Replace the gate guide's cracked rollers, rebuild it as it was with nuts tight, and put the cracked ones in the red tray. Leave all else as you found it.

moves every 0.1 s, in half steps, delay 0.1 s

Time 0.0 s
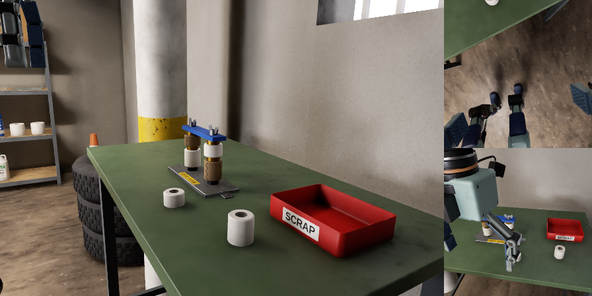C514 R422500386500600500531500405138e346391405

hold
B505498500
B517493500
B531487500
B542483500
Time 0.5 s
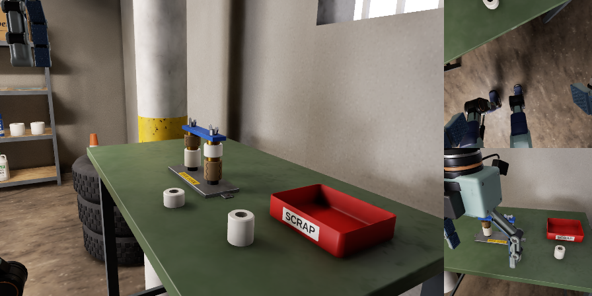C514 R427500385501600500531500405138e348391405

B545482500
B541484501
B531488501
B515494500
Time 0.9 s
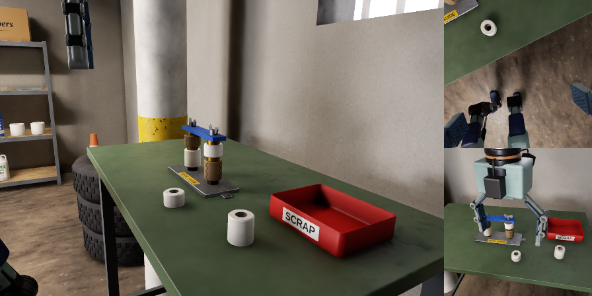C514 R447501384500600500532500405138e368391404

hold
hold
hold
hold
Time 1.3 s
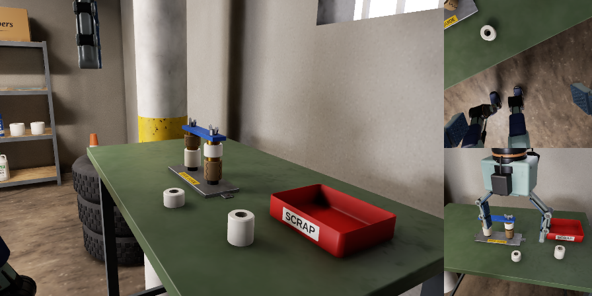C514 R449500384500600500531500405138e372391404

hold
R510502515500498500460
R525506535500494500460
R547510562498488500460
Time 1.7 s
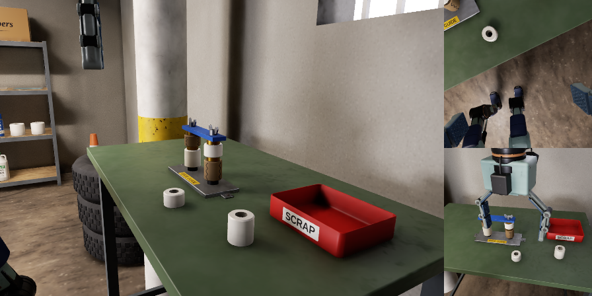C514 R450501386500600500533500405136e373392404

R562512582500484500460
R572514595500482500460
R572516597500482500460
R575516600500482500460
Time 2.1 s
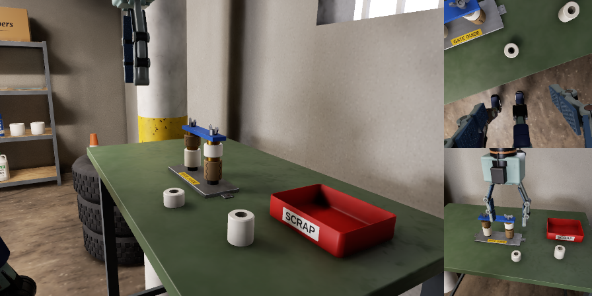C514 R464503404500600500543500410085e383395407

R575516598500482498463
R572514597502482498500
R572514597502482498500
R574516596502482498500
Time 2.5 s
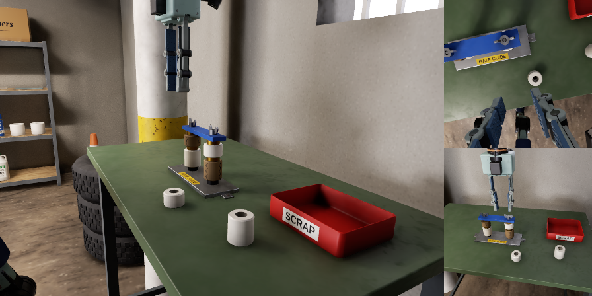C514 R480507426499600500555500417041e398403413

R572516597502482498500
R560512580500484498500
R545510560500488498500
R525508533
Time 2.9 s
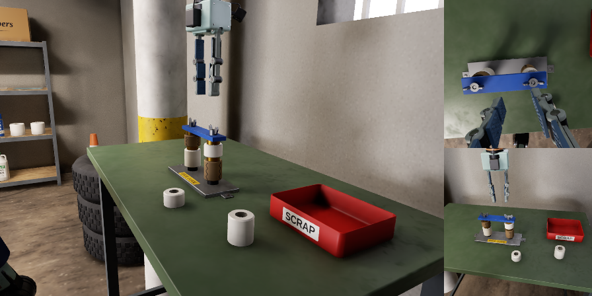C514 R494510445500600499565500424041e411414421

R509508509502498500500
hold
R500502498
hold
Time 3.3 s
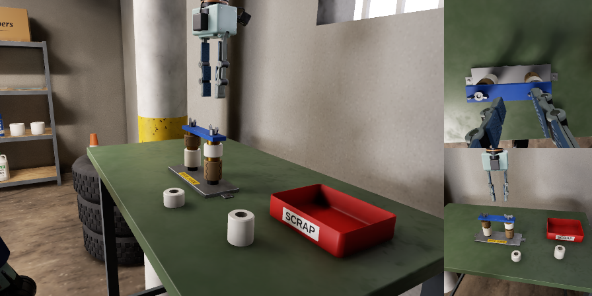C514 R496511447500600500567500425041e415418423

hold
R509516491500510498460
R518534481500520498500
R526556472500528500500
R530568467500530500500
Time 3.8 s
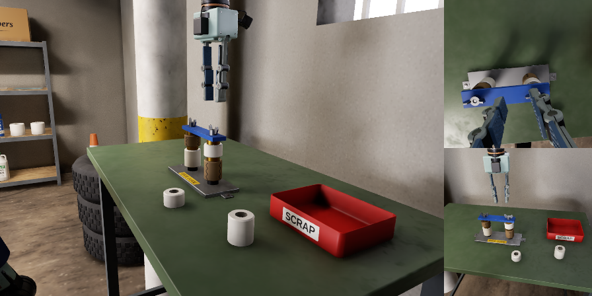C514 R497514446500600500561500421031e416420423

R519568479500520500500
R503560495
R487534508
R474510514
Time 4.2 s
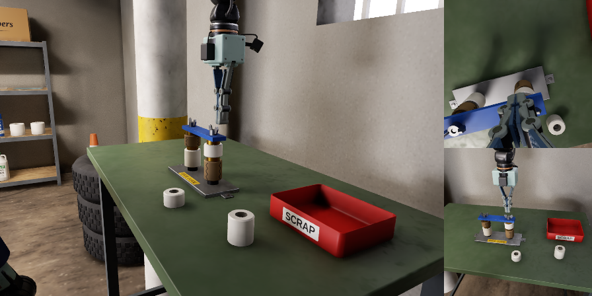C514 R501528441500600500549500413000e421427423

R467498509
R466498501
R468500488
R465500483
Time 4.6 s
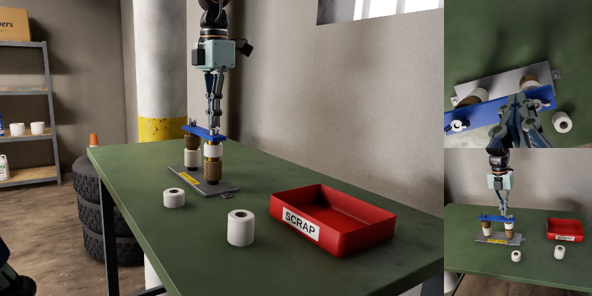C514 R496530443501600500549500413000e418422424

R480498485
hold
hold
hold
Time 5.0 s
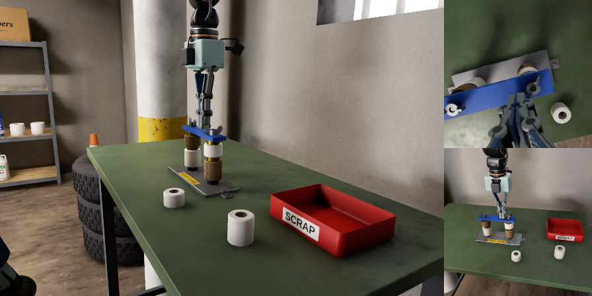C514 R491530440500600500549500413000e415419422

R497500468
R499500439
R529500433
R562500451
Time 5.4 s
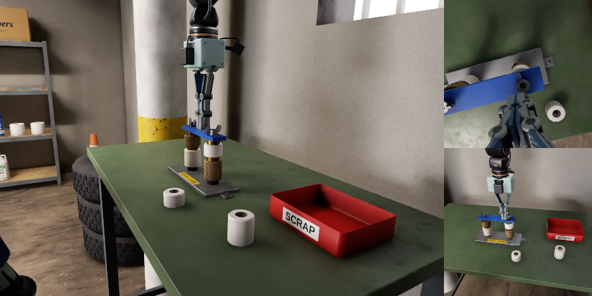C514 R491530435500600500549500413000e415418420

R575502501
R564502550
R519500578
R471500581
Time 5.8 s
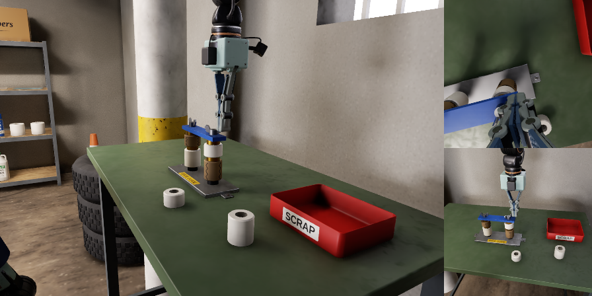C514 R504530433499600500549500413000e423428420

R432498548
R418498504
R434498451
R467498422
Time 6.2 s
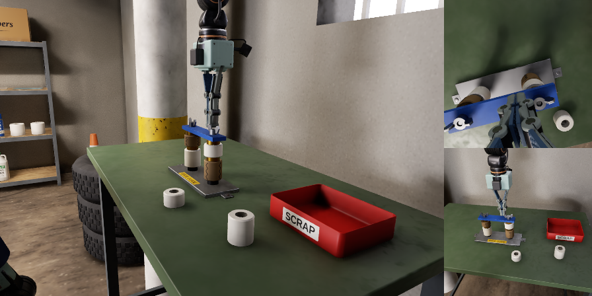C514 R494530443501600500549499413000e416421424

R524498424
R565500444
R581502490
R572502540
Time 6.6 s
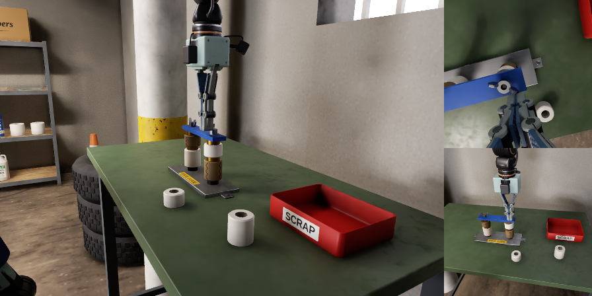C514 R495529429500600500549500413000e417420417

R533500576
R484500583
R439498557
R416498518
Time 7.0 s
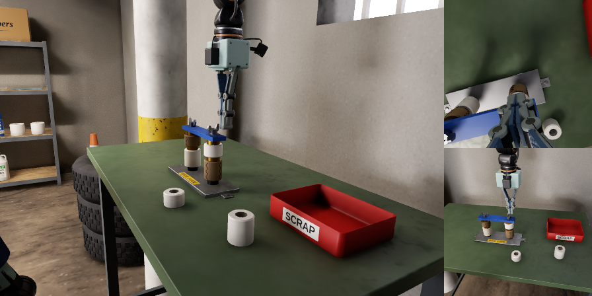C514 R503529441500600500549500413000e423428423

R428498462
R457498427
R511500420
R553500434
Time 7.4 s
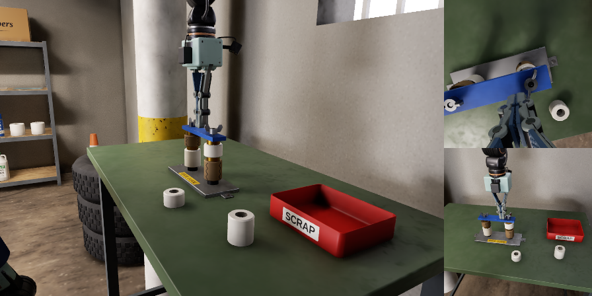C514 R489529437501600500549499413000e413417421

R578500479
R579502529
R544500568
R500500583
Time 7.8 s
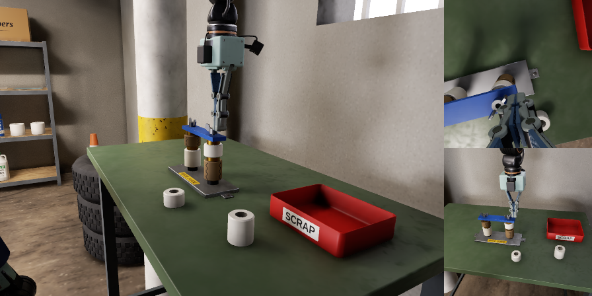C514 R503529432500600500549500413000e422426419

R450498564
R420500532
R422498477
R446498435
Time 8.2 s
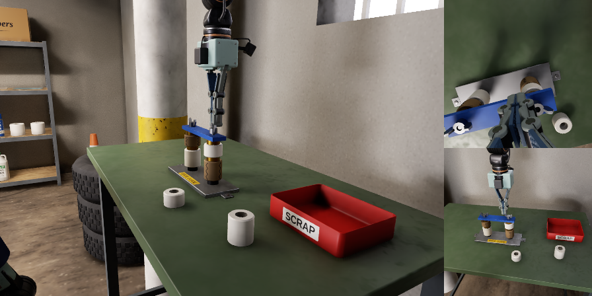C514 R496529444500600500549499413000e418422424

R499500419
R542500427
R576500465
R583500514
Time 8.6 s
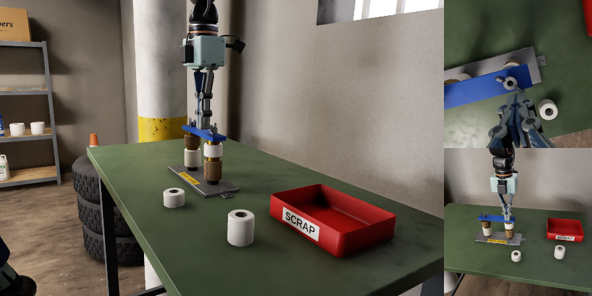C514 R493529430500600500549500413000e416418418

R553500561
R512500583
R462500574
R430500544
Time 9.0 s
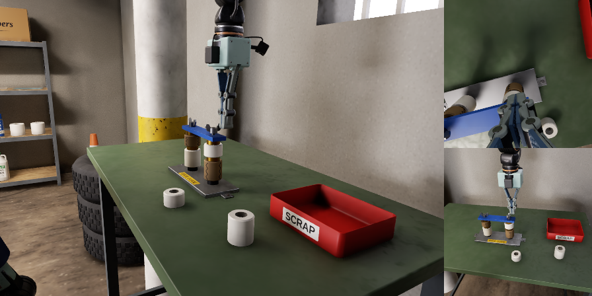C514 R504529439499600500549500413000e423429422

R428498488
R448494449
R475480455
R495466482500500502536
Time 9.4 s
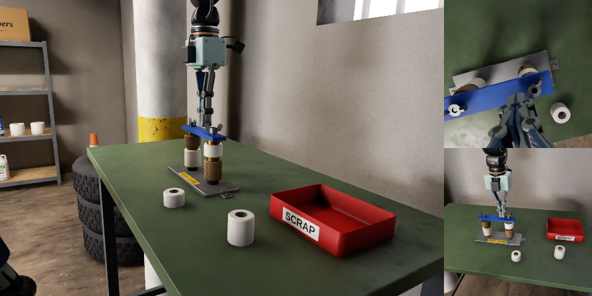C514 R491528439501600500549499413000e414418422

R520466499
R540478498
R536490497
R522496499
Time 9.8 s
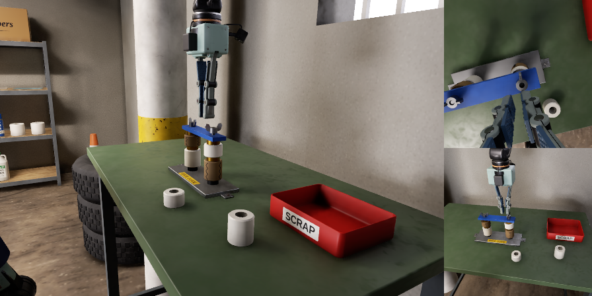C514 R494522437500600500549500413019e415418420

hold
hold
hold
R502518500500504498500
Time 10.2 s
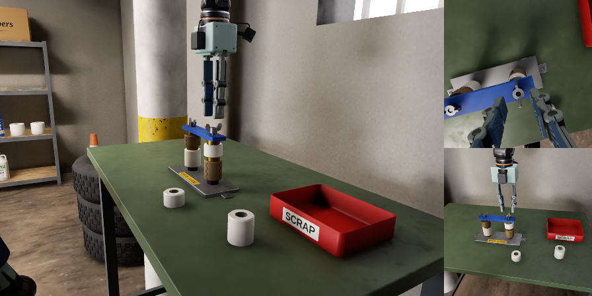C514 R497522437500600500549500413036e416420420

R502534500500510498500
R500542500500512500500
R500536500502510500500
R500522500502506500500
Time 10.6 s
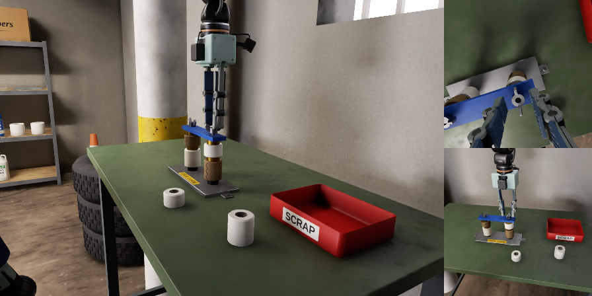C514 R497528437500600500543500410036e418421421

hold
hold
R500500500500500500473
hold
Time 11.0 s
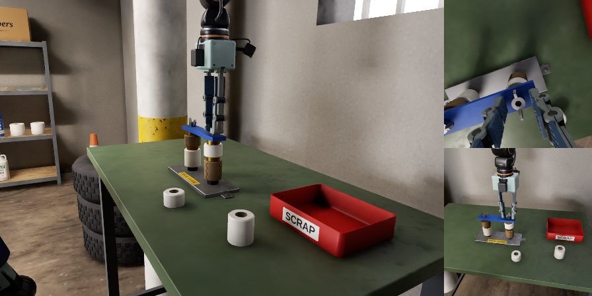C514 R497530437500600501541500409036e419422421

R500500500
hold
hold
hold
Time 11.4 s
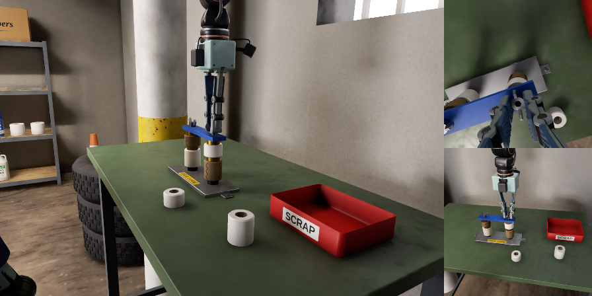C514 R497530437500600501541500409018e419422421

hold
hold
R500492500498490500500
R500486500498480500500
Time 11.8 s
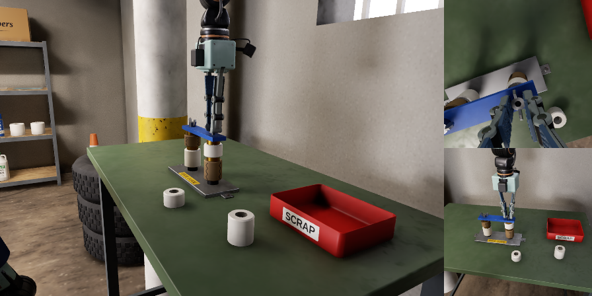C514 R497530436500600500542500409018e419422421

R500482500500474500500
R501480494500472500500
R506480471500482500500
R510488442
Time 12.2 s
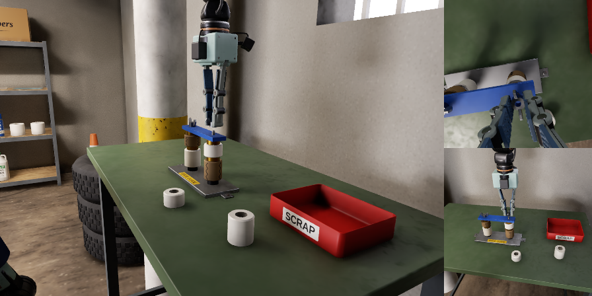C514 R497526436500600500559500419018e418421420

R513520409
R515558393
R517586391
R517598405500498500500
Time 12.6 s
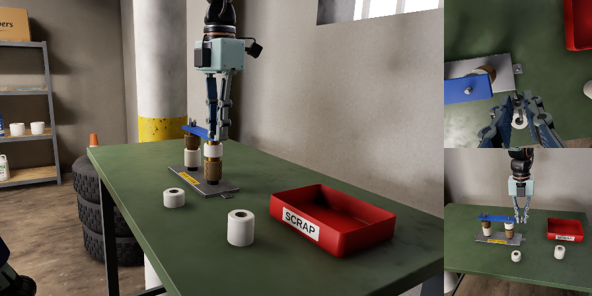C514 R500533416500600500559500419018e421423412

R512610428
R509616448
R505594475
R501568492
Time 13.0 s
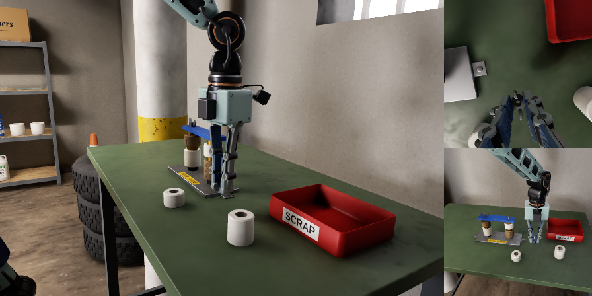C514 R503557401499600500560501420018e429436403

R500534502
hold
hold
hold
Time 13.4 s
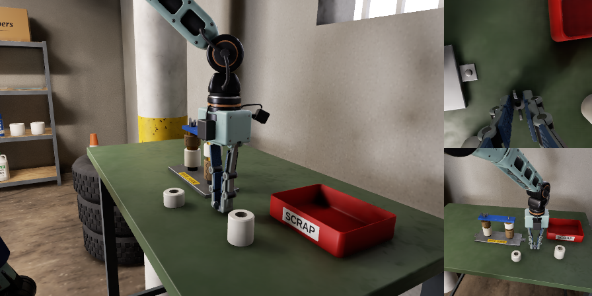C514 R503563401500600500560500420018e432441403

R500504500
R500508500500500500513
R500508500
hold
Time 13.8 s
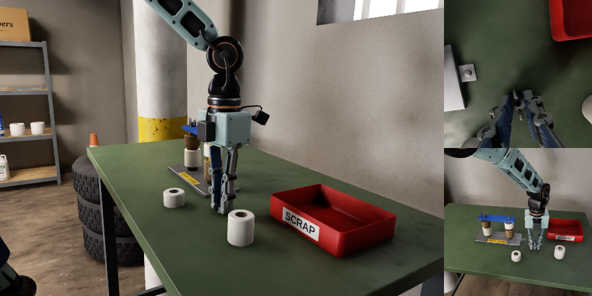C514 R503564401500600500560500420022e432442403

hold
hold
hold
R500472500
R498440502500502500469
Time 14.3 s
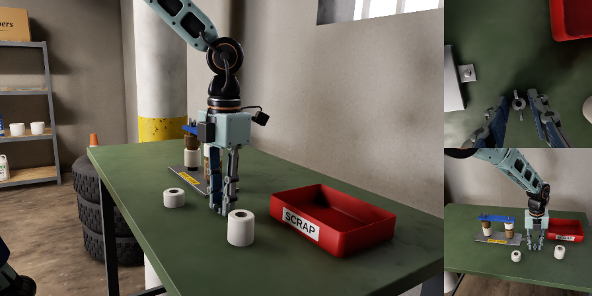C514 R503564401500600500560500420031e432442403

R494408513
R486394528
R477392554500502500500
R466400576500504502500
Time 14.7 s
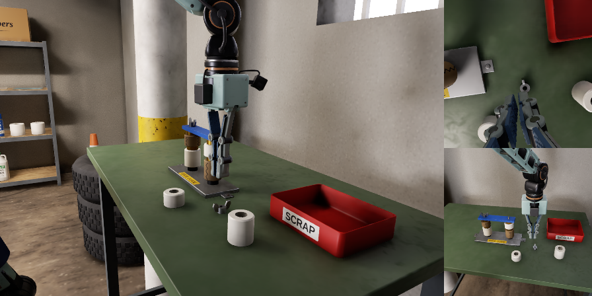C514 R501544405501600500559499419000e426431405

R459420593500506502500
R456434601500508502500
R451446610500508502500
R451458612500506502500
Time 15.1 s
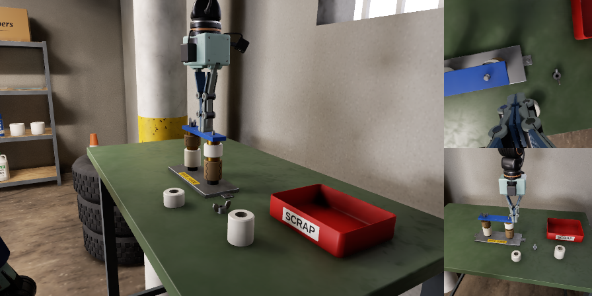C514 R492527426500600500555500416000e415417414

R450470616500506500500
R448480617500506500500
R456498599500506502500
R467518577
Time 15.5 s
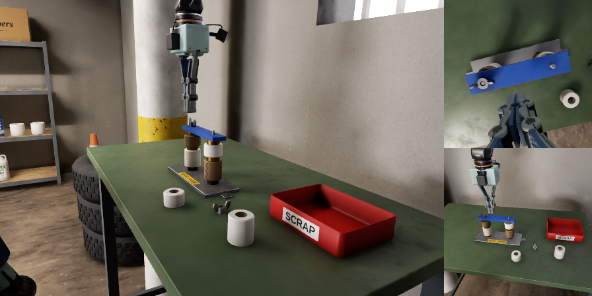C514 R480521450501600500551499414000e407411424

R484540541502502502500
R497548510502502500500
R513536492
R526512486
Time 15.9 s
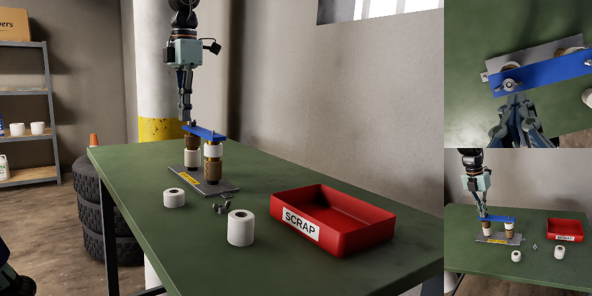C514 R478529458500600500549500413000e407413429

R533500489
R534500499
R534500511
R537500517
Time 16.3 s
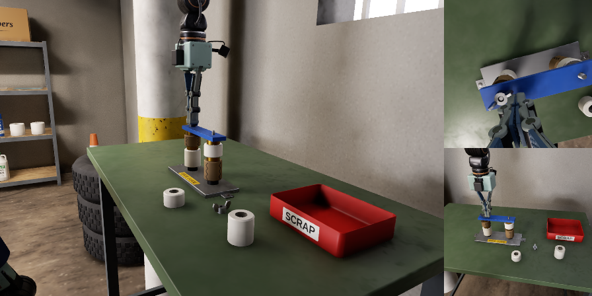C514 R484530457499600500549500413000e412417429

R520500513
R505500505
hold
hold
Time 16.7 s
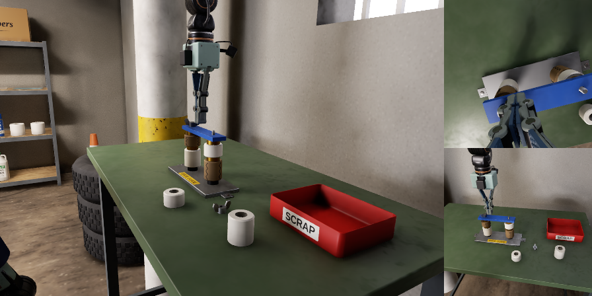C514 R488530459500600500549500413000e414420430

hold
R505500534
R503500562
R471500569
R436500547
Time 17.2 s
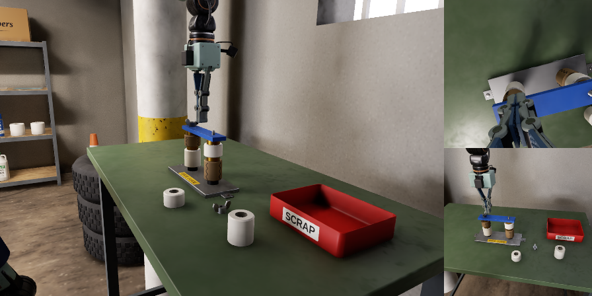C514 R488530464500600500549500413000e415422433

R424496495
R438498448
R481500422
R529500421
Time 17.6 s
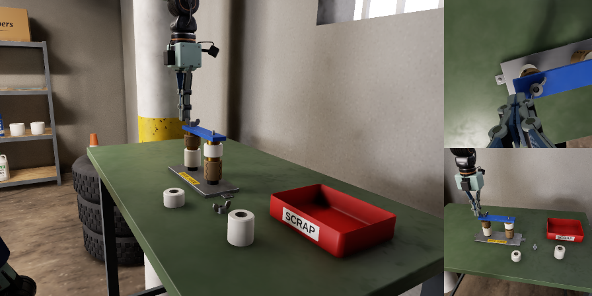C514 R475530466501600500549500413000e407414433

R568500454
R584500496
R565500547
R531500578
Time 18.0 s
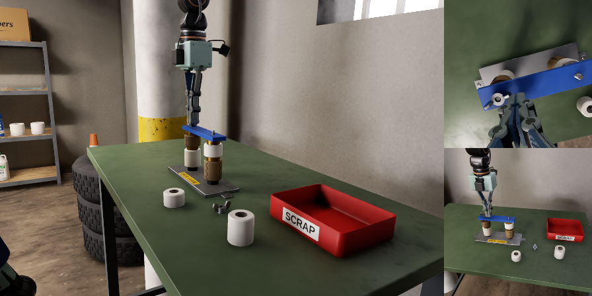C514 R485529456500600501549501413000e413418429

R477500578
R437500555
R418498508
R429498458
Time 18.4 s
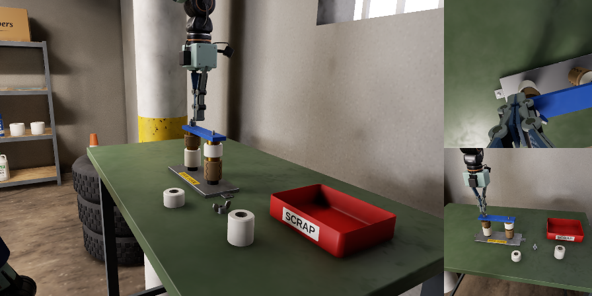C514 R483530470500600500549500413000e412420436

R467498426
R517498419
R561500443
R583500484
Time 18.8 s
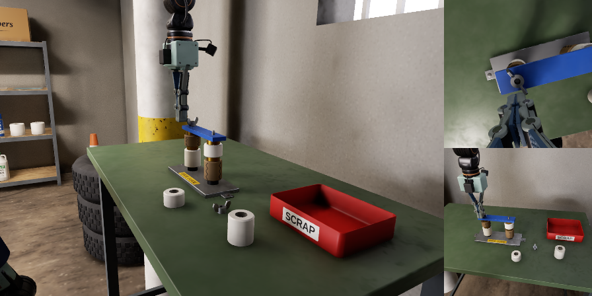C514 R476529458501600501549500413000e407412429

R574500538
R543500573
R487500581
R445500566
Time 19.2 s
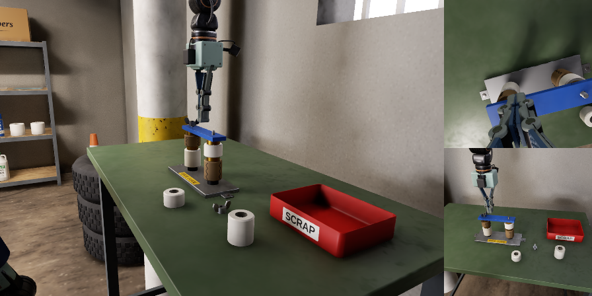C514 R490529462499600500549500413000e416423432

R420498521
R423498471
R456498432
R503500419
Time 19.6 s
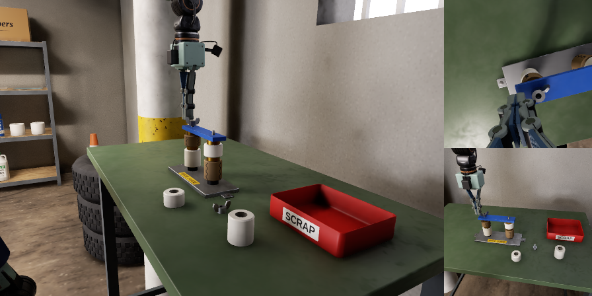C514 R476529468500600500549500413000e407415434

R551500436
R578500469
R576500525
R552502565
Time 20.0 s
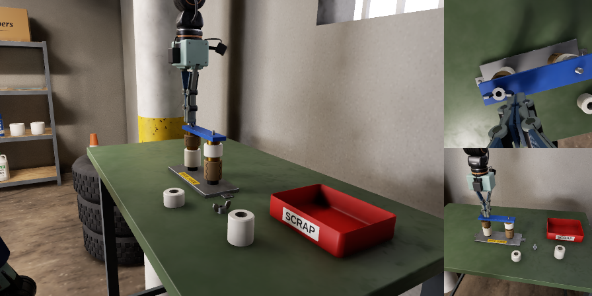C514 R483529455500600501549501413000e411416428

R501500581
R458498573
R426498533
R419500483
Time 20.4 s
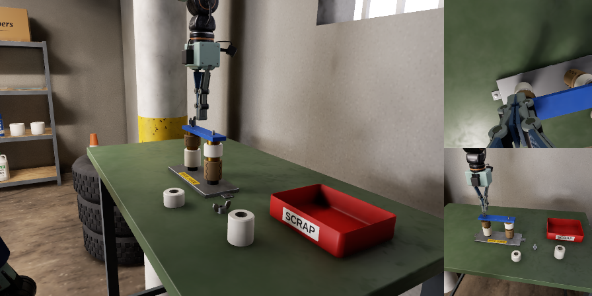C514 R486529469500600500549500413000e413421435

R445498439
R486498417
R540500430
R571502458
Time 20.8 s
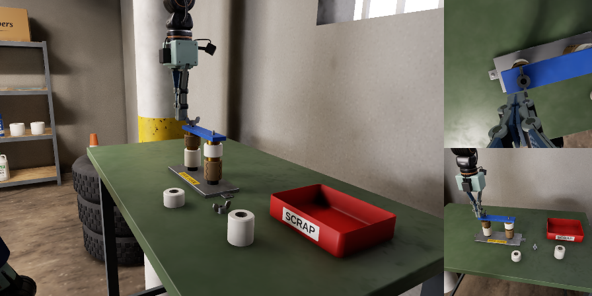C514 R475529461501600501549500413000e406412430

R570500512
R554496551
R525482545
R505466518500500498536
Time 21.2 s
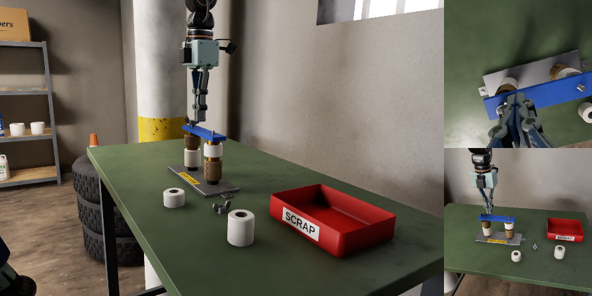C514 R488528460499600500549501413000e414420431

R480464501500500498500
R460476502
R464490503
R480496501
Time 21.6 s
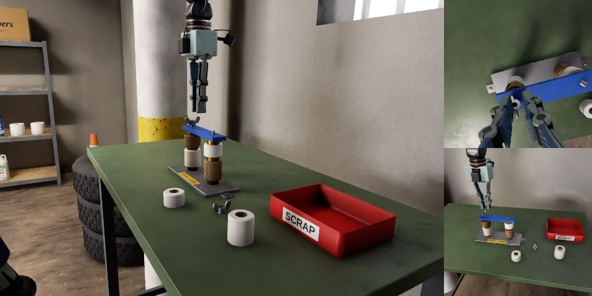C514 R485522463500600500549500413024e410416431

R492500499
hold
hold
hold
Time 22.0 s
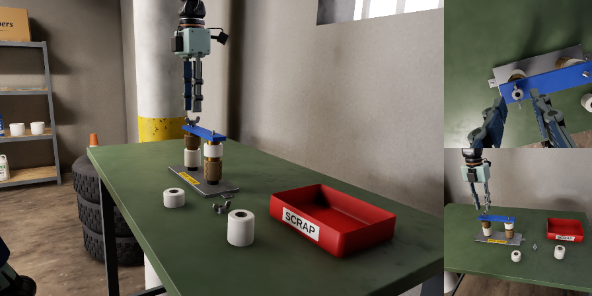C514 R482522463500600500549500413036e408414431

R500518500
R500534500
R500542500
R502536502
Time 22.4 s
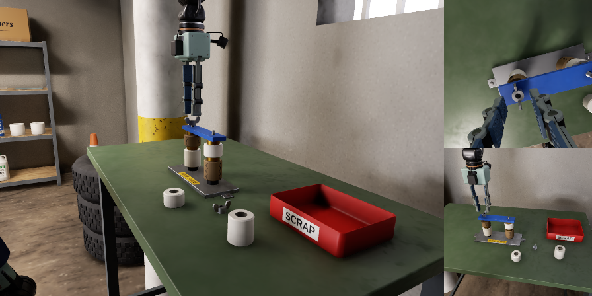C514 R482525463500600500549500413036e409416431

R500522500
R500508500
hold
R500500500500500500473
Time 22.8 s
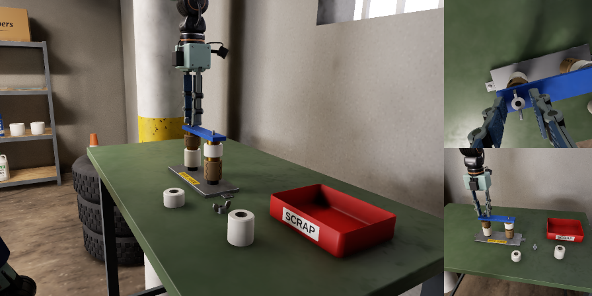C514 R482530463500600500549500413036e411418432

hold
hold
hold
hold
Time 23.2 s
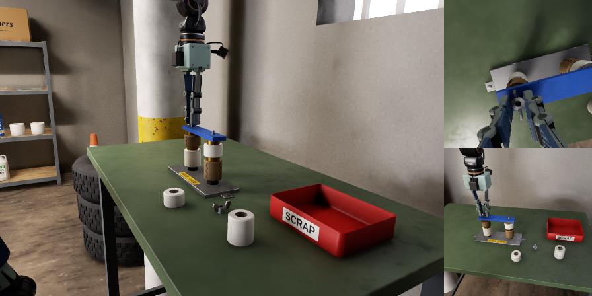C514 R482530463500600500549500413019e411418432

hold
hold
hold
R500492500500490500500
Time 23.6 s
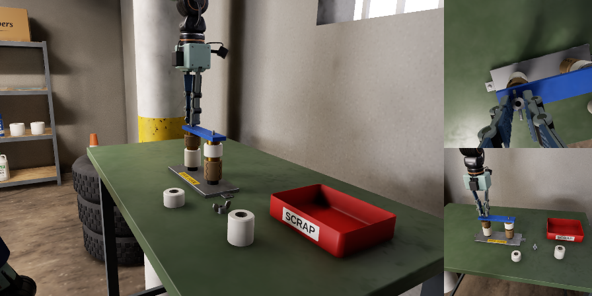C514 R482530463500600500549500413018e411418432

R500486500500480500500
R500480500500472500500
R496480501500472500500
R472482504500482500500
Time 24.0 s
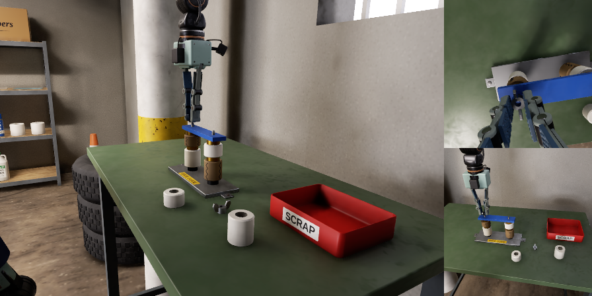C514 R482528463500600500560500420018e411417431

R444492506
R415522510
R400556510500500502500
R404584510
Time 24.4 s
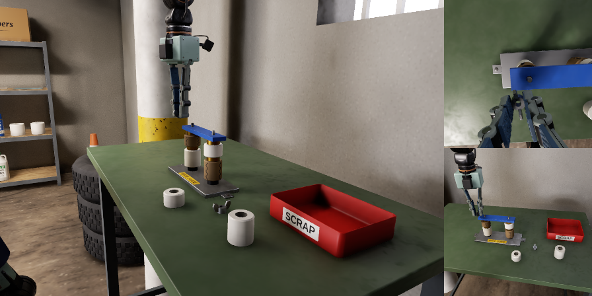C514 R471527464501600500566499425018e404411430

R418598508
R442608506
R464612505
R484596502
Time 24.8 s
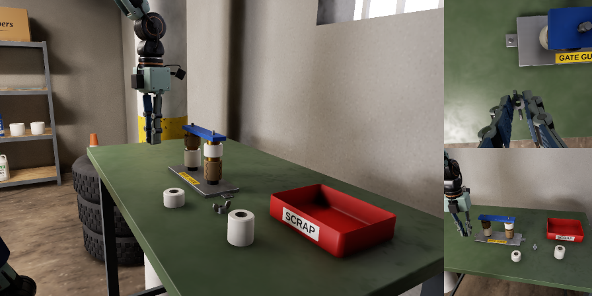C514 R454548466500600500566500425018e404412434

R496566501
R500532500
hold
hold
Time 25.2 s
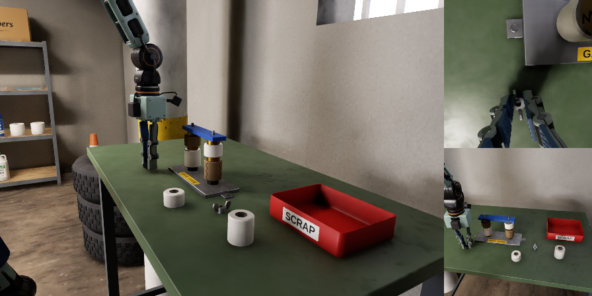C514 R452563466500600500566500425018e410420439

hold
R500504500
R500510500500500500513
hold
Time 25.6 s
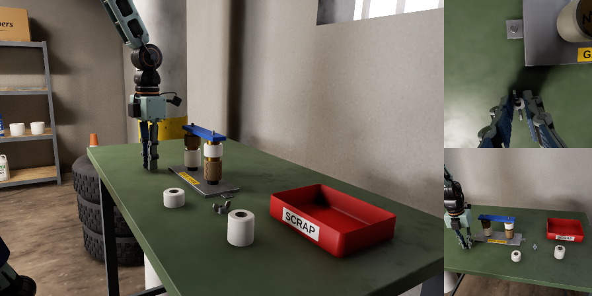C514 R452563466500600500566500425018e410420439

hold
hold
hold
hold
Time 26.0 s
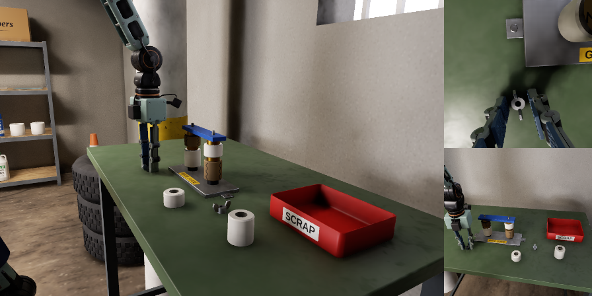C514 R452564466500600500566500425031e411421439

R500472500
R502442498500500500521
R507414495500510500500
R515402492500524500500
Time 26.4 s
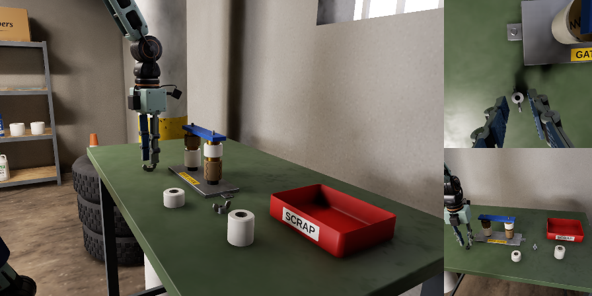C514 R452556466500600500565500424033e408417437

R534400485500544500500
R548406479500564500500
R557424476500576502500
R559442475498580502500
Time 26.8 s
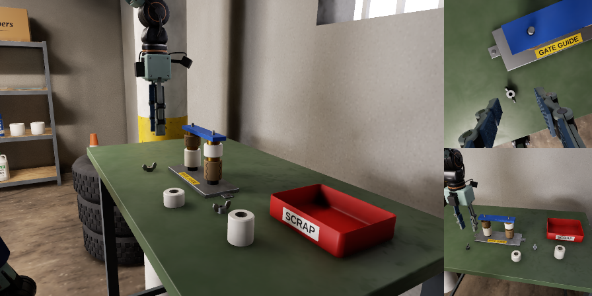C514 R460535462501600501533500406052e400408433

R561456475498582500500
R559468475500580500500
R559476473500580500500
R561482473500580498500
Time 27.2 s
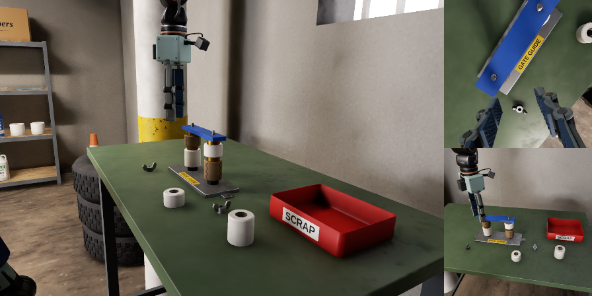C514 R473526457499600500473500404052e401409434

R559490475498580498500
R555496476500578500500
R550508479500568500500
R540524480500554498500
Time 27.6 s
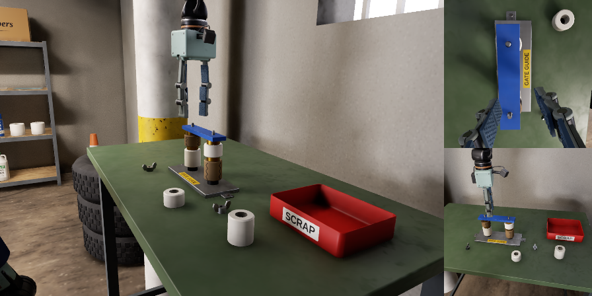C514 R485524451499600500424500435052e407415437

R523546491500530498500
R508556497500510498474e518526516
R500538500
R500514500
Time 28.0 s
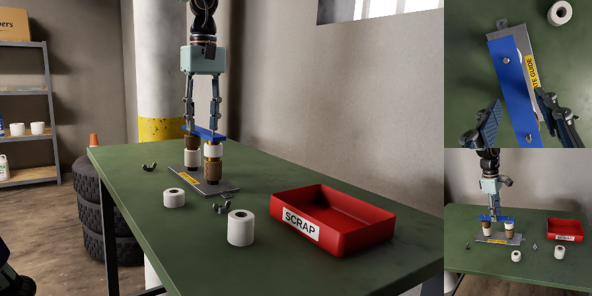C514 R489533450500600500413500451047e412422439

hold
hold
hold
hold
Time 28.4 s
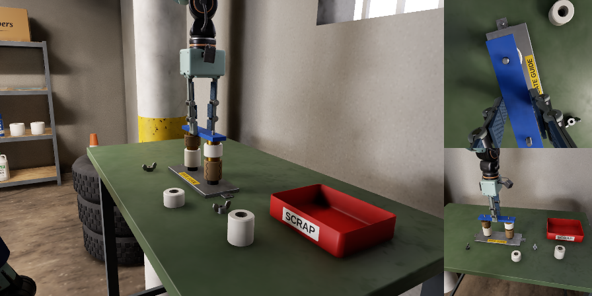C514 R489534450500600500413500451035e412423440

hold
R500486500
R500472500
R500460500
R502456502
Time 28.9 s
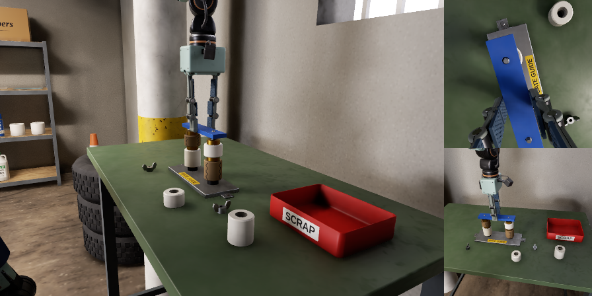C514 R490531450500600500413500451035e411421439

R520462511
R537482521
R559526532
R574564540
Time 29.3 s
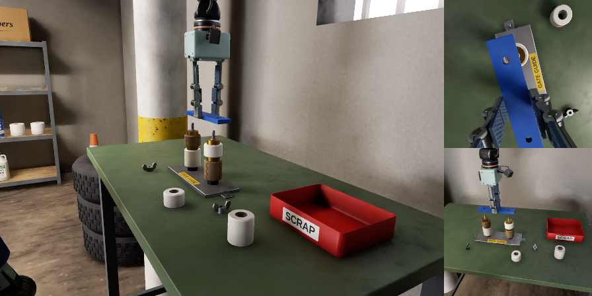C514 R493524452500600500413500451035e412422439

R572594540
R559606534
R542610522
R526610514
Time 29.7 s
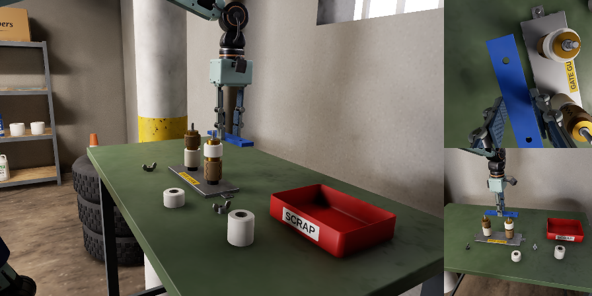C514 R508542460499600499413499450035e426446442

R513594506
R505566503
R500530502
R500508500
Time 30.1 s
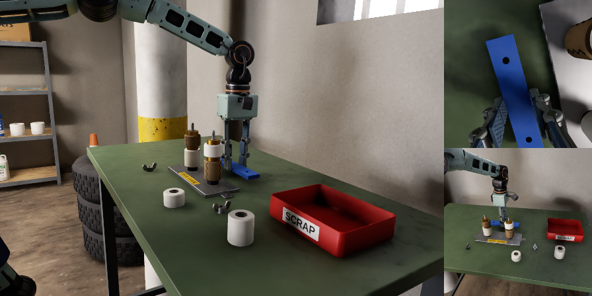C514 R511562462500600500413500450035e431462442

hold
hold
R500504500
R500510500500500500513
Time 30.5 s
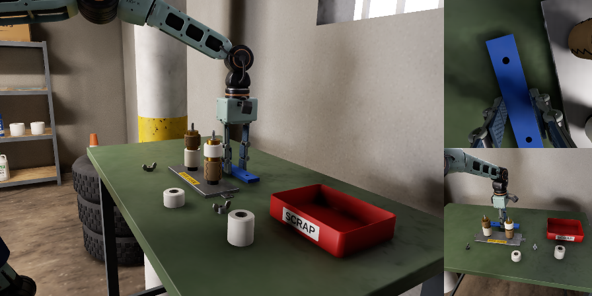C514 R511563462500600500413500450035e431462442

hold
hold
hold
hold
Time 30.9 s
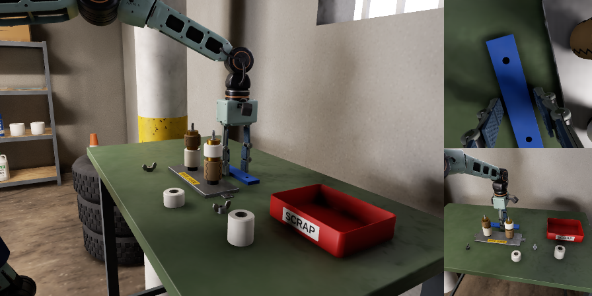C514 R511564462500600500413500450048e431463442

hold
R500484500
R496464501500496500500
R478436501500470500500
R458412502500442500500
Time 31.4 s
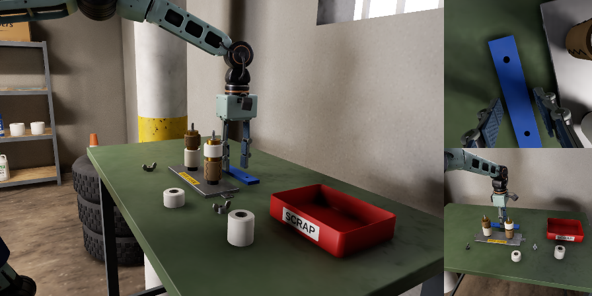C514 R510559462500600500415500447048e431460442

R444406502500424500500
R439416501498414502500
R438424503498410502500
R438426503498410502500
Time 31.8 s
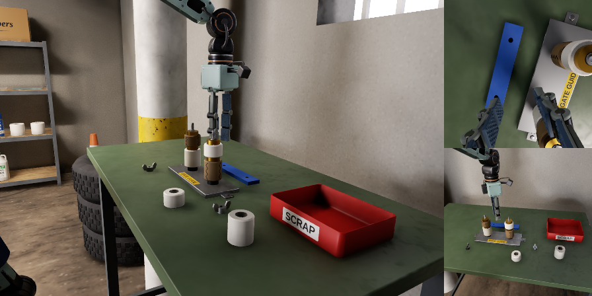C514 R499540462501600500458501409048e422437441

R436432501498410502500
R439444501498414502500
R452468501501428504500
R464492501501446504500
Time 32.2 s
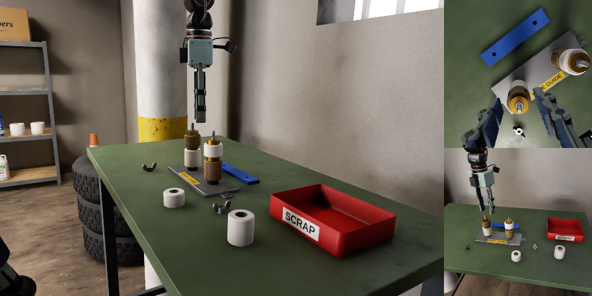C514 R485527463501600500521500402048e411420436

R480526501498472502500
R494550501
R500552502
R502538500500500500474
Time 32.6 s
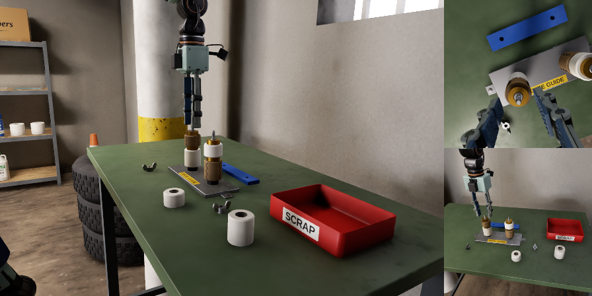C514 R482533463500600499539499408048e411418435

R500518498
hold
R500500500
hold
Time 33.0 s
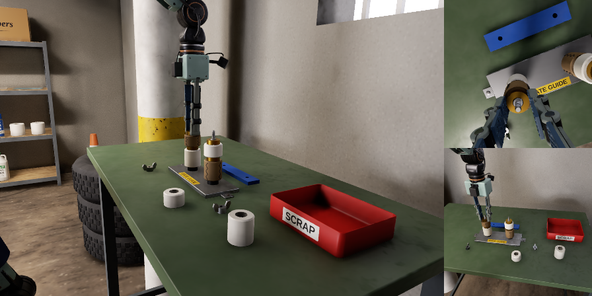C514 R482537463500600500539499408031e412420435

hold
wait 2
R500498500
R500496500
hold
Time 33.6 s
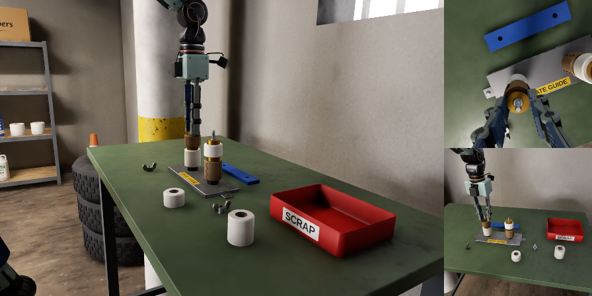C514 R482537463500600500539499408031e412420435

R500496500
R500494500
R500494500
R500494500
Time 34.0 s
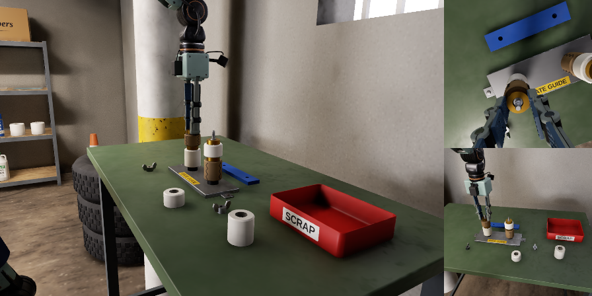C514 R482536463500600500539500408031e412420435

R500494500
R500490500
R500488500
R500490500
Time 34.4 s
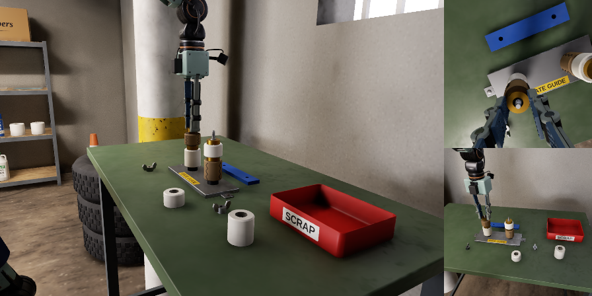C514 R482534463500600500539500408031e411419435

hold
R500500500
hold
R500498500
R500488500
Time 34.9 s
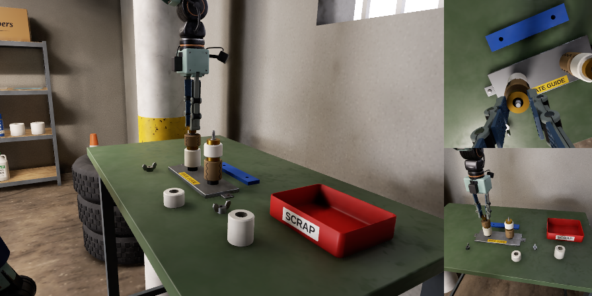C514 R482533463500600500539500408031e411419435

R500476500
R500458500
R498450498500500502500
R484460488500498502500
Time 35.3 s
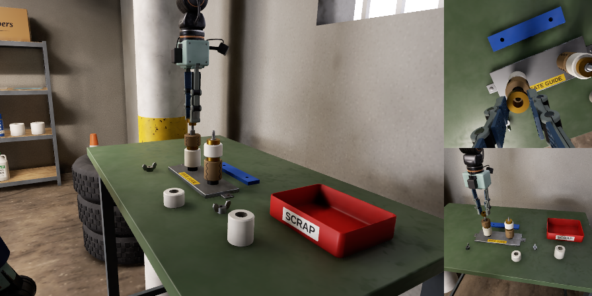C514 R482527463500600500539500408031e409417434

R468484474500496500500
R450516459500492500500
R436546449500490502500
R434568449500490502500
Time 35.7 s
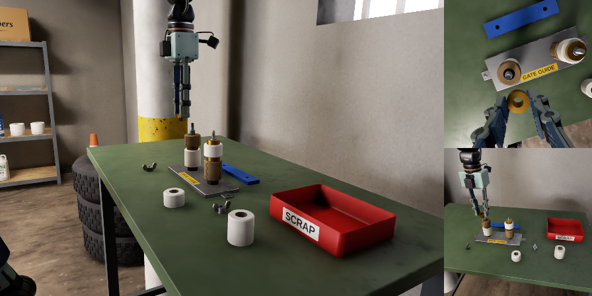C514 R474526456500600500543500410031e404411430

R441578452500490500500
R454588464500492500500
R468592476500494500500
R484588488
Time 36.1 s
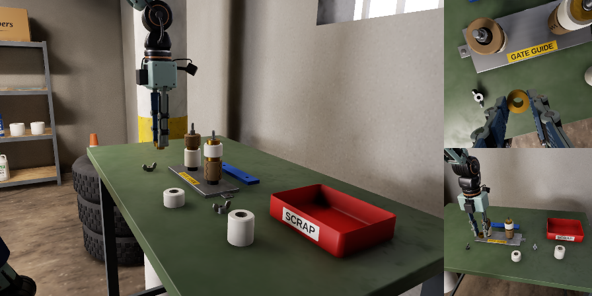C514 R463544447500600500549500413031e404409427

R493578497
R500560500
R500540500500500500500
R500520500
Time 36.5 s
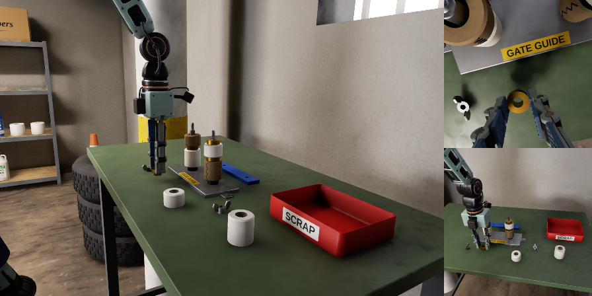C514 R461559446500600500549500413031e412417429

R500506500
hold
hold
R500504500
R500508500500500500513
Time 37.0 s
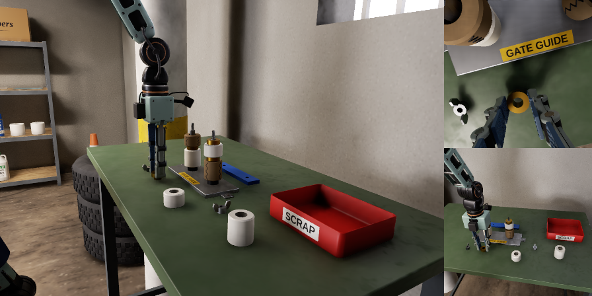C514 R461561446500600500549500413031e413419430

R500508500
hold
R500500500
hold
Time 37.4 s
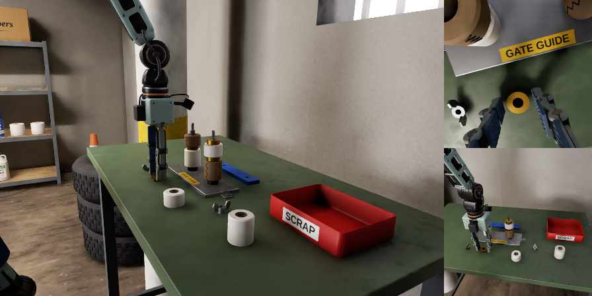C514 R461562446500600500549500413044e414420430

hold
R500484500
R502462502500500498516
R511430508505502491500
R523408519510504482500
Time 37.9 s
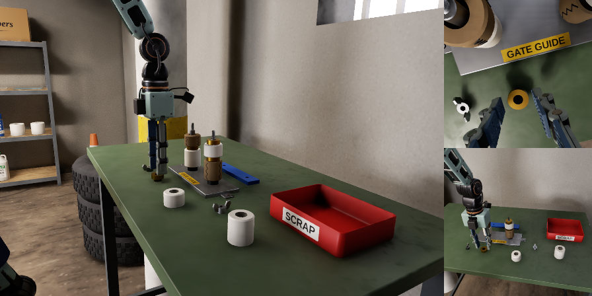C514 R462557446501600500549500413046e412417429

R539398531516508471500
R548404542519510463500
R555414547520510459500
R560422552522510454500
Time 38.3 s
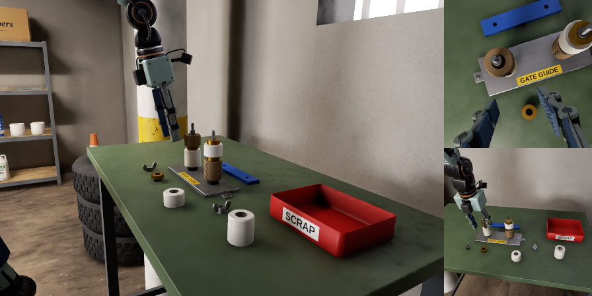C514 R470536453524596512544500410060e399405425

R553452545519508461500
R541486535514506468500
R523536519508504483500
R507570507503502493500
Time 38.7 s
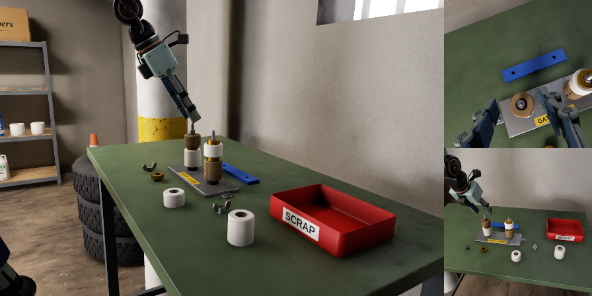C514 R481528462549584521539500408060e393401425

R500574500
R498558498500498500474
R498532498
hold
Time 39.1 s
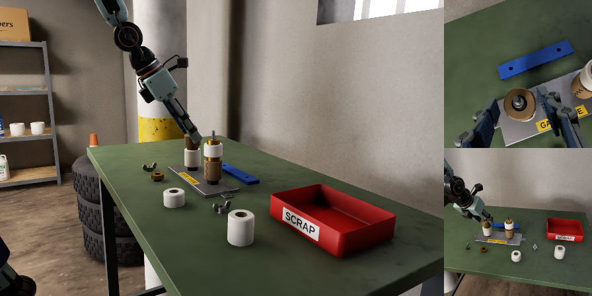C514 R481542462550584521539500408054e402408428

R500500500
hold
hold
hold
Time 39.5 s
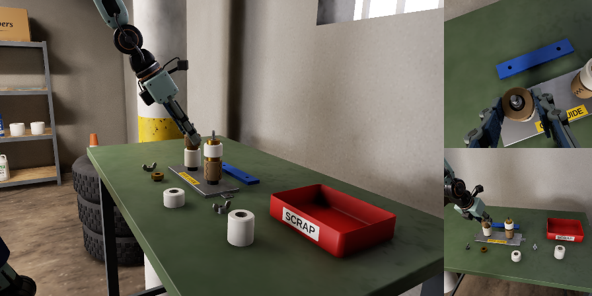C514 R481543462550584521539500408042e403409428

hold
R498472502
R498442502
R498414502
R502408498500502500500
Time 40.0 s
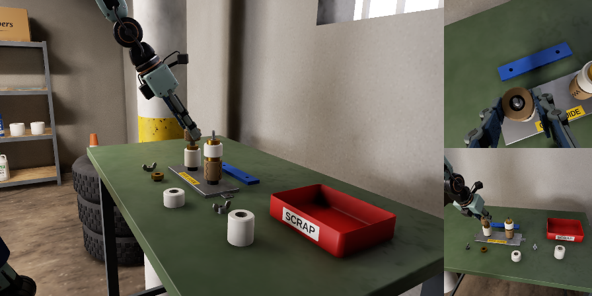C514 R481537462550584521539500408042e399406427

R521430475500508500500
R540460454500512500500
R563488430500516500500
R574502413500522500500
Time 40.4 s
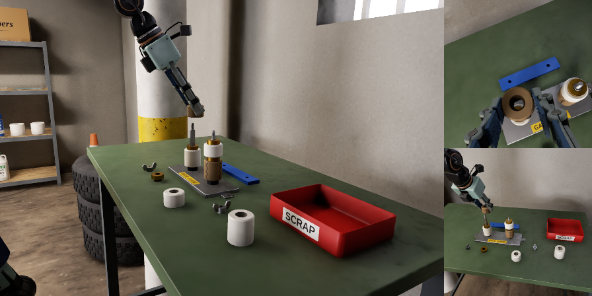C514 R485522457551584519535500406042e391400423

R578510406500524500500
R580514406500524498500
R580516408500524498500
R578518408500522498500
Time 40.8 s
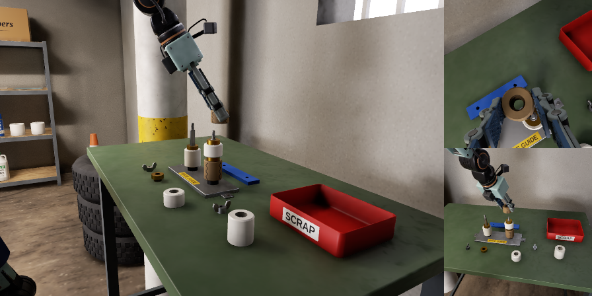C514 R502524438553584510518500402042e400405419

R580522406500522498500
R578524408500524498500
R580526408500524498500
R578528410500522498500
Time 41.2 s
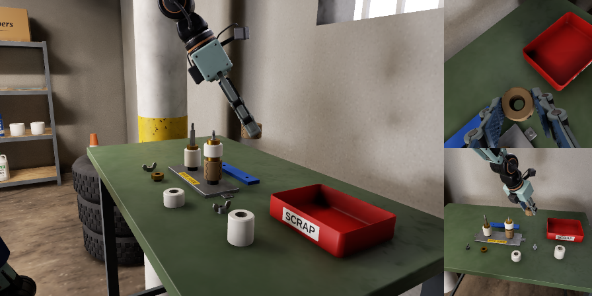C514 R519528418554584501501501400042e412414416

R578530408500524498500
R576532410500522498500
R574538413498522498500
R569542419498520498500
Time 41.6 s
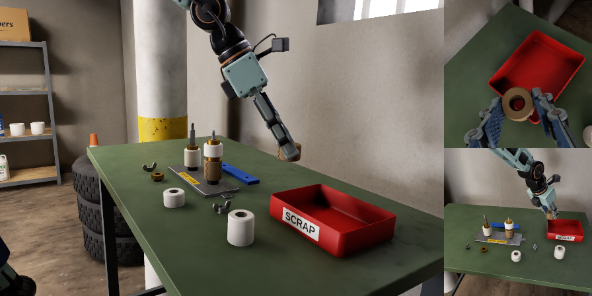C514 R536535398553584492485501401042e424428412

R551540444500514498500
R530532467500508498500
R512518488500504498500
hold
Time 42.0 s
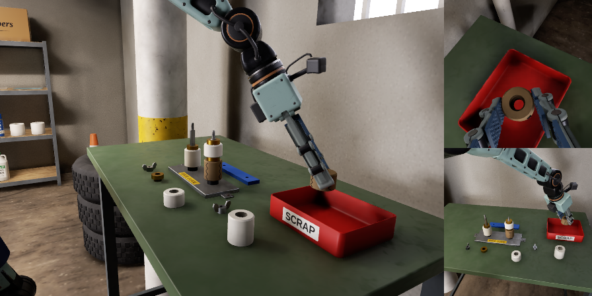C514 R547543386552584486474500403042e433444409

hold
hold
R518502495
R537506489
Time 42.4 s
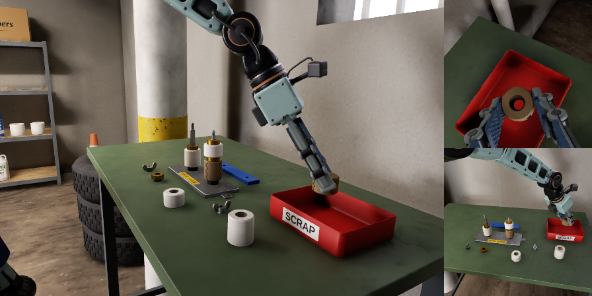C514 R547544385553584486474500404042e433445409

R552520482
R554532484
R535546491
R514554498
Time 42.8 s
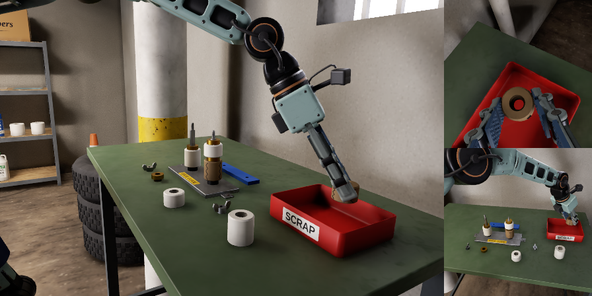C514 R557548383552584486473500404042e438461405

R502554500
R500550500
R500534500
R500518500500500500511
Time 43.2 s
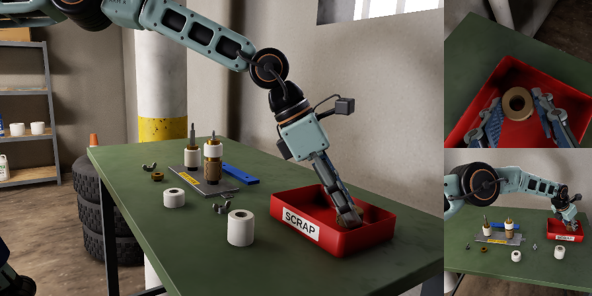C514 R558560382552584486474500404042e439471404

R500506500
hold
hold
hold
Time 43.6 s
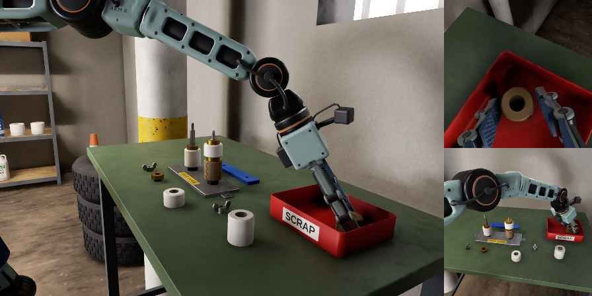C514 R558562382552584486474500404054e440473404

hold
R500480500
R500458500
R500434502
R492430503500500502511
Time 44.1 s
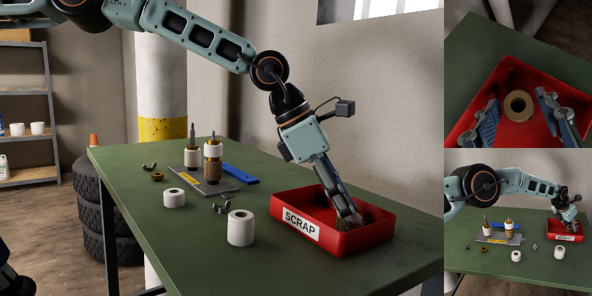C514 R559558382553584486474500404054e439470404

R469442510501498506500e486424518
R436466521502494514500
R408484531505490520500
R386494538505488523500
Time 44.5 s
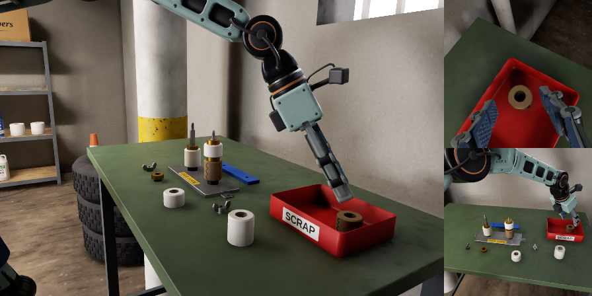C514 R552546384549586487476500403065e436454407

R377502542506488525500
R375506544504488528500
R379510542504488528500
R377512544504488528500
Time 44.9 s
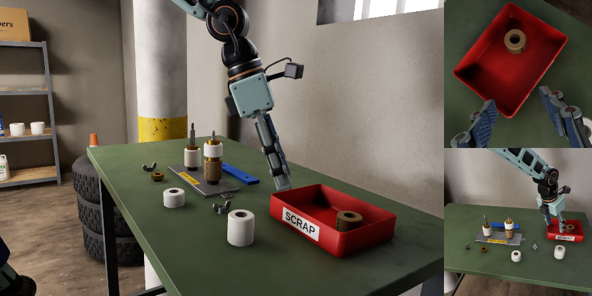C514 R527545392535593494484500401065e428434409

R379512542504488526500
R379512542504486528500
R379514544502486528500
R383514541500488526500
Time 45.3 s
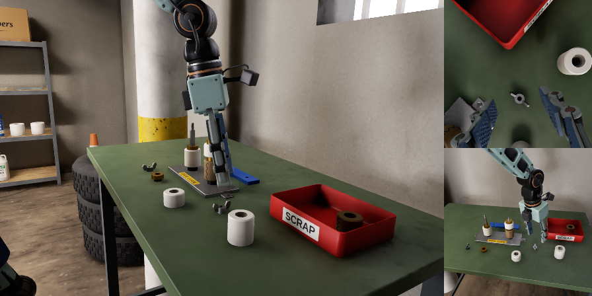C514 R500548401518598499493500400065e420423411

R400514534499490524500
R421512527501492520500
R456512514
R486510504
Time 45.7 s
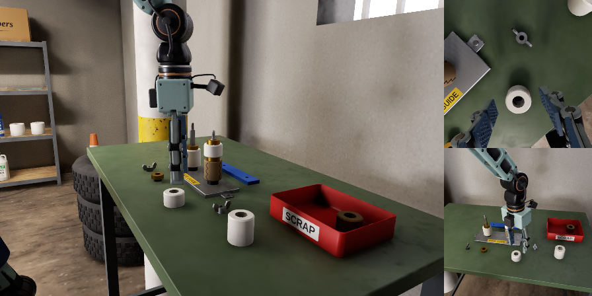C514 R479550409502600500501500400065e416418414

hold
hold
R500500502
hold
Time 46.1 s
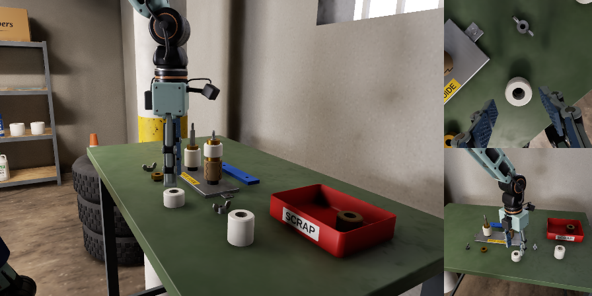C514 R477552409500600500501500400065e416418414

hold
hold
R500520498
R502540498
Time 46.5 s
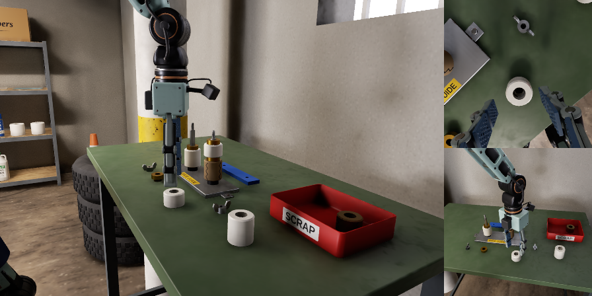C514 R477552409500600500501500400065e416418414

R502550498
R502544498
R500526498
R500508500
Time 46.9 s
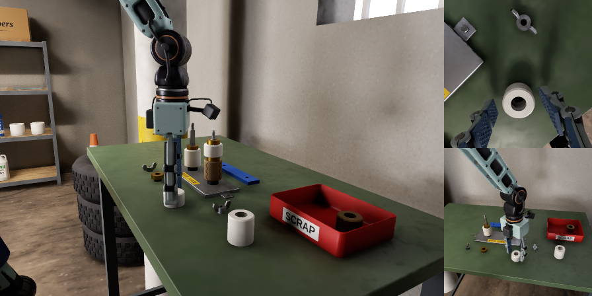C514 R477562409500600500501500400065e421424414

hold
R498500500500500500470
hold
hold
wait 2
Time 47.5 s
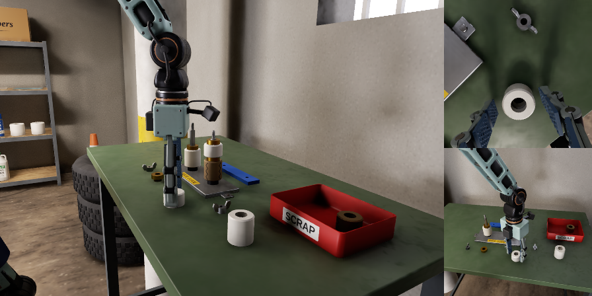C514 R477562409500600500501500400065e421424414

hold
hold
hold
hold
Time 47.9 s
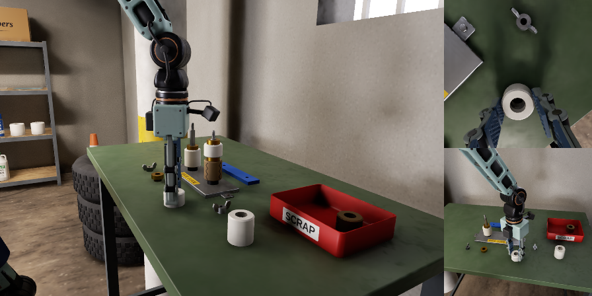C514 R477562409500600500501500400043e421424414

hold
hold
hold
R502480500
R501458504500498500500
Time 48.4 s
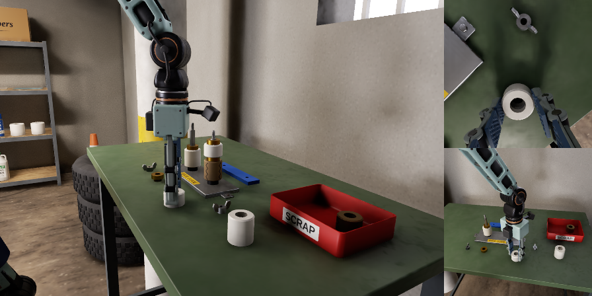C514 R477562409500600500501500400043e421424414

R502436530500492500500
R505422560500488502500
R510416587498482502500
R511416604500478500500
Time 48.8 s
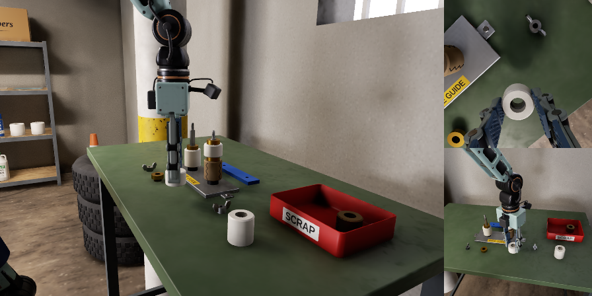C514 R478549415500600500506500400043e415417417

R510420612500478500500
R510420616500476500500
R511428618500476500500
R513434617502476500500
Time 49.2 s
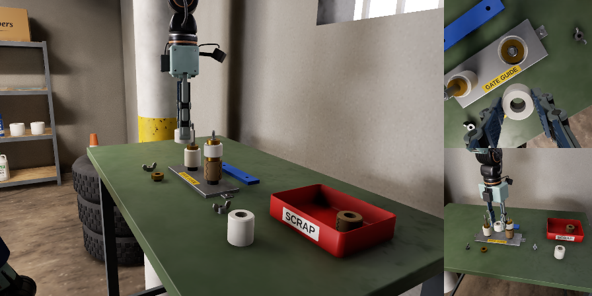C514 R480532439500600499523499403043e408412425

R510456602500480500500
R507482580500484502500
R505514546
R502540514502498500500
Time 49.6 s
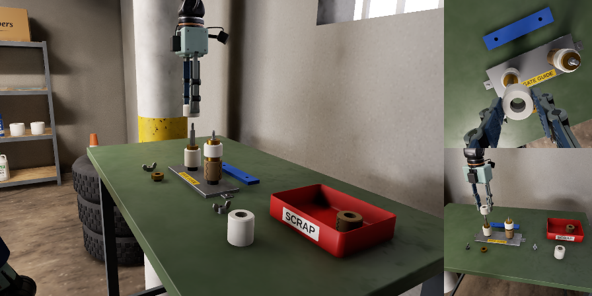C514 R482521461499600499538499407043e407414433

R500550500
R500548498
R500532500
R500516498
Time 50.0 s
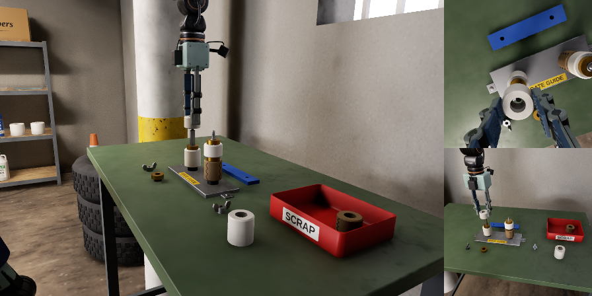C514 R482531463499600500539500408043e410418435

R500506498
hold
hold
hold
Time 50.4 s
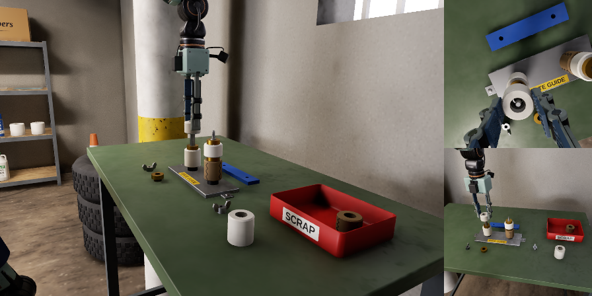C514 R482533463500600500539500408043e411419435

hold
R500502500
R500508500
R498514500
R500510500
R500504500
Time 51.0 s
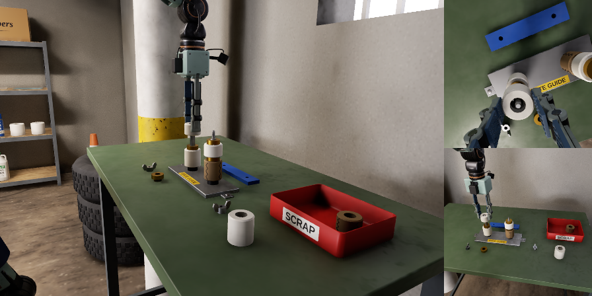C514 R482535463500600500538500408043e412419435

hold
hold
R500522500
R500542500
R500538500
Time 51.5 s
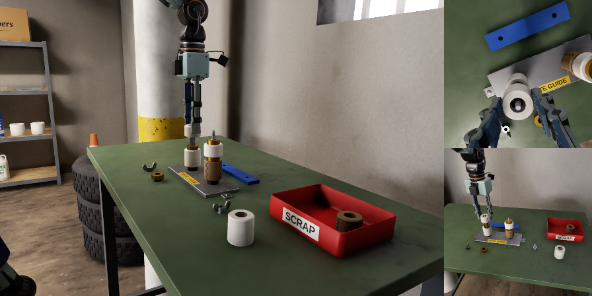C514 R482537463500600500538500408043e412420436

R500516500500498498513
R500504500
R500500500500500500500
hold
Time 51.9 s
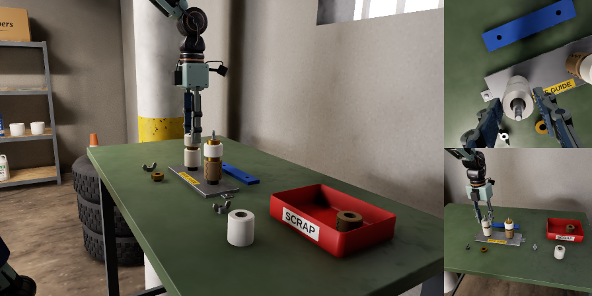C514 R482542463500600500539500408054e414422436

R500500500
hold
hold
R500478500
R500452500
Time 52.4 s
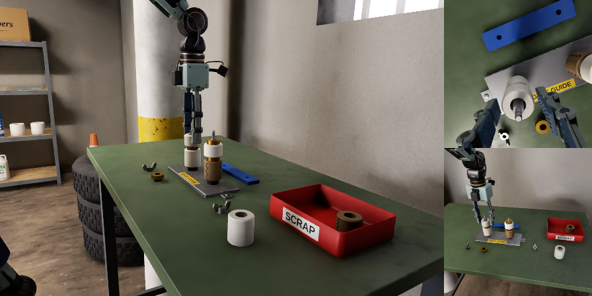C514 R482542463500600500539500408056e414423436

R500428500
R497422496500500500492
R484452486500498500500
R466496473500494502500
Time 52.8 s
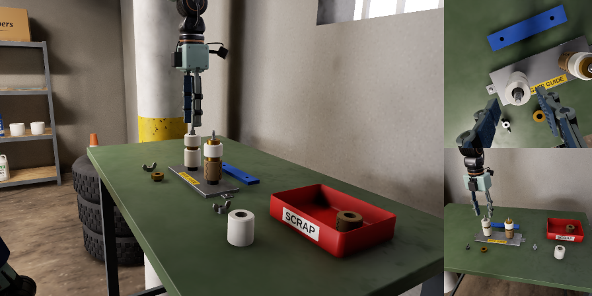C514 R482529463500600500539500408056e409417434

R448540459500490502500
R436570449500490500500
R434588449500490500500
R441590454500490500500
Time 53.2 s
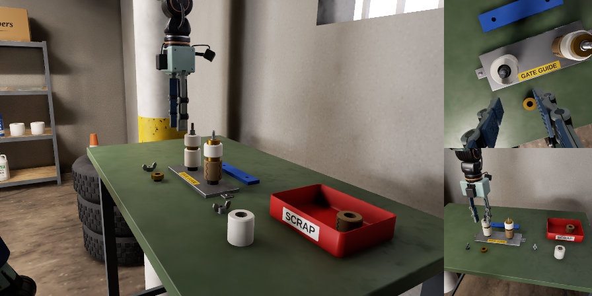C514 R472535454500600500544500410048e405412430

R454582464500492500500
R470566476
R484542490500498502500
R496520499
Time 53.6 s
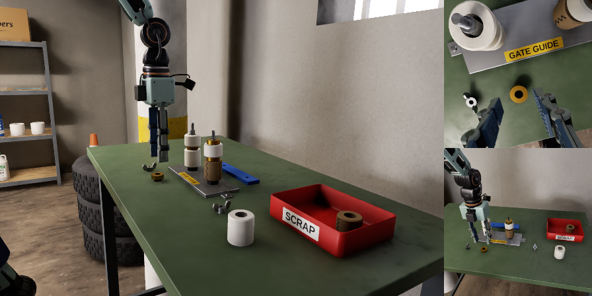C514 R462552446501600500549500413048e408414428

hold
R500500500
hold
hold
R500514500
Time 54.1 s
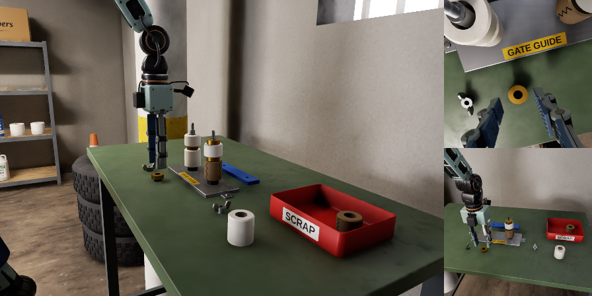C514 R461555446500600500549501413048e410415429

R500528500
R500536500
R500534500
R498520500
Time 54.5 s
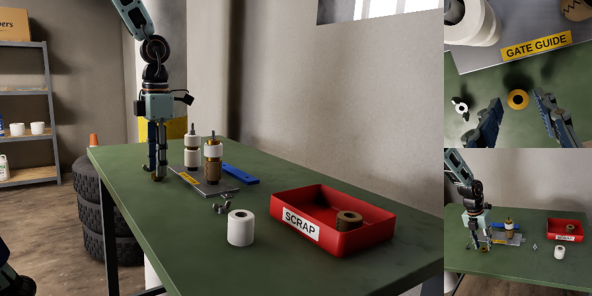C514 R461561446499600500549501413048e413418429

R500506500500500498500
hold
R500500500498500500474
R500500500
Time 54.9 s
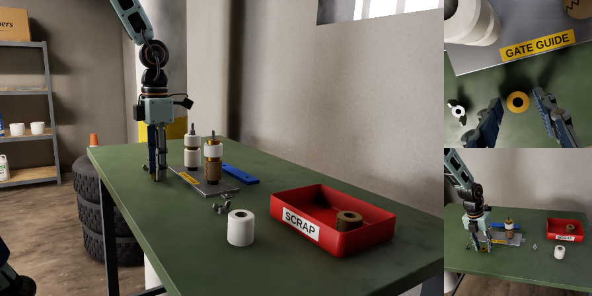C514 R461562446500600500549500413048e414420430

R500500500500500500500
hold
hold
hold
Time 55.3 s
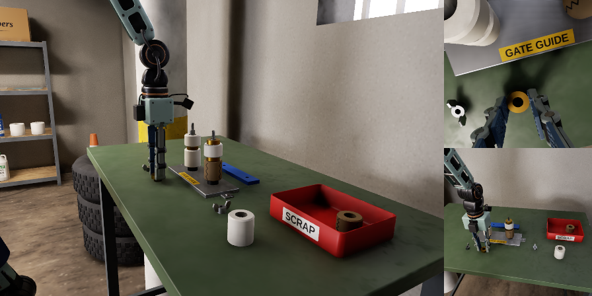C514 R461562446500600500549500413031e414420430

hold
hold
R500480500
R502456502
R509420509
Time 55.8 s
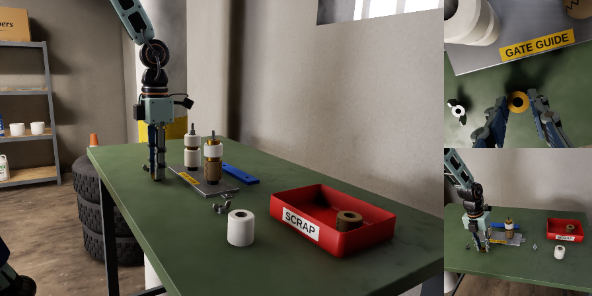C514 R461561446500600500549500413031e413419430

R518394516500504500500e451456497
R536384527500506500500
R550390539500508500500
R563400548498510502500
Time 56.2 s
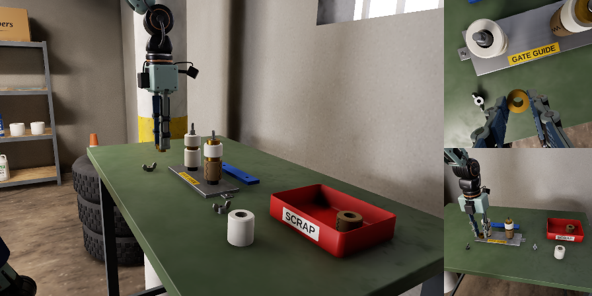C514 R465540449501600500547500412031e404410429

R568410553500512500500
R559446548500510500500
R548480538500508500500
R527514520
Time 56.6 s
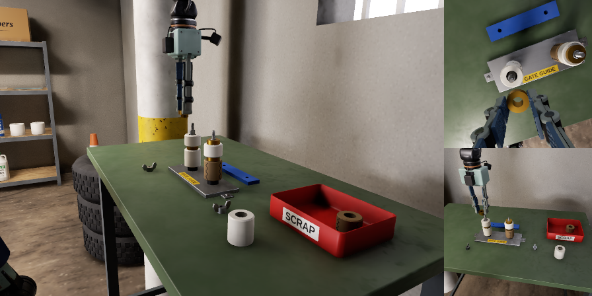C514 R478522460500600500541500409031e405412432

R509534507
R500540500
R500538500
R500526500
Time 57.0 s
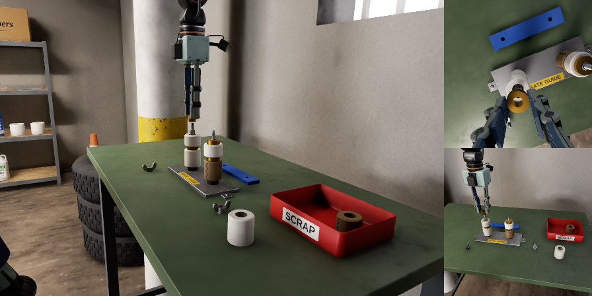C514 R482527463500600500539500408031e409417435

R500514500
R500504500
hold
hold
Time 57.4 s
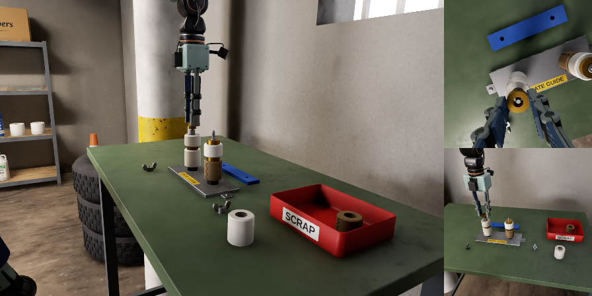C514 R482531463500600500539500408031e410418435

hold
R500504498
R500510498
R500514500
R500510500
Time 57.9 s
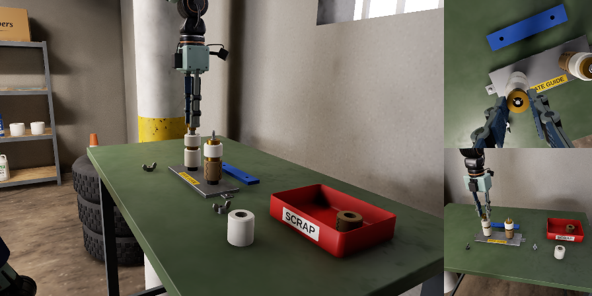C514 R482532463500600500539500408031e410418435

hold
hold
hold
R500510500
R500522500
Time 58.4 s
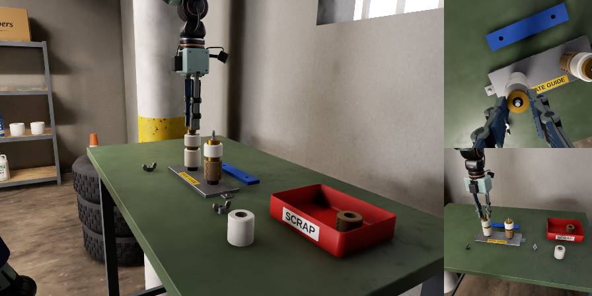C514 R482533462500600500539500408031e411419435

R500520500
R500512500
hold
hold
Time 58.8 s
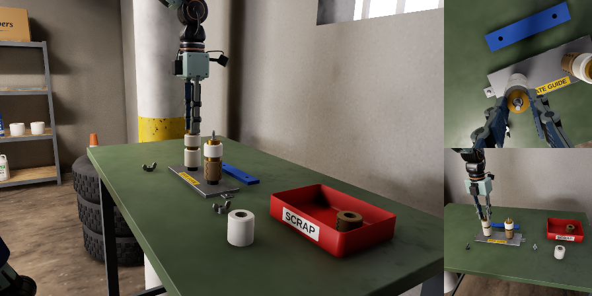C514 R482536463500600500539500408031e412420436

R498506500
R498502500500500500513
hold
hold
hold
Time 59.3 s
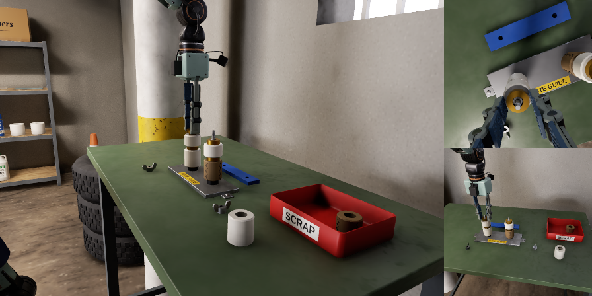C514 R482536463500600500539500408041e411420436

hold
hold
R500484500
R500472500500500500475
R500478500
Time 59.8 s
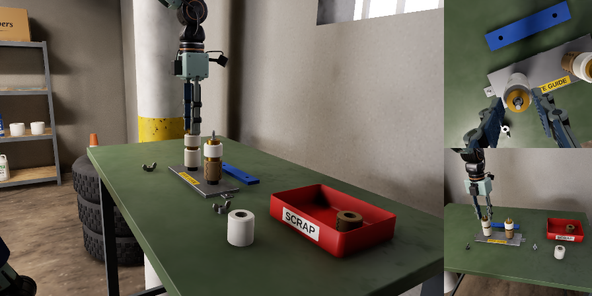C514 R482535463500600500539500408044e411419436

R500494500
hold
hold
hold
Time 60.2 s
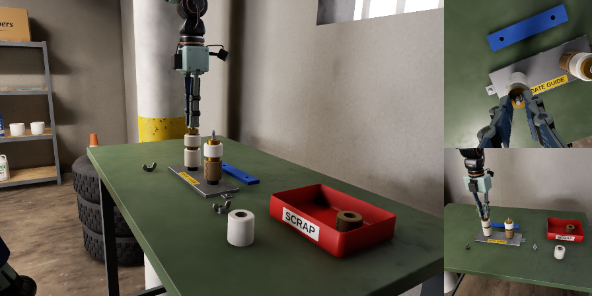C514 R482532463500600500539500408019e410418435

hold
hold
R500514500
R500526500
R500532500
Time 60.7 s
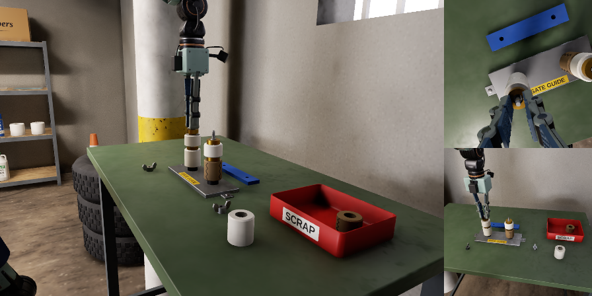C514 R482534463500600500539500408019e411419435

R500536500
R500542500
R500544500
hold
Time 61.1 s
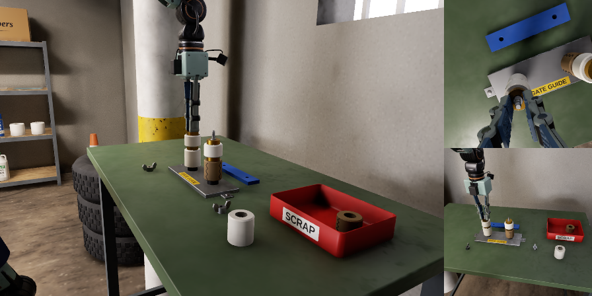C514 R482535463501600500539500408019e412420436

hold
R500524500498500502504
R500502500
R500468500
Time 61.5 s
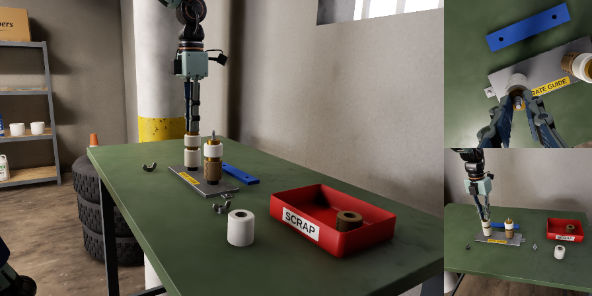C514 R482535463501600500539500408022e411420436

R503436493500502500538
R516426471500506500500
R530446443500508500500
R549474416500512502500
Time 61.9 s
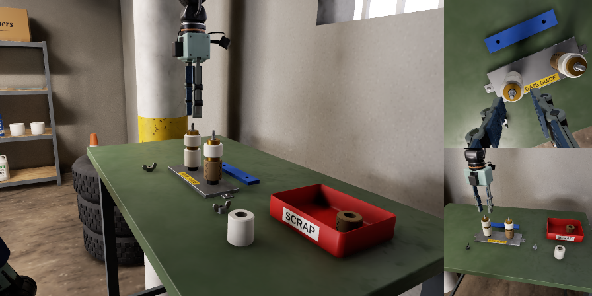C514 R484523459501600500537499407047e409416434

R555494403500516502500
R552520410500514500500
R541542432500510498500
R521568461500506500500
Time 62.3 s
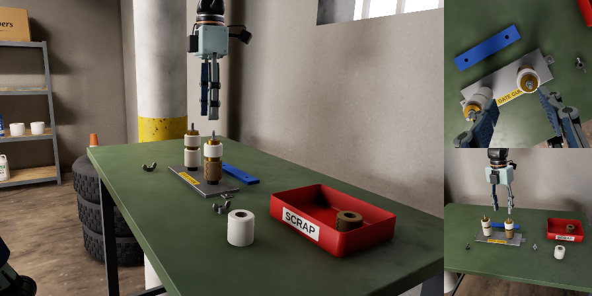C514 R495524440500600500527500404061e414419426

R508586487
R500580502
R498562502500500498474
R500534500
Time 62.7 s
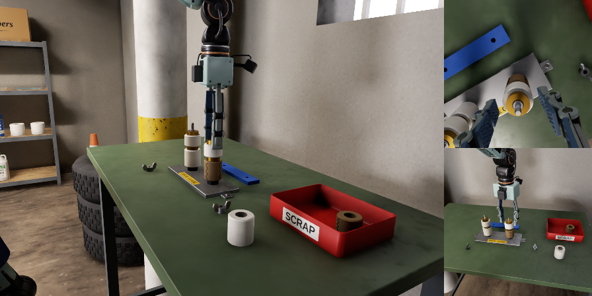C514 R497540437499600500526500403060e421427425

hold
hold
hold
hold
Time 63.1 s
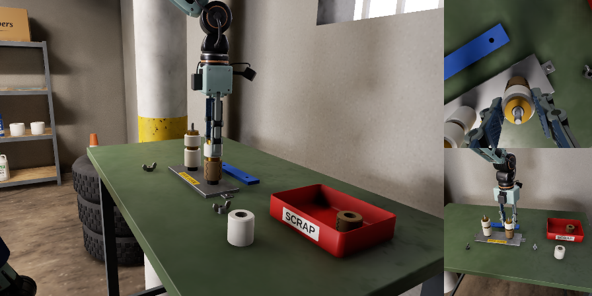C514 R497543436500600500526500403042e422428425

hold
R500500500500500500490
hold
hold
hold
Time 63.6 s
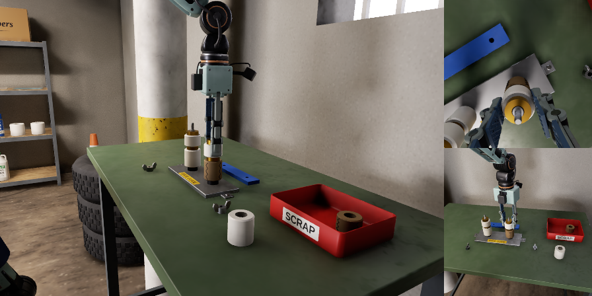C514 R497543436500600500526500403041e422428425

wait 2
R500472500
R500442500
R500414500
R496408499
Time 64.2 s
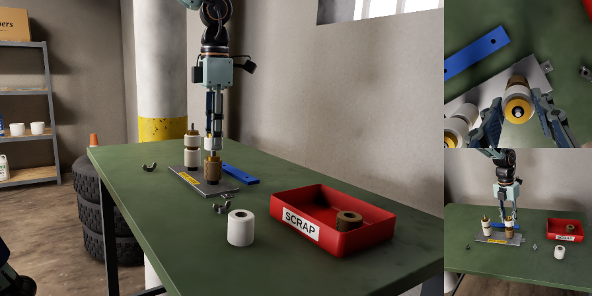C514 R497537437500600500526500403041e420425425

R481432495500494500500
R462468487500488500500
R436512479500482500500
R423546473500478502500
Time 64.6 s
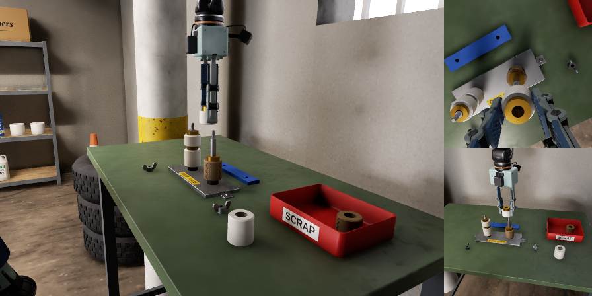C514 R493523435501600500530500405041e413417423

R421570473500476502500
R430582478500478502500
R447590483498484502500
R462596487498490500500
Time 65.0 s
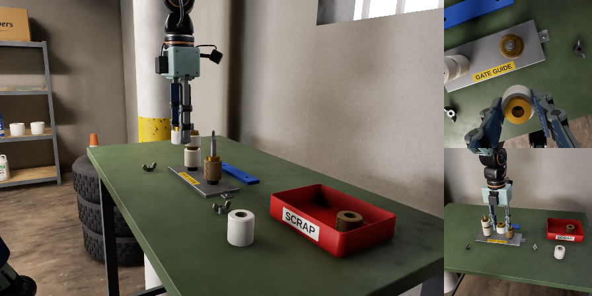C514 R477537430500600501545500411041e409412419

R481590493500494500500
R493578497
R500560500
R500542502
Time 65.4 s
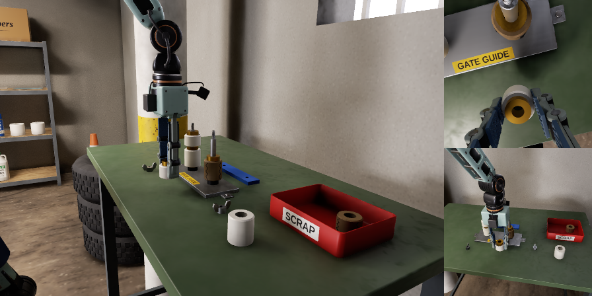C514 R472556428500600500550500413041e416419420

R500520500
hold
hold
hold
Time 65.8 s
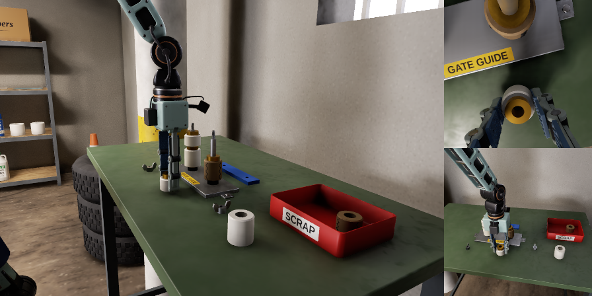C514 R472562428500600500550500413041e419422420

R500506500
R500512500500500500515
R500510500
hold
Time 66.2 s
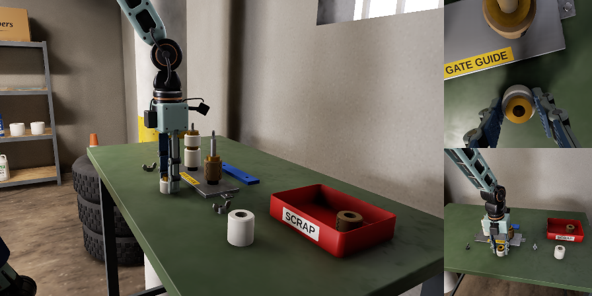C514 R472564428500600500550500413049e419423420

hold
hold
hold
R500488500
R500472500
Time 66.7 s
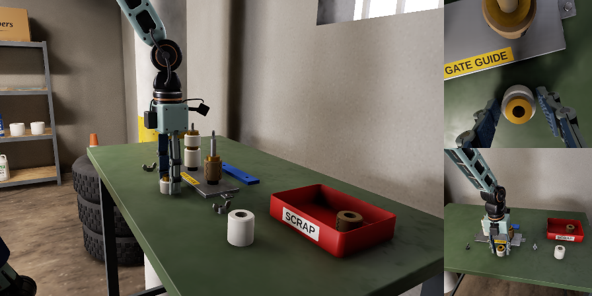C514 R472563428500600500550500413057e419423420

R498452500
R502436502500502500492
R517424506500506500500
R536416511500512500500
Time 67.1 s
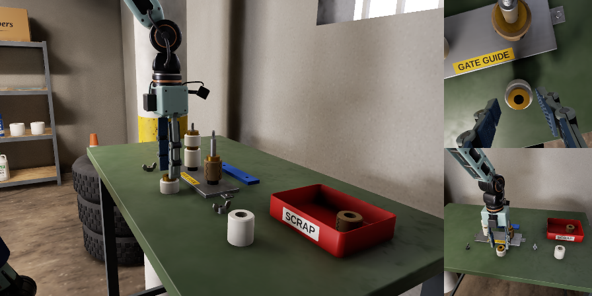C514 R472552428500600500549500413052e414417420

R553416519500516502500
R568418523500520500500
R576424525498522500500
R574434526498522500500
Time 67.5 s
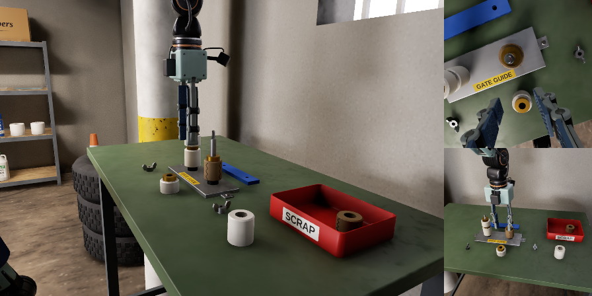C514 R485534432500600500537500407049e411414421

R562460522500518500500
R547490516502514500500
R525530508
R508562503
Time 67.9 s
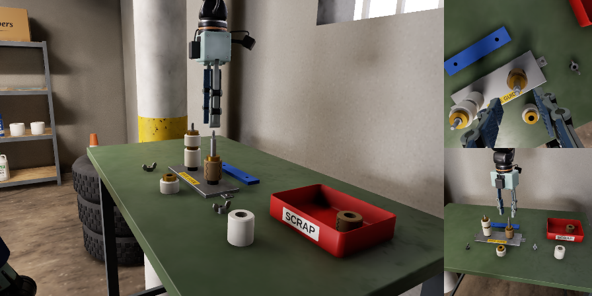C514 R496527436500600500526500403049e416420424

R502576500
R500578500
R500562500
R498542500
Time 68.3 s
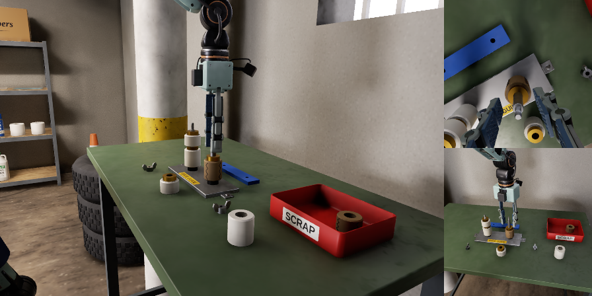C514 R497543437500600500526500403049e421427425

R500520500
R500506500
hold
R500500500500500500474
hold
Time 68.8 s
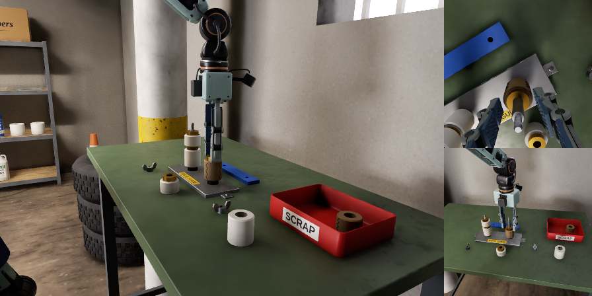C514 R497547436500600500526500403049e423430425

hold
hold
hold
hold
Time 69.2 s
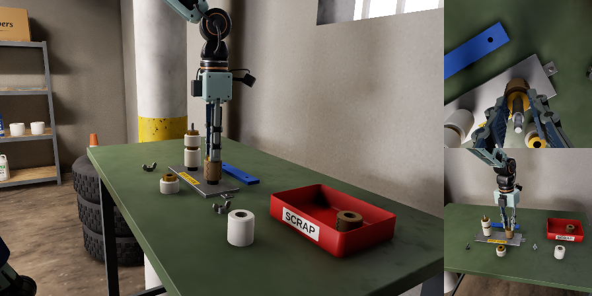C514 R497547436500600500526500403029e423430425

hold
hold
R500498500500500500490
R500496500
hold
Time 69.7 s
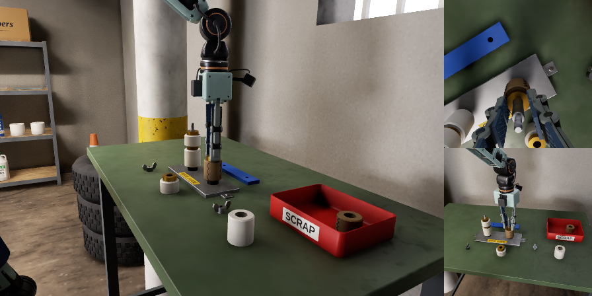C514 R497547437500600500526500403029e423430425

R500494500
R500494500
R500494500
R500496500
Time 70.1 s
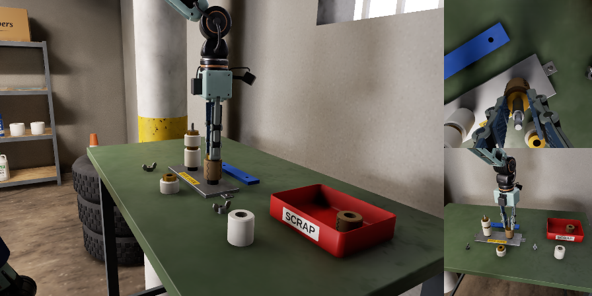C514 R497546437500600500526500403029e423429425

R500494500
R500490500
R500488500
R500492500
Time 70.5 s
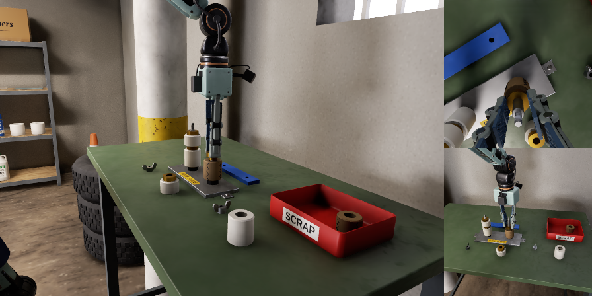C514 R497544437500600500526500403029e422429425

R500496500
hold
hold
R500486500
R500470500
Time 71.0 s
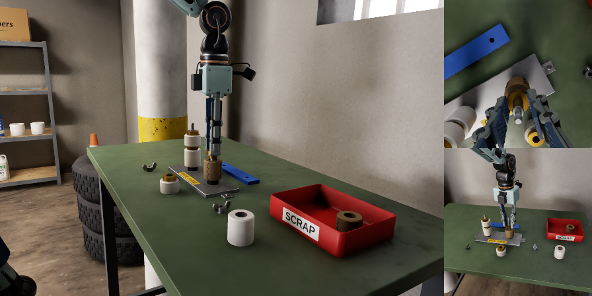C514 R497543437500600500526500403029e422428425

R500448500
R500432500e479472505
R500424500e477472505
R494430503e478474499
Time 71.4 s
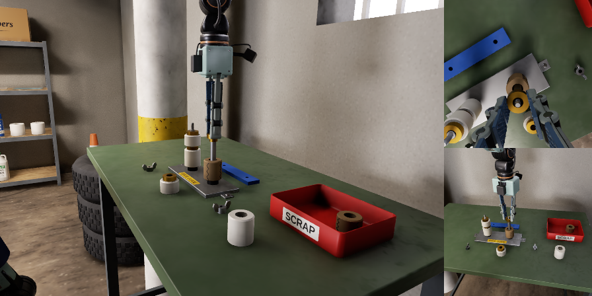C514 R497531437500600500526500403029e419424425

R475456506498496500500
R449482513498490500500
R420520521500484502500
R403552528500480502500
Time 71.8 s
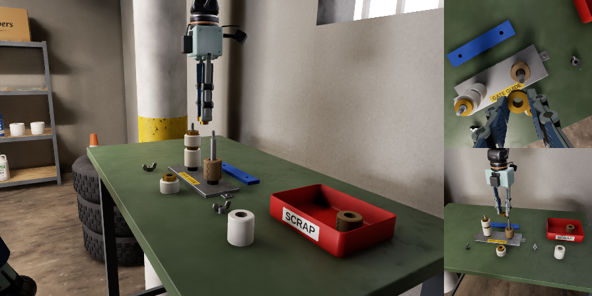C514 R489524439501600500530500405029e412416425

R395574529500478502500
R399580529500478500500
R418582522500482500500
R434586518500486502500
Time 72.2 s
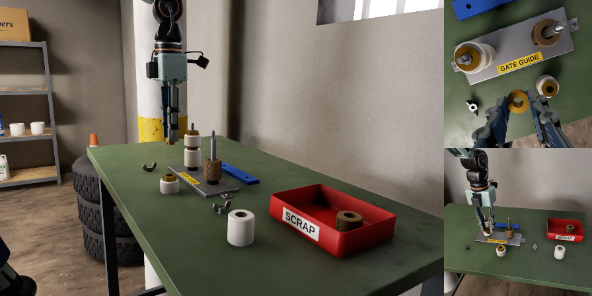C514 R468540444501600500545500411029e405410427

R463584509500492502500
R488576504
R500560500
R502544500
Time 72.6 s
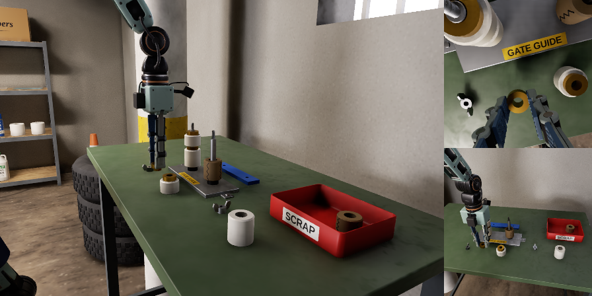C514 R461557446500600500549500413029e410416430

R500520500
hold
R500498500
hold
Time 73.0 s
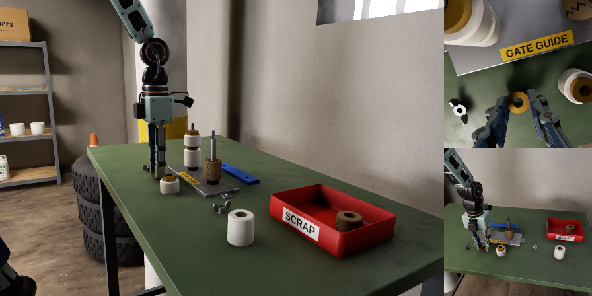C514 R461561446500600500549500413029e413419431

hold
R500504500
R500510500500500500515
hold
hold
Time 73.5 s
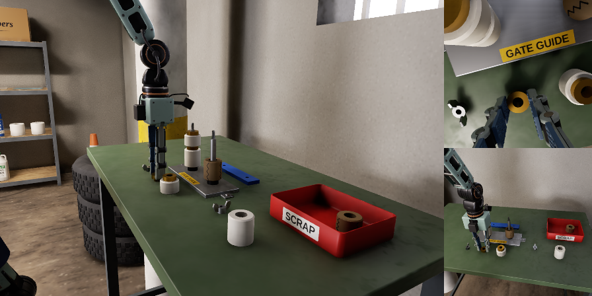C514 R461562446500600500549500413033e413420431

R500500500
hold
hold
R500484500
R504462497502500498516
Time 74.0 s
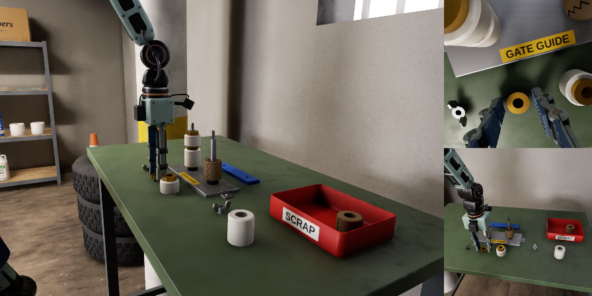C514 R461562446500600500549500413044e413420431

R521426493505506491500
R542400486510512482500
R568394478514518472500
R585402474515522464500
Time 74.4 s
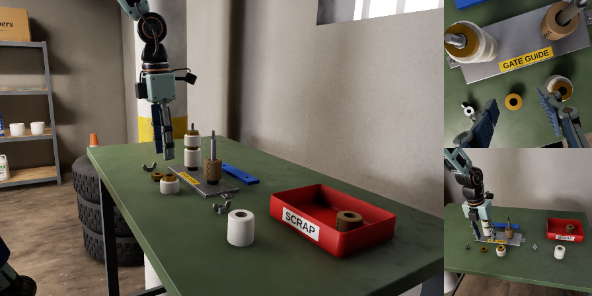C514 R468545444510599505544500410060e406411427

R599414472516526457500
R601428473516528455500
R589456475512524460500
R570490482507518467500
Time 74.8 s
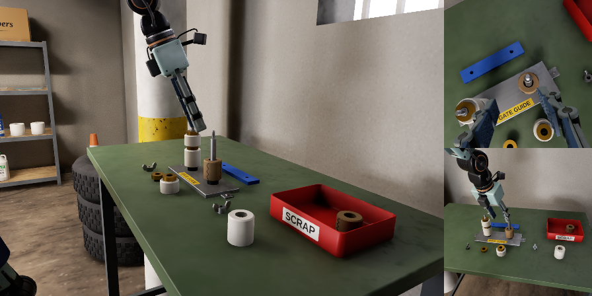C514 R489528438541590511526500403060e398404419

R539540490503510481500
R512576498
R500596500
R498598502
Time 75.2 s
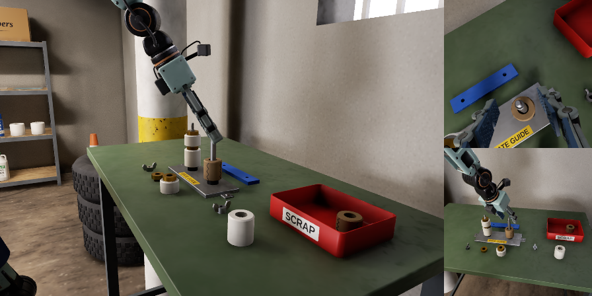C514 R496538436552585510520500402060e404408418

R498582502
R498564500500500500474
R500532498
hold
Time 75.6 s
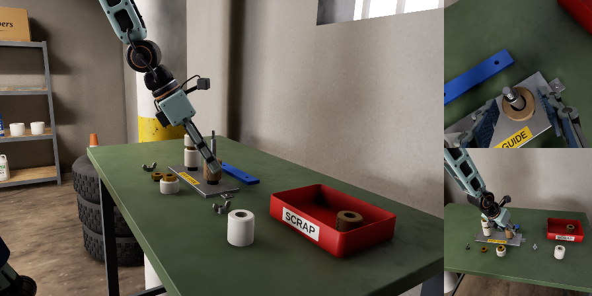C514 R495554436552585510519500402058e415418419

hold
hold
hold
hold
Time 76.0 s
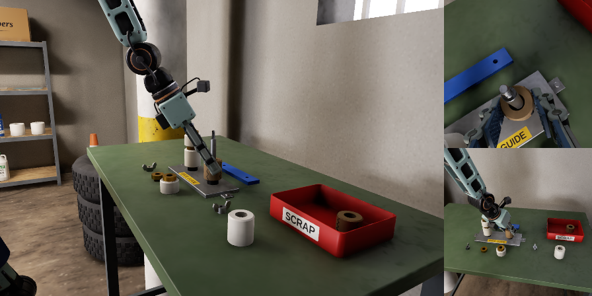C514 R496554436552585510520500402043e416419418

hold
hold
R498480502
R498458502
R498434502
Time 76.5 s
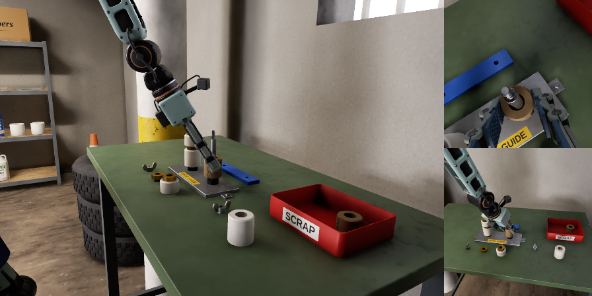C514 R496552436552585510520500402043e415418418

R498420502
R498410500
R498410500
R498414500
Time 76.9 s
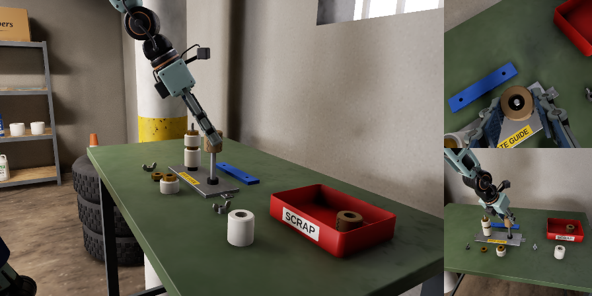C514 R496534436552585510520500402043e405409418

R502424498500502498500
R520448481500504498500
R539482460500508500500
R558512437500512500500
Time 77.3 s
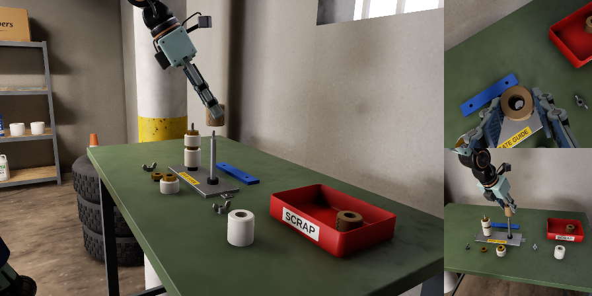C514 R498521434552585509518500402043e396402418

R570528423500514500500
R575538417500516498500
R577542416500518498500
R575544417500516498500
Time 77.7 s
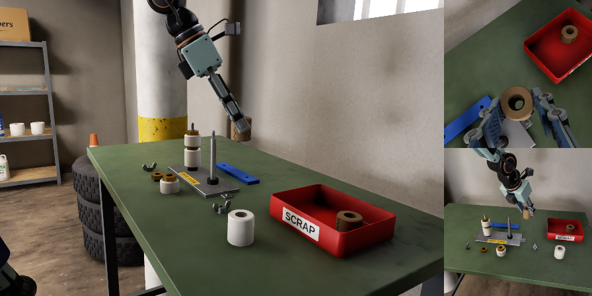C514 R513527417552585504507500400043e407410414

R573544417500516498500
R571546419500516498500
R568544426500514498500
R553534444500512498500
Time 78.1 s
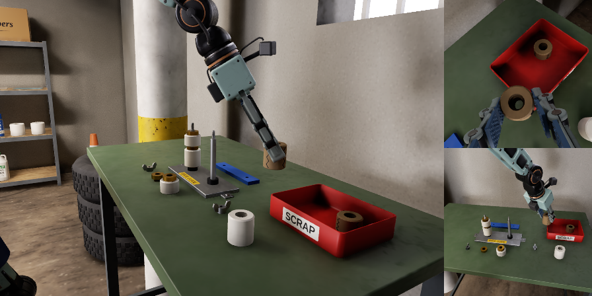C514 R529537400552585498495500400043e420423409

R533520463500508498500
R516508484
hold
hold
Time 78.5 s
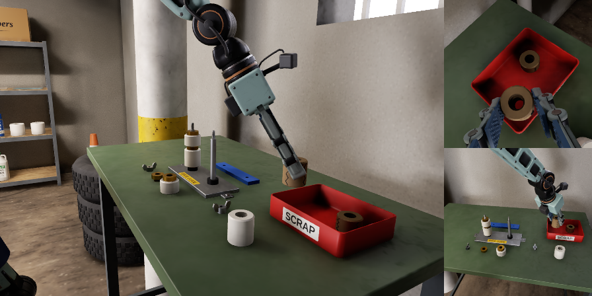C514 R535541393553585495491500400043e426431406

hold
hold
R516502500
R534508497500502500500
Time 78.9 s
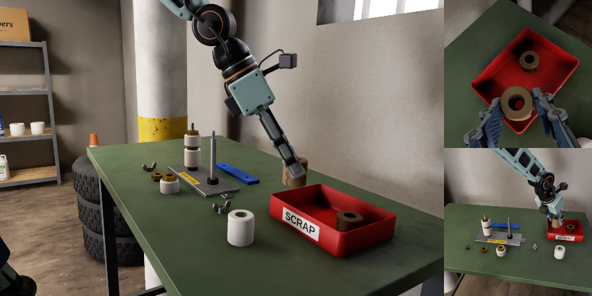C514 R535541393553585495491500400043e426431406

R548520495
R550530495
R534544495
R514554498
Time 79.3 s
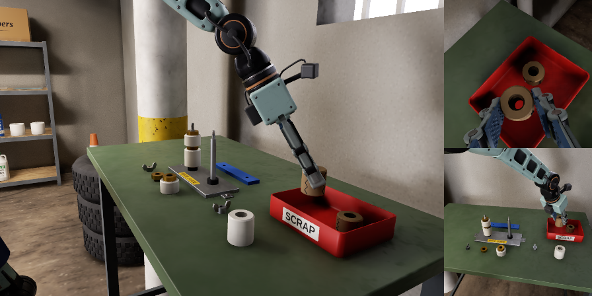C514 R545546392552585495490500400043e432441406

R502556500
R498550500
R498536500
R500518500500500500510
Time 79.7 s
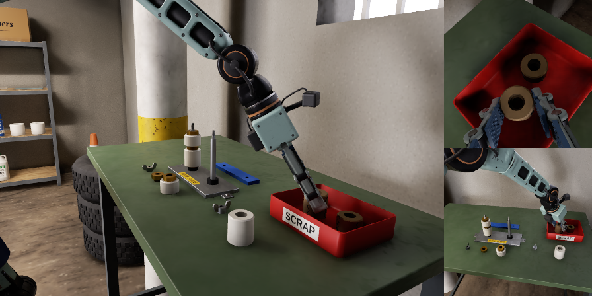C514 R546558392553585495490500400043e435450405

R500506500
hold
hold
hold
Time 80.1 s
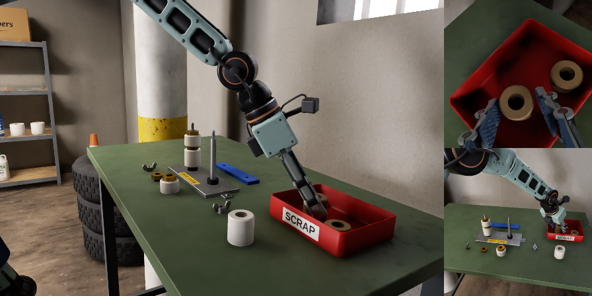C514 R546559392553585495490500400053e436452405

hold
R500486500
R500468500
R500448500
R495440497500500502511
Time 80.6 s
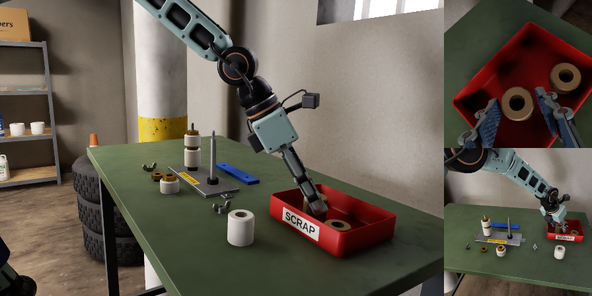C514 R546556392553585495490500400053e435449405

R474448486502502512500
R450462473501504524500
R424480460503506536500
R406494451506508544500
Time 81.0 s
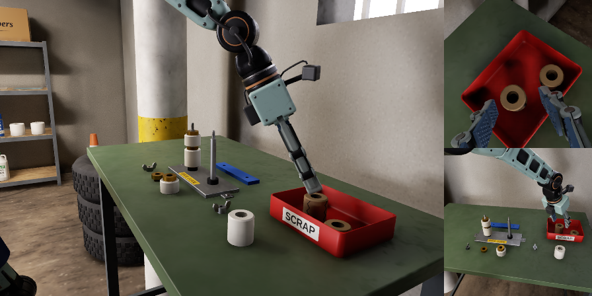C514 R540545389546589495489500401064e432441405

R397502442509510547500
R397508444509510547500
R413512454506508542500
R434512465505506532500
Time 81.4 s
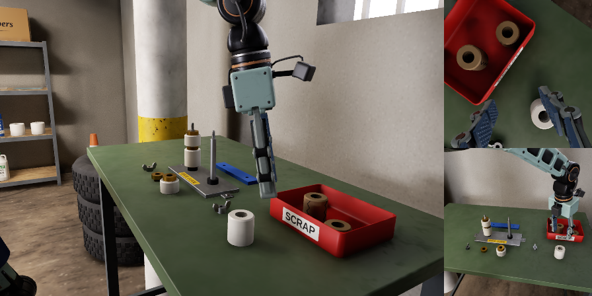C514 R519544378515599498482500402064e431440399

R463512481503504518500
R485512492501502508500
hold
hold
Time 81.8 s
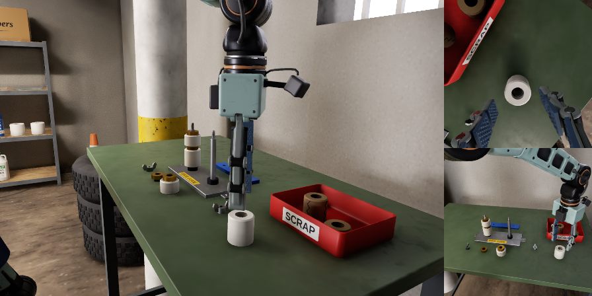C514 R510547373500600500479500402064e432443395

hold
R500514500
R500528500e507514505
R502540500e511522505
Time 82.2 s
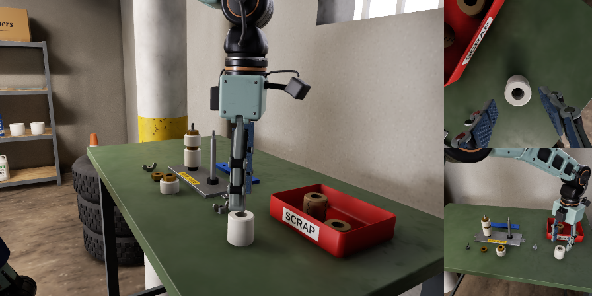C514 R510548373500600500479500402064e432444395

R502544500e508524503
R502540500
R502532500
R500516500
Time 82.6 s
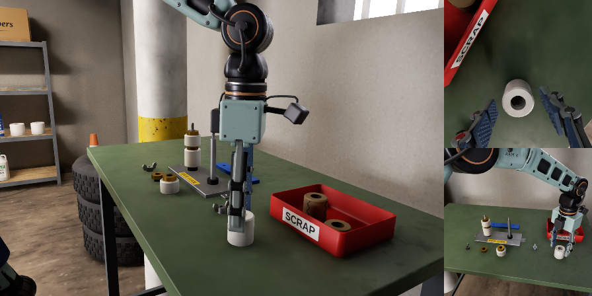C514 R511557373500600500480500402064e434450396

hold
R500498500
R500500500500500500470
hold
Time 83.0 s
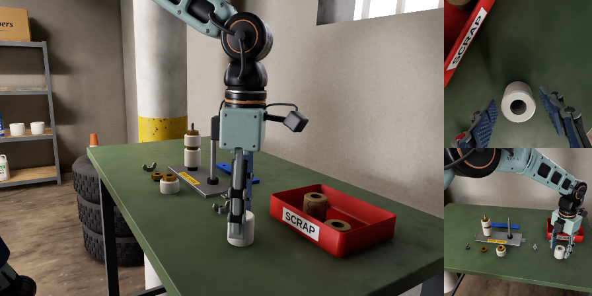C514 R511559373500600500480500402064e435451396

hold
hold
hold
hold
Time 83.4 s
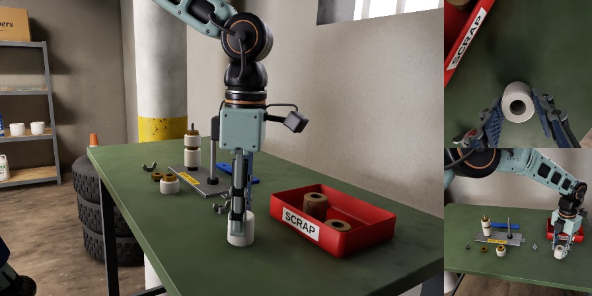C514 R511559373500600500480500402042e435451396

hold
hold
hold
hold
R500480500
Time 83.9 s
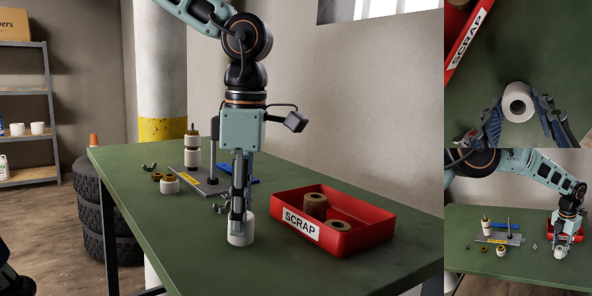C514 R511559373500600500480500402042e435451396

R499460504
R494440527500494500500
R488432556500488500500
R482426585500482500500
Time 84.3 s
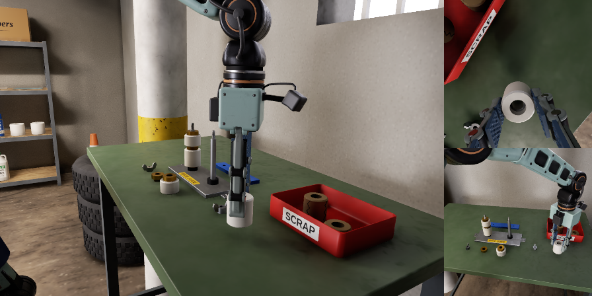C514 R510550377500600500482500402042e433445397

R478428600500478502500
R477428608500476502500
R475430611500476502500
R475436611500478502500
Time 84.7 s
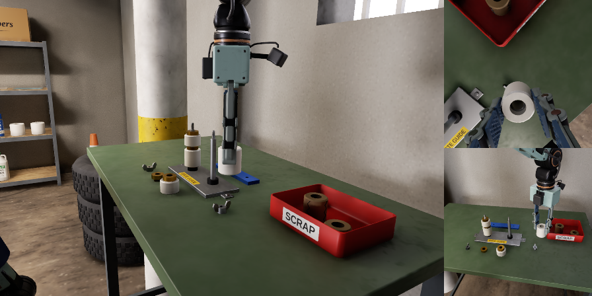C514 R505534399501600500499500400042e426430408

R476440613500478502500
R476442615500476500500
R476448615502476500500
R478466598502480502500
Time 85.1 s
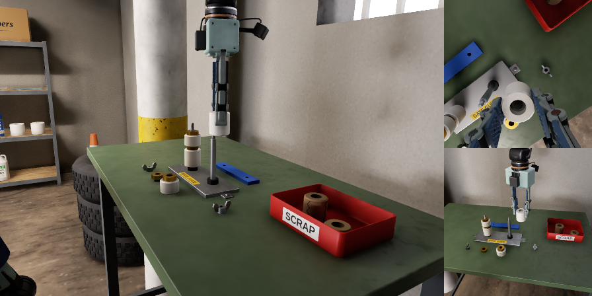C514 R500521423501600500516500401042e418421418

R484490573500484502500
R492518542500490500500
R498542514
R500552500
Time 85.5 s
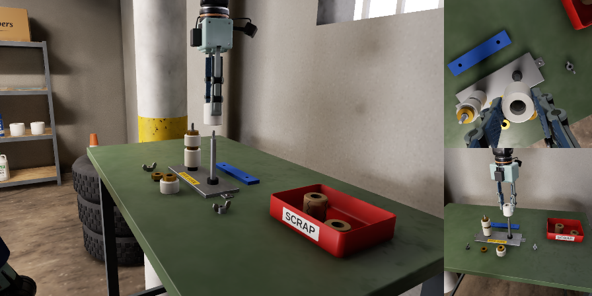C514 R496521437500600499526499403042e415419424

R500548498
R500532500
R500514500
R500504500
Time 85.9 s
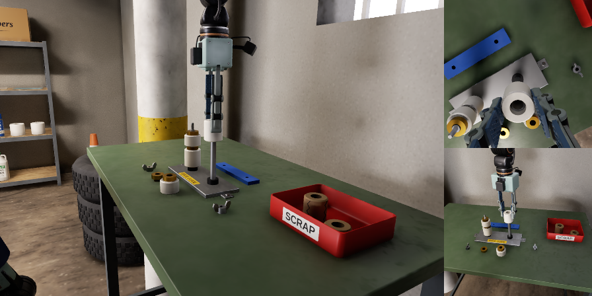C514 R497530437500600500525500403042e417422425

hold
R500500500
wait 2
R500500500
R500504498
R500510498
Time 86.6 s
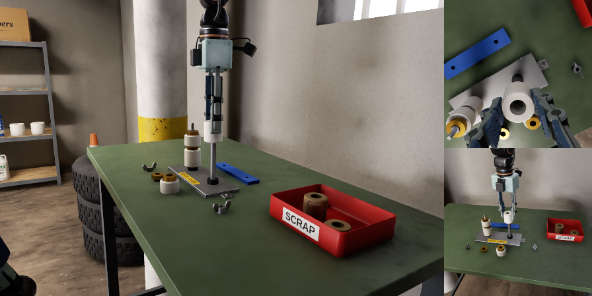C514 R497530437500600500525500403042e418422425

R500514500
hold
R500504500
hold
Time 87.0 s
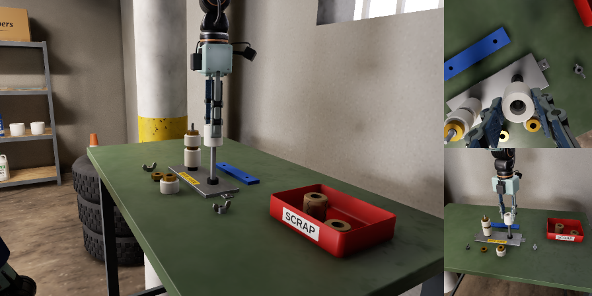C514 R497532436500600500525500403042e418423425

hold
R500518500
R500540500
R500560500
R500572500
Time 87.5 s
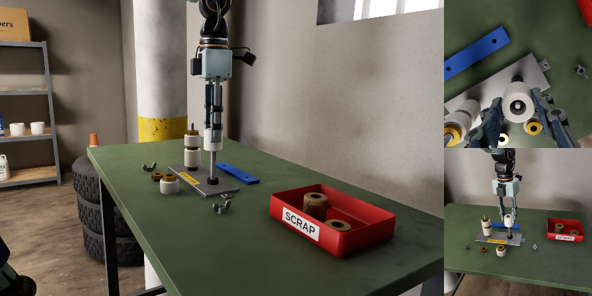C514 R497537436500600500525500403042e420425425

R500572500
R500562500
R500538500
R500518500500500500514
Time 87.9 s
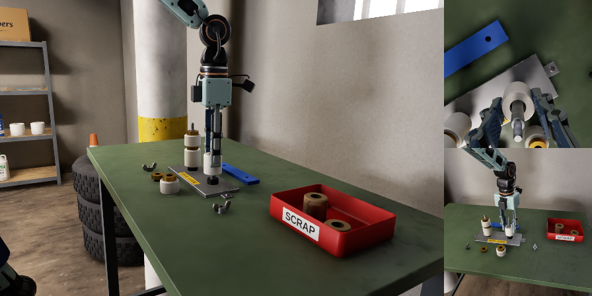C514 R497551436500600500525500403042e424432426

hold
hold
hold
hold
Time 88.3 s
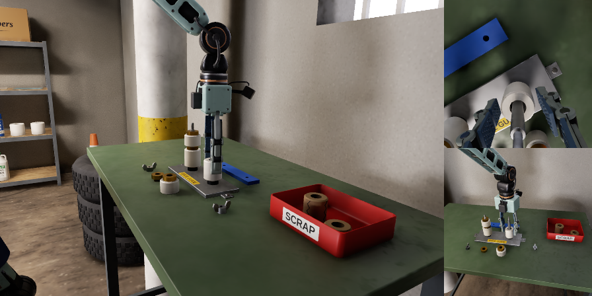C514 R497554436500600500525500403056e425433426

hold
R500476500
R500450500
R500424500
R500410500
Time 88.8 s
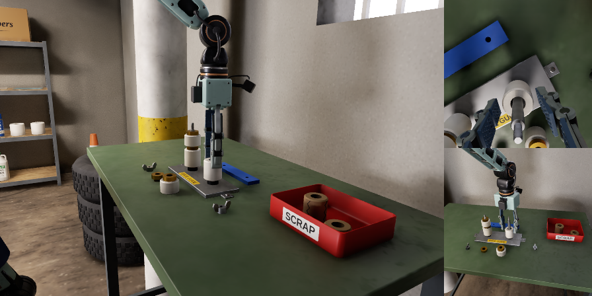C514 R497548436500600500525500403056e423430426

R500404500
R496408501500500500492
R482438505500496502500
R463472509500492502500
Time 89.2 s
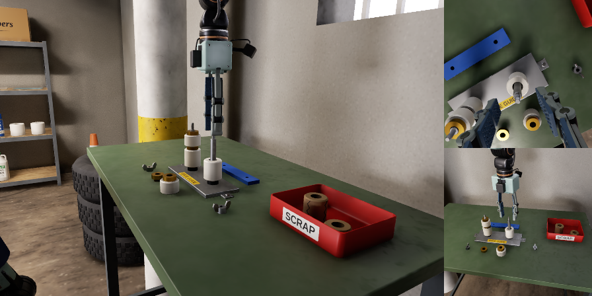C514 R496529436501600500525500403054e417421424

R440516517500486502500
R422548521500484500500
R417566524500482500500
R415574524500482500500
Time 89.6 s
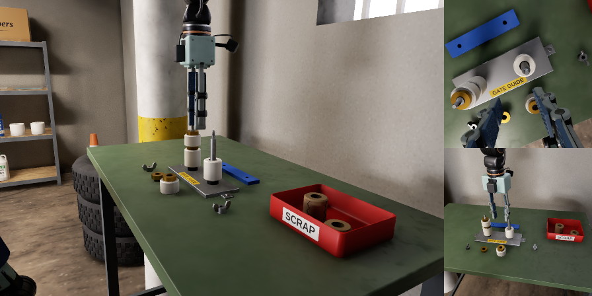C514 R485530439500600500534500406048e410414425

R417580524500482502500
R424576521500484502500
R440566517500488500500
R457552512500490500500
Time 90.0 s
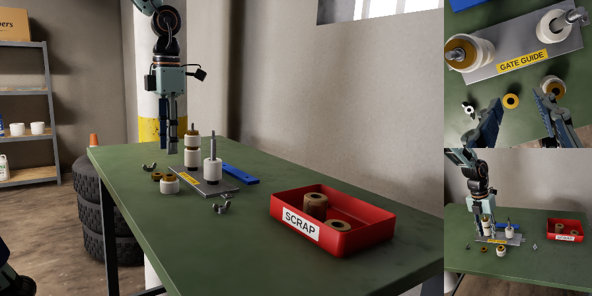C514 R467547444500600500546500411048e408413427

R479532507
R494516501
hold
hold
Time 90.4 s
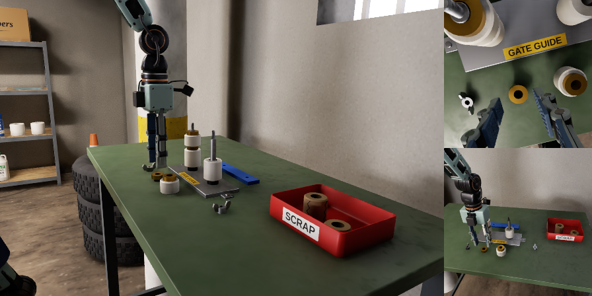C514 R461555446500600500550500413048e409415429

hold
R500514500
R500530500
R500536500
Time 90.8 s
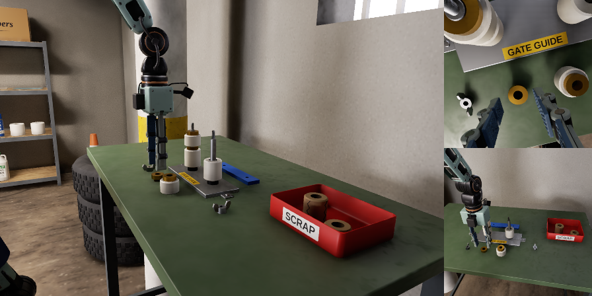C514 R461557446500600500550500413048e410416429

R502532500
R500520500
hold
hold
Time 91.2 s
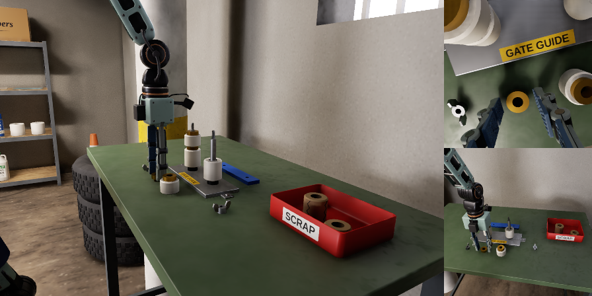C514 R461562446500600500550500413048e414420431

R500500500500500500474
R500500500
hold
hold
hold
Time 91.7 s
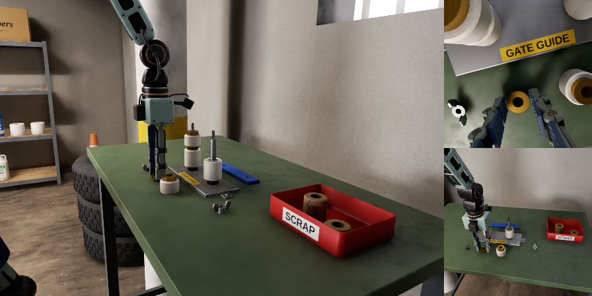C514 R461562446500600500550500413030e414420431

hold
hold
R500500500500500500490
hold
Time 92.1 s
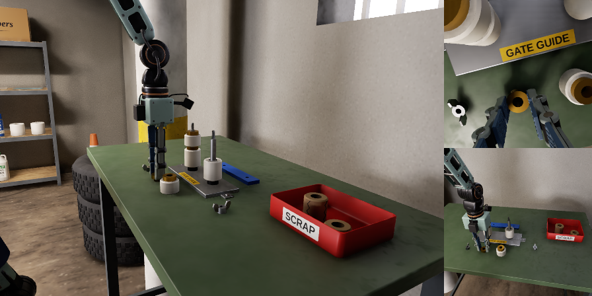C514 R461562446500600500550500413029e414420431

hold
hold
hold
R500480500
R504456499
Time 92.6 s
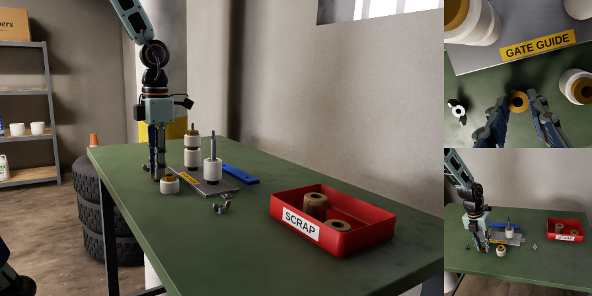C514 R461562446500600500550500413029e414420431

R525422492500506500500
R548396485500512500500
R574386479500516500500
R587396475500518500500
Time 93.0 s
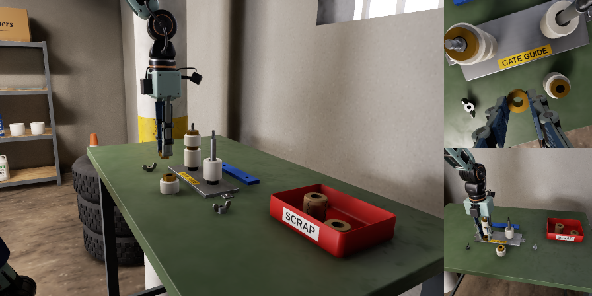C514 R468543444500600500545500411029e408413427

R601404473500520500500
R607412471500522500500
R591442473500520500500
R574474481500516500500
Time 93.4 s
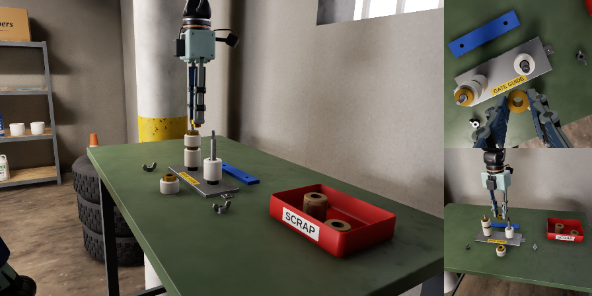C514 R489524438500600501531501405029e410414424

R543508490
R516532496500504498500
R502538500
R498536500
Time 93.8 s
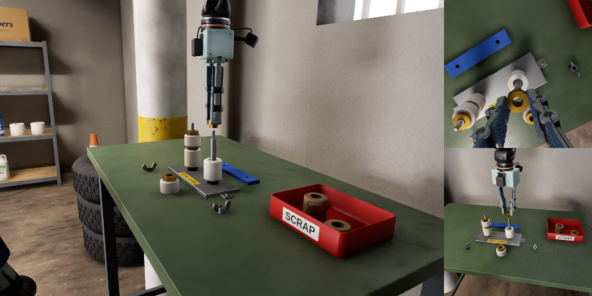C514 R497526436500600500525501403029e417421424

R500526500
R500514500
R500506500
hold
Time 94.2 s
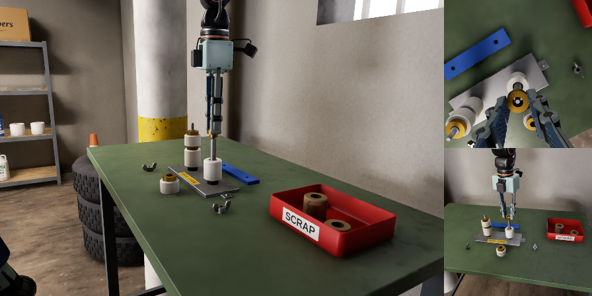C514 R497531436500600500525500403029e418423424

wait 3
R498502500
R498508500
R500514500
R500510500
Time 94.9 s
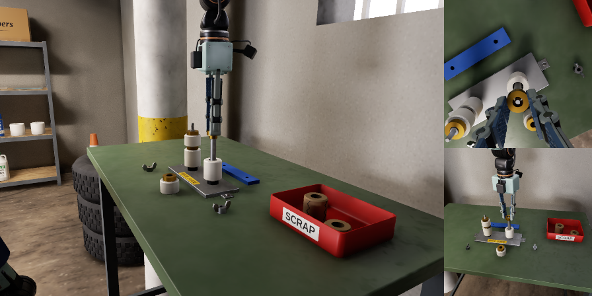C514 R497532436500600500525500403029e418423424

hold
hold
hold
R500522500
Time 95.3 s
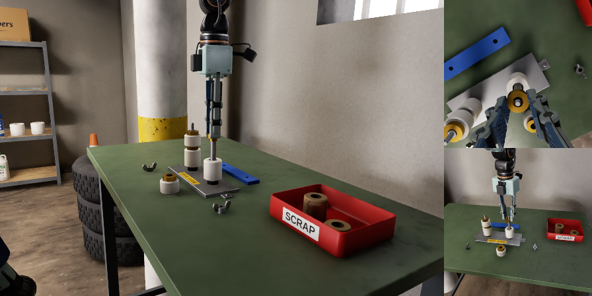C514 R497533436500600500525500403029e419423424

R500544500
R500560500
R500562500
R500542500
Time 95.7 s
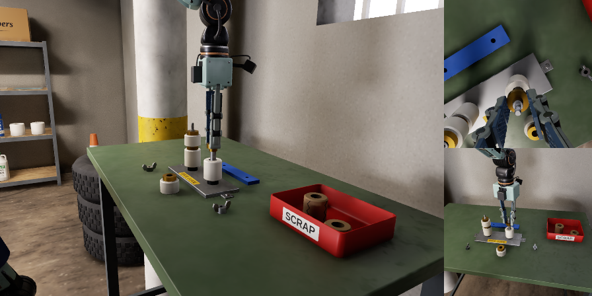C514 R497541436500600500525500403029e421427425

R500518500
hold
R500508500
hold
hold
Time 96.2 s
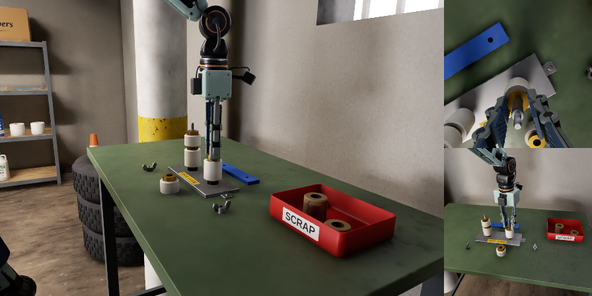C514 R497546436500600500525500403029e423429425

R500504500
R500502500500500500515
hold
R500500500
hold
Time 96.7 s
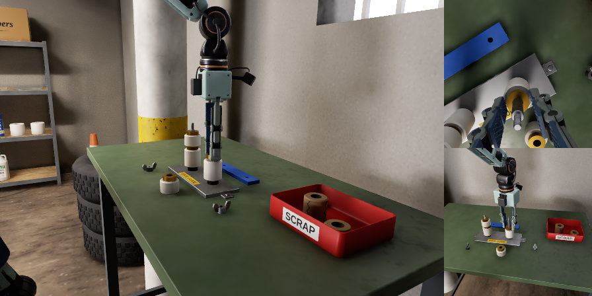C514 R497546436500600500525500403043e423429425

hold
hold
R500486500e495494509
R500468500e489486508
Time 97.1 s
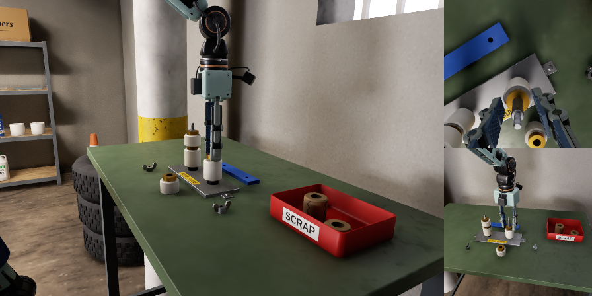C514 R497546436500600500525500403044e423429425

R500448502e484478500
R500432500
R500426498
R498434498498498500516
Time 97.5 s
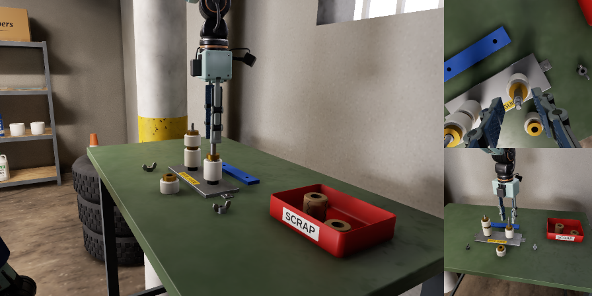C514 R497533437501600501525500403044e419424425

R483464492498494502500
R464496487500490502500
R443534480500484500500
R430560476500478500500
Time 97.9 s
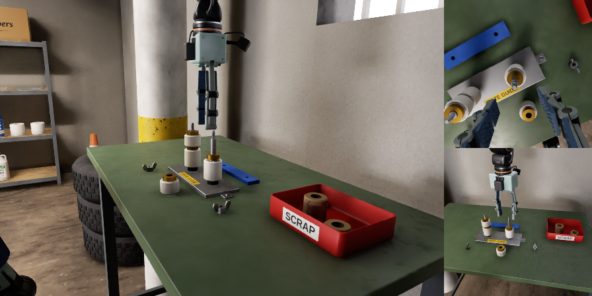C514 R492528434500600500530500405060e414418424

R424574476500476500500
R430574476500478500500
R441562480500482502500
R458548486500488502500
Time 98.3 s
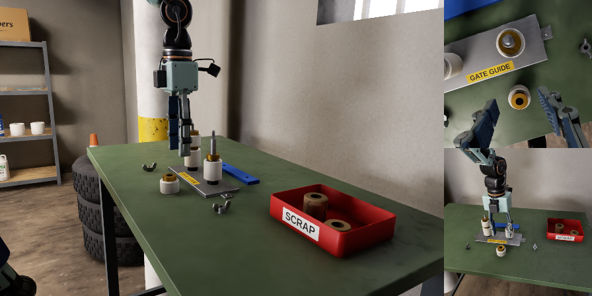C514 R476543429501600500546500411060e411414421

R477530493
R492516497500498500500
hold
hold
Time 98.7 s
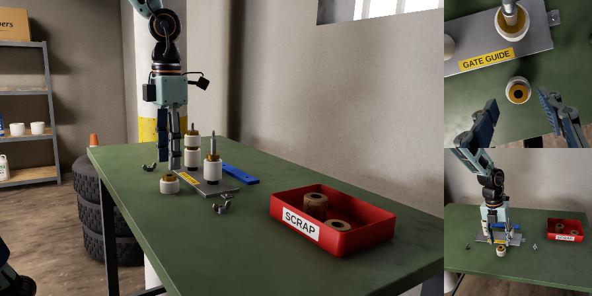C514 R472549428500600500550500413060e412415420

hold
R500516500
R502532500
R502544500
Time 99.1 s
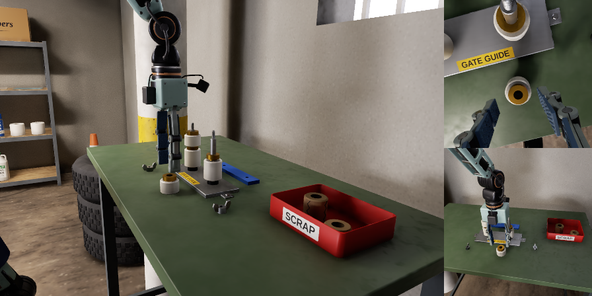C514 R472551428500600500550500413060e412415420

R500550500
R500548500
R500538502
R500522502
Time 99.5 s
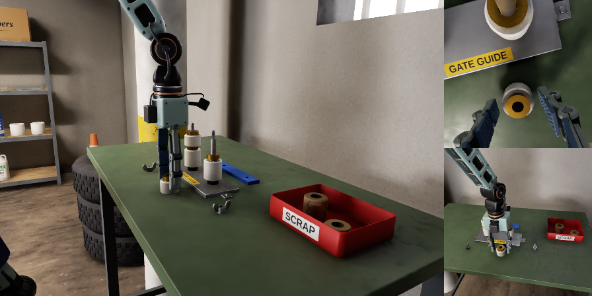C514 R472562427500600500550500413060e418421421

hold
hold
R500498500500500500474
hold
hold
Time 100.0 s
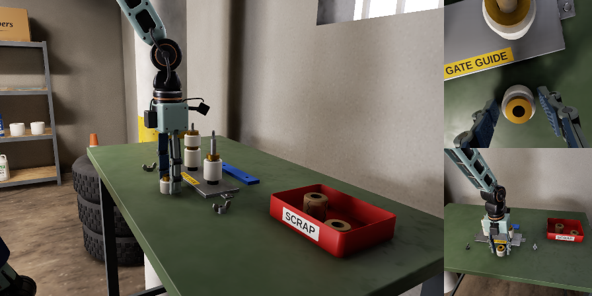C514 R472563428500600500550500413060e419423421

hold
hold
hold
hold
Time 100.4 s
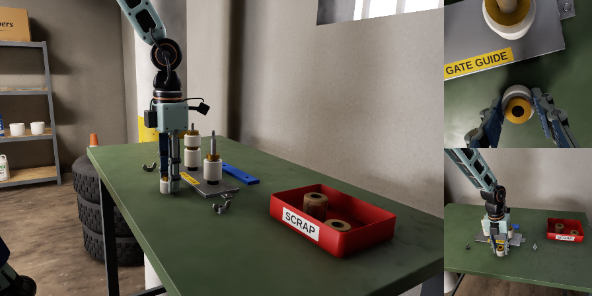C514 R472563428500600500550500413042e419423421

R500500498500500500490
hold
R500500500
hold
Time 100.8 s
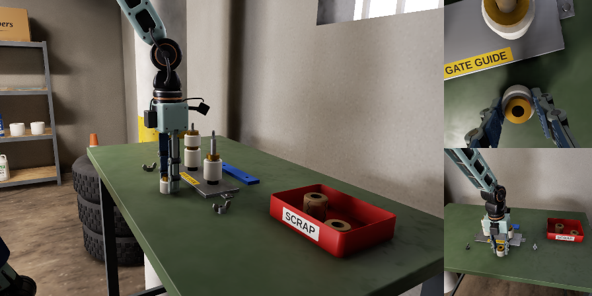C514 R472563427500600500550500413041e419423421

hold
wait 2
R500482500
R502456500
R510418503500502500500
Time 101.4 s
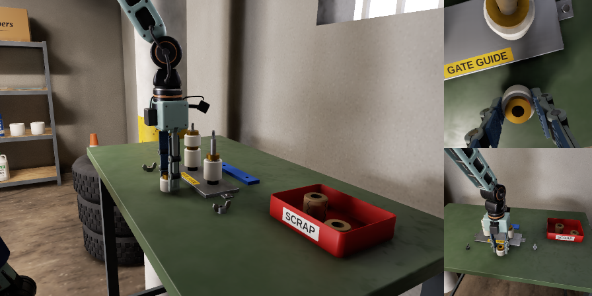C514 R472561428500600500550500413041e418422421

R519392507500506500500
R538380513500512502500
R557386518498516502500
R576394525498522500500
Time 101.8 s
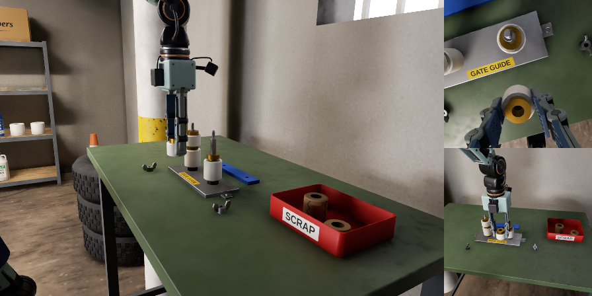C514 R478538430500600500544500410041e410413420

R585410530500526500500
R577448527500524500500
R562486522500518500500
R534524513500510498500
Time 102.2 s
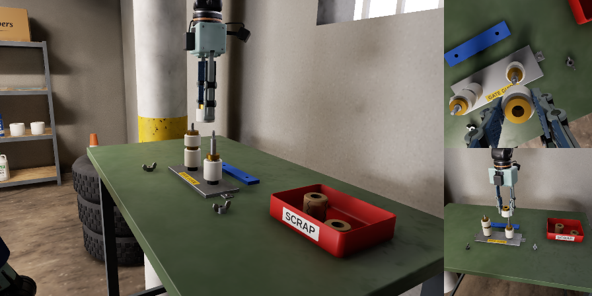C514 R494522436499600500528500404041e413417423

R513542504
R502550500
R500546500
R500534500
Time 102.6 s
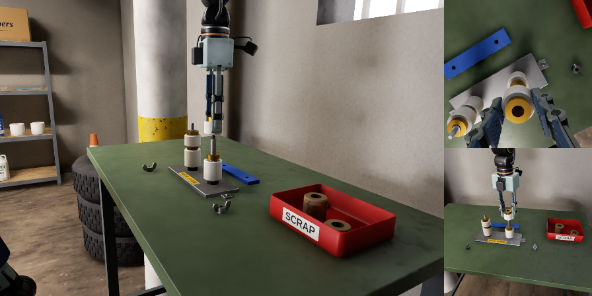C514 R497531437500600500526500403041e418423425

R500516500
hold
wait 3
R500502498
R500508500
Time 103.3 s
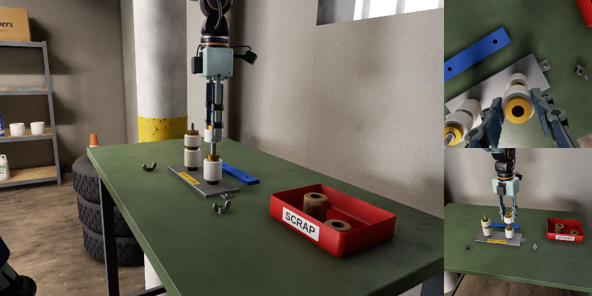C514 R497534437500600500526500403041e419424425

R500514500
R498512500
hold
R500498500
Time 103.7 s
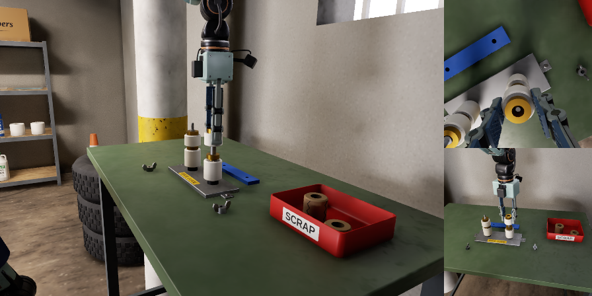C514 R497537437500600500526500403041e420425425

hold
R500502500
R500520500
R500536500
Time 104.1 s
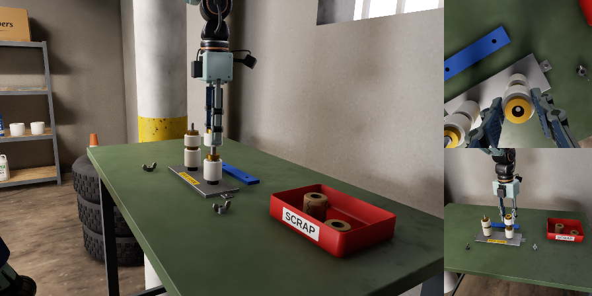C514 R497537437500600500526500403041e420425425

R500532500
R500516500500500500515
R500504500
R500504500
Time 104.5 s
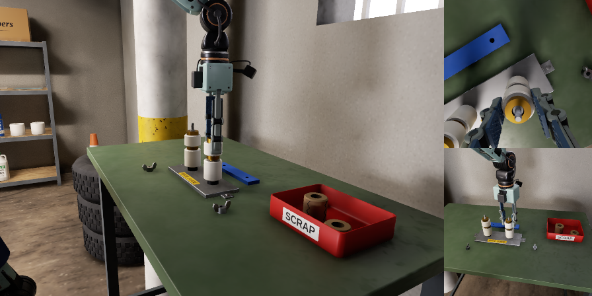C514 R497542437500600500526500403042e422428426

hold
hold
hold
hold
R500480500
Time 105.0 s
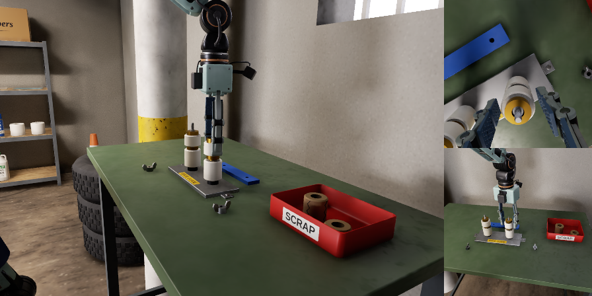C514 R497543436500600500526500403057e422428426

R500460500
R500450500
R500456500
R500472500
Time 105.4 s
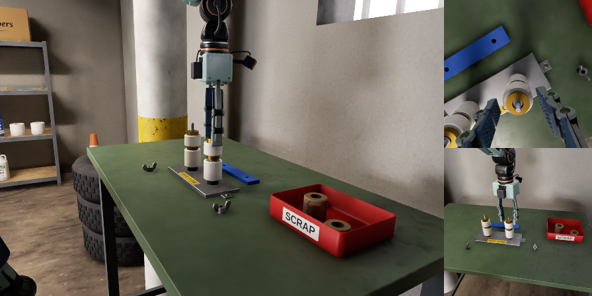C514 R497536436500600500526500403057e420425425

hold
hold
R502502500500500500463
hold
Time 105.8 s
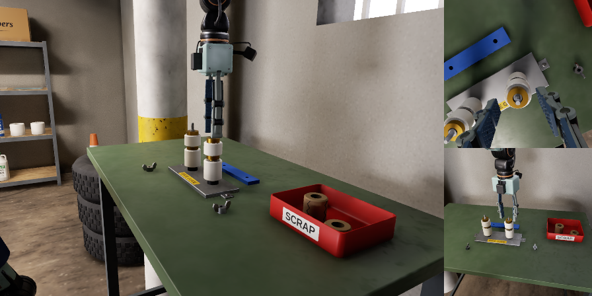C514 R497532436500600500526500403057e419423425

R500500500
hold
hold
hold
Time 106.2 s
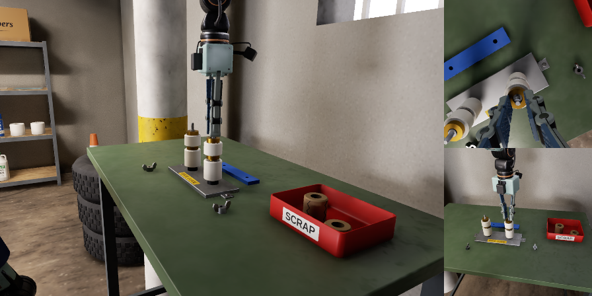C514 R497532436500600500526500403020e419424425

hold
hold
R500512500
R500524500
R500530500
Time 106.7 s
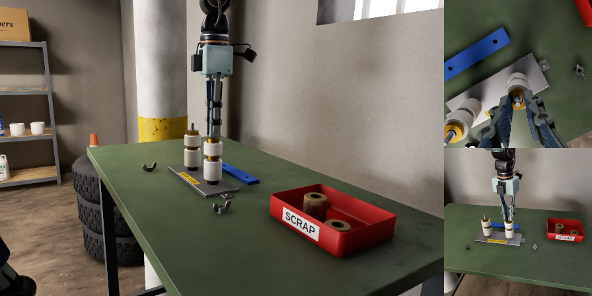C514 R497534436500600500526500403020e419424425

R498534500
R498540500
R498544500500500502500
hold
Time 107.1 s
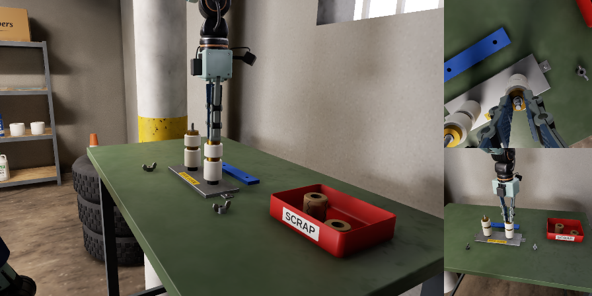C514 R497535437501600500526500403020e420425425

hold
R498524500498500502503
R498502500
R498468500
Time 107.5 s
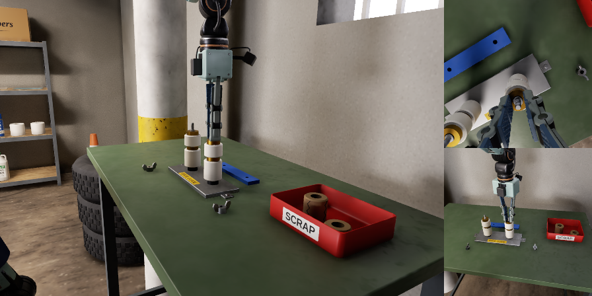C514 R497535437501600500526500403021e420425425

R500438502500504500529
R508436513500522500500
R516462528500542500500
R526488543500560500500
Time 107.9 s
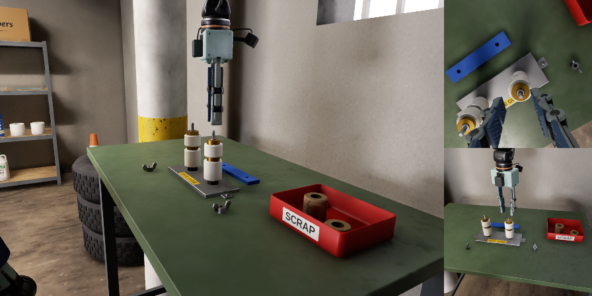C514 R498524438500600500515500401047e417422425

R529504550500574500500
R532520552500580500500
R532532554500580500500
R532548554500580500500
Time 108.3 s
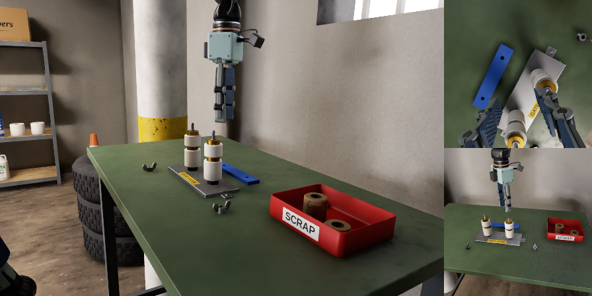C514 R504526449500600500462500408052e421429433

R530562552500578498500
R527584545500568498500
R521596537500556498500
R513592522500536498500
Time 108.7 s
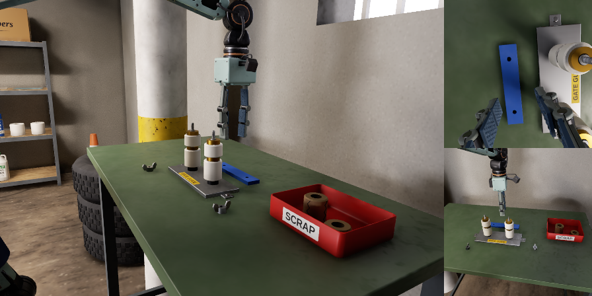C514 R510541460499600500420499440052e427446440

R506572511502516498500
R502540502502506498500
R502520500
hold
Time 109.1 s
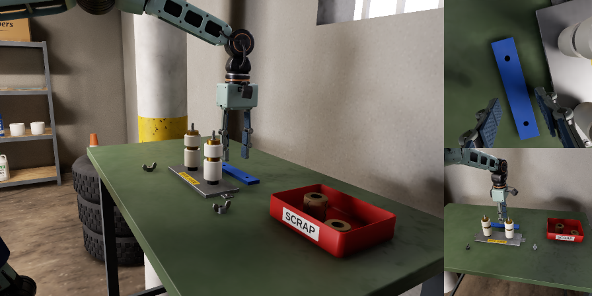C514 R511554462500600500413500451052e430457443

hold
hold
hold
R500518500
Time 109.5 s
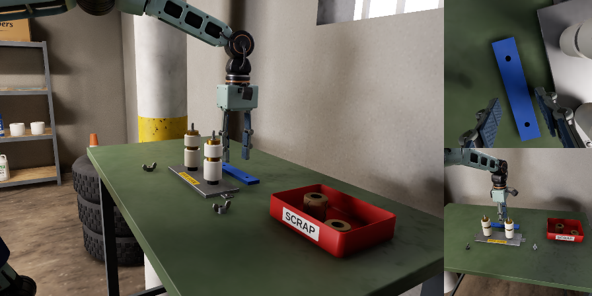C514 R511555462500600500413500451052e430457443

R500538500500498500500
R498548500
R500540502
R500526502
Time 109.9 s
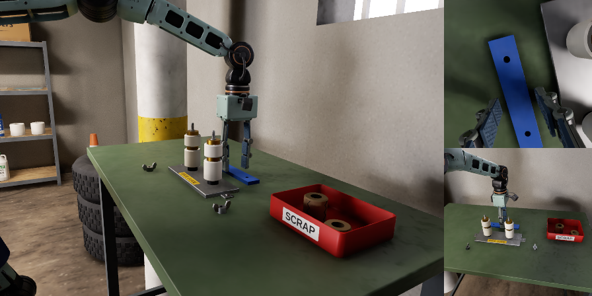C514 R511562462500600500413500450052e431461443

hold
hold
R500498500500500500474
hold
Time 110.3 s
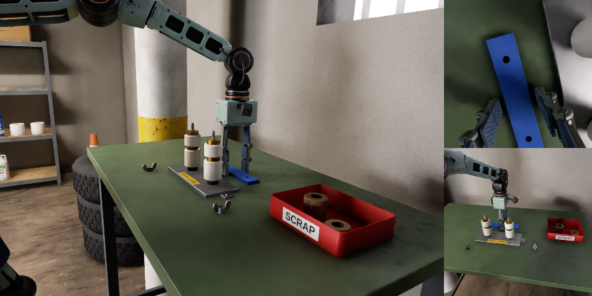C514 R511564462500600500413500450052e431463443

hold
hold
hold
hold
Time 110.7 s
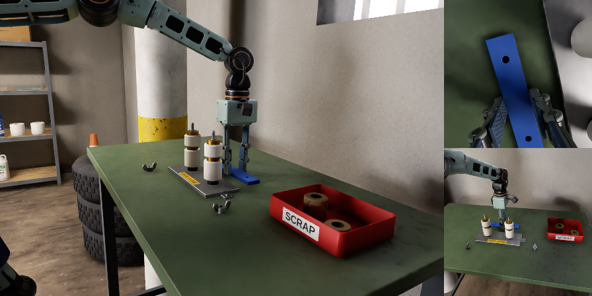C514 R511564462500600500413500450036e431463443

hold
hold
R500482498
R498456498
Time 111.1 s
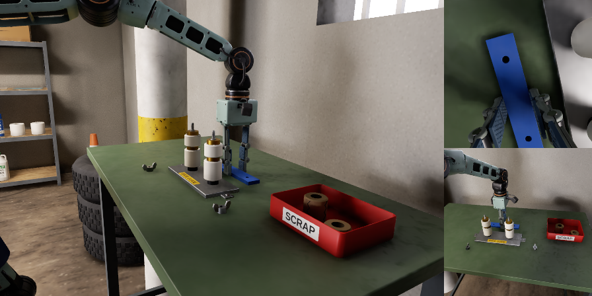C514 R511564462500600500413500450035e431463443

R493418497
R485388492
R469376482
R452378473
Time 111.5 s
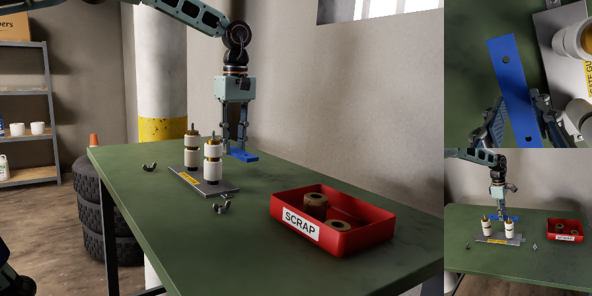C514 R509546461501600500413501450035e428451443

R434392463e439386495
R423410458
R430448460
R445486467
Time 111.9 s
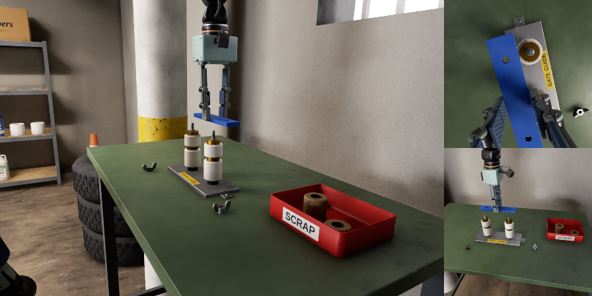C514 R495524453501600501413501450035e414426441

R469512482
R489520495
R498518500
R500512500
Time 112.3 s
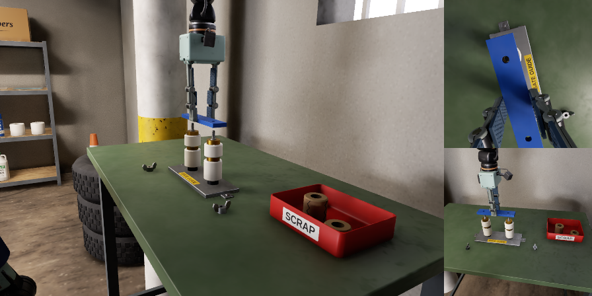C514 R489526450500600500413500450035e409420439

R500504500
hold
hold
R500502502500502500500
R500504502
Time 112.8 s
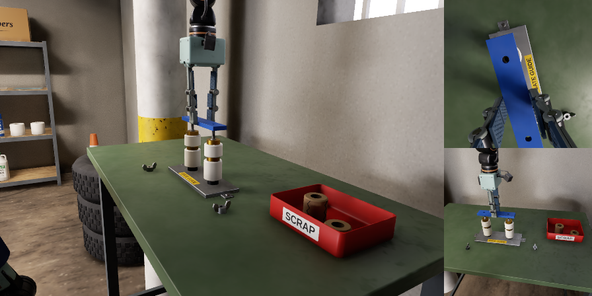C514 R489528450500600500413500450035e410420440

R500510500
R500512500
R498510500
hold
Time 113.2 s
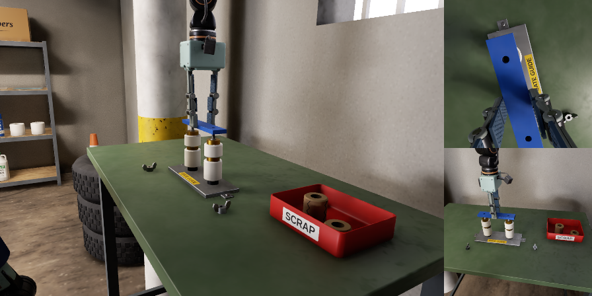C514 R489530450500600500413500451035e411421440

hold
hold
R502506500
R502514500
R500518500
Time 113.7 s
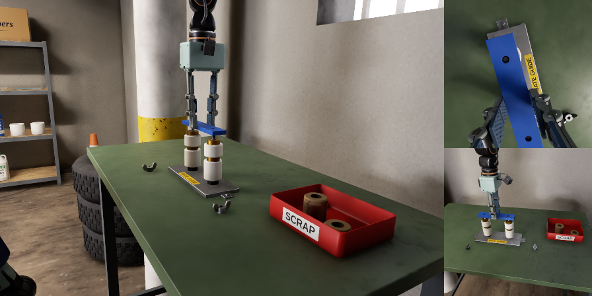C514 R489531450500600500413500451035e411422440

R498516500
hold
R500502500
hold
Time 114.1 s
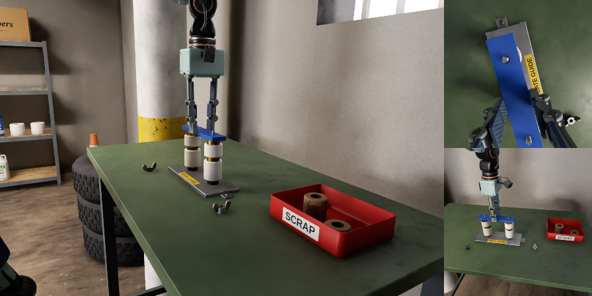C514 R489534450500600500413500451035e412423441

hold
R500500500500500500513
hold
hold
hold
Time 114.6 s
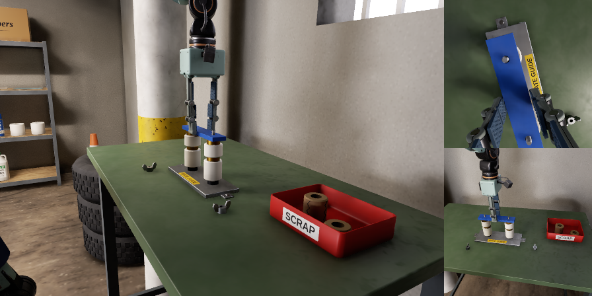C514 R489534450500600500413500451043e412423441

hold
hold
R500472500
R498446500500496500487
R485448506500478500500
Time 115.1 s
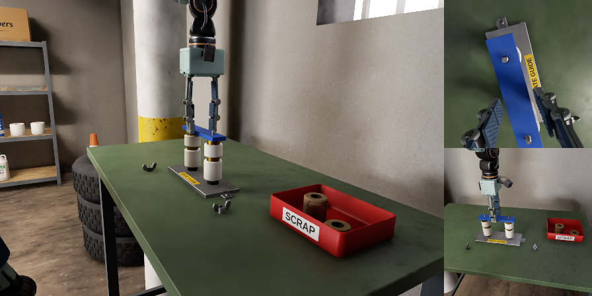C514 R489532450500600500413500451048e411422440

R467470513500456502500
R452490521500436502500
R443502524500424500500
R441512527500420500500
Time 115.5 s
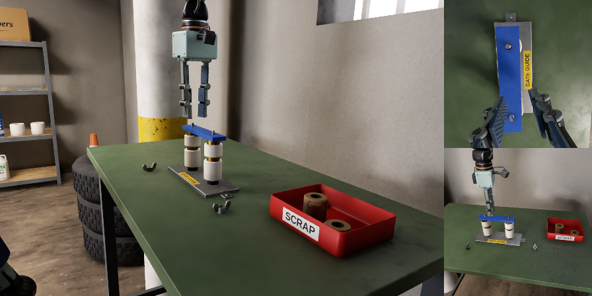C514 R483524453500600500431500427035e406415438

R439518527500418502500
R439524527500416502500
R439530525500418500500
R437540525500416500500
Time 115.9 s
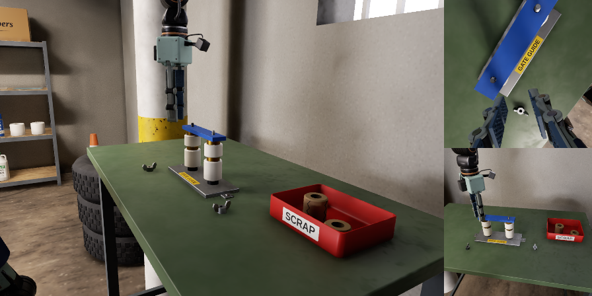C514 R470528458500600500485500401035e400409435

R441548525500418502500
R443566526500420502500
R447580524500428502500
R462580516500450500500
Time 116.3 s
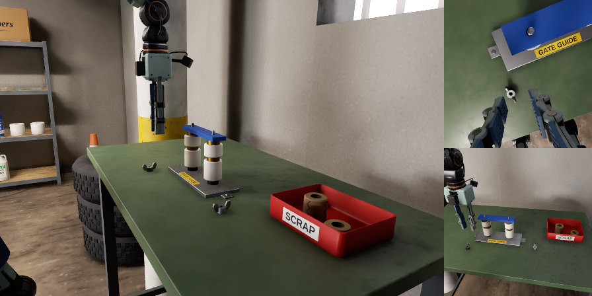C514 R457539464500600500546500411035e399409435

R479568509502472500500
R493542505
R498520500
hold
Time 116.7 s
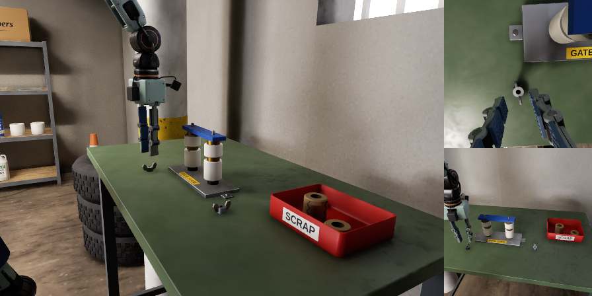C514 R451553466500600500566500425035e405414437

hold
hold
R500522500
R500542500
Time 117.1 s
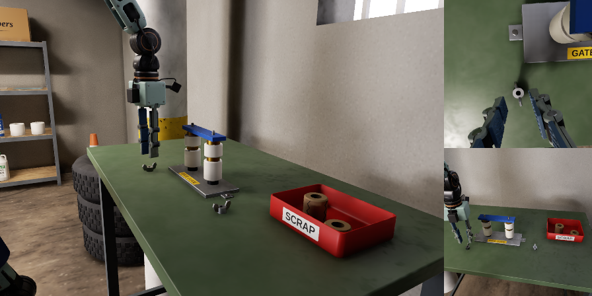C514 R452554466500600501566500425035e405414437

R500550500
R500544498
R498528498
hold
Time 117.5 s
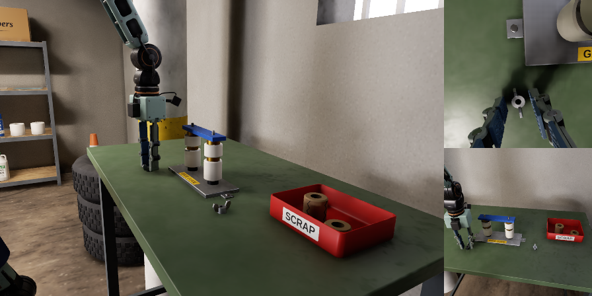C514 R451564466500600500566500425035e410420440

hold
R500498500500500500474
hold
hold
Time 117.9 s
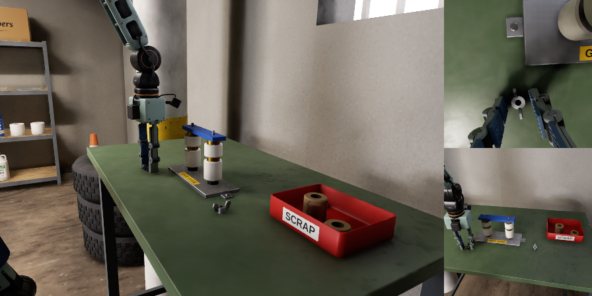C514 R451564466500600500566500425034e410421440

hold
hold
hold
hold
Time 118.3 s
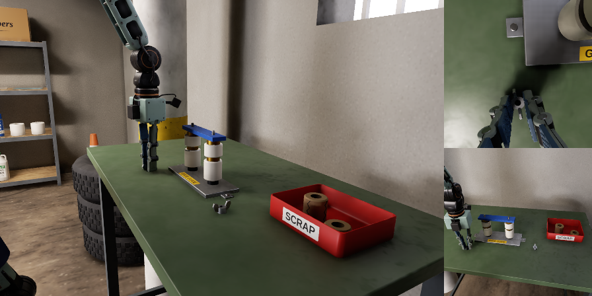C514 R451564466500600500566500425018e410421440

hold
R500480500
R502458500
R512428498498506500500
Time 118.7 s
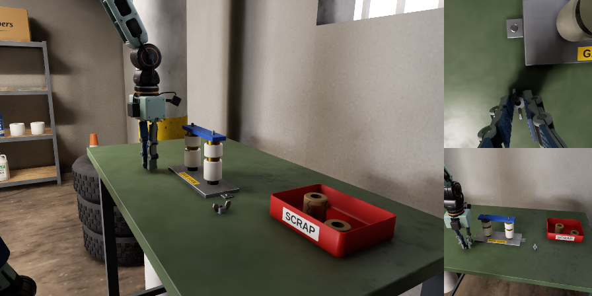C514 R451561466500600501566500425018e409420440

R524410497498514500500
R542398496500524500500
R553402492500532500500
R563406491500540502500
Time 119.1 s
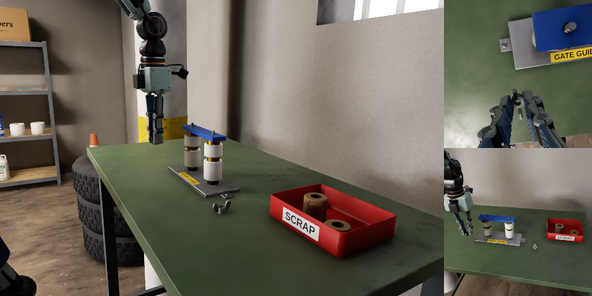C514 R458542465500600500556500417018e402411436

R570410492500544500500
R576418491498546500500
R578428491498546500500
R567454490500542500500
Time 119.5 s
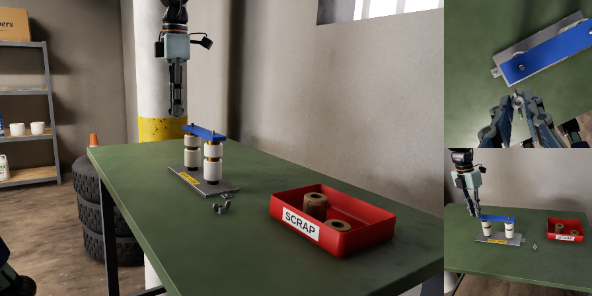C514 R473523463499600500526500403018e401410434

R551480493500532498500
R528502496500516498500
R508510501
R500512500
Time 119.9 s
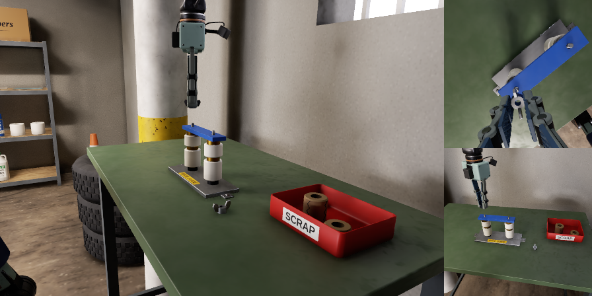C514 R482519462499600500507500400018e406414435

R498510500
R500508500
hold
hold
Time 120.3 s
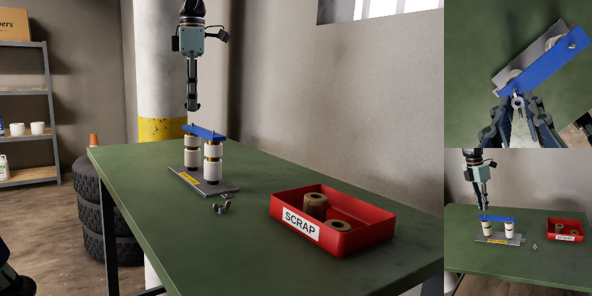C514 R482521462500600500507500400018e406415435

hold
R498522502
R499544504
R499542504
R500522502
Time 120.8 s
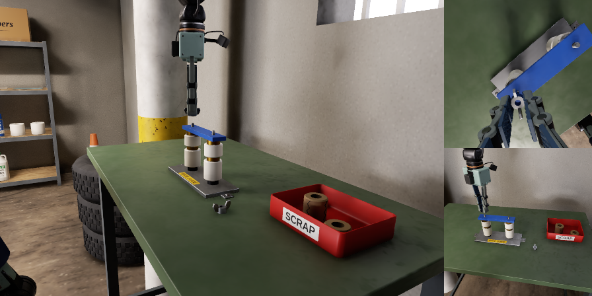C514 R482526462500600500507500400018e408416436

R500510500
R500508500
R500506500
hold
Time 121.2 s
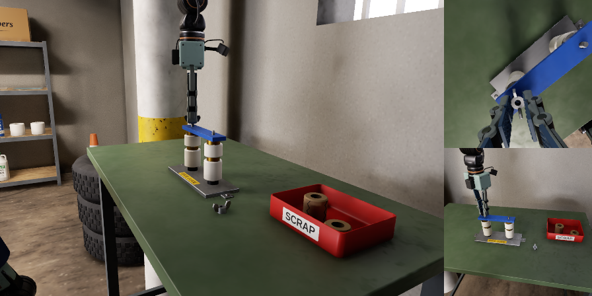C514 R482529463500600500507500400018e409418437

hold
R500502500500516500500
R500504500500536500500
R500502500500564500500
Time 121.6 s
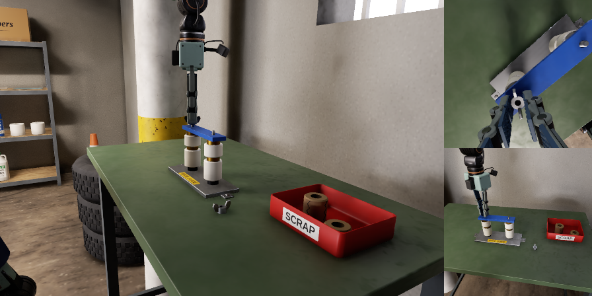C514 R482530463500600500503500400018e409418437

R500502500500586500500
R500502500500596500500
R500502500500598500500
R500502500498600500500
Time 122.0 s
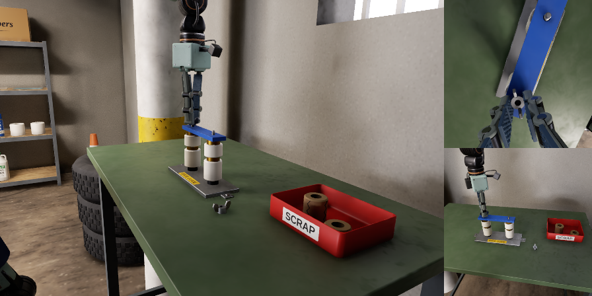C514 R482530463500600500447500415018e407418441

R500502500498594500510
R500500500500560498500
hold
R500500498
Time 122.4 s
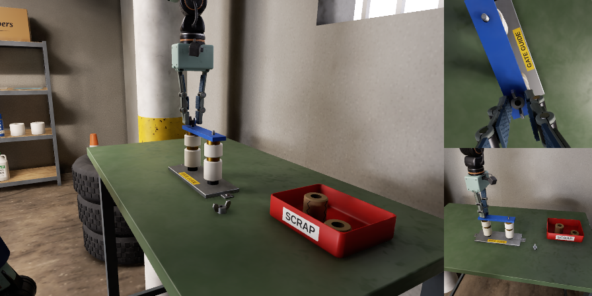C514 R482530463500600500408500462028e405420446

hold
hold
hold
R500476500
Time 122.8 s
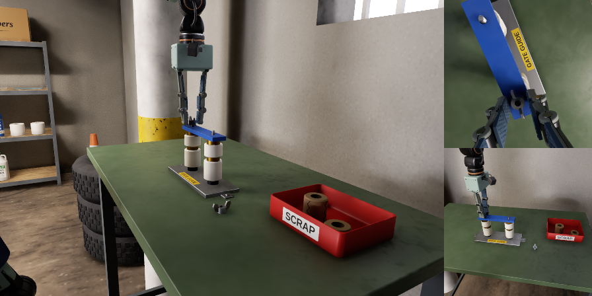C514 R482530463500600500407501463028e405419446

R502456502500500502472
R513460504
R525482508
R532502510
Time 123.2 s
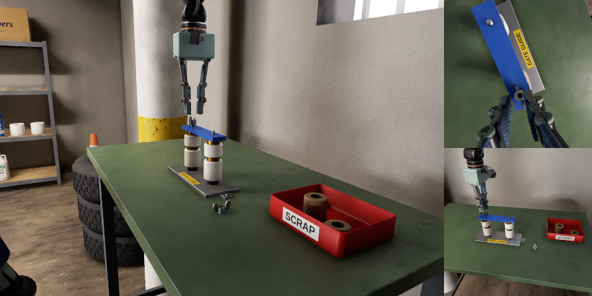C514 R484523463500600500407500462014e405418445

R530512510
R515524506
R505530503500500498500
R500522500
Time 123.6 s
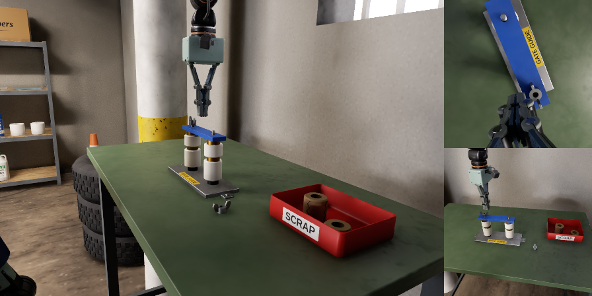C514 R488527465499600500407499463000e409423446

hold
hold
hold
R494500469500492500500
R483500440500482500500
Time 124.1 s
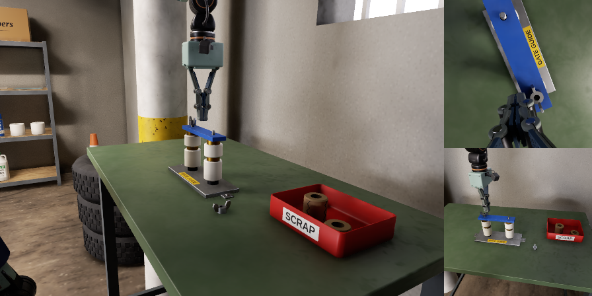C514 R488529465500600500407500463000e409424447

R454498446500478500500
R426502476500476502500
R427500529498476502500
R458500571498476500500
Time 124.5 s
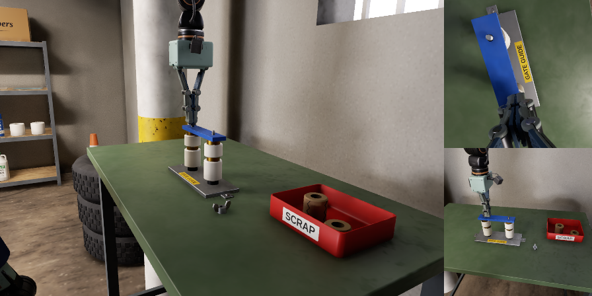C514 R480529455500600501414501449000e404415441

R506502584500476502500
R552500565500478502500
R579500519500478500500
R577502473500478500500
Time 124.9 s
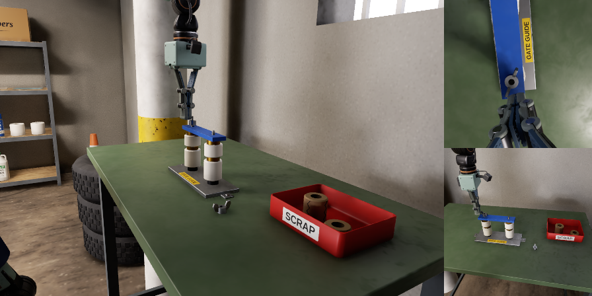C514 R479529470500600500424500435000e405419446

R547500431502478500500
R504500413502478498500
R450500434502476498500e466448471
R421500471500476500500
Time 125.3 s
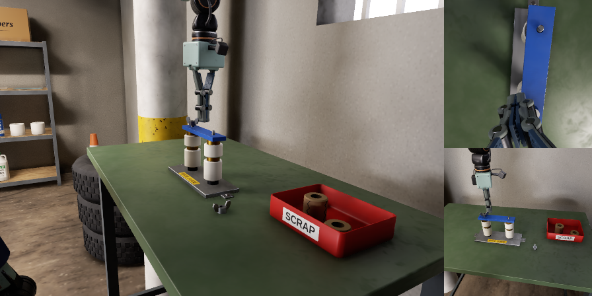C514 R489529459500600500436500423000e411422441

R423500525500476500500
R447500566498476500500
R497500579498478502500
R545502572500478502500
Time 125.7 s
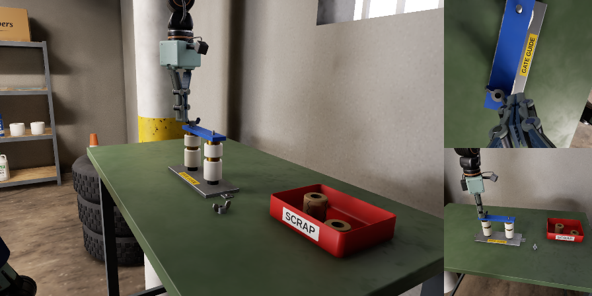C514 R475529461501600500450500413000e402413441

R577502529500478502500
R582502478500478500500
R551500436502478498500
R508500416502476500500
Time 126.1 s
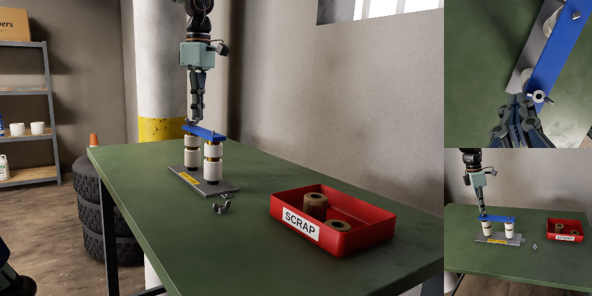C514 R487529468499600499465499406000e411424443

R458498429502478500500
R426500460500478500500
R420500521500476500500
R438502561498476500500
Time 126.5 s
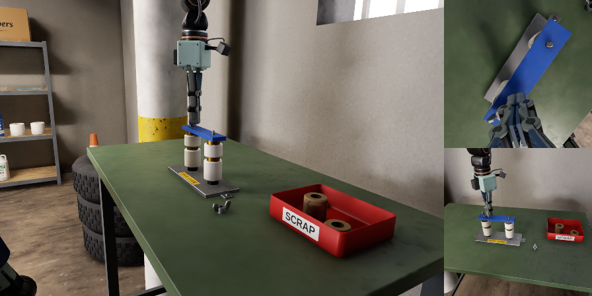C514 R482529455500600501481501402000e408416435

R489502580498478500500
R535502578500478502500
R572502536500478502500
R583500486500476500500
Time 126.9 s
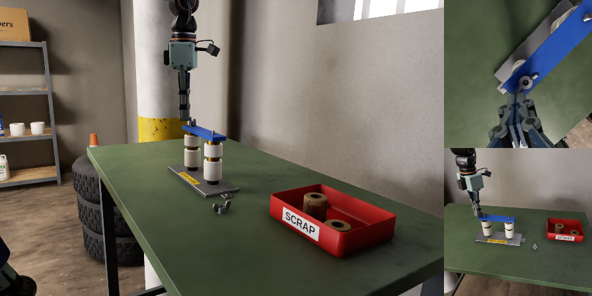C514 R478529469500600500499500400000e406417440

R557500443502478498500
R515500419502478498500
R465498426502478498500
R427500456500476500500
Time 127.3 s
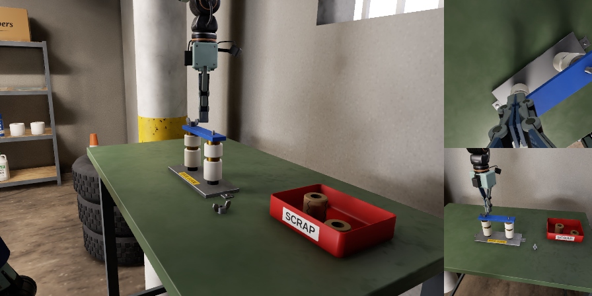C514 R489530461500600500516500401000e413422436

R419500510500476500500
R437500555500478500500
R483502581498478502500
R527502579498478502500
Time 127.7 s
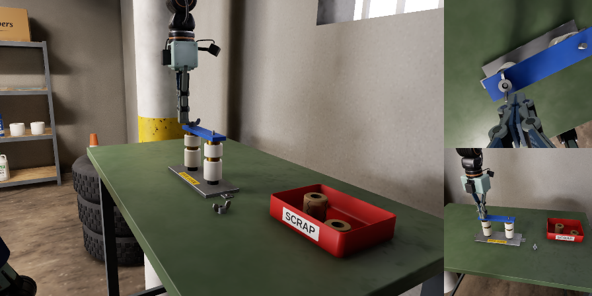C514 R475530460501600501532500405000e405413433

R564502537500478500500
R574500494502478500500
R557500464502486500500
R532500457
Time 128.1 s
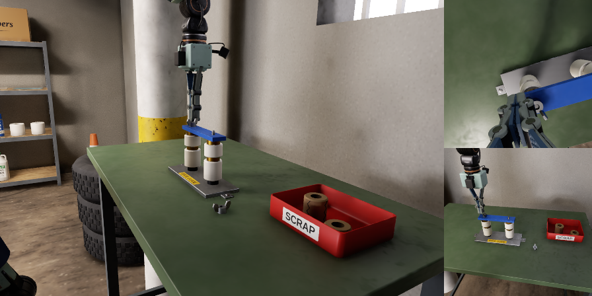C514 R484530469500600500548500412000e412421437

R512500456
R509500446
R504500443
R500500441
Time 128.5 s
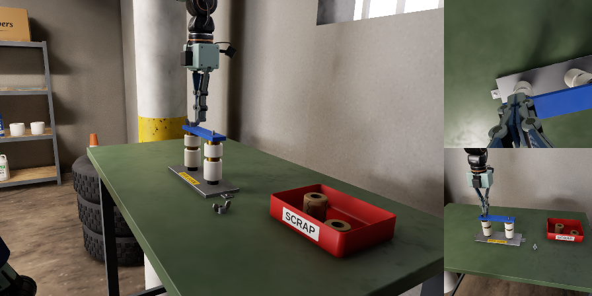C514 R487530466499600503550503414000e414421433

R500500441
hold
hold
R501500482
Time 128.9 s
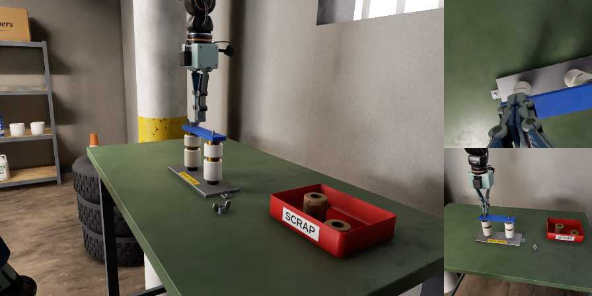C514 R487530465500600505551504414000e413420432

R502494512
R502478516
R503460504496500499535
R504460473
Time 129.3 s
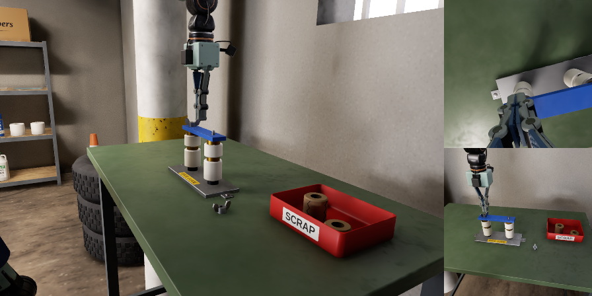C514 R487528467500600501549501413000e413421435

R512468440498498500500
R521482408498496500500
R526494387500494500500
R529508377500494502500
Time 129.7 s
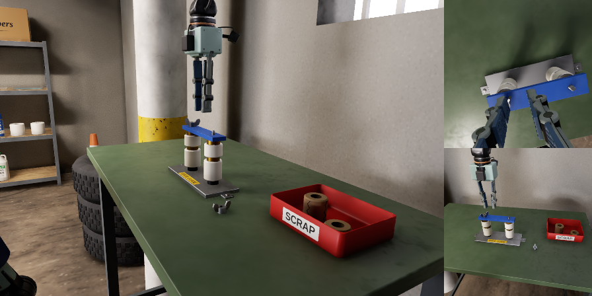C514 R490521456500600500551500414035e412418430

R529516379500494502500
R527526381500494500500
R526536385500494498500
R526550387498494500500
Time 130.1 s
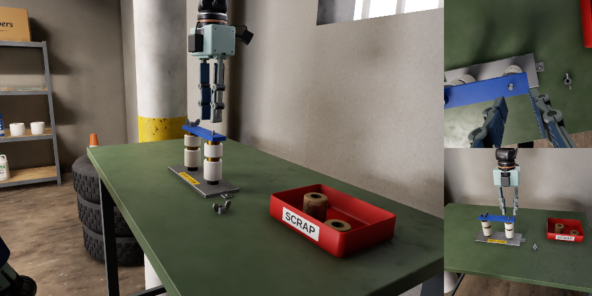C514 R496524430500600501555501417035e416419418

R525564395498494500500
R520580412
R514590429500496498500
R510586456
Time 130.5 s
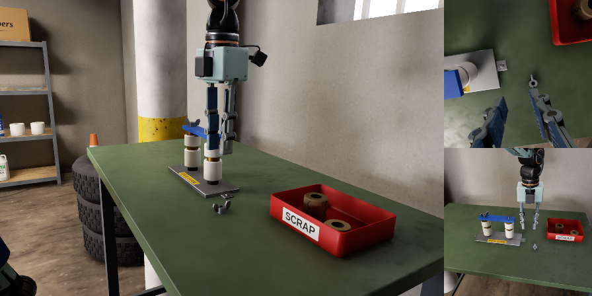C514 R501538407499600500558501419035e423427407

R507572479
R503546495
R500520500
R498504500
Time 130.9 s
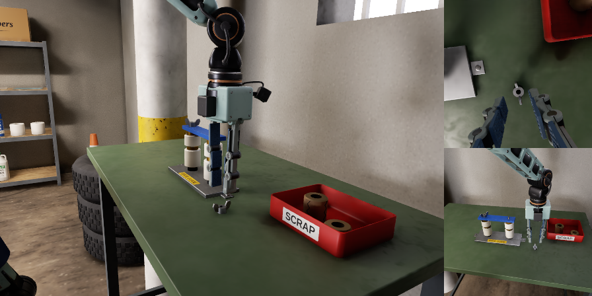C514 R503553401500600500559500420035e429436404

hold
hold
hold
R500520500
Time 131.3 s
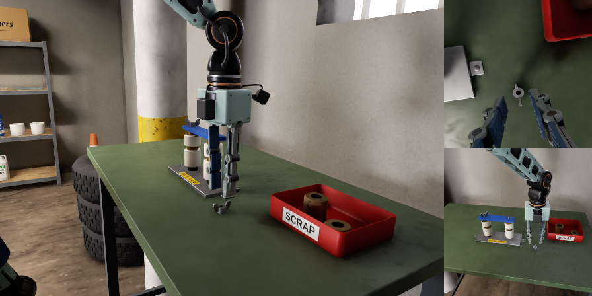C514 R503554401500600500559500420035e429436404

R500540500
R500552498
R500546498
R500528500
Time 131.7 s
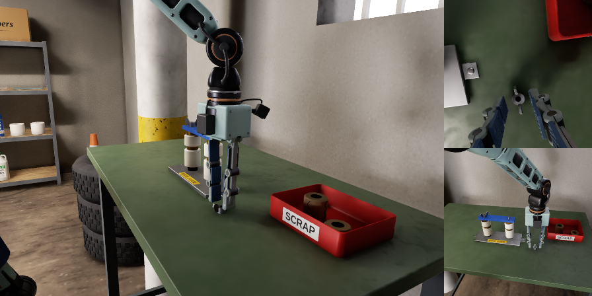C514 R503562401500600500559500420035e431440404

hold
R500500500
R500500500500500500474
hold
hold
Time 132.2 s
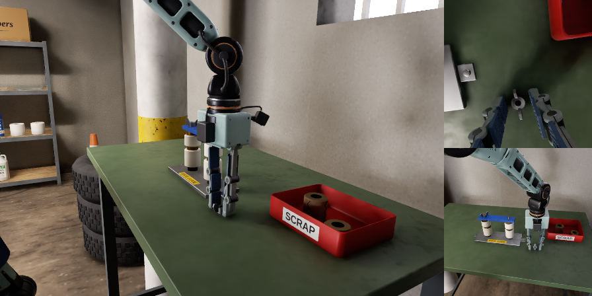C514 R503564401500600500559500420035e432442404

hold
hold
hold
hold
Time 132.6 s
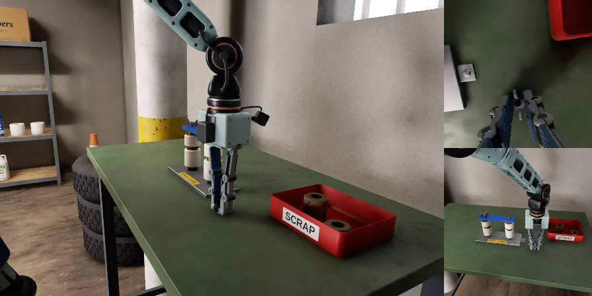C514 R503564401500600500559500420018e432442404

hold
R500480500
R500456502500502500500
R498426514500508500500
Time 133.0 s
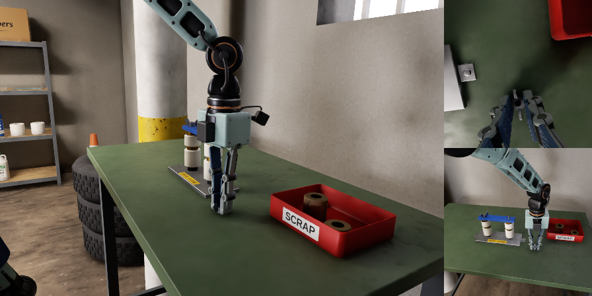C514 R503563401500600500559500420018e431441404

R494408531500514500500
R491398550500522500500
R489402564500530502500
R490406574500534502500
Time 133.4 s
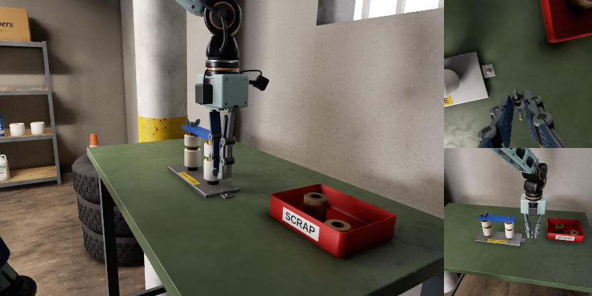C514 R502545407501600500551500414018e425430408

R489412578500536502500
R488418583500538500500
R488424585500540500500
R488452572500534502500
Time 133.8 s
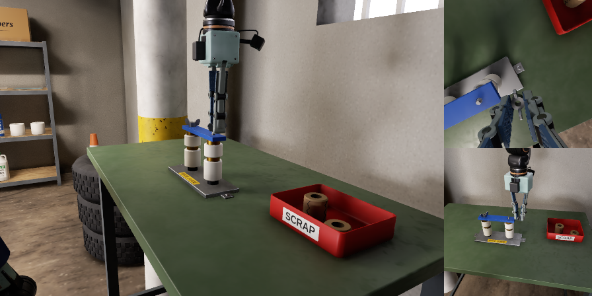C514 R499525424501600500526500403018e418421418

R492480556500526502500
R496500531500514500500
R499510510
R500512498
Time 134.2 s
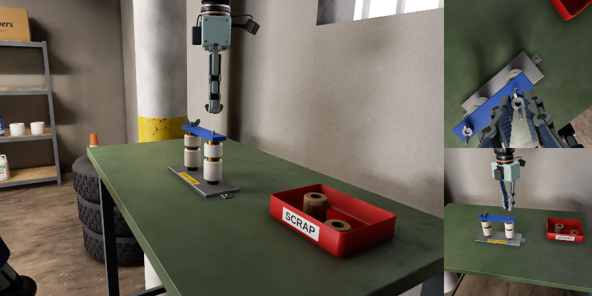C514 R497519436500600500507500400018e415419424

R500510498
R500506500
R500502500
hold
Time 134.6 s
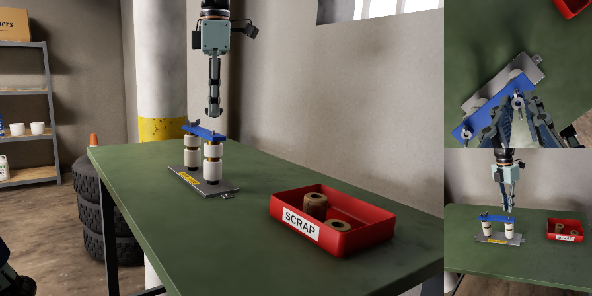C514 R497521436500600500507500400018e415420424

hold
R500524502
R501546504
R501542504
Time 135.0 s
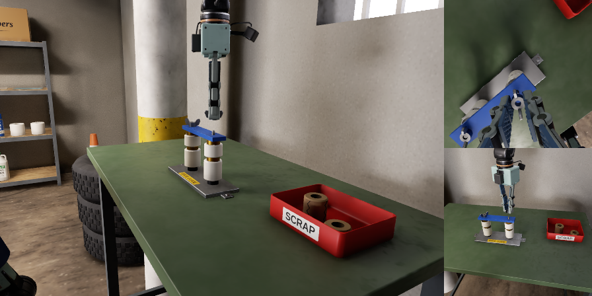C514 R497524436500600500507500400018e416420424

R500522502
R498510500
R500510500
R500506500
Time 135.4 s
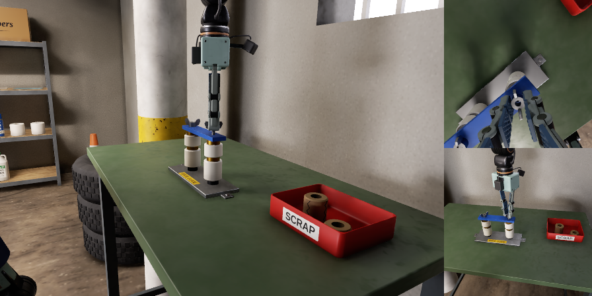C514 R497529437500600500507500400018e418422425

hold
hold
hold
R500502500500516500500
R500504500500536500500
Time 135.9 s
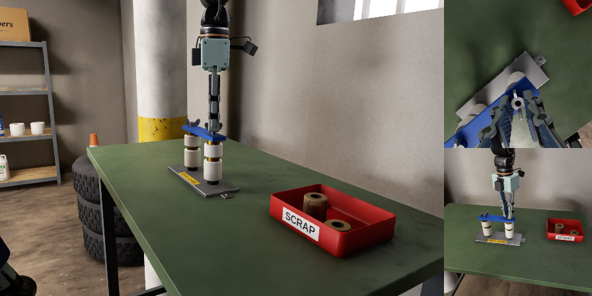C514 R497530437500600500507500400018e418423425

R500504500500564500500
R500502500500586500500
R500502500500596500500e497508533
R500502500500600500500
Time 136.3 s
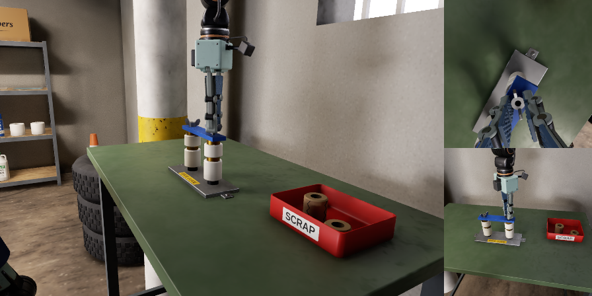C514 R497530437500600500463500407018e417423428

R500502500498600500500
R500502500498594500510
R500502500500558500500
R500502500500520500500
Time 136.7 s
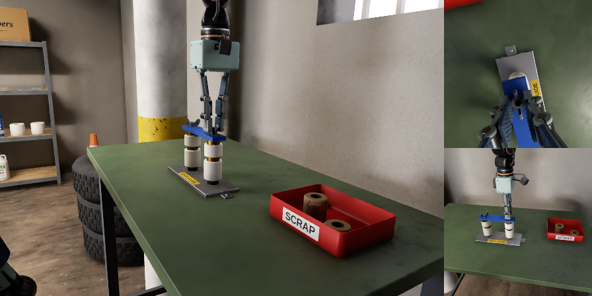C514 R497530437500600500411500455018e416425435

hold
R500498500
hold
hold
hold
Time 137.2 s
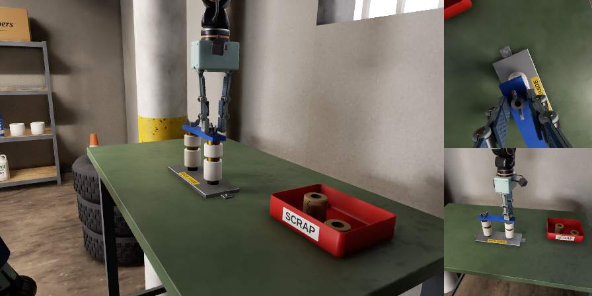C514 R497530436500600500407500463028e416425435

R500476500
R502456502500500500472
R515460504
R525484507
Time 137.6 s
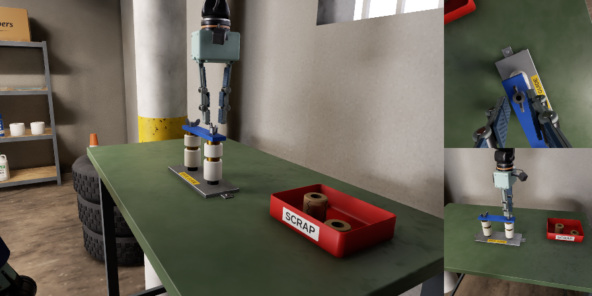C514 R497524437500600500407500463024e415423435

R531502506
R527514506
R515524504
R504530501
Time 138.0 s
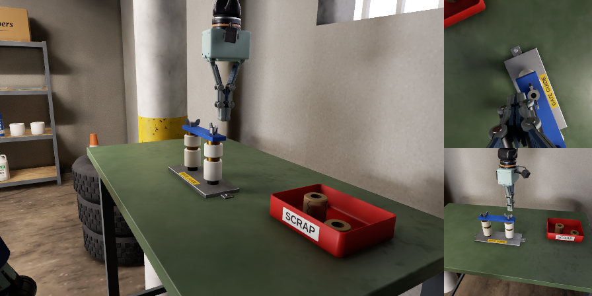C514 R503525438500600500407500463000e419428434

R500520500
R500508500
hold
hold
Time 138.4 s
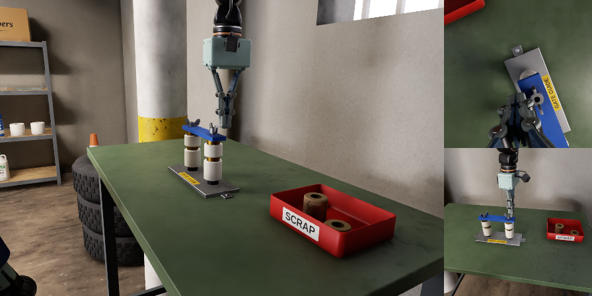C514 R503529438500600500407500463000e420430435

R492500469500490500500
R477500441500482500500
R450498449500478500500
R425502482500478500500
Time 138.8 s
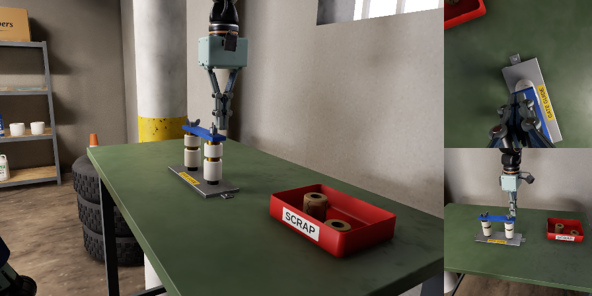C514 R500529431500600500411500455000e419427432

R435500538500476500500
R462500574498476502500
R512502583498476502500
R557500561500478502500
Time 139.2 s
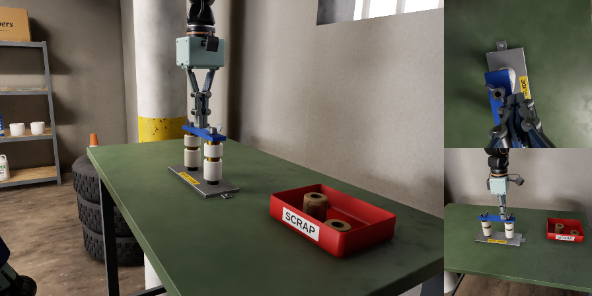C514 R490529439500600500420500440000e411419434

R579502515502478502500
R576502465502476500500
R540502428502476498500
R496500416502478500500
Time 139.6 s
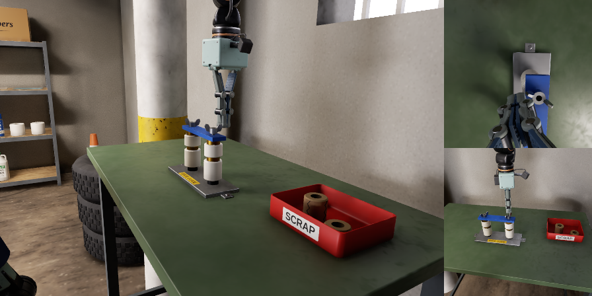C514 R504529439500600500431500427000e420430433

R447500437500478500500
R419500473500478500500
R424500533500476500500
R449500570498476500500
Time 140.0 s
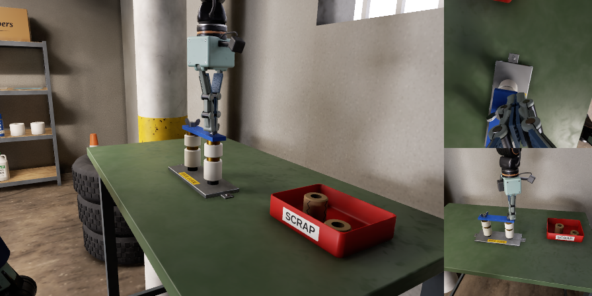C514 R493529430500600501444501417000e416421427

R501500579498476500500
R548502566500478502500
R576502525500478502500
R579502475500478500500
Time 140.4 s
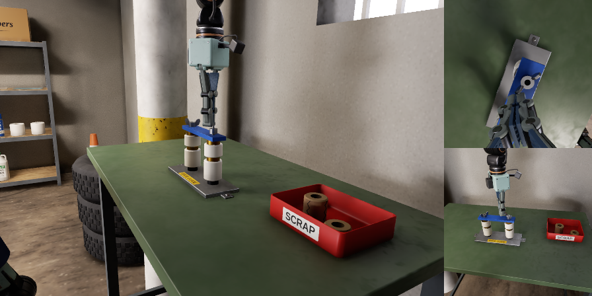C514 R496529444499600500459499409000e415422432

R549500434502476498500
R502502417502478500500
R454500430502478500500
R423500467500476500500
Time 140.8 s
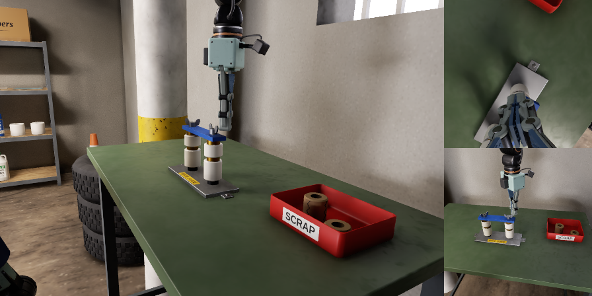C514 R503530431500600500475500403000e422428426

R422500523500476500500
R442500563498478500500
R493500580498478500500
R539500575500476502500
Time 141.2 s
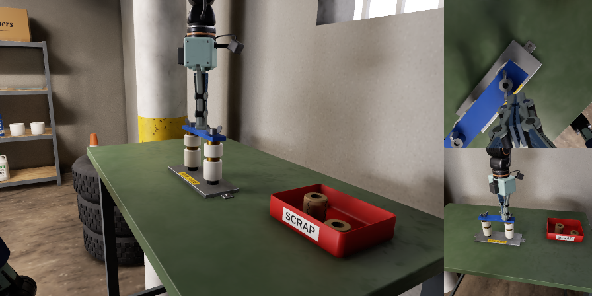C514 R489529437500600500492500400000e413417426

R574502534500476502500
R585502484500478500500
R556502439502478500500
R514502415502478500500
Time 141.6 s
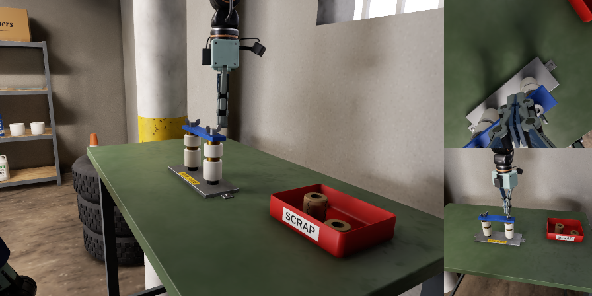C514 R503530441499600500510500400000e421428428

R463500426502478498500
R426500460500476498500
R419498514498476500500
R439498555498478500500
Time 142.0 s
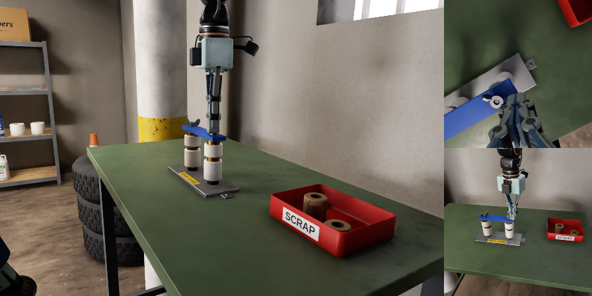C514 R495530429500600500526500404000e418421420

R485500581500478502500
R528502581500476502500
R564502535500478500500
R574502495500478500500
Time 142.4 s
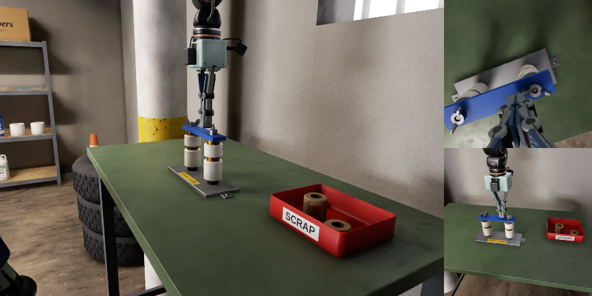C514 R494530443500600500543500410000e416420425

R553500464500488500500
R529500460
R511500462
R508500458
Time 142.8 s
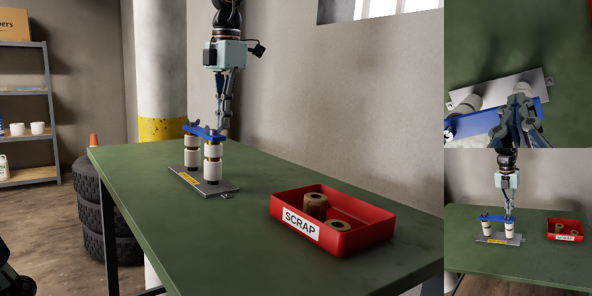C514 R502530440499600501550501413000e423429423

R507500461498500498500
R507500465
hold
hold
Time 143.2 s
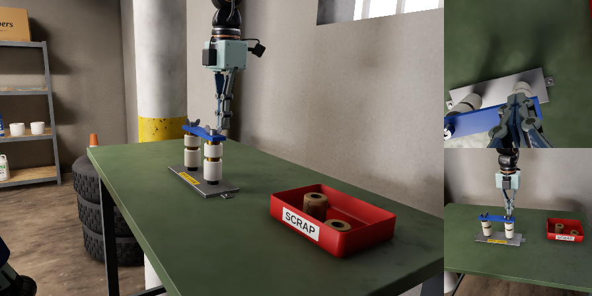C514 R502530439499600503550503414000e423428421

R503498490
R499494510
R498478512
R493456509498500498540
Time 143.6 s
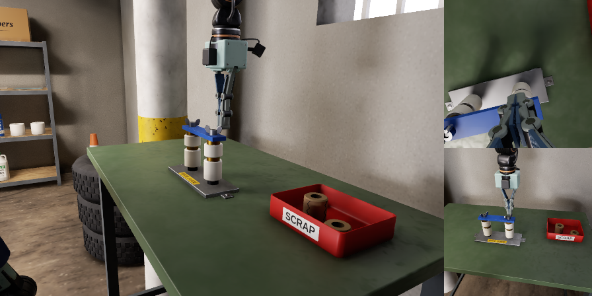C514 R503529440499600501550501413000e422428423

R475436508498494500540
R453422509498486500540
R431414514500480500540
R419416514500478500540
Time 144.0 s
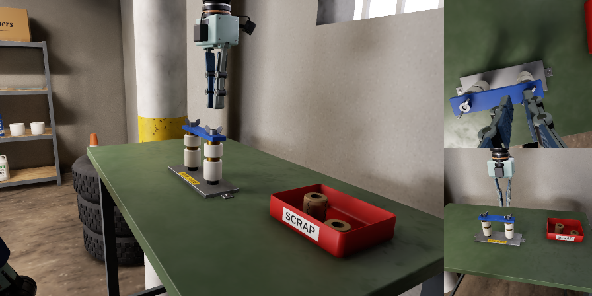C514 R496515442500600500555500417025e416420423

R425432511500480502540
R441452510500484502540
R469480506500490502540
R490500501498496502540
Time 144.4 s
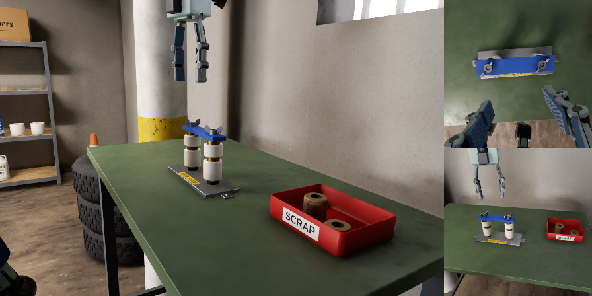C514 R481502445501600500566500425082e401406421

R500506500498500502540
R500504500500502502535
R500500500
R500500500500500500500
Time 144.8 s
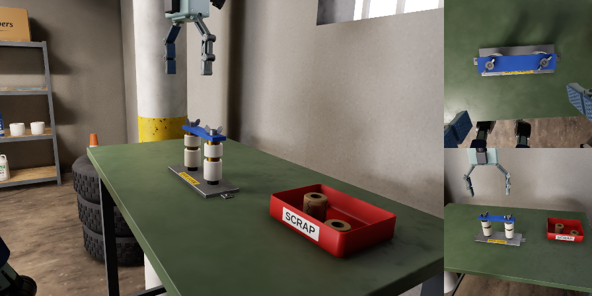C514 R481502445500600500566500425138e400406421

hold
R500500500
hold
hold
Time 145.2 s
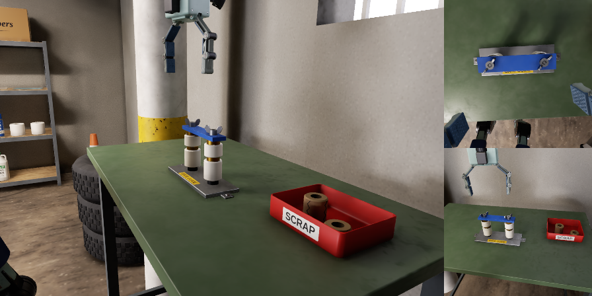C514 R481502445500600500567500425138e400406421

hold
hold
hold
hold
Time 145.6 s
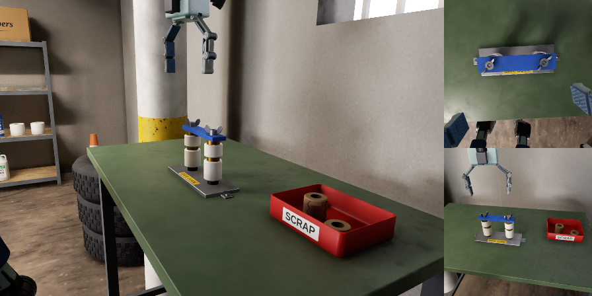C514 R481502445500600500566500425138e400406421

hold
hold
hold
hold
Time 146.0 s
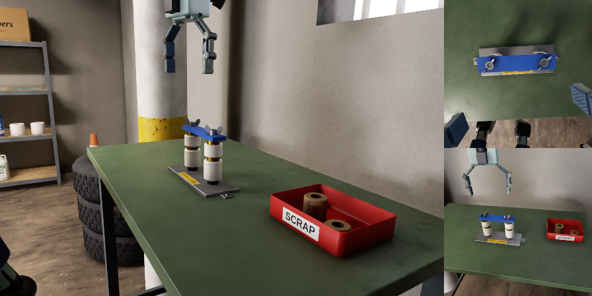C514 R481502445500600500566500425138e400406421

done
